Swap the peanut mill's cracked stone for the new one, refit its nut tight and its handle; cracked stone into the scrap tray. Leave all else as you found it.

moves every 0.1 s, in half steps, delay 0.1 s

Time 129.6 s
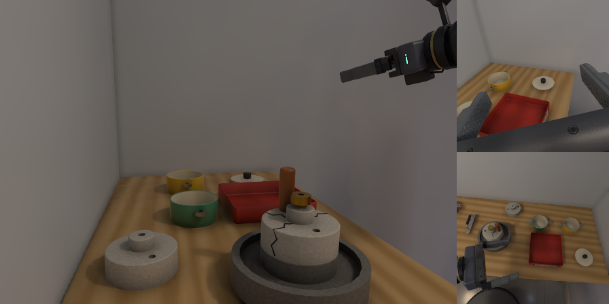C510 R564488411446519582579479557110e668434361

hold
R498504490498498498500
R495510477493492497500
R492518455489486494500
R490528435482480494500
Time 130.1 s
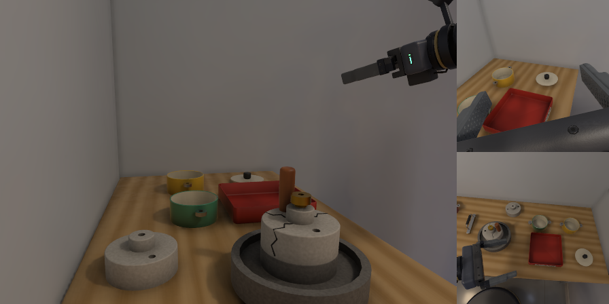C510 R563489407443522579577480561110e669434362

R487534421478476493500
R485536413477474491500
R486538409475472489500
R486538409475472489500
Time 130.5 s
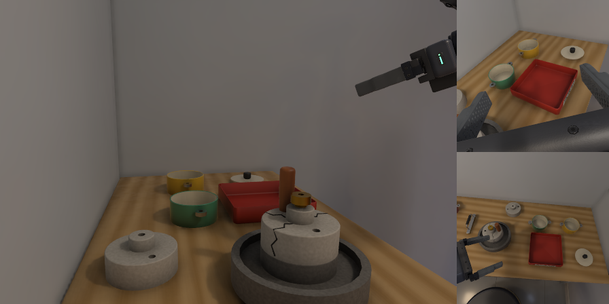C510 R560497389432537563563486576110e673435364

R487536411477474491500
R488534417477476491500
R489528433480480492500
R491520451487484495500
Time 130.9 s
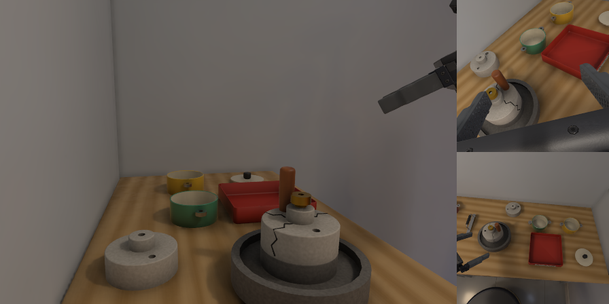C510 R558504371425551542547496588110e674435366

R496512472493490497500
hold
R500500498
hold
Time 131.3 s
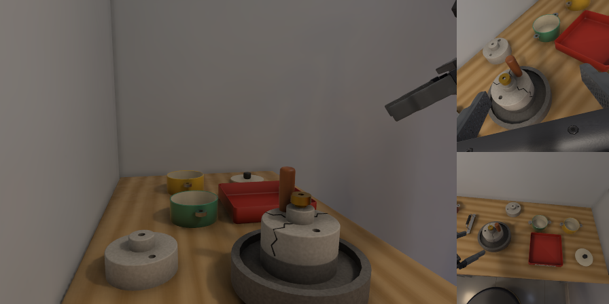C510 R557506365424554536542500591110e673435367

R500500500500500500460
R492504500500502498460
R479510498500502498460
R462518496498504498460
R445526494498508498465
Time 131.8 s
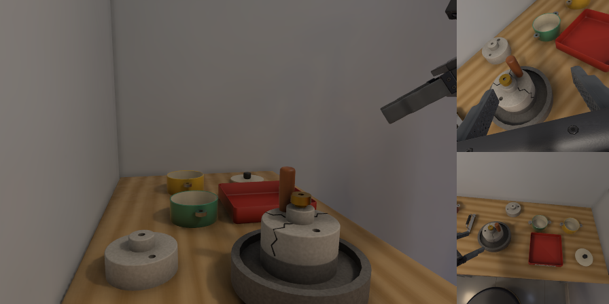C510 R555507365425555536543500590091e670434366

R431534493500510498500
R423538492500510498500
R425538492500508498500
R433534492500508498500
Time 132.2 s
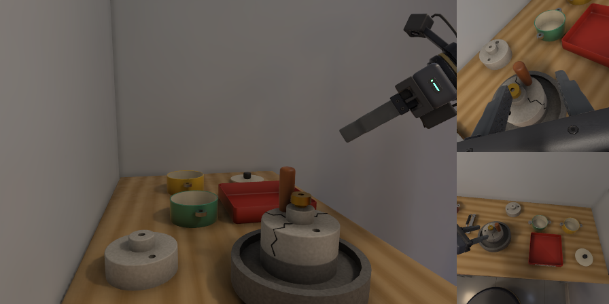C510 R539515364428557541550500587056e651433360

R447526493498506498500
R464518496498504498500
R481508498500502500500
hold
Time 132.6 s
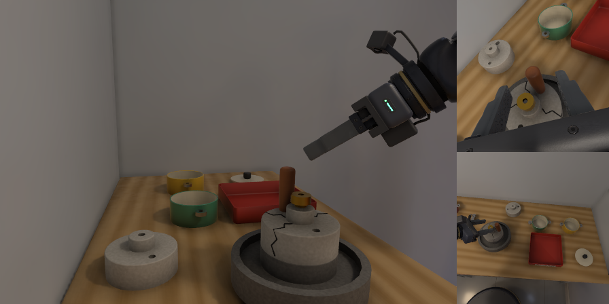C510 R529521362431558543553500585056e635436355

hold
hold
hold
R493514506500500500491
R482530512
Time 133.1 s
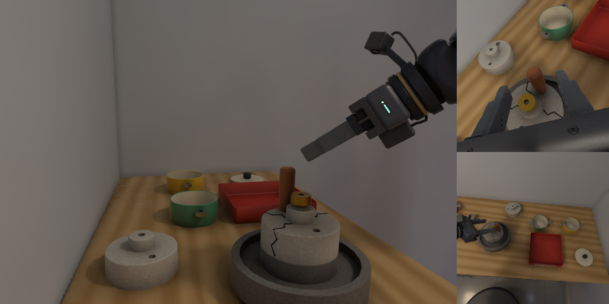C510 R528521362431558544553500585056e634436355

R471540519
R468540521
R468534521
R471526519
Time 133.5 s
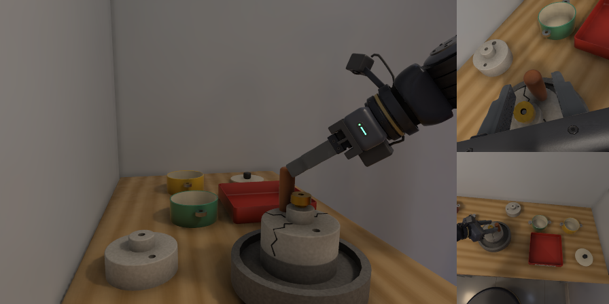C510 R523528366431558544553500585047e626439354

R478518513
R488510509
hold
R500500502
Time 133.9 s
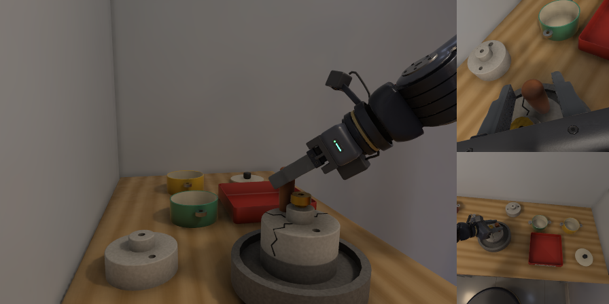C510 R518533369431558544553500585047e619441354

R502500500500500500460
R502500500500500500460
R500500500500500500460
R500498500500500500467
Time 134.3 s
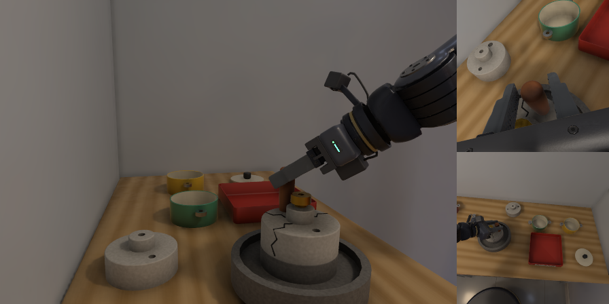C510 R518533369431558544553500585033e619441354

hold
hold
hold
R502486500
R502472500
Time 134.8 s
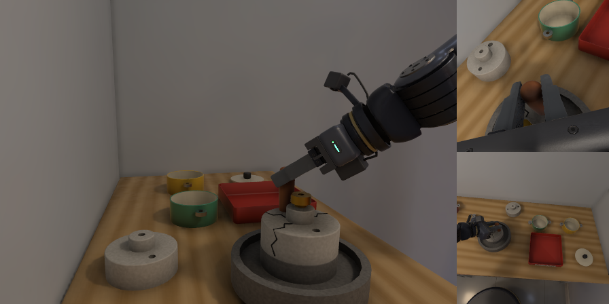C510 R518533369431558544553500585022e619442354

R500460500
R500450500
R504436499
R504430499
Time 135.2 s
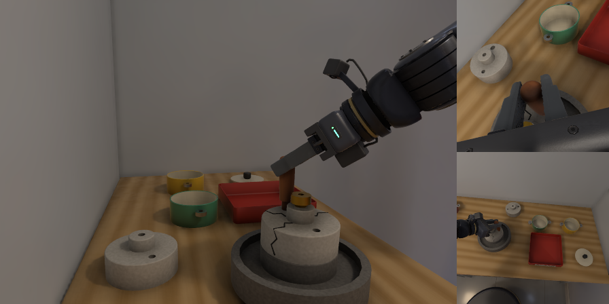C510 R517528369432559543553499585022e623440355

R506448499
R500474500
R498488500
hold
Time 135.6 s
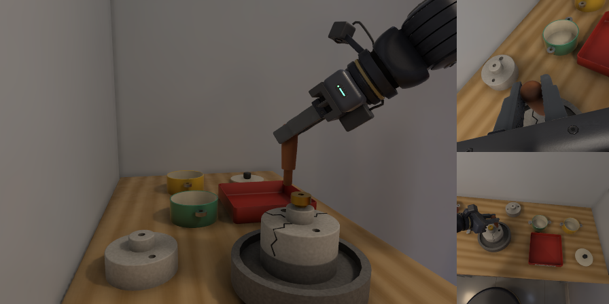C510 R518516369431558543553500585022e629437356

hold
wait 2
R518498506500502500500
R536498513
R558494520500504500500
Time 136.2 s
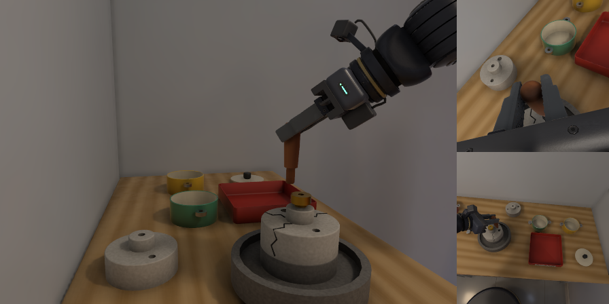C510 R520516370431558544554500584022e630437356

R578494528
R593496533500506500500
R596502534500506500500
R591522533500508500500
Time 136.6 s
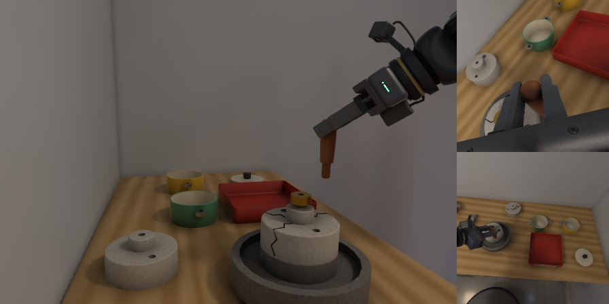C510 R537515376433558546556500583022e644434359

R580544529500508500500
R558570520500508498500
R536588513500508498500
R516596507500506500500
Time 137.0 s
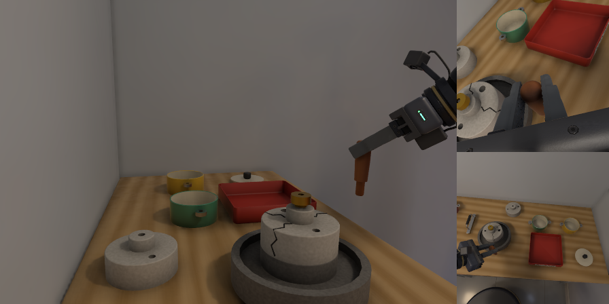C510 R553526381435558550561500579022e652433361

R507598503500504500500
R500582500500504500500
R500562500
R500542500498502500500
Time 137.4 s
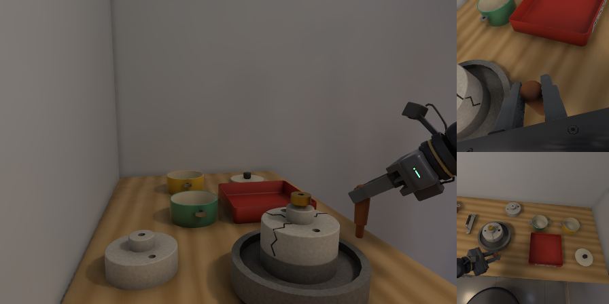C510 R554545382437558552564500577022e632436358

R500526500
R500518500
R502514500
hold
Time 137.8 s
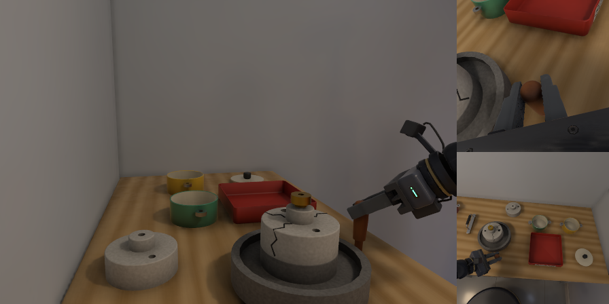C510 R554552382437558552564500577022e624439356

R500502502
hold
R500500500
R500500500502500500526
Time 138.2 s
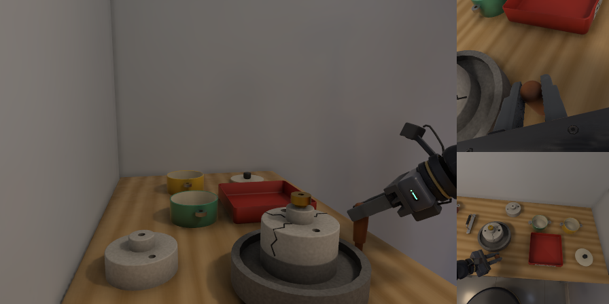C510 R554552382437558552564500577022e623440356

hold
hold
hold
hold
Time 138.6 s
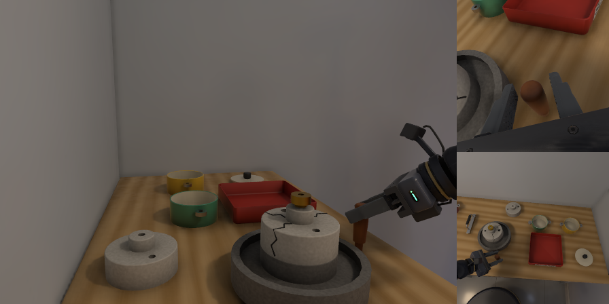C510 R554552382438558552564500577046e622440356

hold
R500496500
R500482500
R500466500
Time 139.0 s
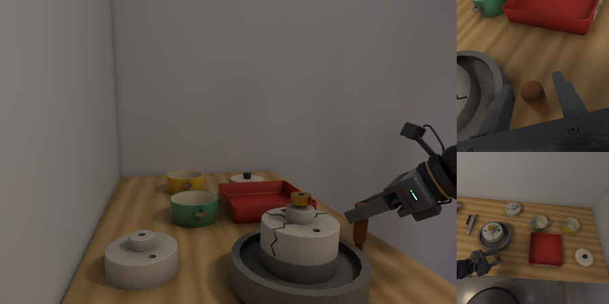C510 R554552382438558553564499577048e623440356

R500452500498502498500
R498446498493504495500
R495448497486510491500
R490452492481514488500
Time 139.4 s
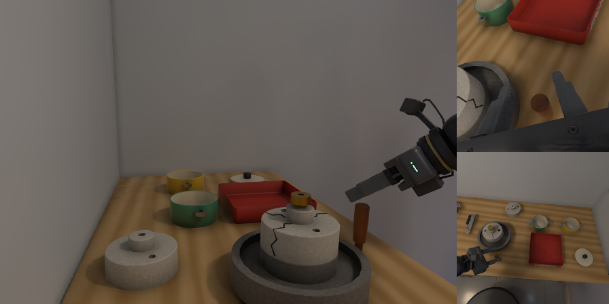C510 R553541381440561552566501575048e634436358

R487458487478516484500
R484466483476516483496
R479472480473518481500
R474478477473518481500
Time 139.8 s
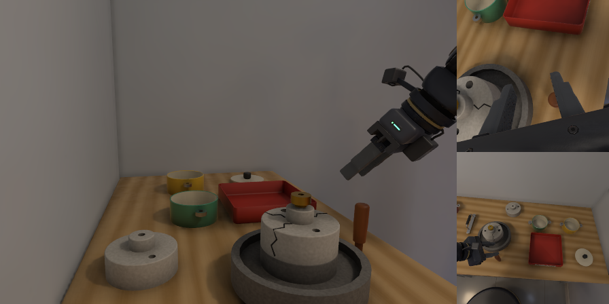C510 R551533379452574547574505567044e642434360

R470484474474516483500
R467488472474516483500
R465496471474518483500
R460500468474518483500
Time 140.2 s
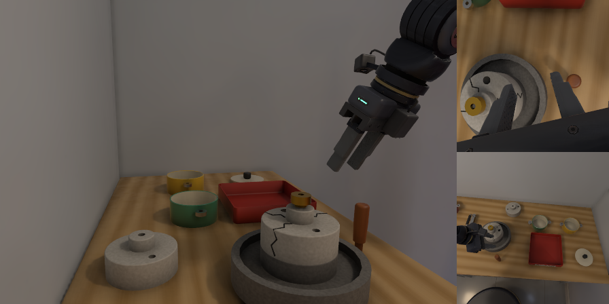C510 R543529373470589535584507554044e636435359

R458502466474516483500
R458502466474516483500
R458504466474516483500
R458504468476516483500
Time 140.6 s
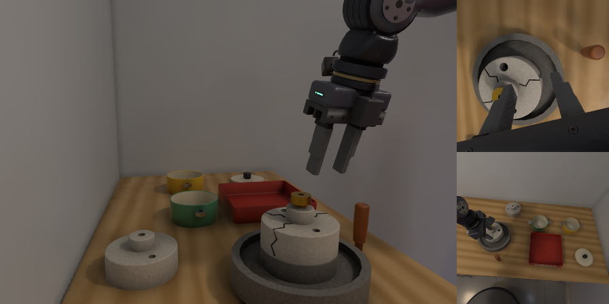C510 R534529366486597519591505542044e623440359

R461506470478516484500
R465510471479516486500
R475510479483512489500
R483506487489514494500
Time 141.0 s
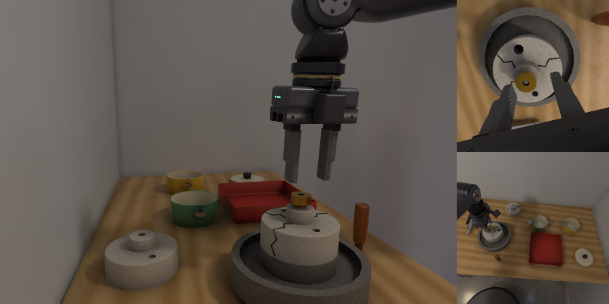C510 R525531359498600504595501531044e609447359

R492502493494548499500
R500500498498584500500
R502498500502602500500
R502498502502604500500
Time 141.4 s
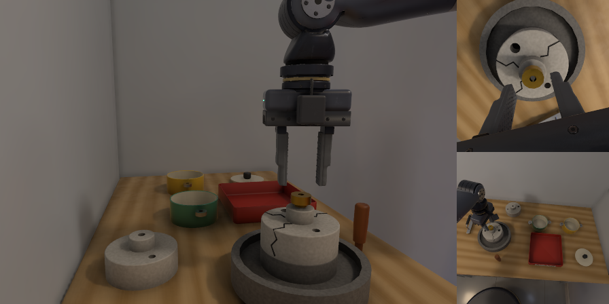C510 R524532358500600500600500497044e605449360

R502500500500604502500
R502498502500606502500
R502498500502604500500
R500500500502606500500
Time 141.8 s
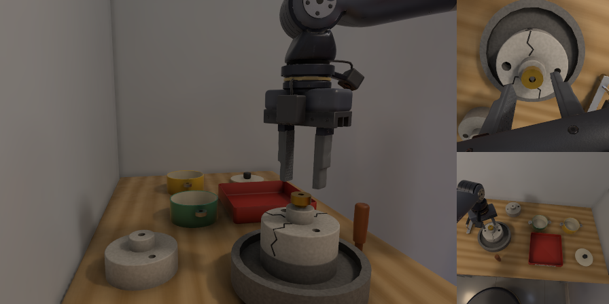C510 R524532358500600500561500421044e605449360

R500500500500606500500
R502498502500606500500
R502498502500606500500
R502498500500606502500
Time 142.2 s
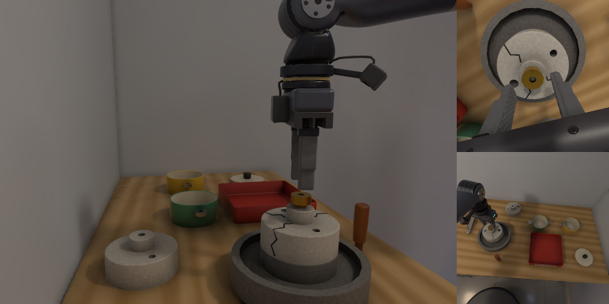C510 R524532358500600500486500401044e605449360

R500500500502606502500
R502500500502604500500
R502500500500604500500
R502498500500606500500
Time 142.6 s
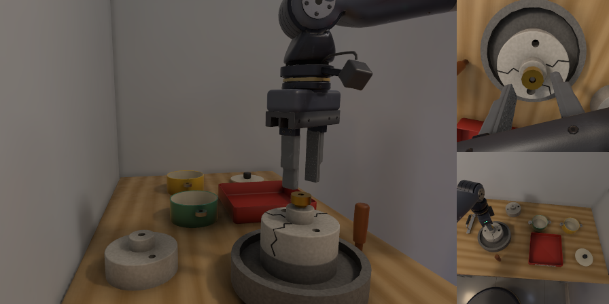C510 R524532358500600500419500441044e605449360

R500498500500604500500
R500498500500604502500
R502498502502604502500
R502498500502606500500
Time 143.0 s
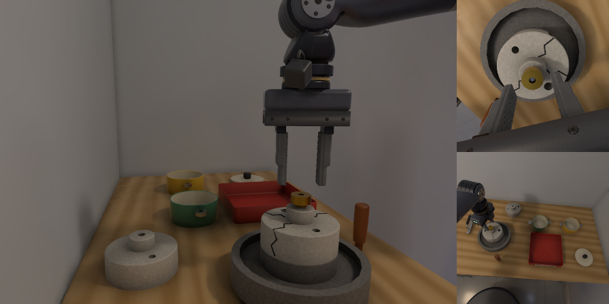C510 R524532358500600500401500516044e605449360

R502500500500606500500
R502500500500606500500
R502498502500604502500
R500498500502598502500
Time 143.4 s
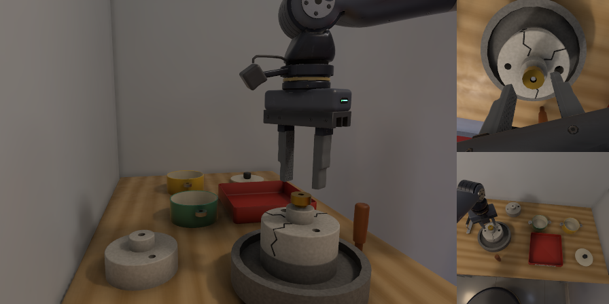C510 R524532358500600500442500581044e605449360

R500498500500562500500
hold
R502500502
hold
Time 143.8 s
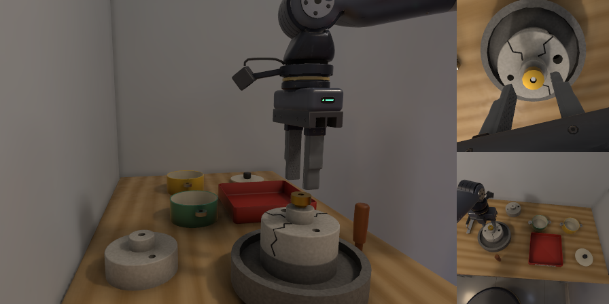C510 R524532358500600500475500597044e605449360

R502500500500500500497
R502512500500500500497
R502524500
R500528502
R502526502
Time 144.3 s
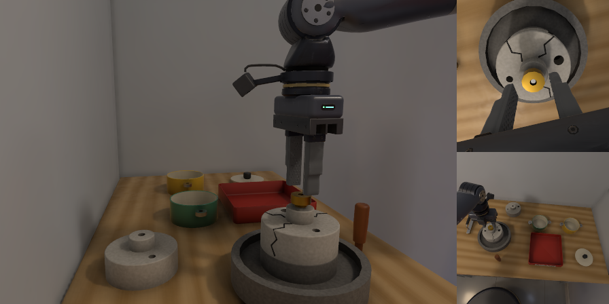C510 R524535358500600500475500597041e605450360

R502522502
R500514500
hold
hold
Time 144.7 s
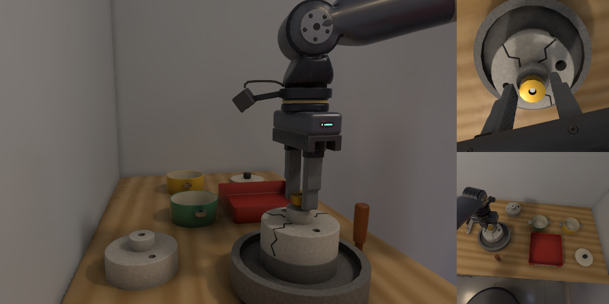C510 R524539358500600500475500597041e603451360

R502498500500500500460
hold
hold
hold
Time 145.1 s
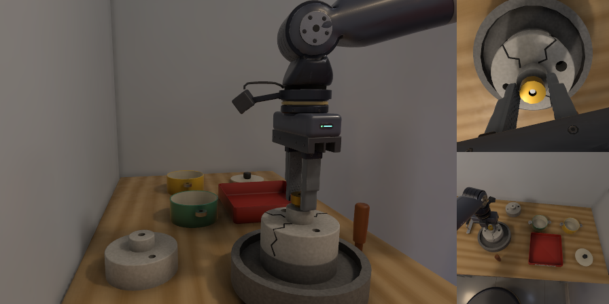C510 R524540358500600500475500597030e603451360

hold
hold
R502500502500494500500
R502500502500454500500
R502500502500410500500
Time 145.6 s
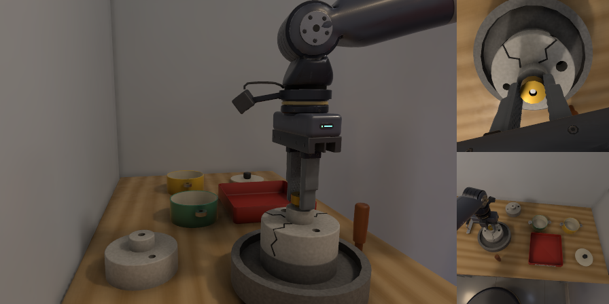C510 R524540358500600500474500597028e603451360

R502500502500392500500
R502500502498388500500
R502500502498390500500
R500500502500390500500
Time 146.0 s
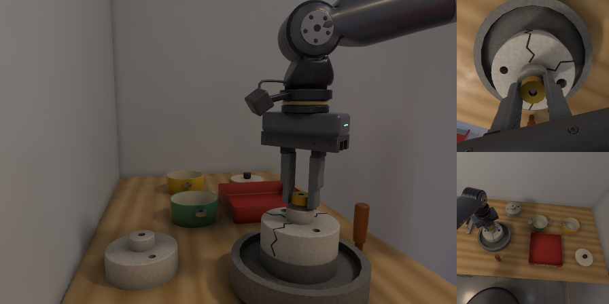C510 R524540358500600500416500554028e603451360

R500500502500390500500
R500500502498388500500
R500500502500390498500
R500500502500390500500
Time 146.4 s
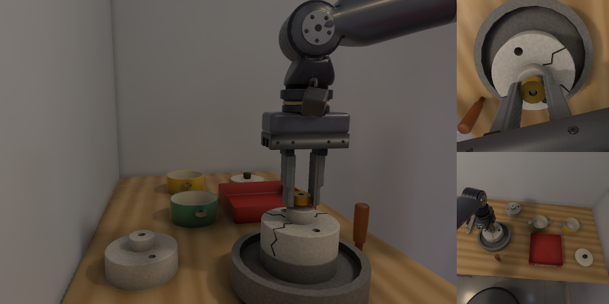C510 R524539358500600500404500474028e603450360

R500500502500388500500
R500500502500390498500
R500500502498388500500
R500500500498388500500
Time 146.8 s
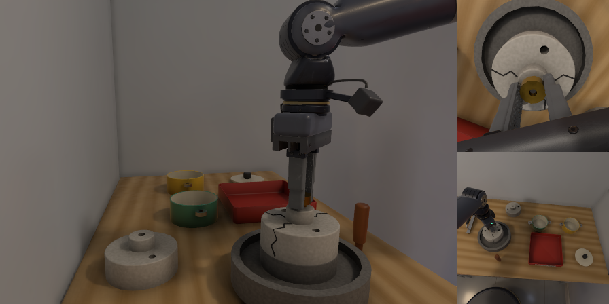C510 R524539358500600500454500411028e603451360

R500500500500390500500
R500500500500388500500
R500500500498388498500
R500500500498390498500
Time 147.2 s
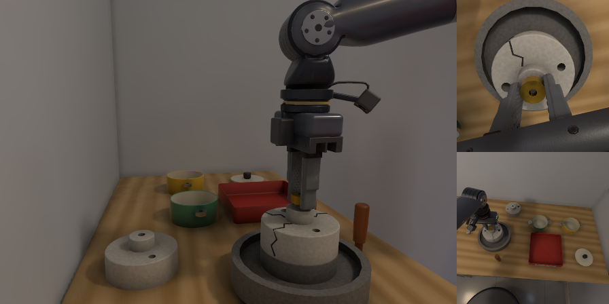C510 R524539358500600500536500407028e603450360

R500500500498390500500
R500500500498388500500
R500500500500388500500
R500500500500390500500
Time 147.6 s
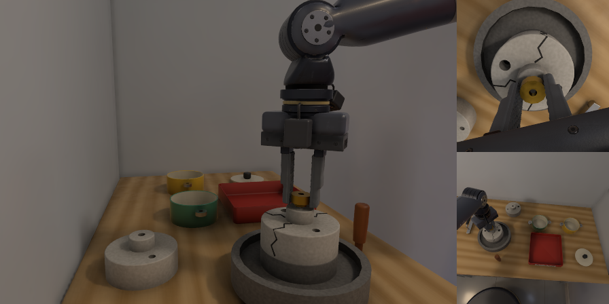C510 R524539358500600500593500464028e603450360

R500500500498390498500
R500500500500390498500
R502500500500386500500
R502500500500388500500
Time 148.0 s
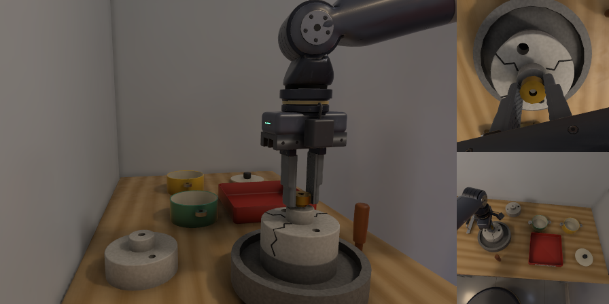C510 R524539358500600500590500543028e603451360

R502500500500388498500
R502500500500396500510
R502500500500434500509
hold
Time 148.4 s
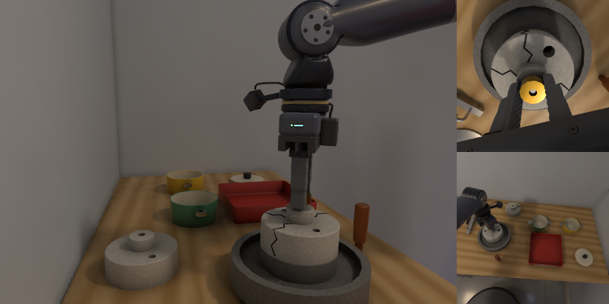C510 R524539358500600500530500596031e603450360

hold
R500498502500506500500
R500498502500544500500
R502498500500584500500
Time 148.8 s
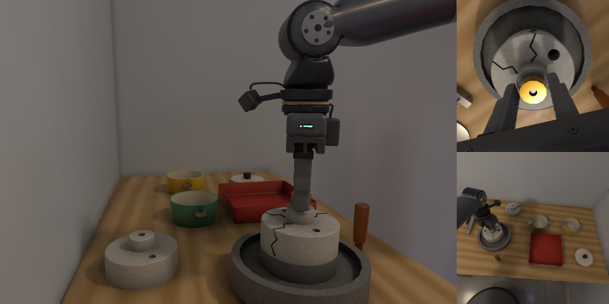C510 R524539358500600500520500598037e603451360

R502498500500600500500
R502498500500604500500
R502500500500604500500
R502500500502604500500
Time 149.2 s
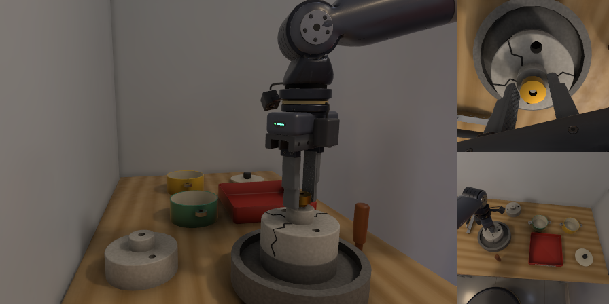C510 R524539358500600500579500562037e603451360

R500498500502604500500
R500498500500604502500
R502500500500604502500
R502500502500604500500
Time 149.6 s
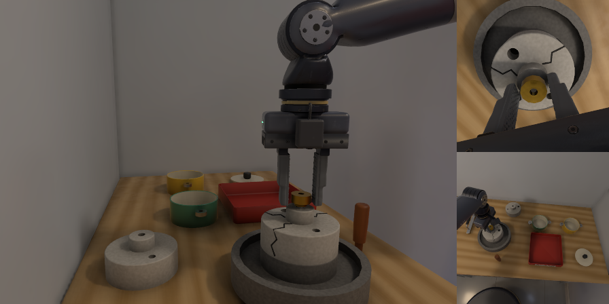C510 R524539358500600500599500487037e603451360

R502498500500604500500
R502498500502604500500
R502498500502604500500
R500500500500604500500
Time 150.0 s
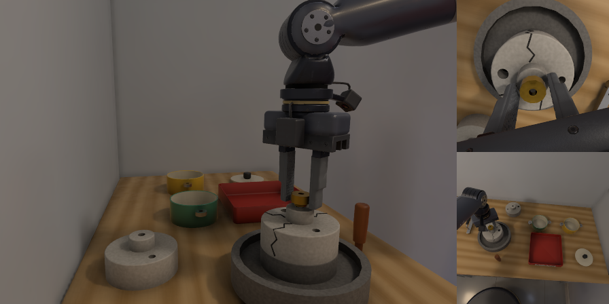C510 R524539358500600500562500421037e603450360

R500500502500604500500
R502500502500606500500
R502498500500604500500
R502498500500604500500
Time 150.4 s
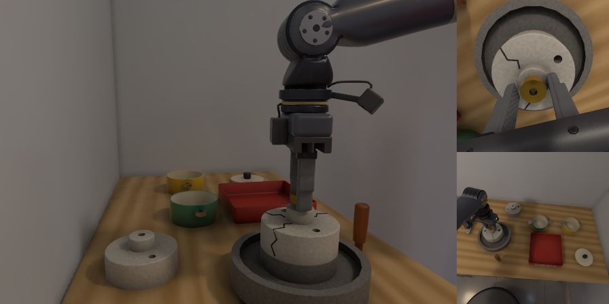C510 R524540358500600500488500401037e603451360

R502498500502606500500
R502500500502606500500
R500500500500606502500
R500498500500604502500
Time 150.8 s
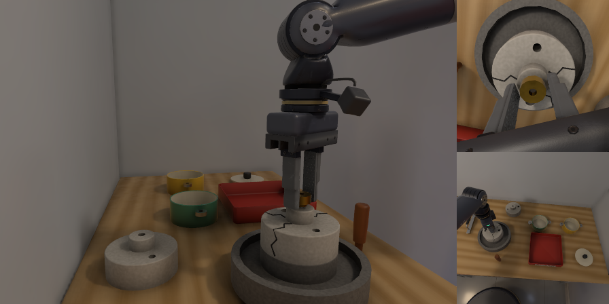C510 R524539358501600500421501439037e603451360

R502498500502604500500
R502498500502598500500
R502500500500560500500
hold
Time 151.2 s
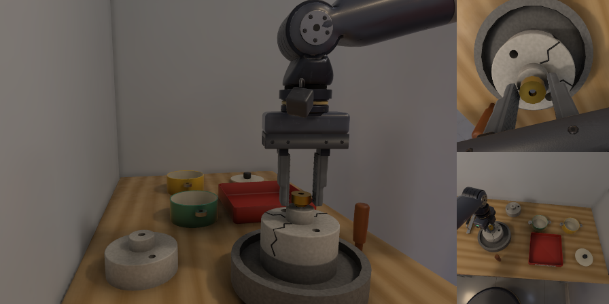C510 R524539358500600500401500510037e603451360

R500498502500504500500
R500498502500500502463
hold
hold
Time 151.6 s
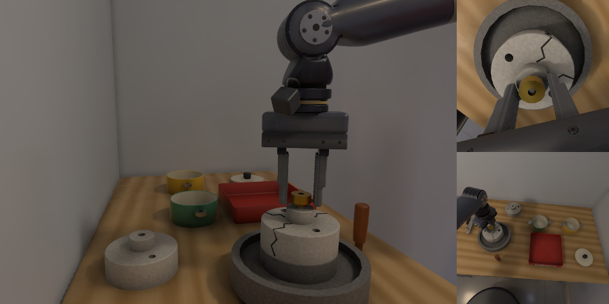C510 R524539358500600500402500520034e603451360

R500500500500500500500
hold
hold
R500498500500456500500
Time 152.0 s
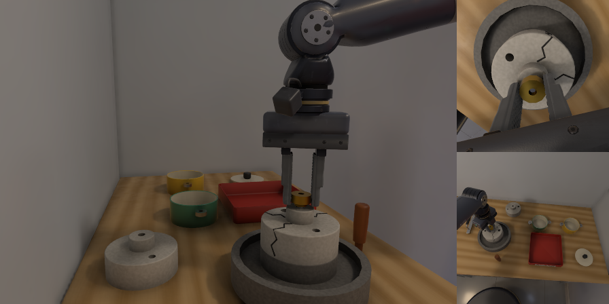C510 R524539358500600500402500520028e603451360

R500498500500412500500
R500498500500398500500
R502498500498398498500
R502498500498396498500
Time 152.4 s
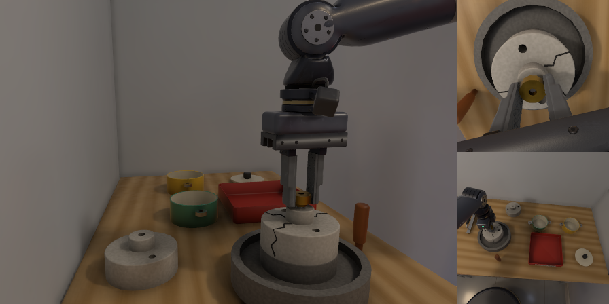C510 R524539358500600500408500460028e603450360

R502498500500394500500
R502498500500396500500
R502498500500396498500
R502498500500396500500
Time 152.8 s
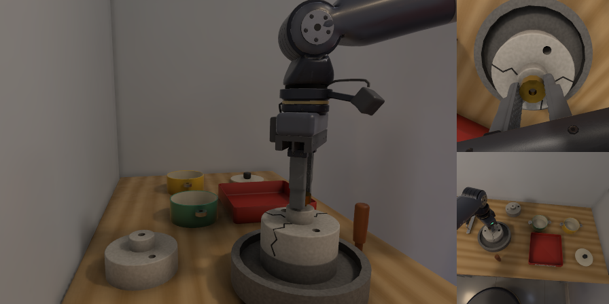C510 R524539358500600500463500407028e603450360

R502498500498394500500
R502498500500396498500
R502498502500396498500
R502498502498396498500
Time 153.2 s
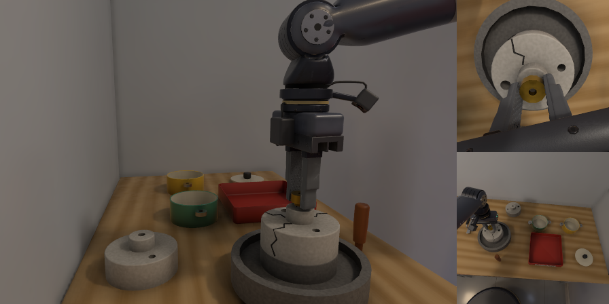C510 R524539358500600501540500408028e603450360

R502498502498394500500
R502498502498396500500
R502498502500394498500
R502498502500394498500
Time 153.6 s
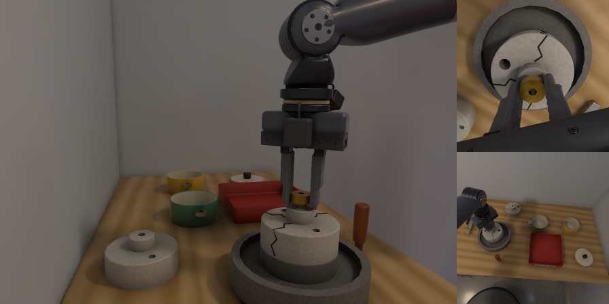C510 R524539358500600500593500464028e603450360

R500498502498396498500
R500498502498398498500
R500498502500396500500
R500498502500394500500
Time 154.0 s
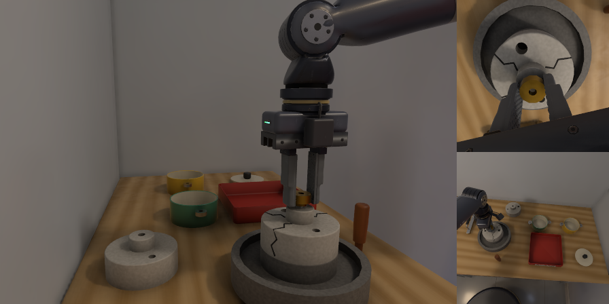C510 R524539358500600500592500540028e603450360

R500498502500396500500
R500498502500396500500
R500500502500402500510
R500500500500440500509
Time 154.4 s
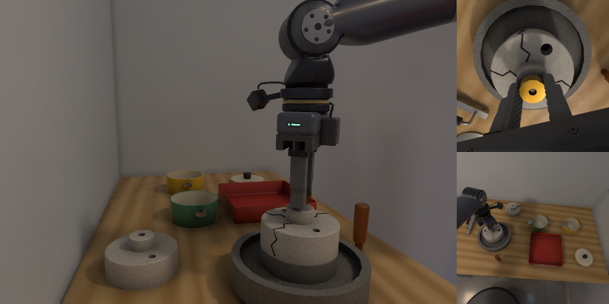C510 R524539358500600500537500593028e603450360

R500500500500478500500
hold
R502498500500508500500
R502498500500544500500
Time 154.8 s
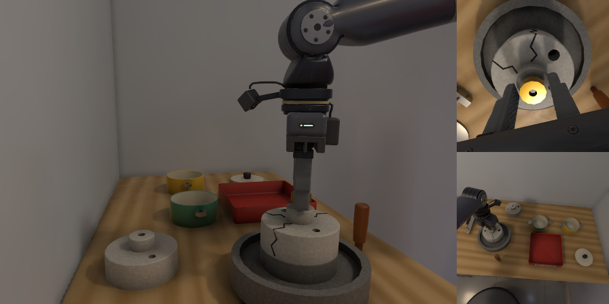C510 R524539358500600500520500598038e603451360

R502498500500584500500
R500498502500600500500
R500498502500604500500
R502500500502606500500
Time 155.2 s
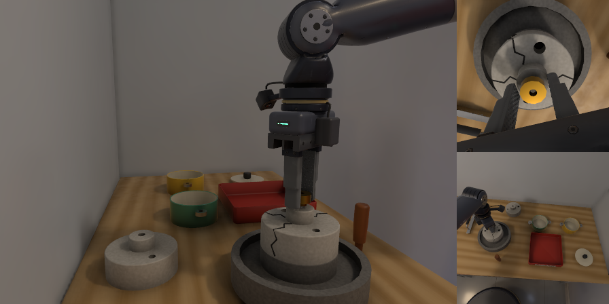C510 R524539358500600500572500569037e603451360

R502500500502604500500
R502500500500606500500
R502498500500604502500
R502498500502604500500
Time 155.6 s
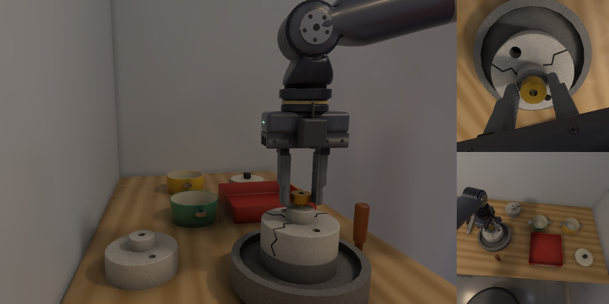C510 R524539358500600500600500497037e603451360

R502498500502602500500
R500500500500606500500
R502498500500604500500
R502500502500604500500
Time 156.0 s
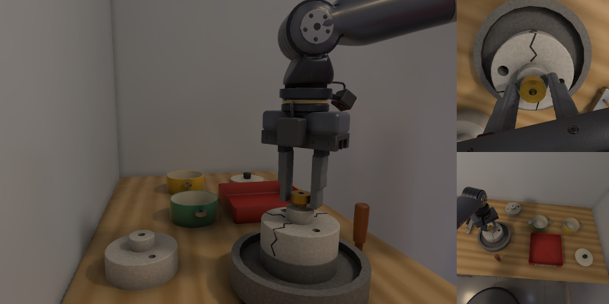C510 R524539358500600500569500428037e603451360

R502500500502604502500
R500498500502604500500
R500498500500606500500
R502500502500604500500
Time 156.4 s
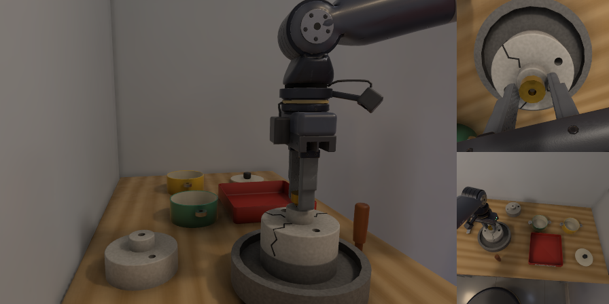C510 R524539358500600500507500400037e603451360

R502498500500602502500
R502498500500604502500
R502498500500604500500
R500500500500604500500
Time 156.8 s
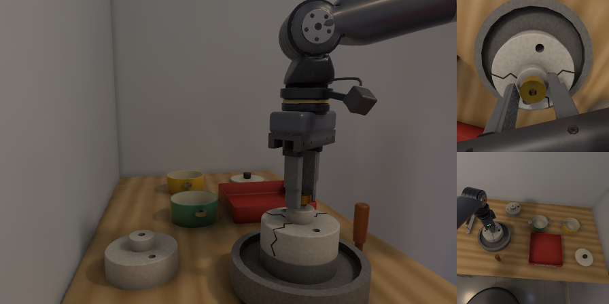C510 R524539358500600500427500431037e604450360

R500500500502604500500
R502500502502604500500
R502498500500596500500
R502498500500560500500
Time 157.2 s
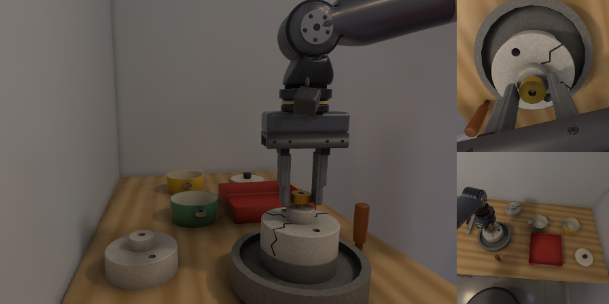C510 R524539358500600500400500502037e603451360

R502498500500520500500
hold
R500498502500500500463
hold
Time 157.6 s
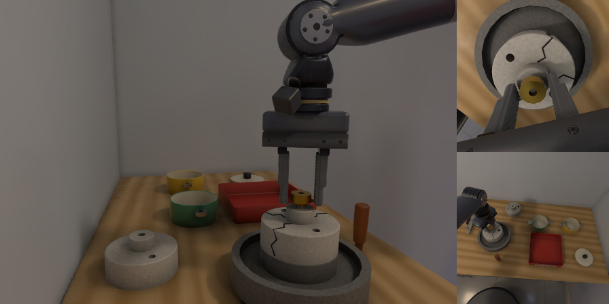C510 R524539358500600500402500520037e603451360

R502500500
hold
R500500500500492502500
R500500500500456502500
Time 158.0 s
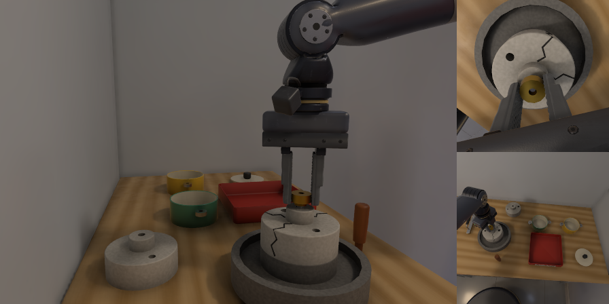C510 R524539358501600500402501519028e603451360

R500500500500418500500
R500500500498400500500
R502500500498396500500
R502500500500396500500
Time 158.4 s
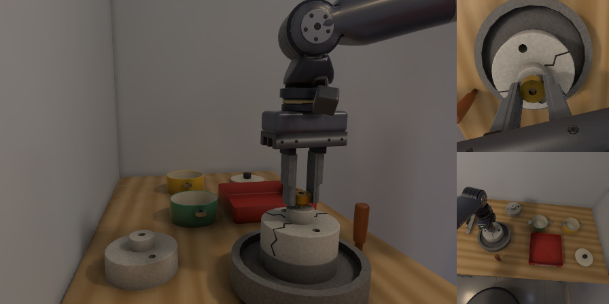C510 R524539358500600500408500460028e603450360

R502500500500396500500
R502500500498396498500
R502500500500394498500
R502500500500396500500
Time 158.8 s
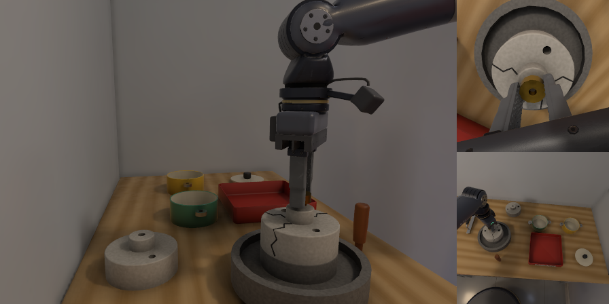C510 R524539358500600500463500407028e603450360

R502500500498394500500
R502500500500396500500
R502500500500396500500
R502500502498396498500
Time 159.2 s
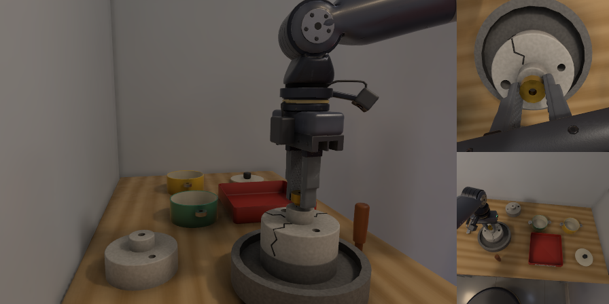C510 R524539358500600501540501409028e603450360

R502500502498396498500
R502500502500396500500
R502500502500398500500
R500500502500394498500
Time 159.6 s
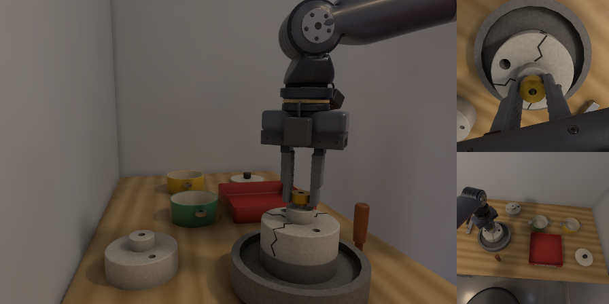C510 R524539358500600500593500463028e603450360

R500500502498394498500
R500500502498396500500
R500500502500398500500
R500500500500396500500
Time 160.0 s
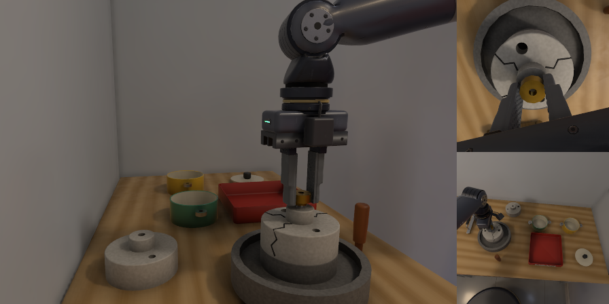C510 R524539358500600500592500540027e603450360

R502500500500394500500
R502498500500396500500
R502498500500402498500
R502500500500438498500
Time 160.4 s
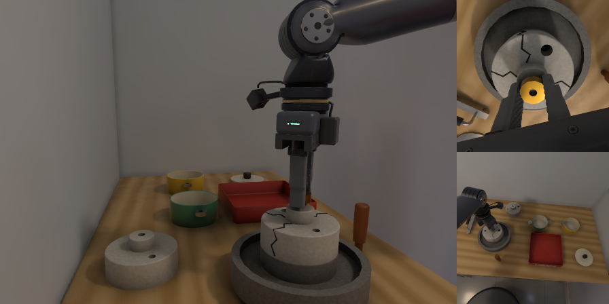C510 R524539358500600500538500593026e603450360

hold
hold
R502500500500500500500
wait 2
R502500500500500500511
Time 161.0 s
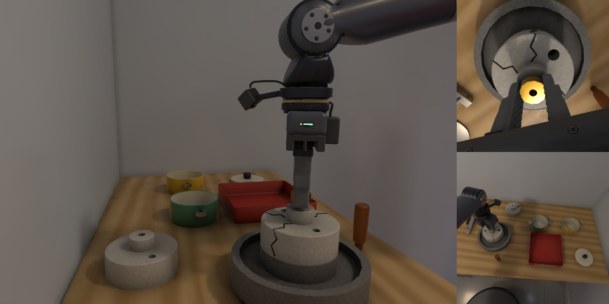C510 R524539358500600500520500598026e603450360

hold
hold
hold
R502498502500508500500
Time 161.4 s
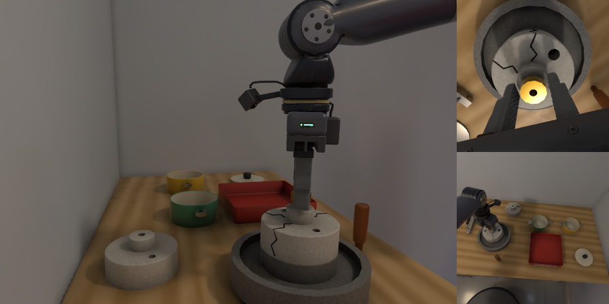C510 R524539358500600500520500598037e603450360

R502498502500544500500
R500498500500582500500
R500498500500600500500
R502498500500604500500
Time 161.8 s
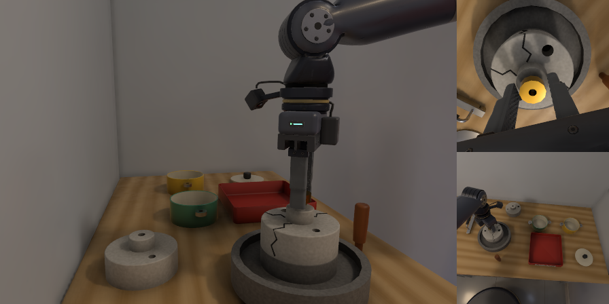C510 R524539358500600500549500587037e603450360

R502498500500606500500
R502500500502606500500
R502500502502606500500
R502498500500606500500
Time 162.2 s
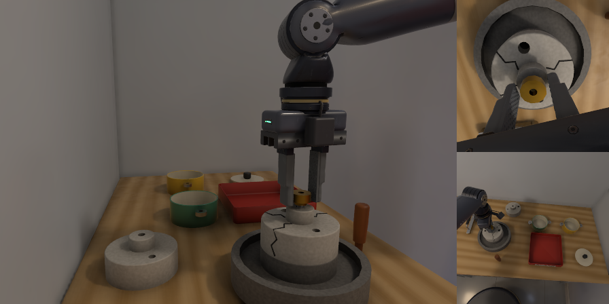C510 R524539358500600500596500527037e603451360

R500498500500604502500
R500500500502604500500
R502500500502606500500
R502498500500606500500
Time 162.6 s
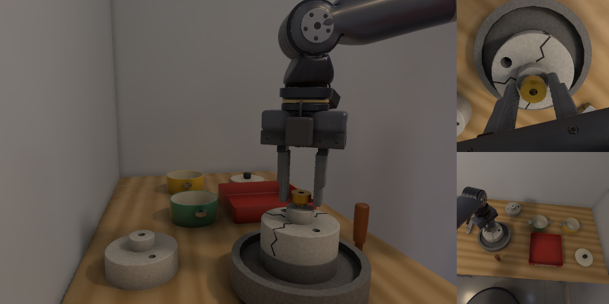C510 R524539358500600500587500451037e603451360

R502498500500604502500
R500500502500604500500
R502500500500604500500
R502498500502606500500
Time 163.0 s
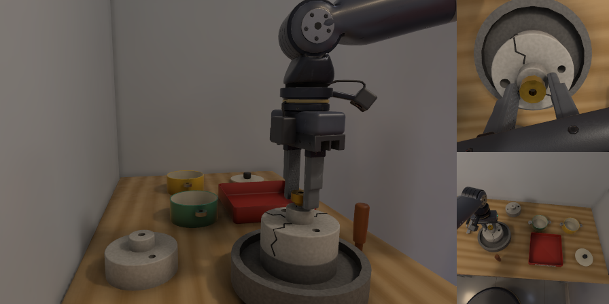C510 R524539358500600500536500407037e603450360

R502498500502604500500
R500500502500604500500
R500500502500606502500
R502498500500604502500
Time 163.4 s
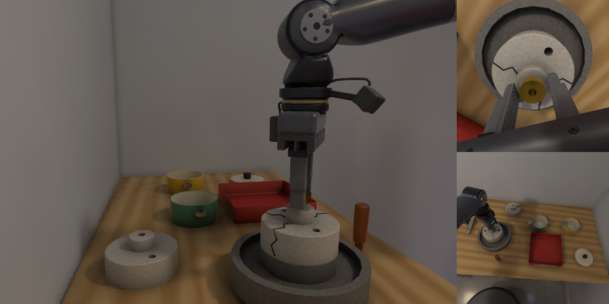C510 R524539358500600500451500413037e603451360

R502498500500604500500
R502498500500606500500
R502500500502604500500
R502498500502598500500
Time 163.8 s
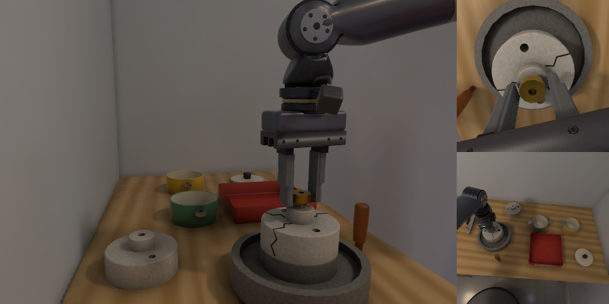C510 R524539358500600500404500473037e603450360

R500498500500560500500
hold
R502500500500504500500
R502500500500500500463
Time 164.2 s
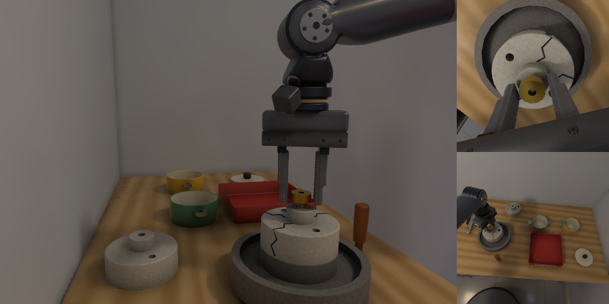C510 R524539358500600500402500520037e603451360

hold
hold
hold
R500498502500492502500
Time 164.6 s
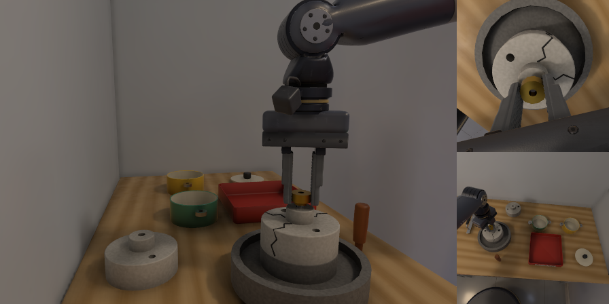C510 R524539358500600500402500520026e603451360

R500498502500456502500
R500498502500418500500
R500498502500400500500
R500498500498394500500
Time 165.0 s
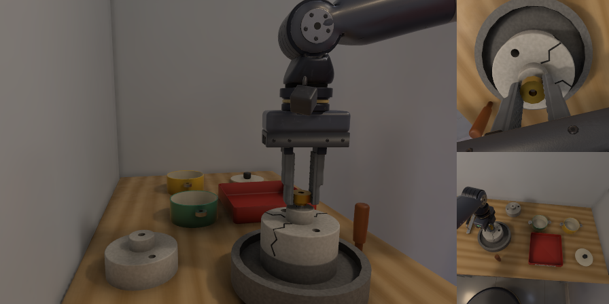C510 R524539358500600500401500489026e603451360

R500498500498392500500
R500498500498394500500
R500498500498394500500
R500498500498394500500
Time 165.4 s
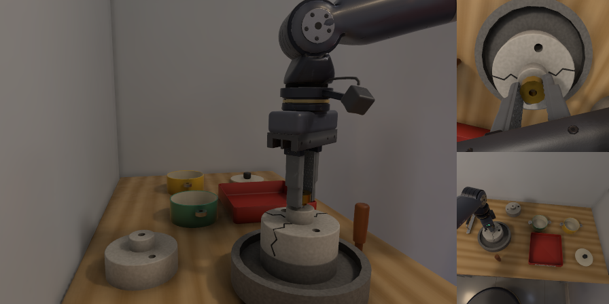C510 R524539358500600500438500422026e603450360

R500498500498394498500
R500498500498396498500
R500498500498396500500
R500498500498396500500
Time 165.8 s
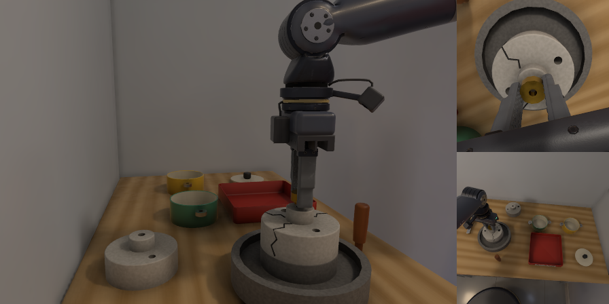C510 R524539358500600500512500401026e603450360

R500498500498396500500
R500498500498396498500
R500498500498396498500
R500498500498396498500
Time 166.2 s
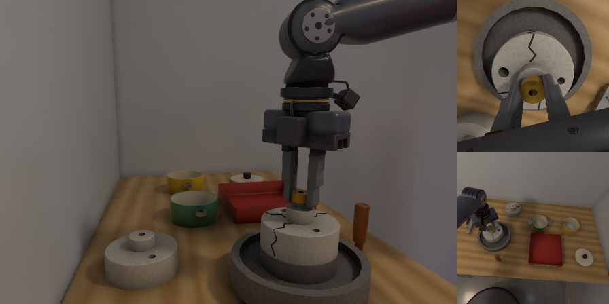C510 R524539358500600501578501438026e603450360

R500498500498396498500
R500498500498396498500
R500498500498396498500
R500496500498394498500
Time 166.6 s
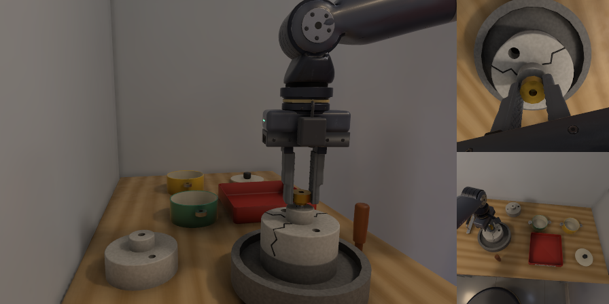C510 R524539358500600500599500511026e604450360

R502496500500394498500
R502494500500396500500
R502494500498396500500
R502496500498404498500
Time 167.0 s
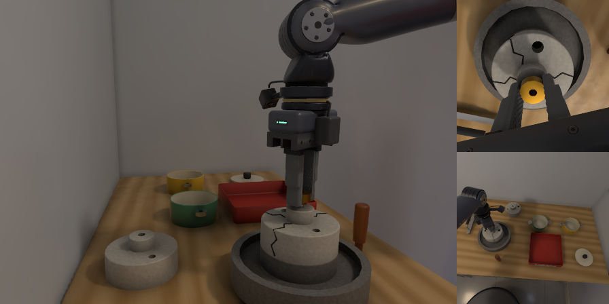C510 R524538358500600500562500579026e604450360

R500498502500438500500
hold
R502498500500496500500
hold
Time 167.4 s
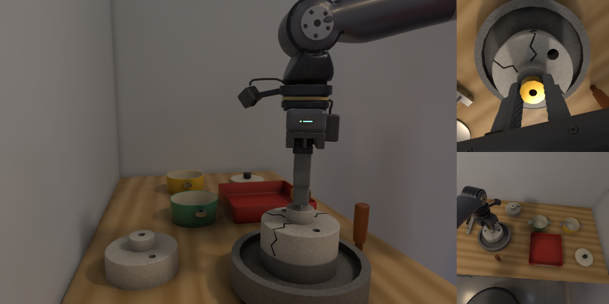C510 R524538358500600500520500598026e604450360

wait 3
R502498500
hold
hold
R502478502
R504462507500502500500
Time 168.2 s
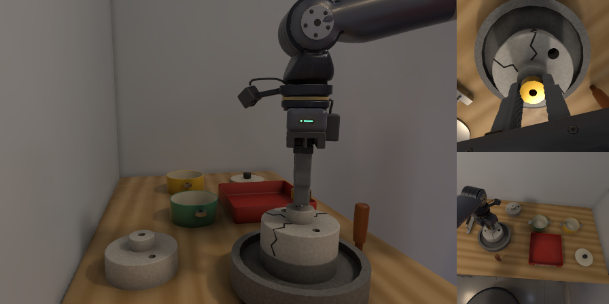C510 R524538358500600500519500598026e604450360

R508464535500506500500
R511476567500510500500
R514488591500516500500
R515496603500518500500
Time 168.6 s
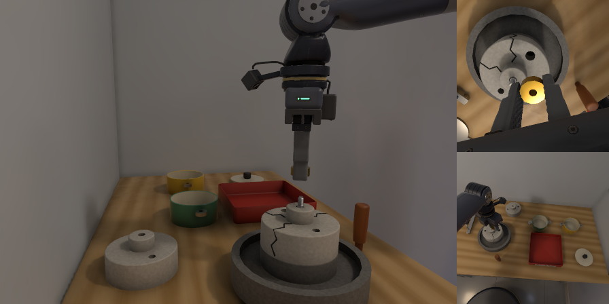C510 R525531368500600500525500597026e606448363

R516504609500518500500
R515516603500518500500
R513546585502522500500
R510576563502524500500
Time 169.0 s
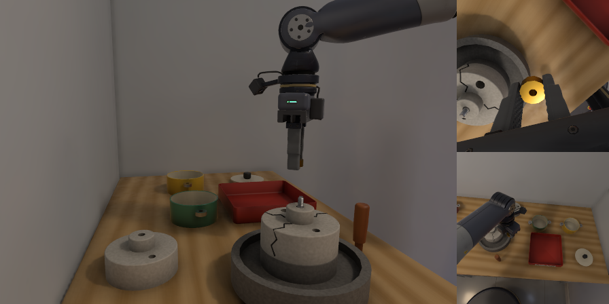C510 R529534391500600499539501592026e607448372

R505598534502522500500
R503604512500518502500
R502600500500516502500
R502590500500514500500
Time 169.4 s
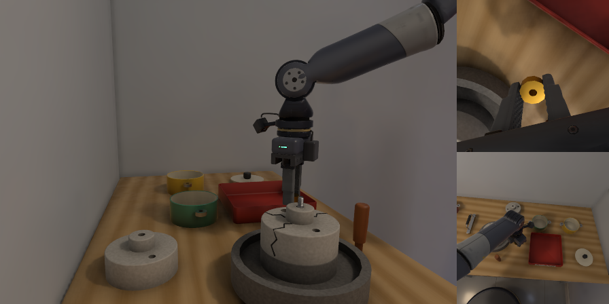C510 R530555398500600500553500585026e601454377

R502562498500510500500
R502542498500506500500
R502524500
R502518500
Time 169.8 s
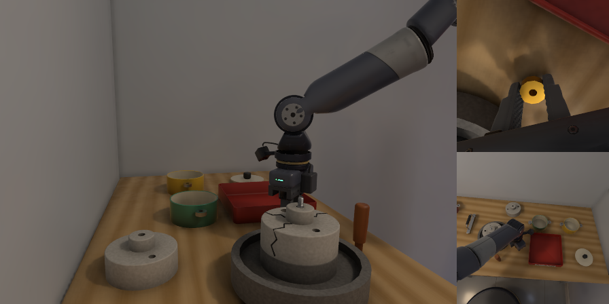C510 R529568397500600500558500581026e595459379

R502508500
hold
hold
R502498500500500502516
hold
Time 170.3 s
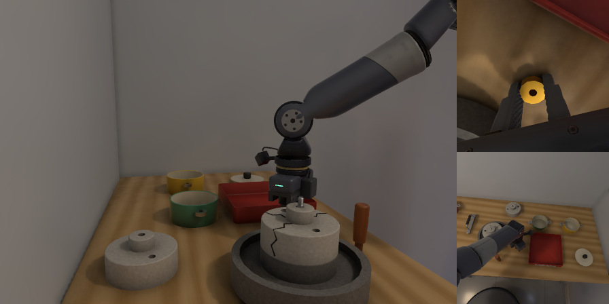C510 R530570397500600500558500581026e594460379

hold
hold
hold
hold
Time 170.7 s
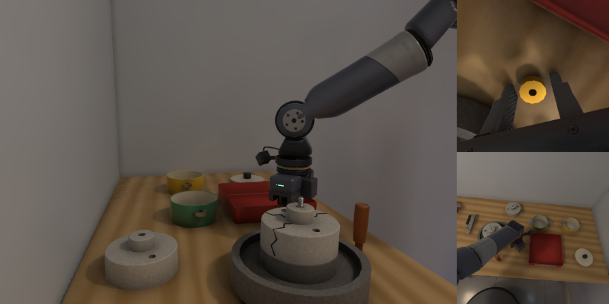C510 R530570397500600500558500581042e595460379

R500490500
R500470500
R500446498505500505500
R499424496509498514500
R496412493515496523500
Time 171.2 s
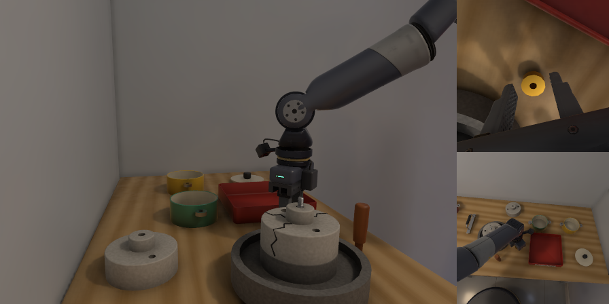C510 R529564398498600501558500581042e598457378

R494410491519496529500
R491416486519496533500
R491424479519496533500
R491434469519496533530
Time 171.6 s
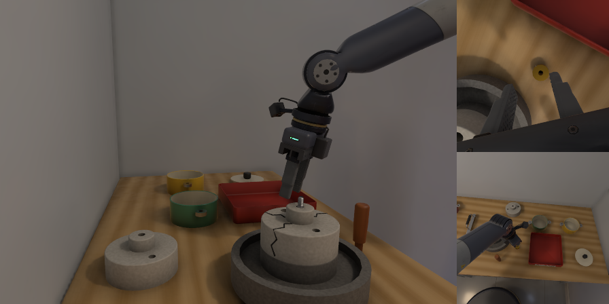C510 R528545396478597514556501583042e612445371

R491444461519496533500
R491456451521496530500
R489466443521496530500
R489476431519496533500
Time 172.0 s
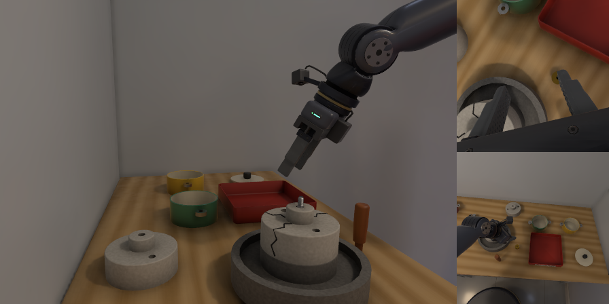C510 R526533387455585527553501585064e624439364

R489486423519496533500
R491492420519496533500
R489494423519496531500
R491496432516496527500
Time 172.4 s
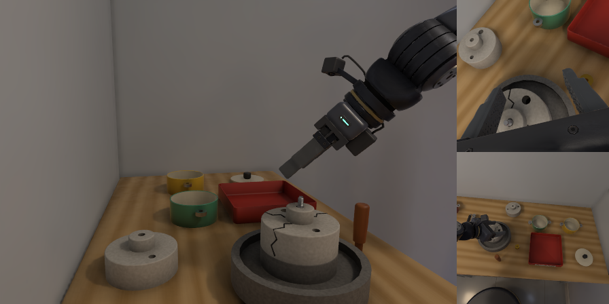C510 R524529373438570535550500587072e628438358

R494498452511496520500
R496498474505498513500
R498496490
R500498498
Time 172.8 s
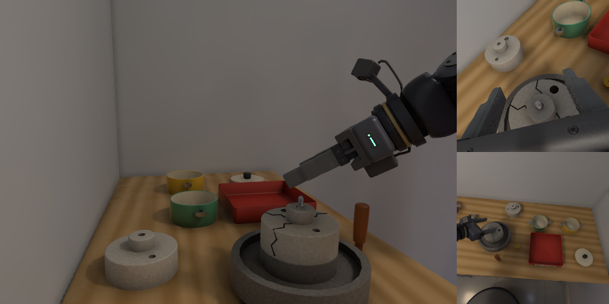C510 R522529360426555540547500588072e625439352

hold
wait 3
R500500502
hold
R500502502
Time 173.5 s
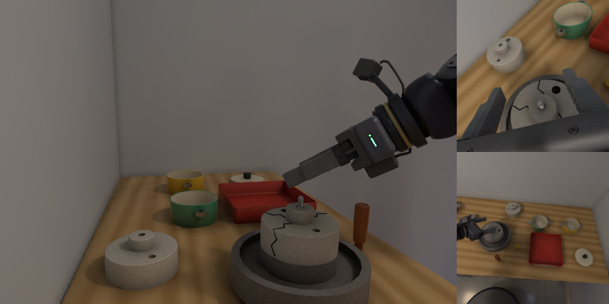C510 R522529359426553540548500588072e625439352

hold
hold
R500512500500500500490
R500528500
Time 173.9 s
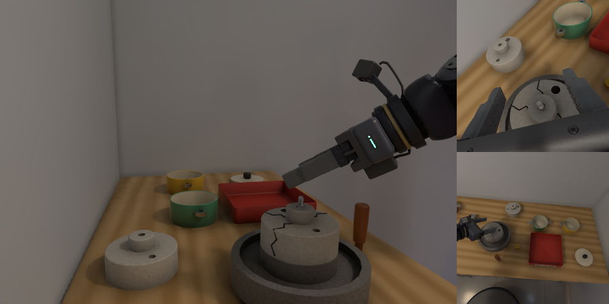C510 R522529359426553540548500588072e625439352

R498540500
R500544500
R500540500
R500532500
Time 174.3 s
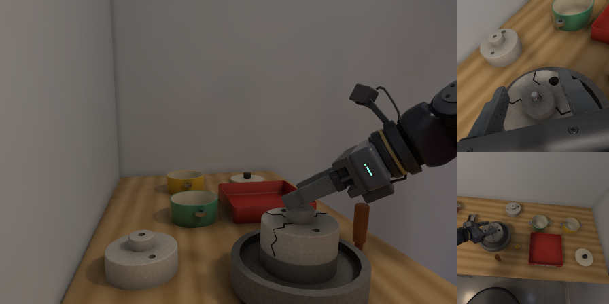C510 R522538359426554540548500588062e619442351

R500522502
R500514502
R500508500
hold
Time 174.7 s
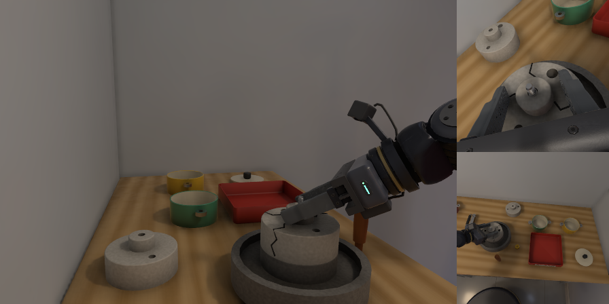C510 R521543360426554540548500588062e615444350

hold
R502498502500500500460
R502498502500500500460
R500498500500500500460
R500500500500500500460
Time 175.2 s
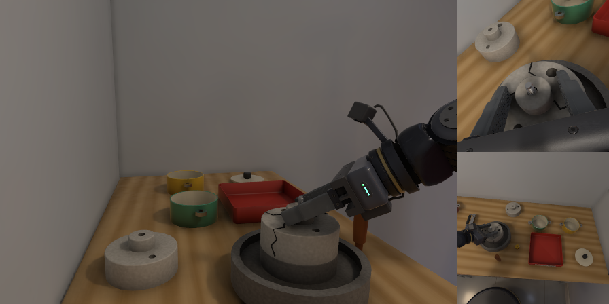C510 R521543359426554540548500588053e615444350

R502500500500500500460
R502500500500500500490
R502496500500500500490
R502482500500500500490
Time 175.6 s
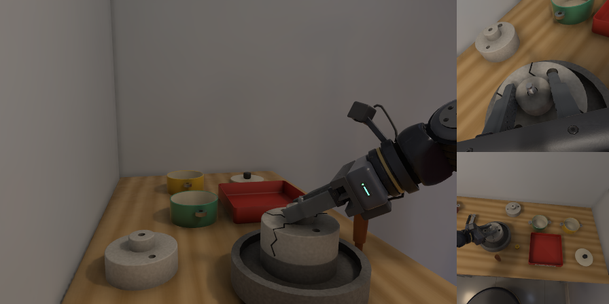C510 R521543359426553540548500588039e615444349

R502462500
R500436500
R502420500500500502500
R502418500
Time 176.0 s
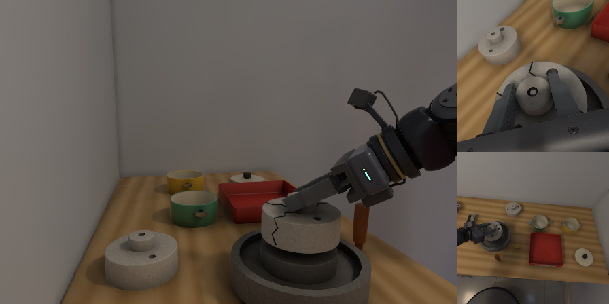C510 R521537359426554540548500588039e620442351

R503422503
R501428514500502502500
R501438533500504502500
R500464564500510502500
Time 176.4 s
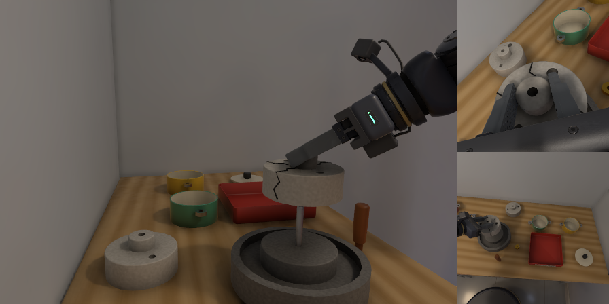C510 R521523360426554540548500588039e630438354

R500490592500514502500
R500504604500514502500
R502506610500516500500
R501506608500516500500
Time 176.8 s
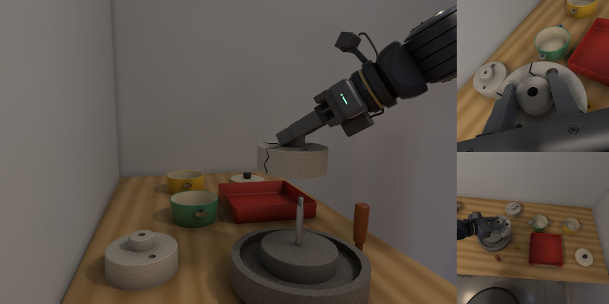C510 R521518378430554547555500583039e631437358

R501504608502516502500
R501506608502516502500
R501506606500516500500
R501506608500516500500
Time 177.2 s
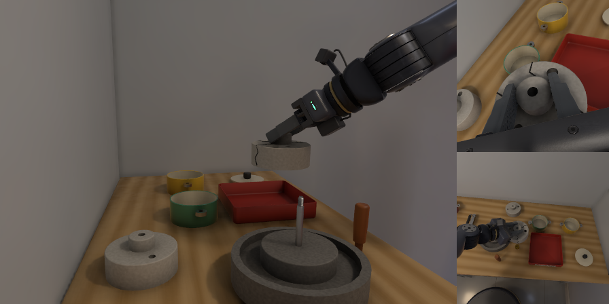C510 R521520402436554555565500576039e626438364

R501504608500516502500
R503510606500516502500
R502518602500518500500
R502540592502520500500
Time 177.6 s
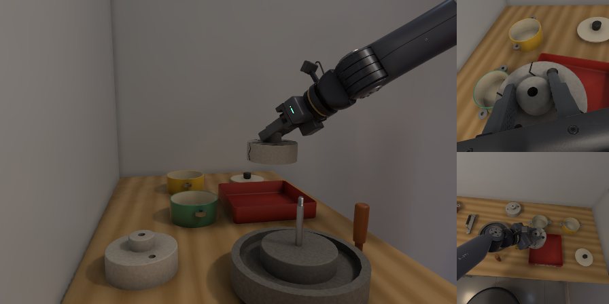C510 R521523426443554562573500568039e620441371

R503562571502520502500
R504584544500518502500
R504592520500516502500
R505588505500514500500
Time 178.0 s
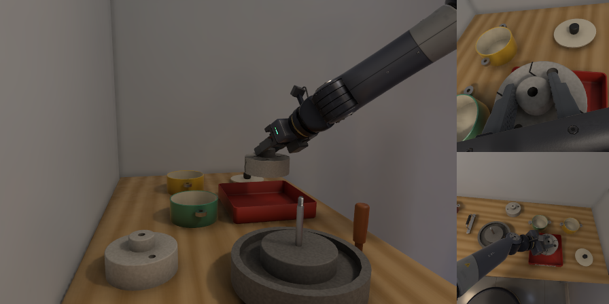C510 R521537443452554569582500557039e609449379

R503570497500512500500
R503544495
R503526495502504502500
R503514497
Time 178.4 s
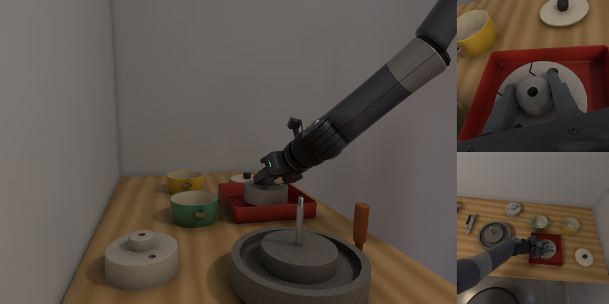C510 R521554444458554573587500550039e598458382

R502510498500500500500
R502504498
hold
R503496497
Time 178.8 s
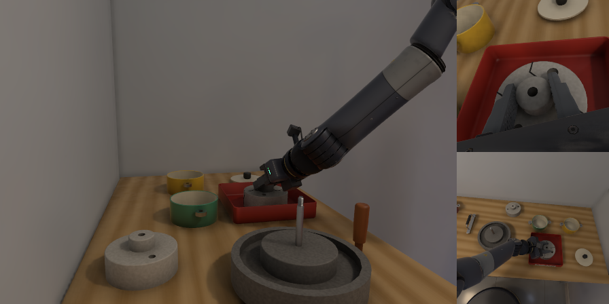C510 R521557444459554573587500549039e596460382

hold
R502500500502500500521
hold
hold
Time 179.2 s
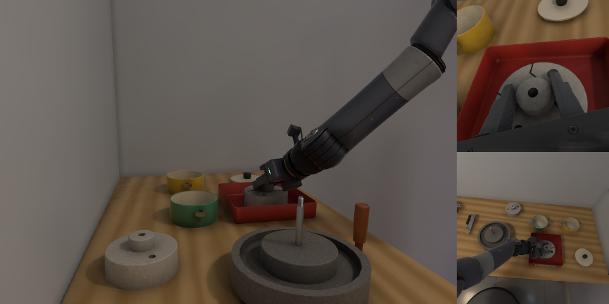C510 R521557444459553574587500549048e596460382

hold
R503498497
R502482498
R500464498500500500512
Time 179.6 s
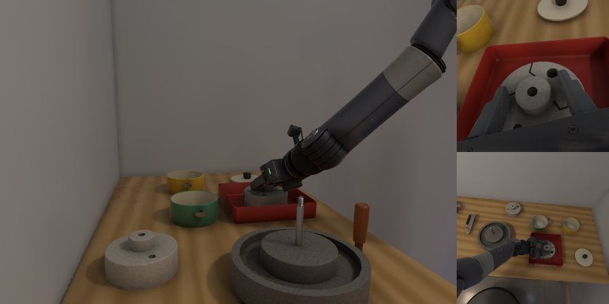C510 R521557444459553574587500549060e596460382

R496442491500498500500
R487428480500496500500
R469444454500492500500
R450474429500488500500
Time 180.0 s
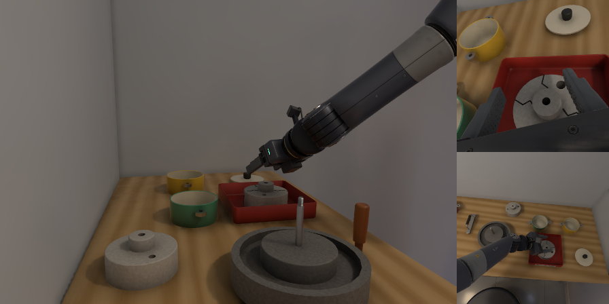C510 R519544441457553573586500551072e601454380

R440492415500488500500
R440498413500488500500
R440500413500486500500
R440498415500484500500
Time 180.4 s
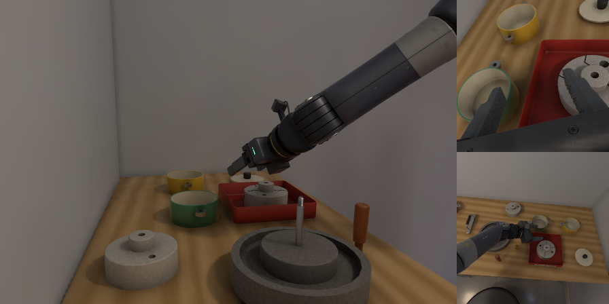C510 R506542422451553569581500559072e599455372

R440498415500486500500
R440498415498486500500
R440500415498486500500
R440498415500486502500
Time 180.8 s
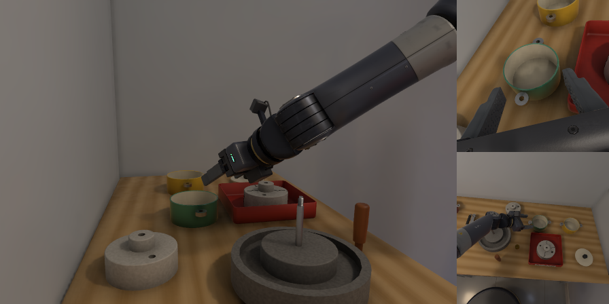C510 R492542404444554563574500567072e594459365

R440500413500484502500
R440500413500484500500
R440502413500486500500
R440506415500486500500
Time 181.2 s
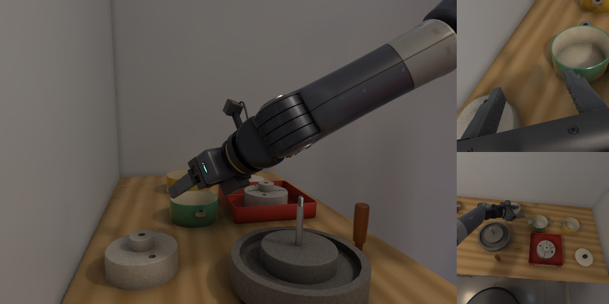C510 R479543385437554556567500574072e588465357

R445508420500486500500
R452508429500488500500
R463508445498490502500
R476506464498492502500
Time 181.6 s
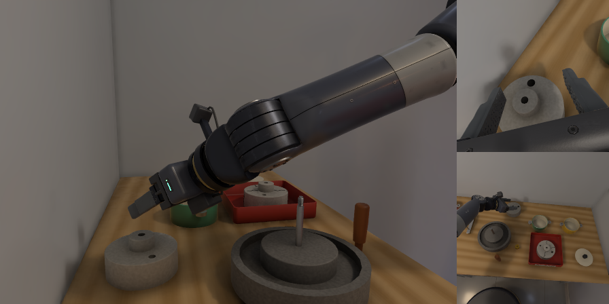C510 R467545368433554551560499580072e582473350

R490500484500496500500
hold
hold
hold
hold
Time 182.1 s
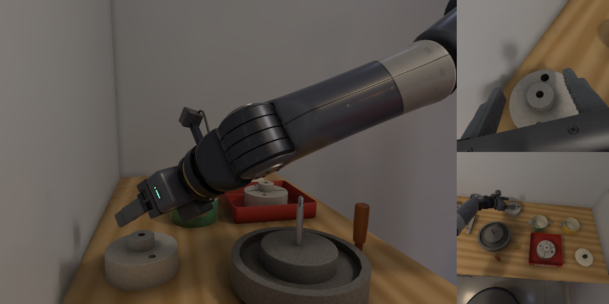C510 R465545365431554549558500582072e580476348

hold
R502496502
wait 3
R497510505500500500490
R492522508
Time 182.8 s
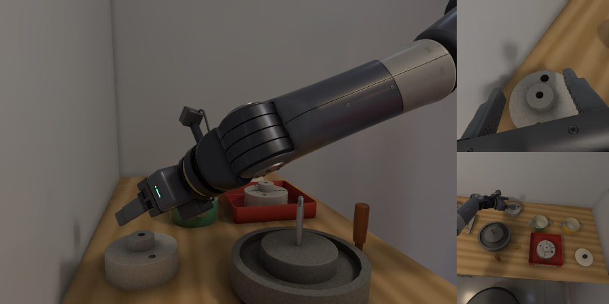C510 R465545365431554549558500582072e581476348

R490534510
R492540510
R493536508
R495528503
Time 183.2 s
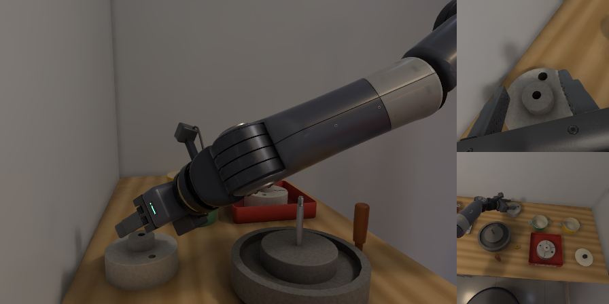C510 R463552367431554549558499582062e577481349

R497520503
R498514502
hold
R502500500
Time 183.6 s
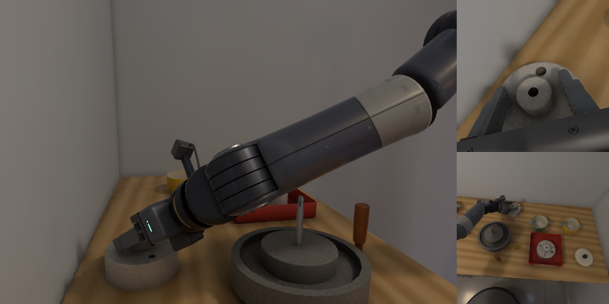C510 R461557368431554549558500582062e575485349

R502498500500500500460
R502498500500500500460
R502498502500500502460
R502498502500500502460
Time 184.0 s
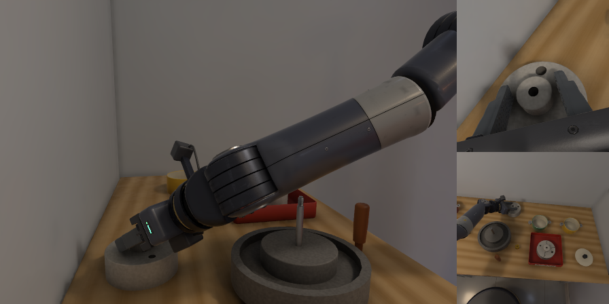C510 R461558368431554549558499582049e575485349

R502498500500500500460
R502498500
R502494500
R502480500
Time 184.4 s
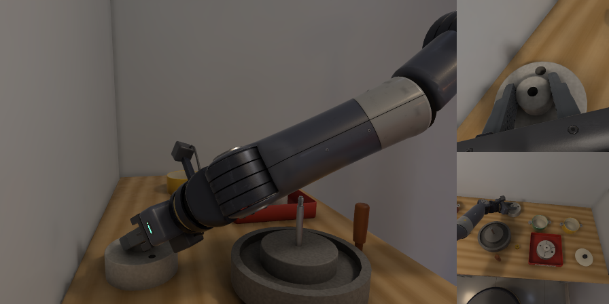C510 R461558368431554549558500582039e575485349

R502456500500498500500
R502420500
R504390499500496502500
R510380498500496502500
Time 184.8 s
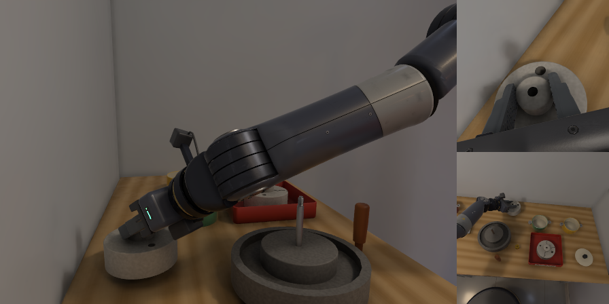C510 R461551368431554548557499582039e577481350

R518382498500496502500
R538392494500496502500
R559406491500494502500
R583428488
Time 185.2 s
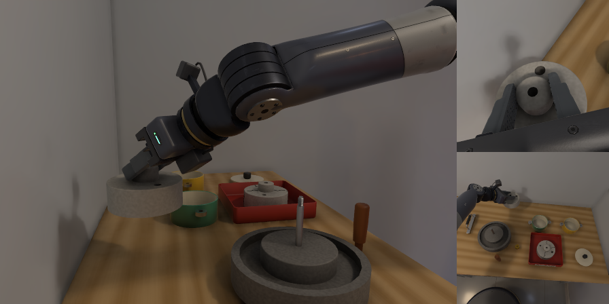C510 R465527367430554546554500584039e586467351

R597452487500496502500
R606474487500496502500
R610488488500496502500
R614494487
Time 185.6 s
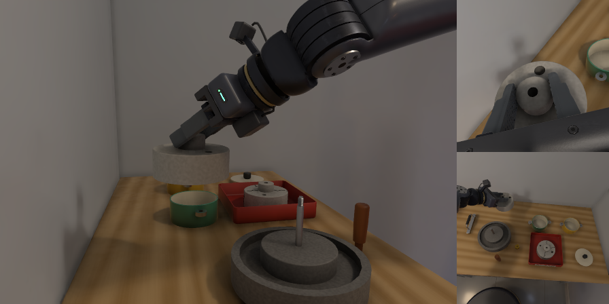C510 R484517364428554543551500586039e604451352

R613496485500496500500
R610496486
R604498487500498500500
R584504492500498502500
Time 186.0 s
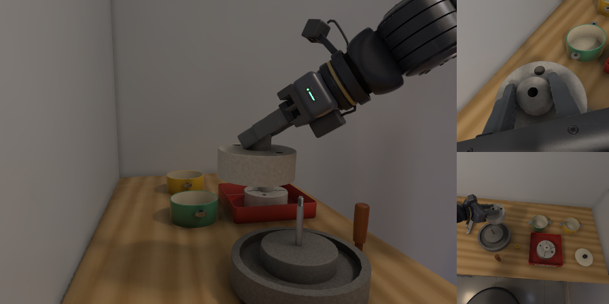C510 R508516361427554541549500587039e622440353

R560512495
R532522497
R514524497
R504516499
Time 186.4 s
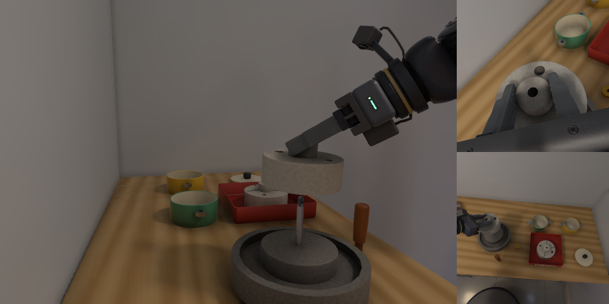C510 R521519359426554540548500588039e630437354

hold
hold
hold
R502500502
R502508502
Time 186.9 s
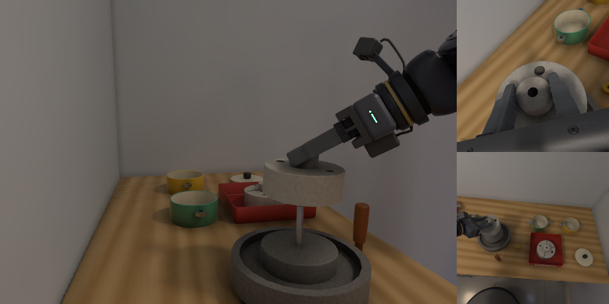C510 R522522359426554540548500588039e629438353

R502514502
R502514500
R504514499
R504512499
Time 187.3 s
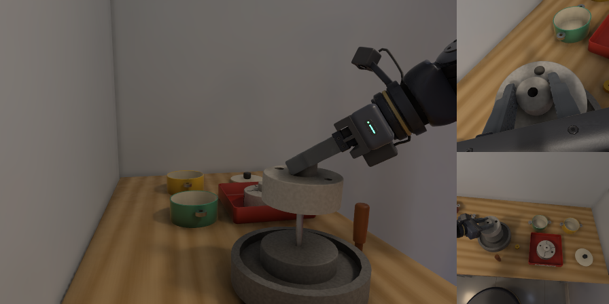C510 R521526360426554540548500588039e627439353

hold
hold
hold
R502510500
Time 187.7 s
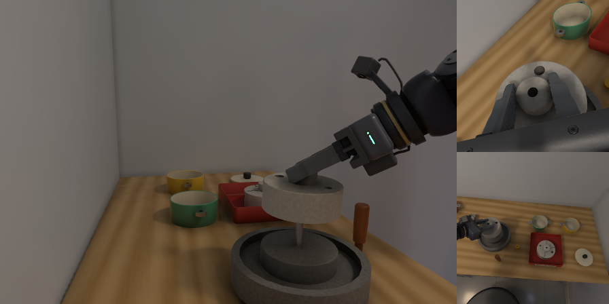C510 R522528359426554540548500588039e625439352

R502528500
R502542500
R504542499
R504538501
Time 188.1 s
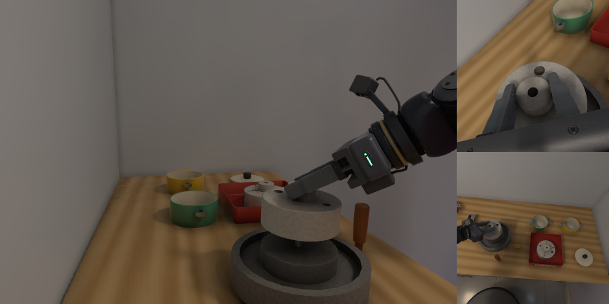C510 R521536359426554540548500588039e621441351

R504526501
R502516502
R504512499
R504504499502498502500
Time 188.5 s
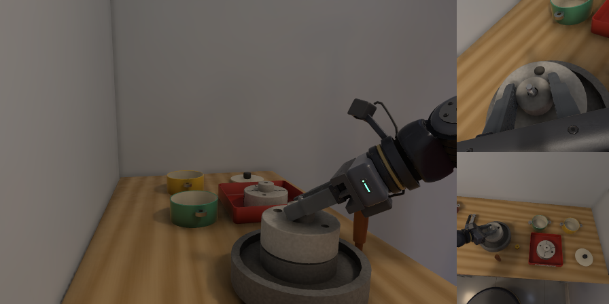C510 R521542359426554540548500588039e616444350

hold
hold
R502494500500500500500
hold
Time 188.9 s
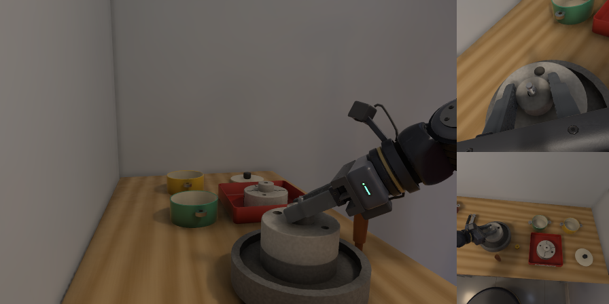C510 R521543359426553540548500588039e615444350

hold
hold
R502498502500500502521
hold
hold
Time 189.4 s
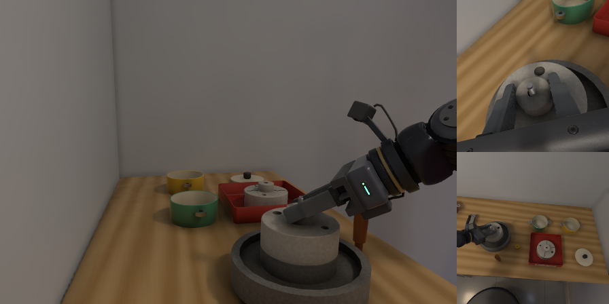C510 R521543359425553540547500588039e615444350

hold
hold
hold
hold
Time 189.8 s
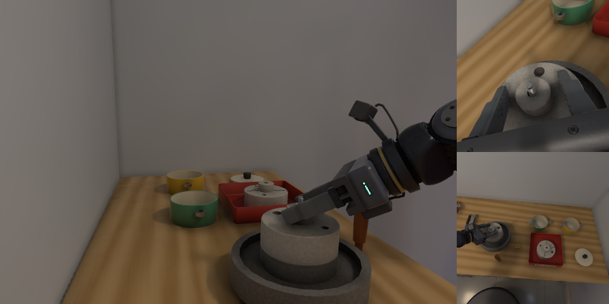C510 R521542359425553540547500588060e615444350

R502488500500500498500
R502470502
R503442505500500498500
R503422512499500496486
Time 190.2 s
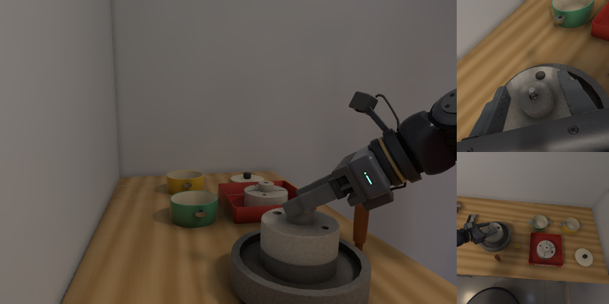C510 R522538359426554540547500588060e617443350

R506440536493502487500
R508480566485504477500
R508500584481506469500
R511508586481504467500
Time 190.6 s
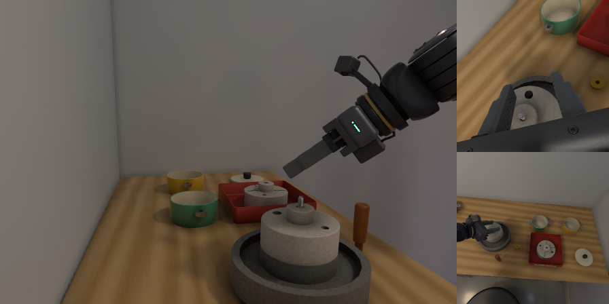C510 R523528367432563538549501587046e627438356

R512512583481504469500
R514512581481504469500
R511520569481504469500
R511530559481502467500
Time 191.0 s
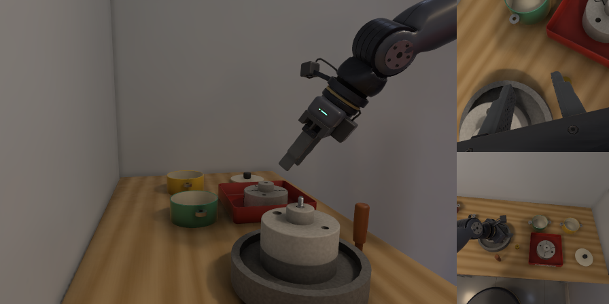C510 R525531388452583528553502585046e626438363

R510542545481502469500
R512552534481504469500
R511566520481504469500
R510576508481504469500
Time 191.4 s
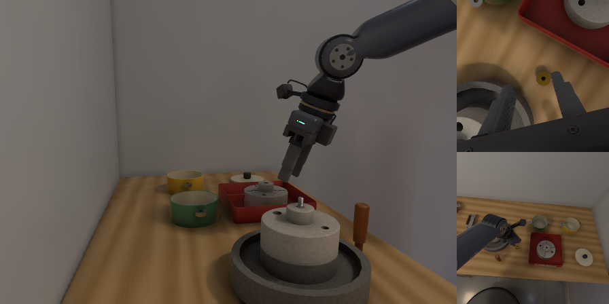C510 R527541397474595516555502583046e617443370

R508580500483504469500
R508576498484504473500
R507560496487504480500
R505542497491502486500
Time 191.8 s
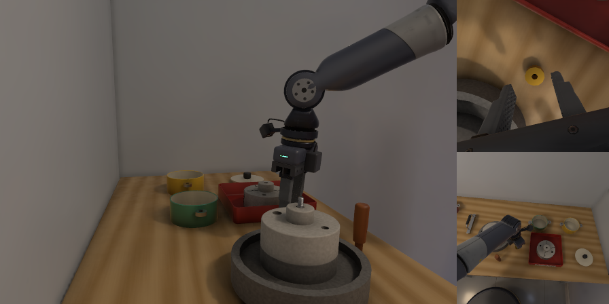C510 R529558398495600503558501582046e602453376

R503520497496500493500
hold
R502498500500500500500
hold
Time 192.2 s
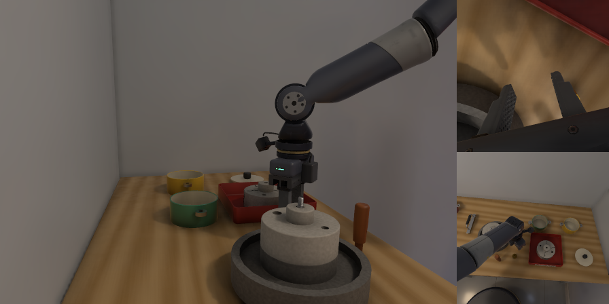C510 R529562397500600500558500581046e598457378

hold
R512500499500502500500
R529500502
R548500504500504500500
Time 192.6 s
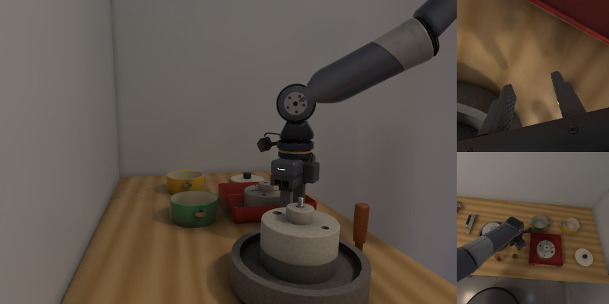C510 R531563398500600500559500581046e598457378

R561502505500506500500
R557502506500506500500
R542502503
R525502501500502500500
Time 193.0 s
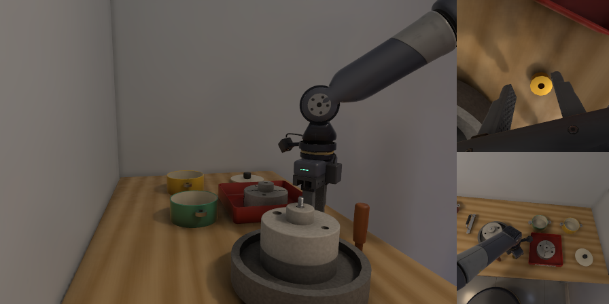C510 R542563399500600500562500579046e604452378

hold
hold
hold
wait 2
R500500498
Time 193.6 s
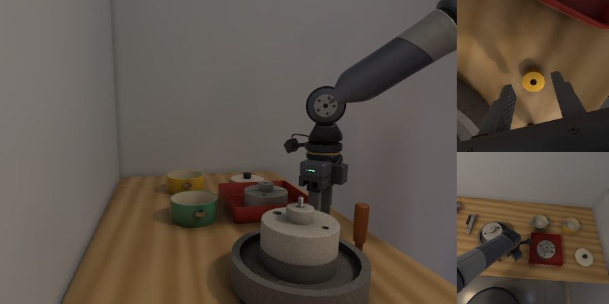C510 R544563399500600500562500578046e606450378

hold
hold
hold
R502510500500500500497
R502520500
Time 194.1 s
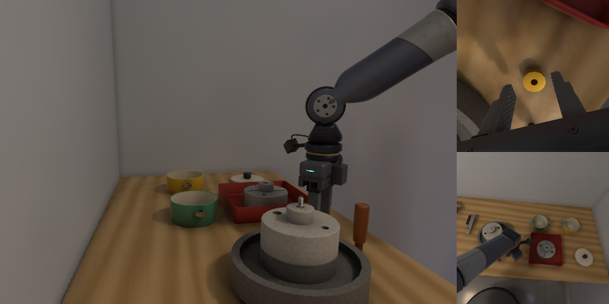C510 R544564399500600500562500578046e606450378

R502524500
R502520500
R502516500
R502510500
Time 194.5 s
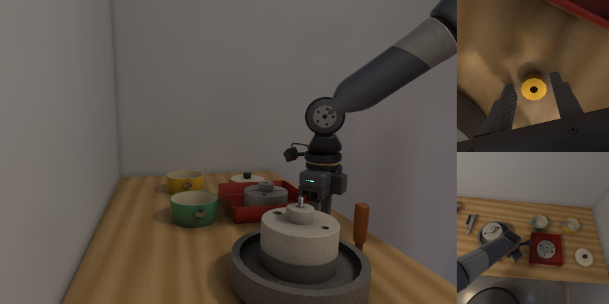C510 R544569399500600500562500578043e604452379

R502504500
hold
R500500500500500500460
R500500500500500500460
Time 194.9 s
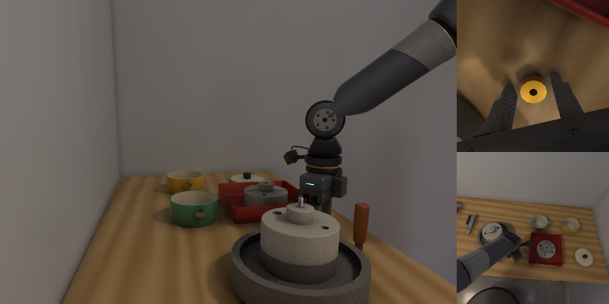C510 R544570399500600500562500578043e603453379

R502498500500500500461
R502498500
hold
hold
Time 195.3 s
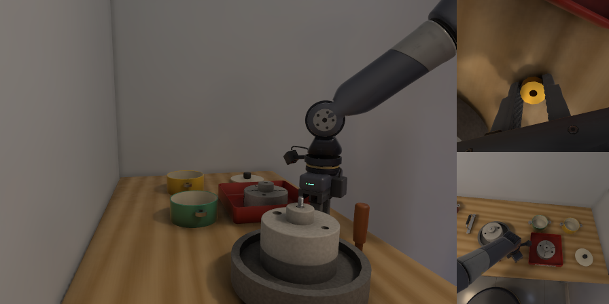C510 R544570399500600500562500578026e603453379

R500496500
R502482500500496500500
R502464500500494500500
R500438500500490502500
R500418498500488500500
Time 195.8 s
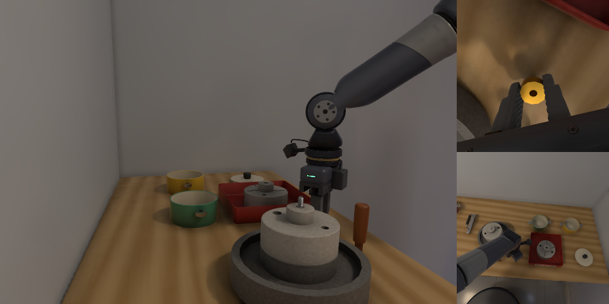C510 R544565399500600500560500580026e605451378

R502402498500486500500
R499402494500482500500
R491404479500480500500
R482414463500480498500
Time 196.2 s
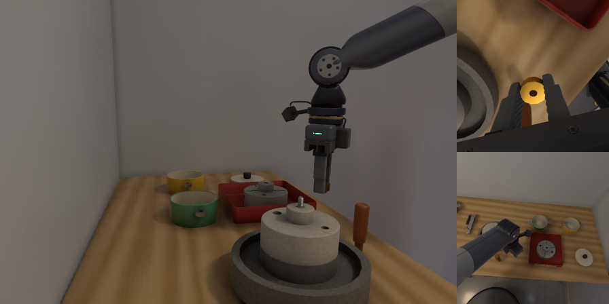C510 R544544398500600500549500587026e614445375

R470434439500480498500
R462460422500480500500
R458484413500482500500
R455496409500482500500
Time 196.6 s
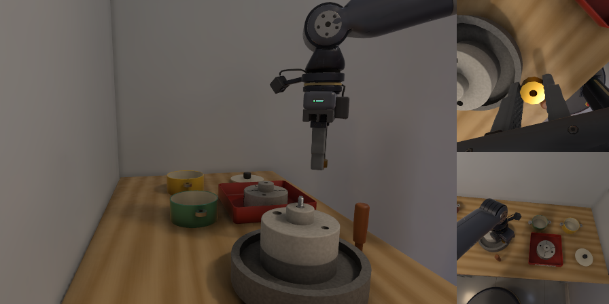C510 R537531384500600500535499594026e616443370

R455500409498482500500
R456500411498484500500
R463502426500488500500
R473506442500490502500
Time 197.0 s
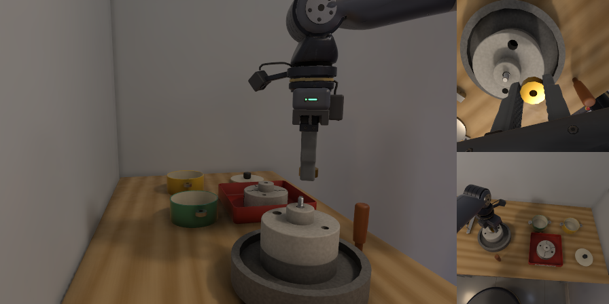C510 R527532364501600500523500597026e608447363

R484514467
R495518487498498500500
R500512498
hold
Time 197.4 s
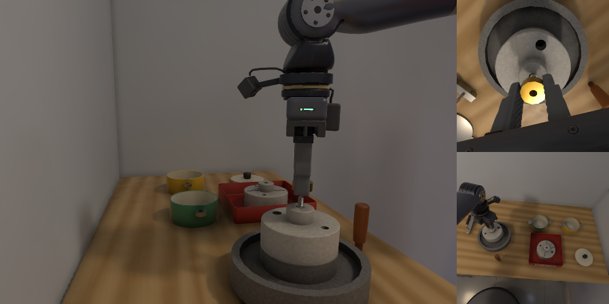C510 R524535358500600500520500598026e604450360

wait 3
R502500500
R500504500
R498508500
R498510500
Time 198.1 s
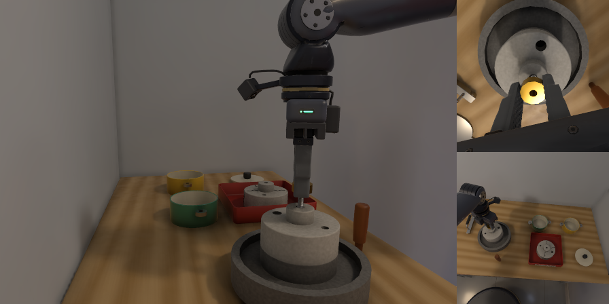C510 R524535358500600500520500598026e604450360

R500510500
R500514500
R500510500
R502506500
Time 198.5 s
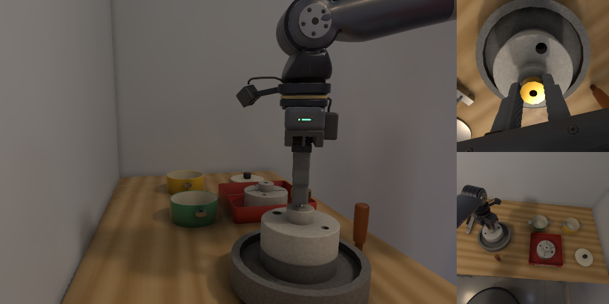C510 R523538358500600500520500598026e603451360

hold
hold
R500504500502546502500
R500504500502592502500
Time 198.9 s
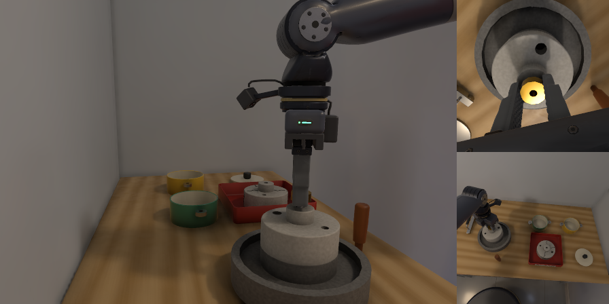C510 R524538358500600500520500598026e603451360

R500504500502608500500
R500504500502610500500
R500504500502612500500
R502504500502612500500
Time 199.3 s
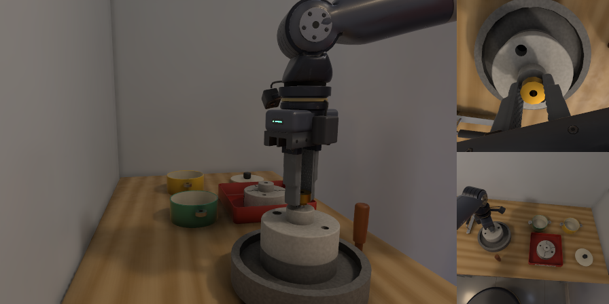C510 R524539359500600500581500559026e603451360

R502504500502612500500
R502504500502614500500
R502504500502612500500
R502504500502612500500
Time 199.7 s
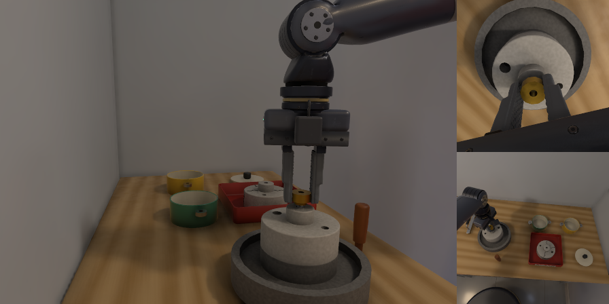C510 R524539359500600499598500479026e604450360

R502504498502610500500
R502504498502612498500
R502504498502612498500
R500504498502614500500
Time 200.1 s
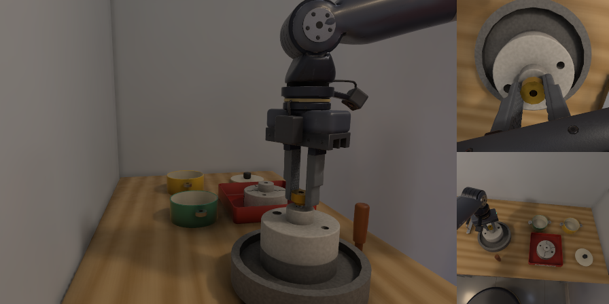C510 R524539358500600500551500414026e604450360

R500504498502612500500
R500504498502612500500
R500504498502612500500
R500504498502612500500
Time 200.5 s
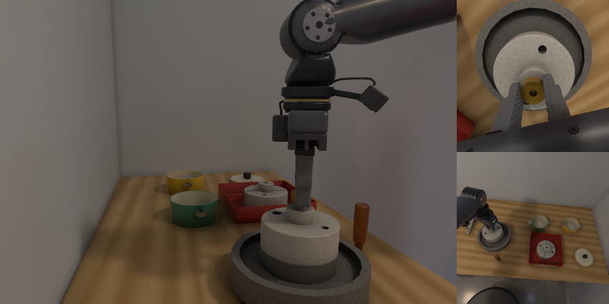C510 R524539358500600500470500405026e604450360

R500504498502612500500
R500504498502612500500
R500504500502614500500
R500504500502610500500
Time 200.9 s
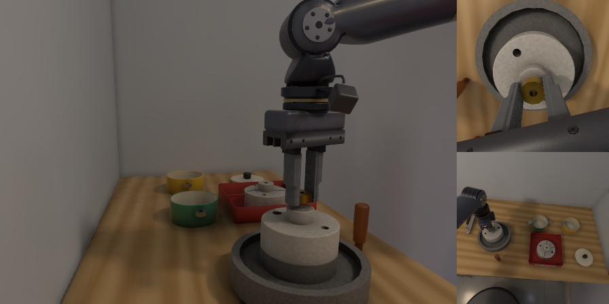C510 R524539358500600500409500459026e604450360

R500504500502612500500
R500504500502612500500
R500504500502614498500
R500504500502612498500
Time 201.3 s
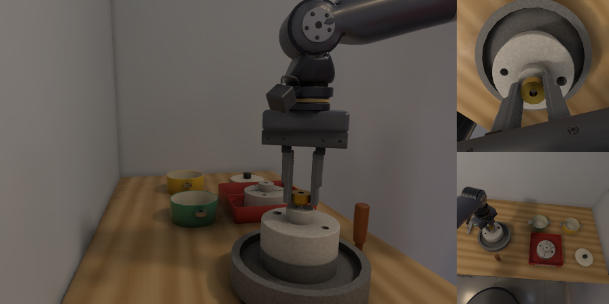C510 R524539358499600500408499539026e604450360

R500504500502612500500
R500504500502606500511
R502502502502566498500
R502500502500516498500
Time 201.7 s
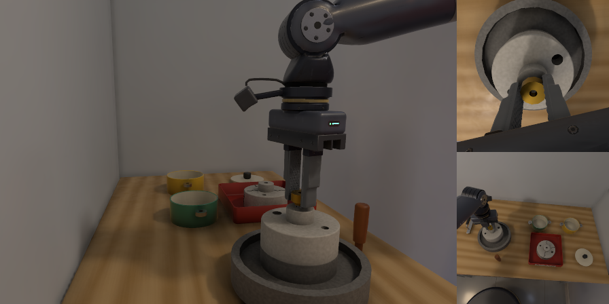C510 R524539358499600500465500594028e603451360

R502496502500460500500
R502498500500418500500
R502500500500400500500
R502500502500396500500
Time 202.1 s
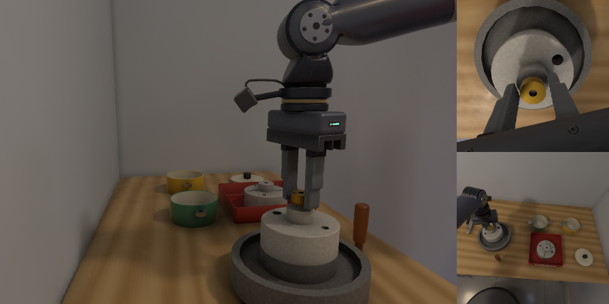C510 R524539358500600500447500584037e603451360

R502498502498394500500
R502498500498396500500
R502498500500396500500
R502498500500396500500
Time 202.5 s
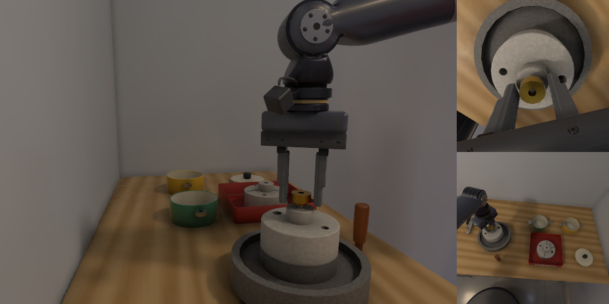C510 R524539358500600500402500522037e603451360

R502500500498396500500
R500500500498394500500
R500500500500396500500
R502500500500396500500
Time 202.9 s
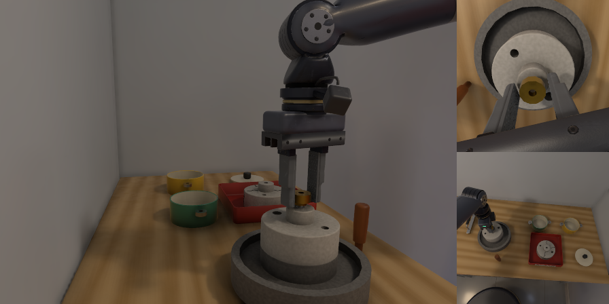C510 R524539358500600500415500447037e603450360

R502498500500394498500
R502498502500394498500
R500500502500394500500
R502498500498398500500
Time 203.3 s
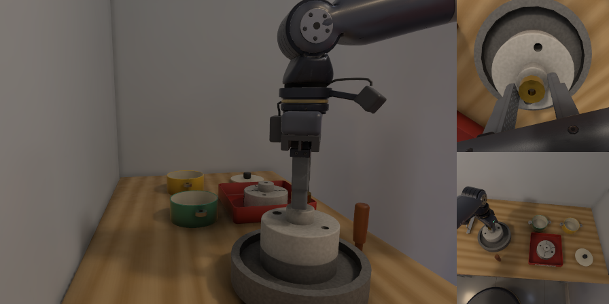C510 R524539358500600500479500402037e603451360

R502498500498396500500
R502498500500394500500
R502500500500396500500
R500500500500396500500
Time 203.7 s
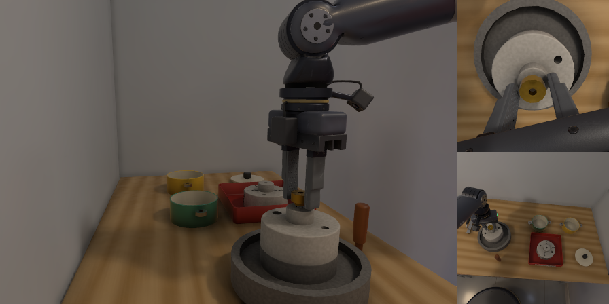C510 R524539358500600500554500416037e603450360

R500500502500396500500
R502498502498396500500
R502498500498394500500
R502498500500404500500
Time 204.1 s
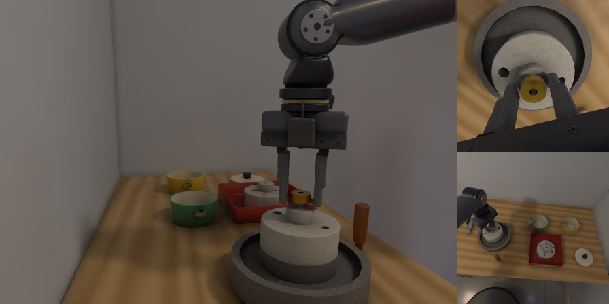C510 R524539358500600500595500469037e603450360

R502500500500438500500
hold
hold
R500498500500500500463
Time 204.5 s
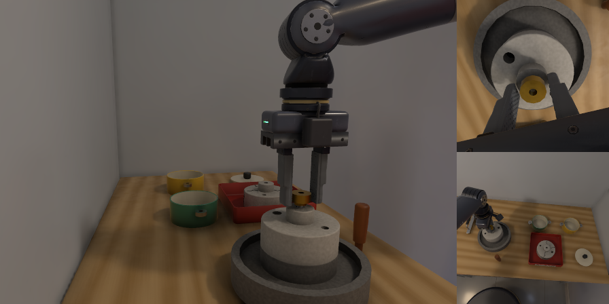C510 R524539358500600500597500525037e603450360

hold
hold
hold
R500500500500508500500
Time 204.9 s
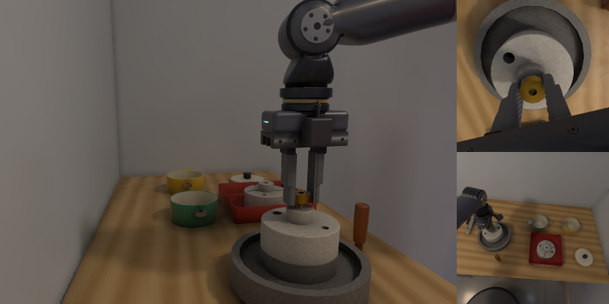C510 R524539358500600500597500525026e603451360

R500500500500544500500
R500500500502584500500
R500500500502602500500
R500500500502602500500
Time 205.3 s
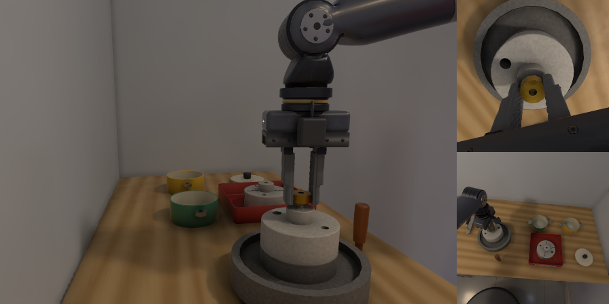C510 R524539358500600500600500493026e603451360

R500500500502606500500
R500500500502606500500
R500500500500606500500
R500500500500606500500
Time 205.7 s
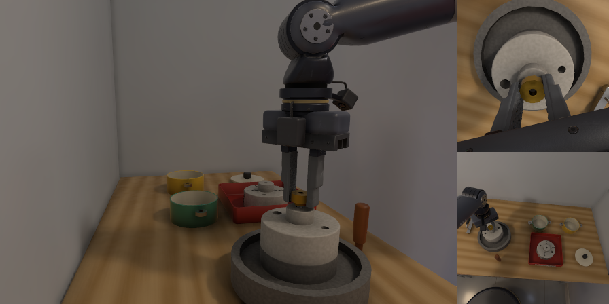C510 R524539358500600500566500425026e603451360

R500500500502604500500
R500500500502604500500
R500500500502604502500
R500500500502604502500
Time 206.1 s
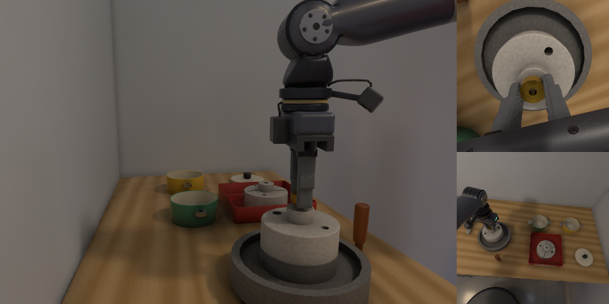C510 R524539358500600500503500400026e603451360

R500500500502604500500
R500500500502604500500
R500500500502604500500
R500500500502604500500
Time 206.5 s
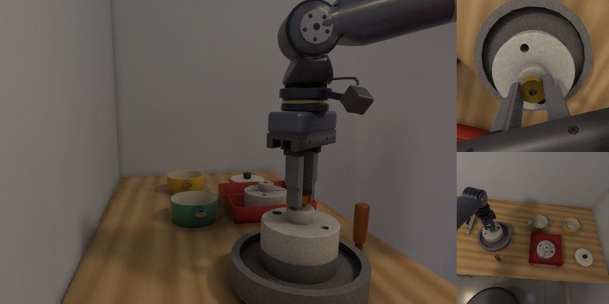C510 R524539358500600499425500434026e603451360

R500500500502604500500
R500500500504604499500
R500500500504606499500
R500500500502604500500
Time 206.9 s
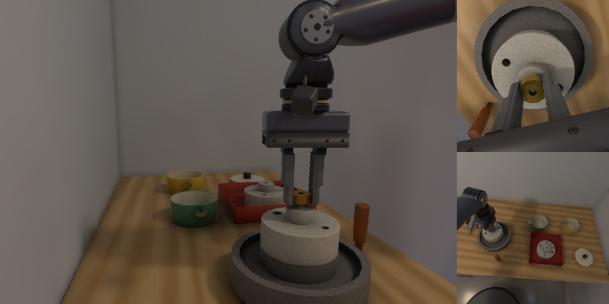C510 R524539358500600500400500507026e603450360

R500500500502604500500
R500500500502604500500
R500500500502606500500
R500500500502598500500
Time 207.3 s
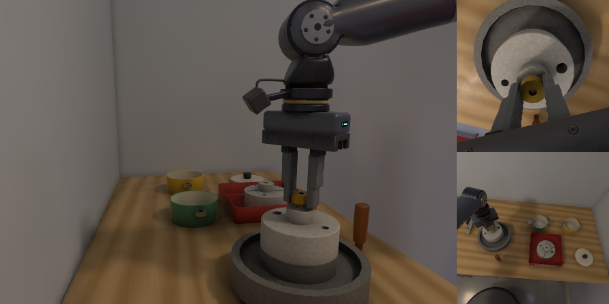C510 R524539358500600500434500575026e603450360

R500500500500562500500
R500500500500522500500
hold
hold
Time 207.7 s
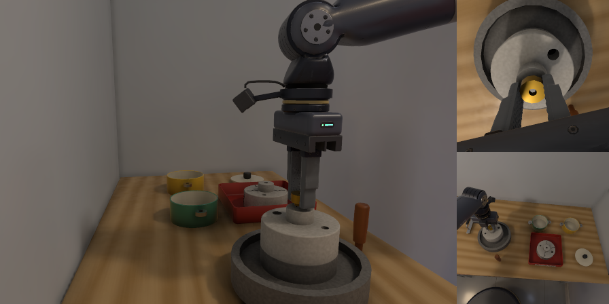C510 R524539358500600500475500597026e603451360

R500500500500500500511
hold
hold
R502498500
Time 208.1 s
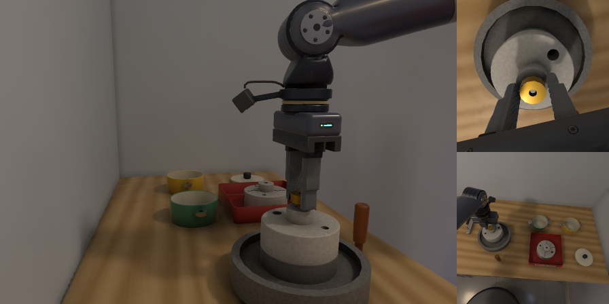C510 R524539358500600500476500597037e603451360

R502498500500492500500
R502498500500456500500
R502498500500416500500
R500500500500400500500
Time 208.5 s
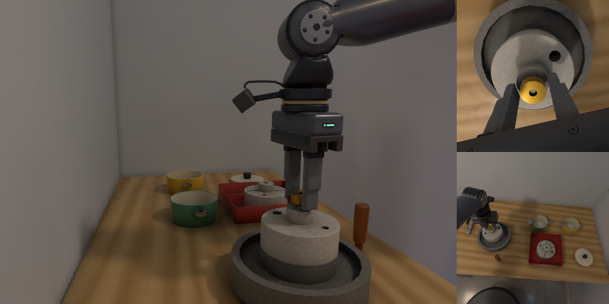C510 R524539358500600500462500593037e603451360

R500500500500398500500
R502498500498396500500
R502498502498396500500
R502498502500396500500
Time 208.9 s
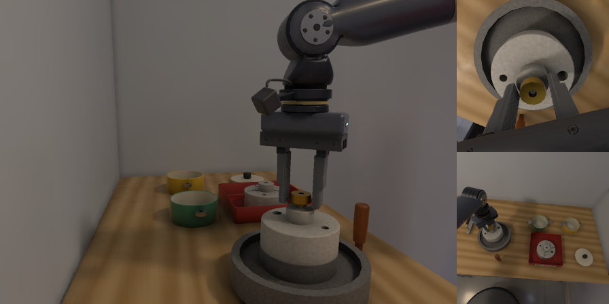C510 R524539358500600500408500540037e603451360

R502500500500396500500
R502500500498396500500
R500500500498396498500
R500498500500396500500
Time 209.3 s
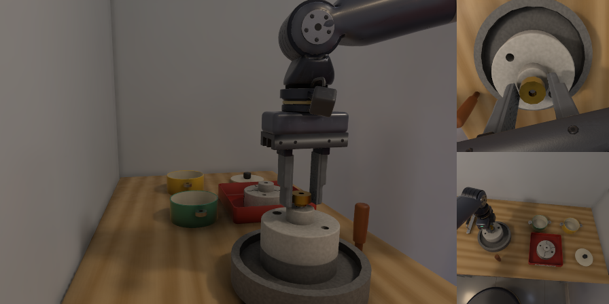C510 R524539358500600500407500464037e603450360

R502498500500396500500
R502498500500394500500
R502500502500396500500
R502500502500396500500
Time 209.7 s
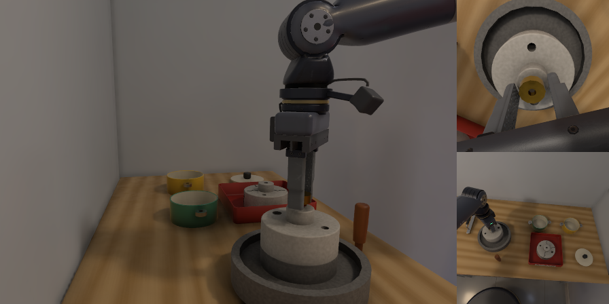C510 R524539358500600500460500409037e603451360

R502498500498396500500
R500498500498394498500
R500498500500394500500
R502500500500398500500
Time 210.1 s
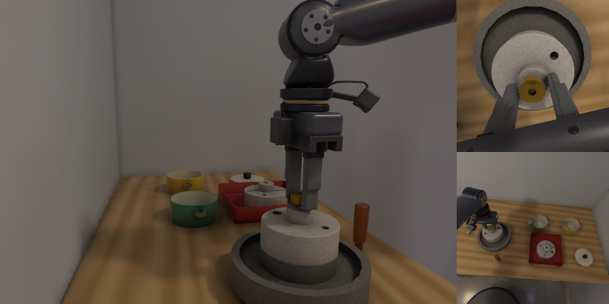C510 R524539358500600500537500407037e603451360

R502498500500396500500
R500500500500396500500
R502500500500396500500
R502498500498396500500
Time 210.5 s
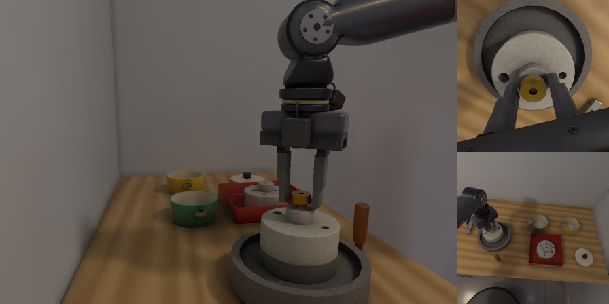C510 R524539358500600500592500460037e603451360

R502498502498402500500
R500498502500440500500
R502500500500480500500
R502500500
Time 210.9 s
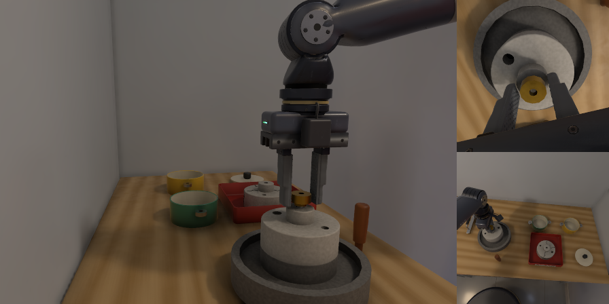C510 R524539358500600500597500523037e603451360

R502498500500500500463
hold
hold
hold
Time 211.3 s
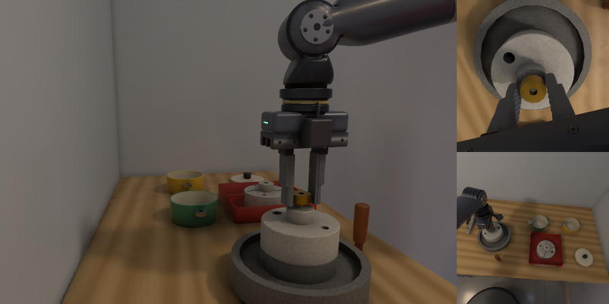C510 R524539358500600500597500525028e603451360

hold
hold
R500500500500508500500
R500500500500544500500
R500500500500582500500
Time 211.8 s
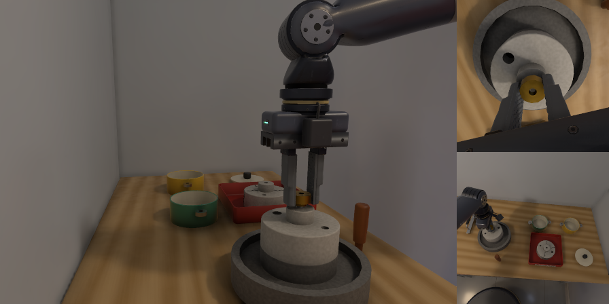C510 R524539358500600500597500523026e603451360

R500500500502602500500
R500500500502604500500
R500500500502604500500
R500500500502606500500
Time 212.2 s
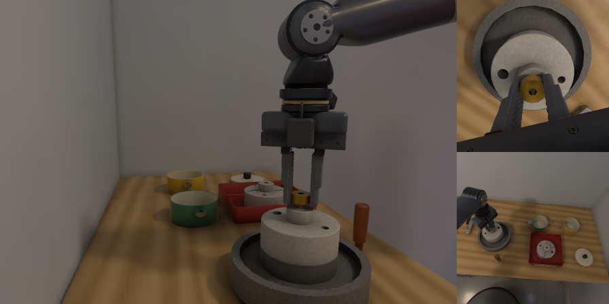C510 R524539358500600500590500456026e603451360

R500500500502604500500
R500500500502604500500
R502500500502604500500
R502500500502604500500
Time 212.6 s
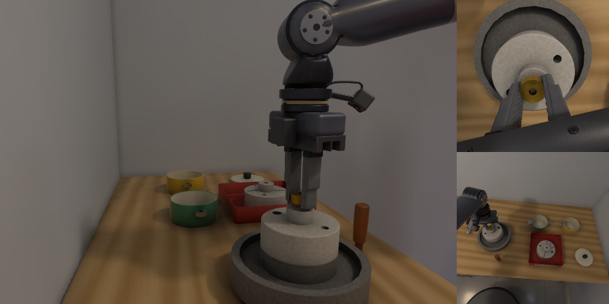C510 R524539358500600500532500405026e603451360

R502500500502606500500
R502500500502606500500
R502500500502606500500
R502500500502604500500
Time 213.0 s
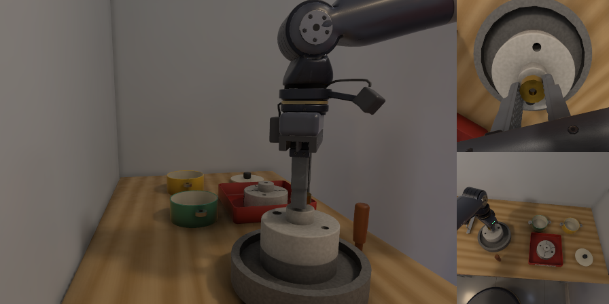C510 R524539358500600499455499411026e603451360

R502500500502606500500
R502500500504602499500
R500500498504604499500
R500500498502604500500
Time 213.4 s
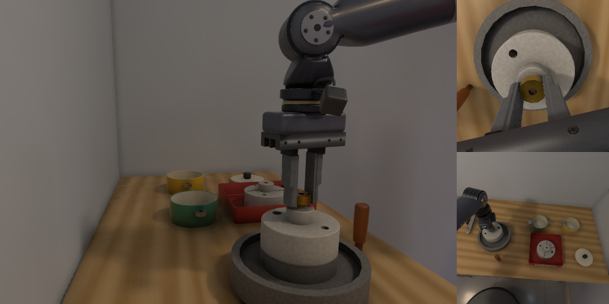C510 R524539358499600500405499468026e603450360

R500500498500604500500
R500500498500604500500
R500500498502606500500
R500500498502604500500
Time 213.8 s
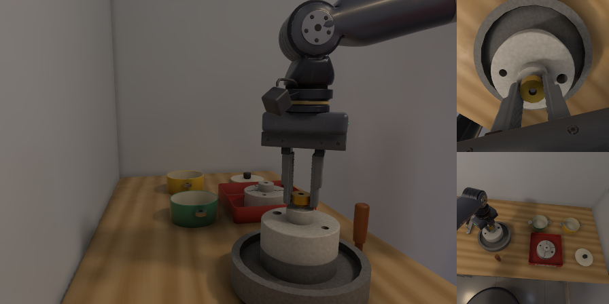C510 R524539358500600500411500545026e603450360

R500500498500604500500
R500500498500598500511
R500500498500560500500
hold
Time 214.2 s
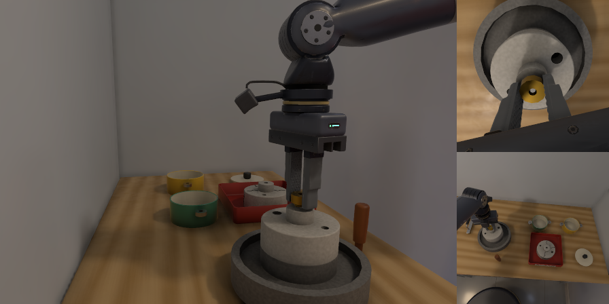C510 R524539358500600500466500594031e603451360

hold
R500498502500492500500
R500498502500456500500
R502498502500418500500
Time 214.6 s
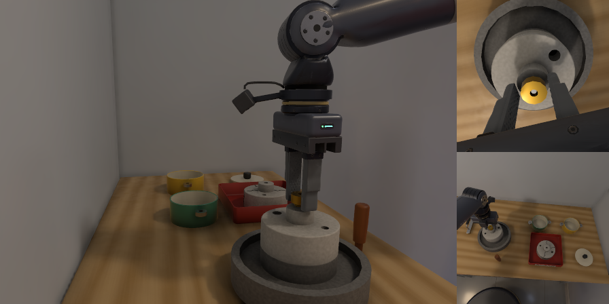C510 R524540358500600500473500596037e603451360

R502498500500400500500
R502498500500396500500
R502500500498396500500
R502500500498398500500
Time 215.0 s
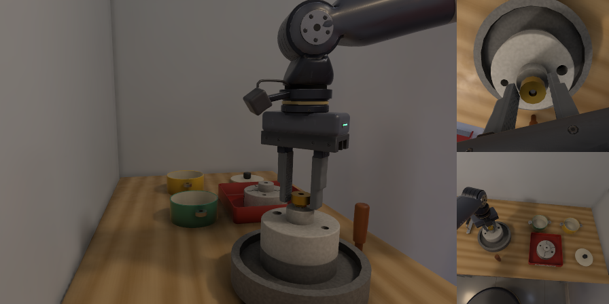C510 R524539358500600500418500557037e603451360

R500498500500398500500
R500498500500396500500
R502500500500396500500
R502500502498394498500
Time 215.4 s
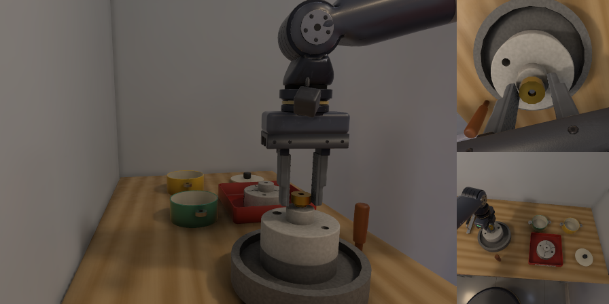C510 R524539358500600500401500483037e603451360

R502498502498394498500
R500498502500396500500
R502498500500398500500
R502500498500396500500
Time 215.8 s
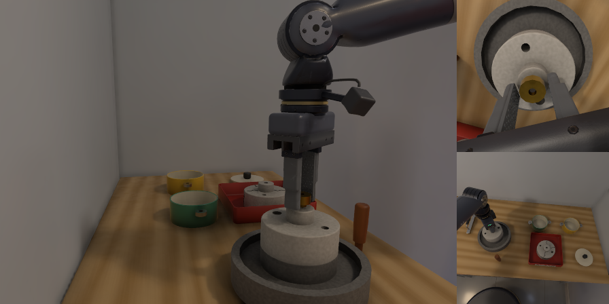C510 R524539358500600500442500418037e603451360

R502500500498396500500
R502498500498396500500
R500498502500396500500
R500500500500396500500
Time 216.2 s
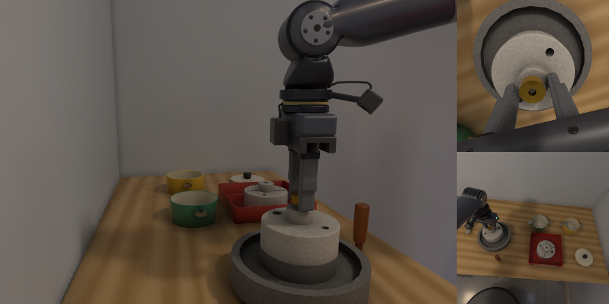C510 R524539358500600500508500400037e603451360

R502500500500394500500
R502498500500396500500
R502498500500396500500
R502500500498396500500
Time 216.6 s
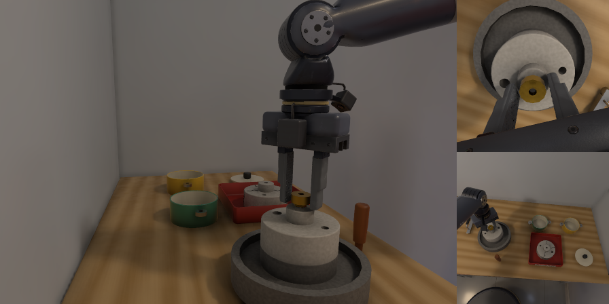C510 R524539358500600500582500442037e603451360

R502500502498396498500
R500498502500402500500
R500498500500438500500
R502498500500478500500
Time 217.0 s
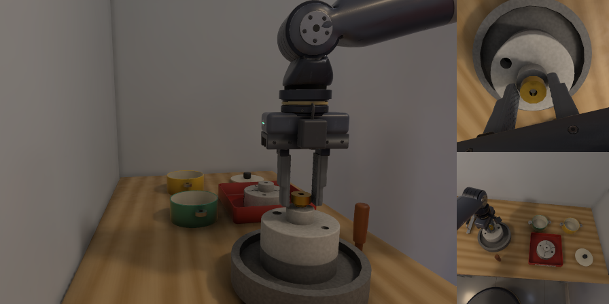C510 R524540358500600500599500515037e603451360

hold
R502500500500502500463
hold
R502498500500500500500
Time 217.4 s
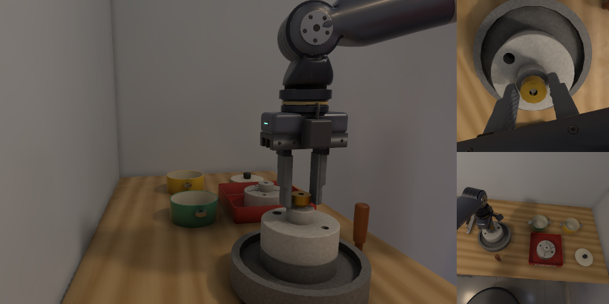C510 R524540358500600500597500525037e603451360

R500498500
hold
hold
R500498500500546502500
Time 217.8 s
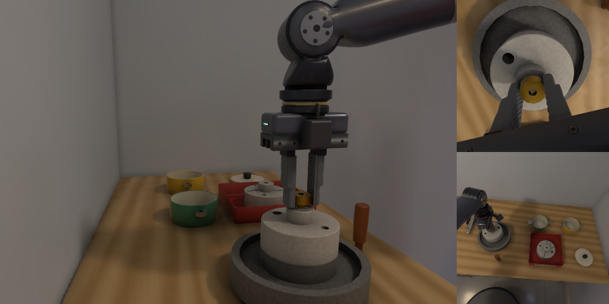C510 R524540358500600500597500525027e603451360

R500498500500592502500
R500498500500610500500
R500498500502612500500
R500498500502610500500
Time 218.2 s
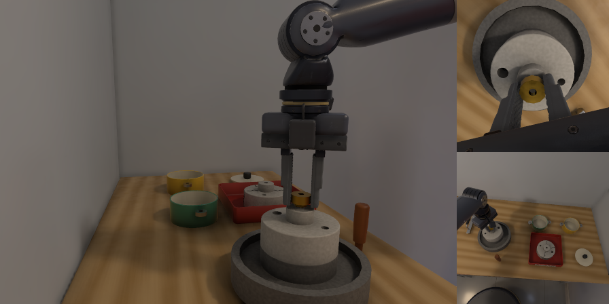C510 R524540358500600500592500461027e603451360

R500498500500612500500
R500498500500612502500
R500498500502612502500
R502498500502610500500
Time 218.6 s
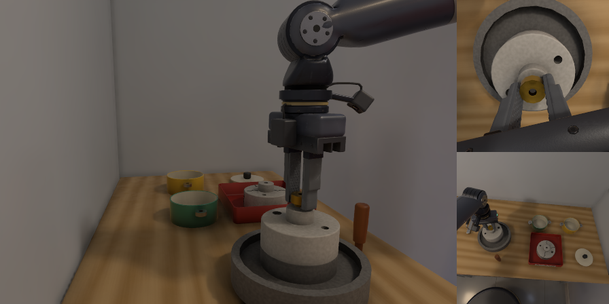C510 R524540358500600500532500405027e603451360

R502498500500610500500
R502498500500612500500
R502498500502612500500
R502498500502612500500
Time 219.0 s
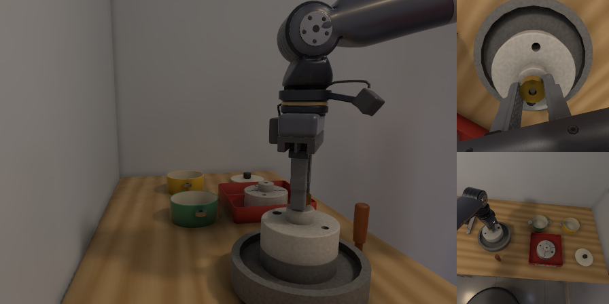C510 R524540358500600500452500412027e603451360

R502498500502608502500
R502498498500590502500
R500498498500570500500
R500498498502560500500
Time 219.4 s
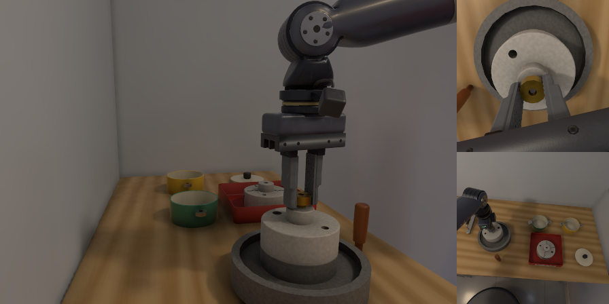C510 R524540358500600500406500466026e603451360

R500498498502560500500
R500498498500560500500
R500498498500560500500
R500498498502558500500
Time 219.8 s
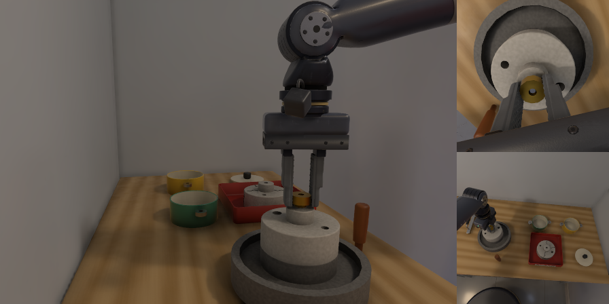C510 R524540358500600500401500511026e603451360

R500498498502556500500
R500498498500544500500
R502500500500488500500
R502500502
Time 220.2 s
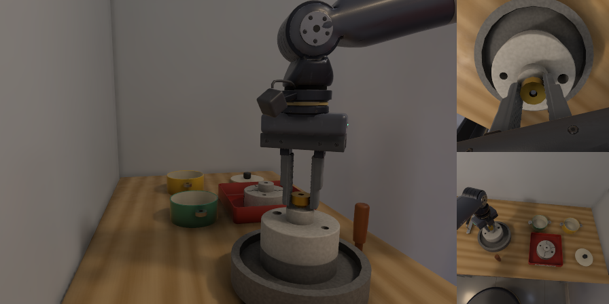C510 R524540358500600500408500540028e603451360

hold
hold
hold
R502500502500500500514
hold
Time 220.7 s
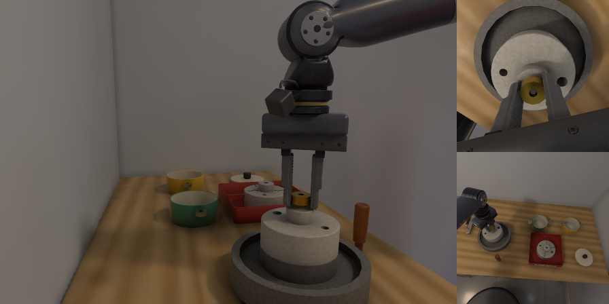C510 R524540358500600500404500529026e603451360

hold
R500498500
R500492500
R502478500
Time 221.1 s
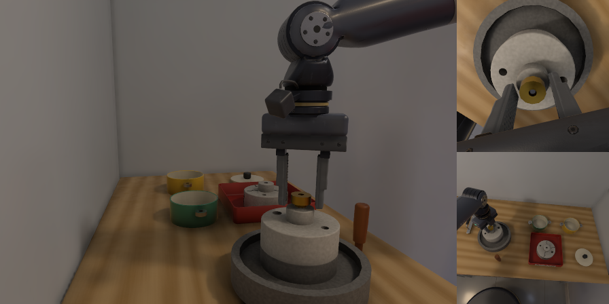C510 R524540358500600500404500529040e603451360

R504462501498502500512
R514452507493508506500
R523454513490512510500
R534472517485518514500
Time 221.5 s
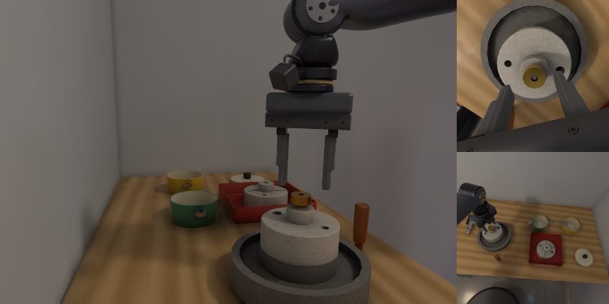C510 R526531359497600497406498533052e607448361

R539494520481522516500
R544500523482522518500
R544500523482522518500
R542500524482524518500
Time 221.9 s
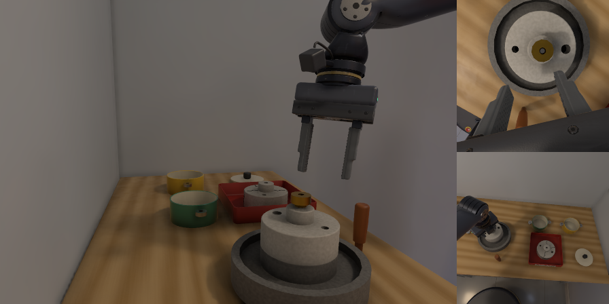C510 R534530364483597485413492548052e620441364

R540502522482524518500
R540500522482522518500
R542500524481522516500
R542500524479524517500
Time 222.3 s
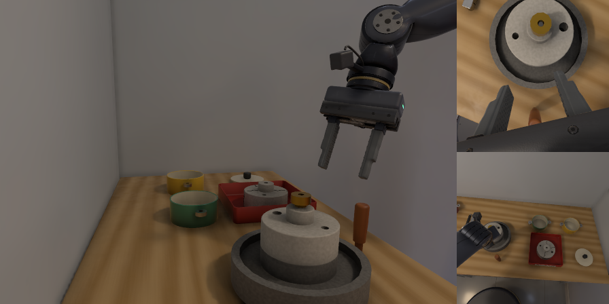C510 R543530369467591476424489564052e634436366

R540502522480522519500
R538504522482522518500
R536508523482522518500
R531514520482522518500
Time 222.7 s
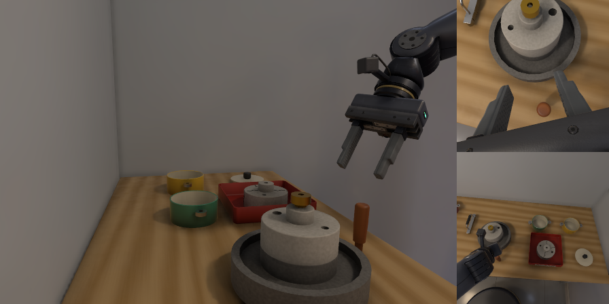C510 R551530373452583471436489576052e644434366

R529518518479524517500
R527522519479524517500
R524526517482522518500
R521530514483522518500
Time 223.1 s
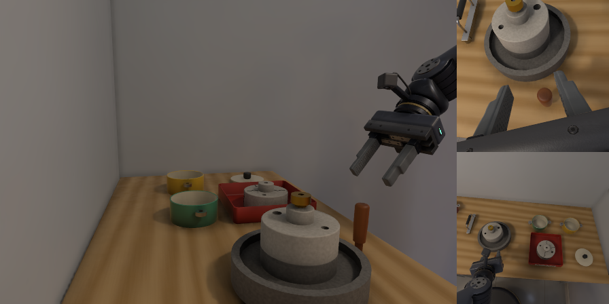C510 R558535378434569469453495588052e648434367

R517528513485520516500
R510522510488514511500
R506514507493508506500
R502506502497504503500
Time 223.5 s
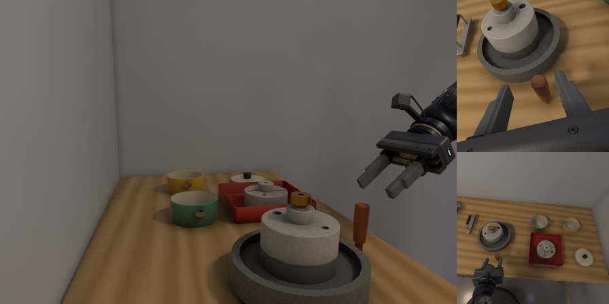C510 R561541381424559472465500594052e643435371

hold
hold
R494512499502500500494
R485524499
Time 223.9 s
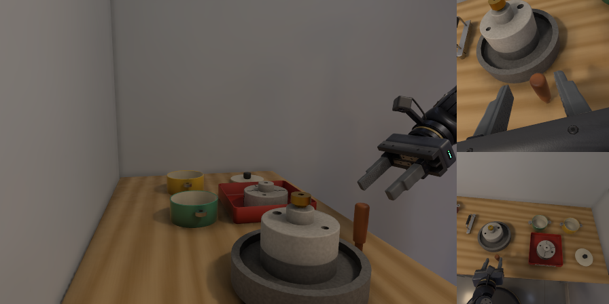C510 R562541381423558472466500594052e642435372

R477534497
R472536494
R474530491
R477524491
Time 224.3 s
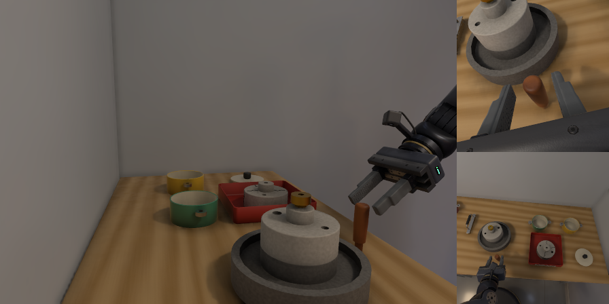C510 R556549380424558472466500594046e633437376

R486518493
R491512496
R496504499
hold
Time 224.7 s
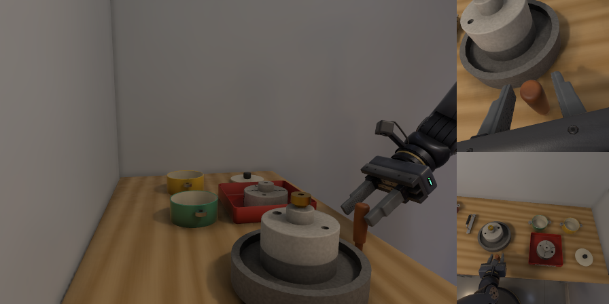C510 R553552379424558472466500594046e627440379

R500498500500500500460
R500500500500500500460
R500500500500500500460
R500500500500500500464
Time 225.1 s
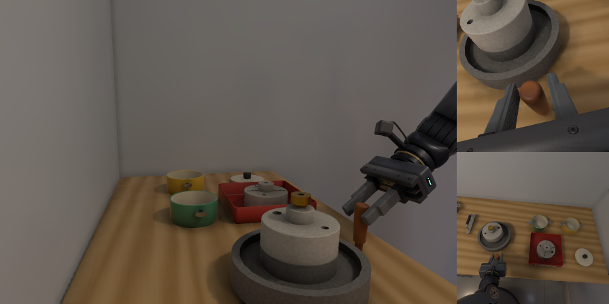C510 R553552379424558472466500594031e627440379

hold
hold
R502496498
R502480498
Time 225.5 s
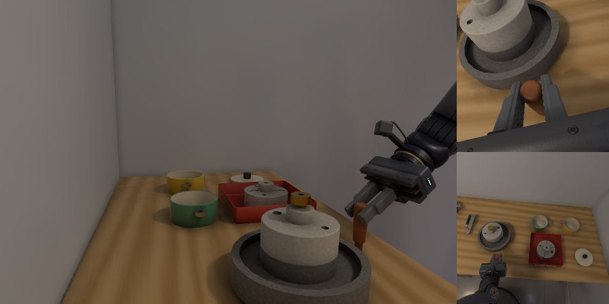C510 R553552379424558472466500594022e627440379

R502460500500498500500
R500434500500496500500
R500412498500494500500
R493398495500492500500
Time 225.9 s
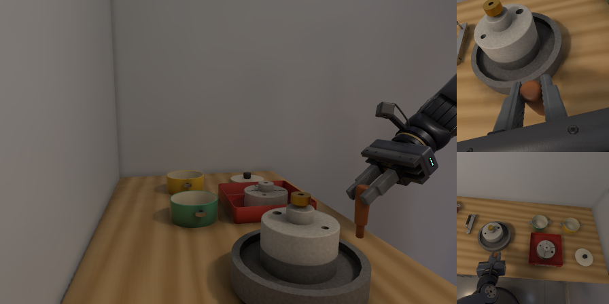C510 R553541379424558471464500593022e635437374

R480402492500492500500
R453420482500492500500
R426444471498492500500
R406472465498494500500
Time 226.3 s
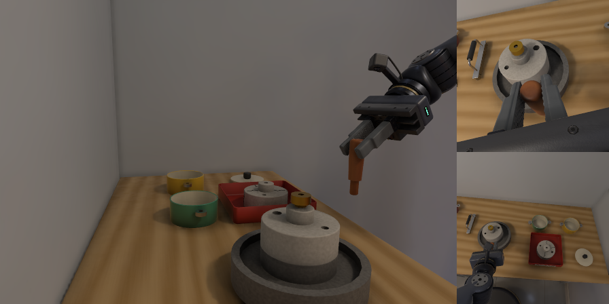C510 R546522376426558467459500591022e648434366

R400490463500494500500
R400498463500494500500
R402502464498494500500
R422508470
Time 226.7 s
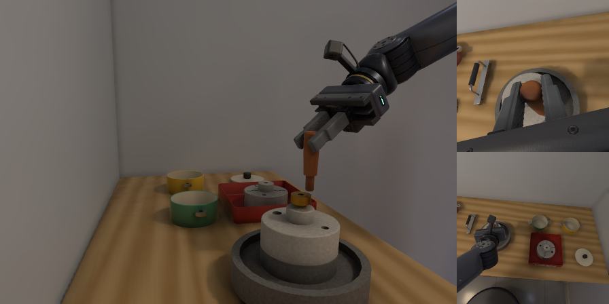C510 R524519368428559463454500589022e635436369

R442516478500498502500
R469524488500498502500
R489528496
R500518500
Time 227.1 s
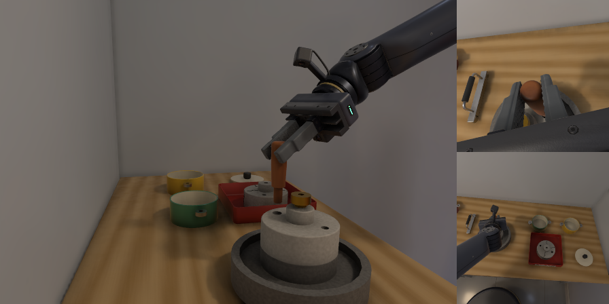C510 R514524364428558461453500588022e623440370

hold
hold
hold
R500506498
R497512497
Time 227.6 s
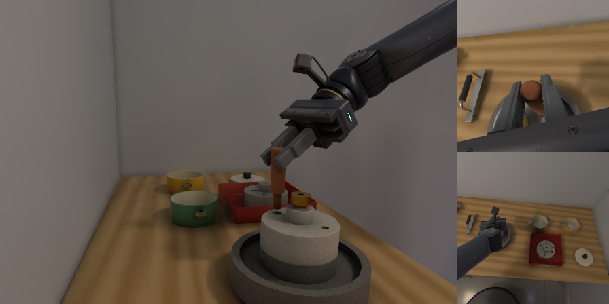C510 R514525364428558461453500588022e622441370

R499516496
R500516498
R500516500
R500518500
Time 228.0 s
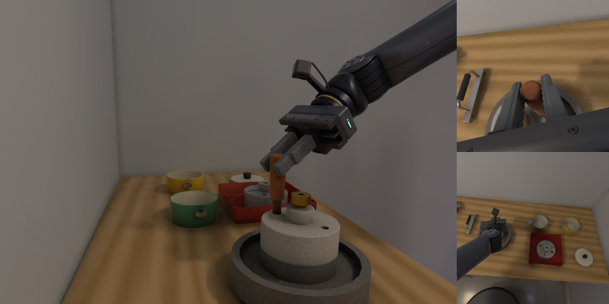C510 R513528364428558461453500588022e620441370

R500518500
hold
hold
R498520498
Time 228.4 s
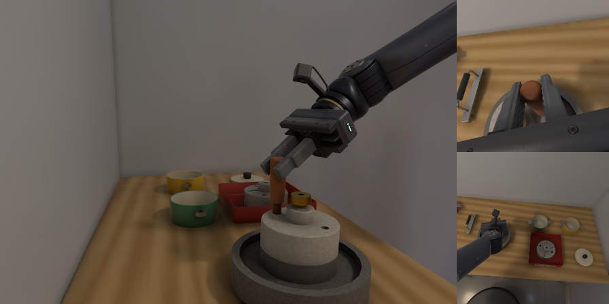C510 R514529364428557461453500588022e619442371

R498528498
R498534498
R498534498
R498532498
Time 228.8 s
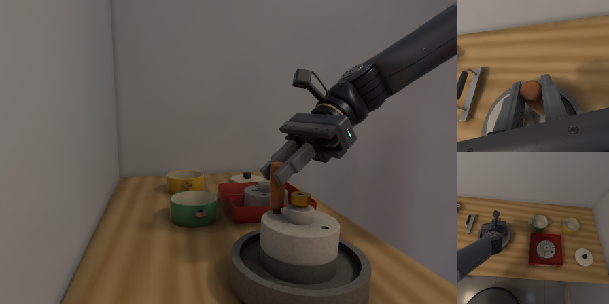C510 R513531364428557461453500588022e618442371

R498530498
R498526498
hold
hold
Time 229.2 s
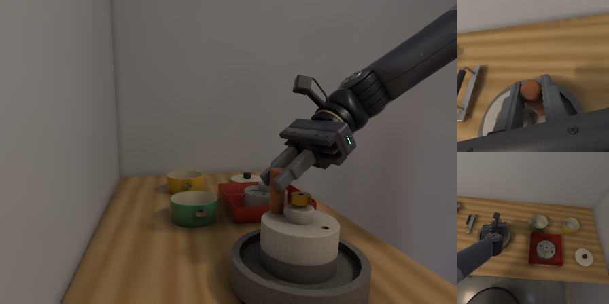C510 R513533364428557461453500588022e616443371

R498518500
R498512500
R498504500
R498498500
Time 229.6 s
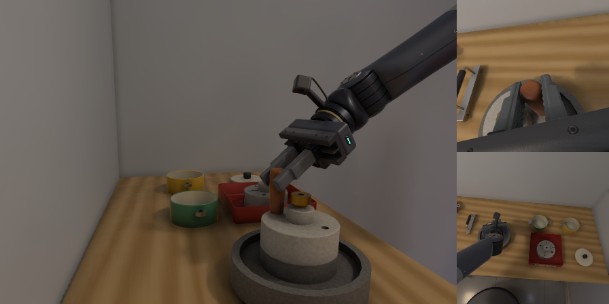C510 R513533364428557461452500588022e617443371

R500496500
R500496500
hold
hold
R500498500500500500518
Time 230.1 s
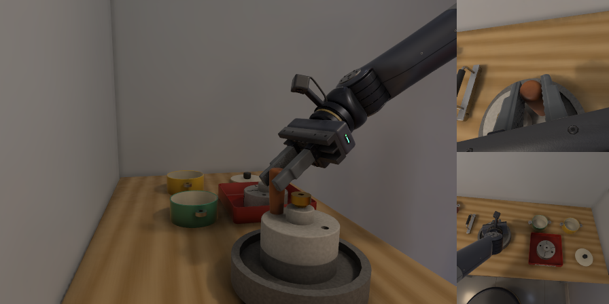C510 R513533364429558461453501588022e617443371

R502496502
R511490506
R521480510
R528468514
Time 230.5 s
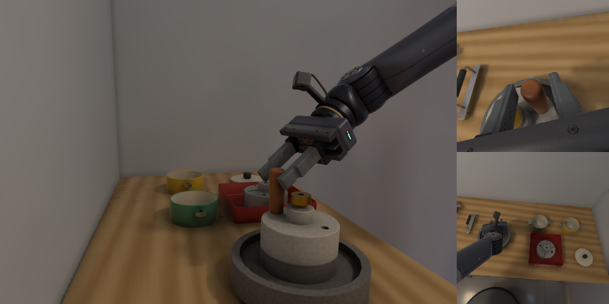C510 R514532365429558461453501588040e618442371

R534460517
R537454519
R537450520
R537444519
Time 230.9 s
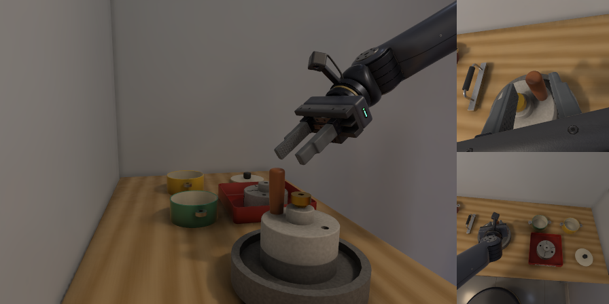C510 R522522368428558461453501588040e627438371

R537440519
R528452514
R519468510
R507484505
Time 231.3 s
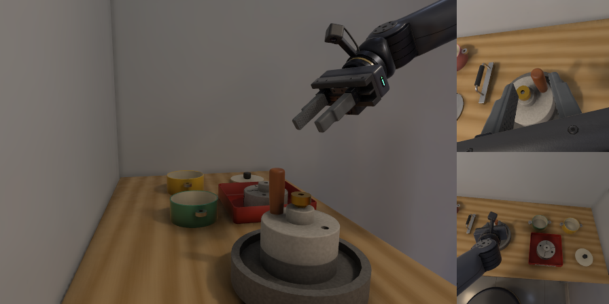C510 R529511372428558461453501588040e638435368

hold
R500500500
hold
hold
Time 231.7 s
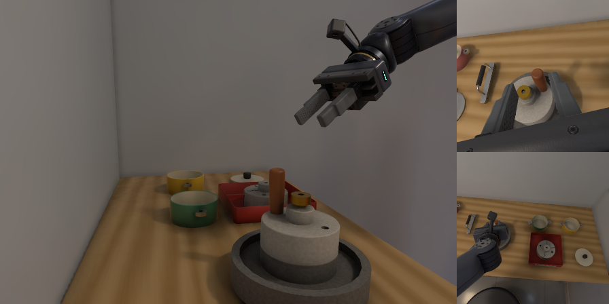C510 R529510372429558461453501588040e640435368

hold
hold
hold
hold
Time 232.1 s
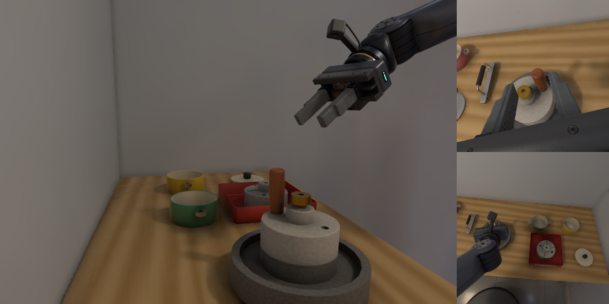C510 R529510372429558461453501588040e640435368

hold
hold
hold
hold
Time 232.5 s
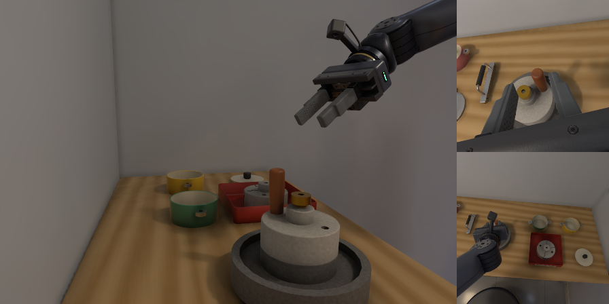C510 R529510372429558461453501588040e640435368

done
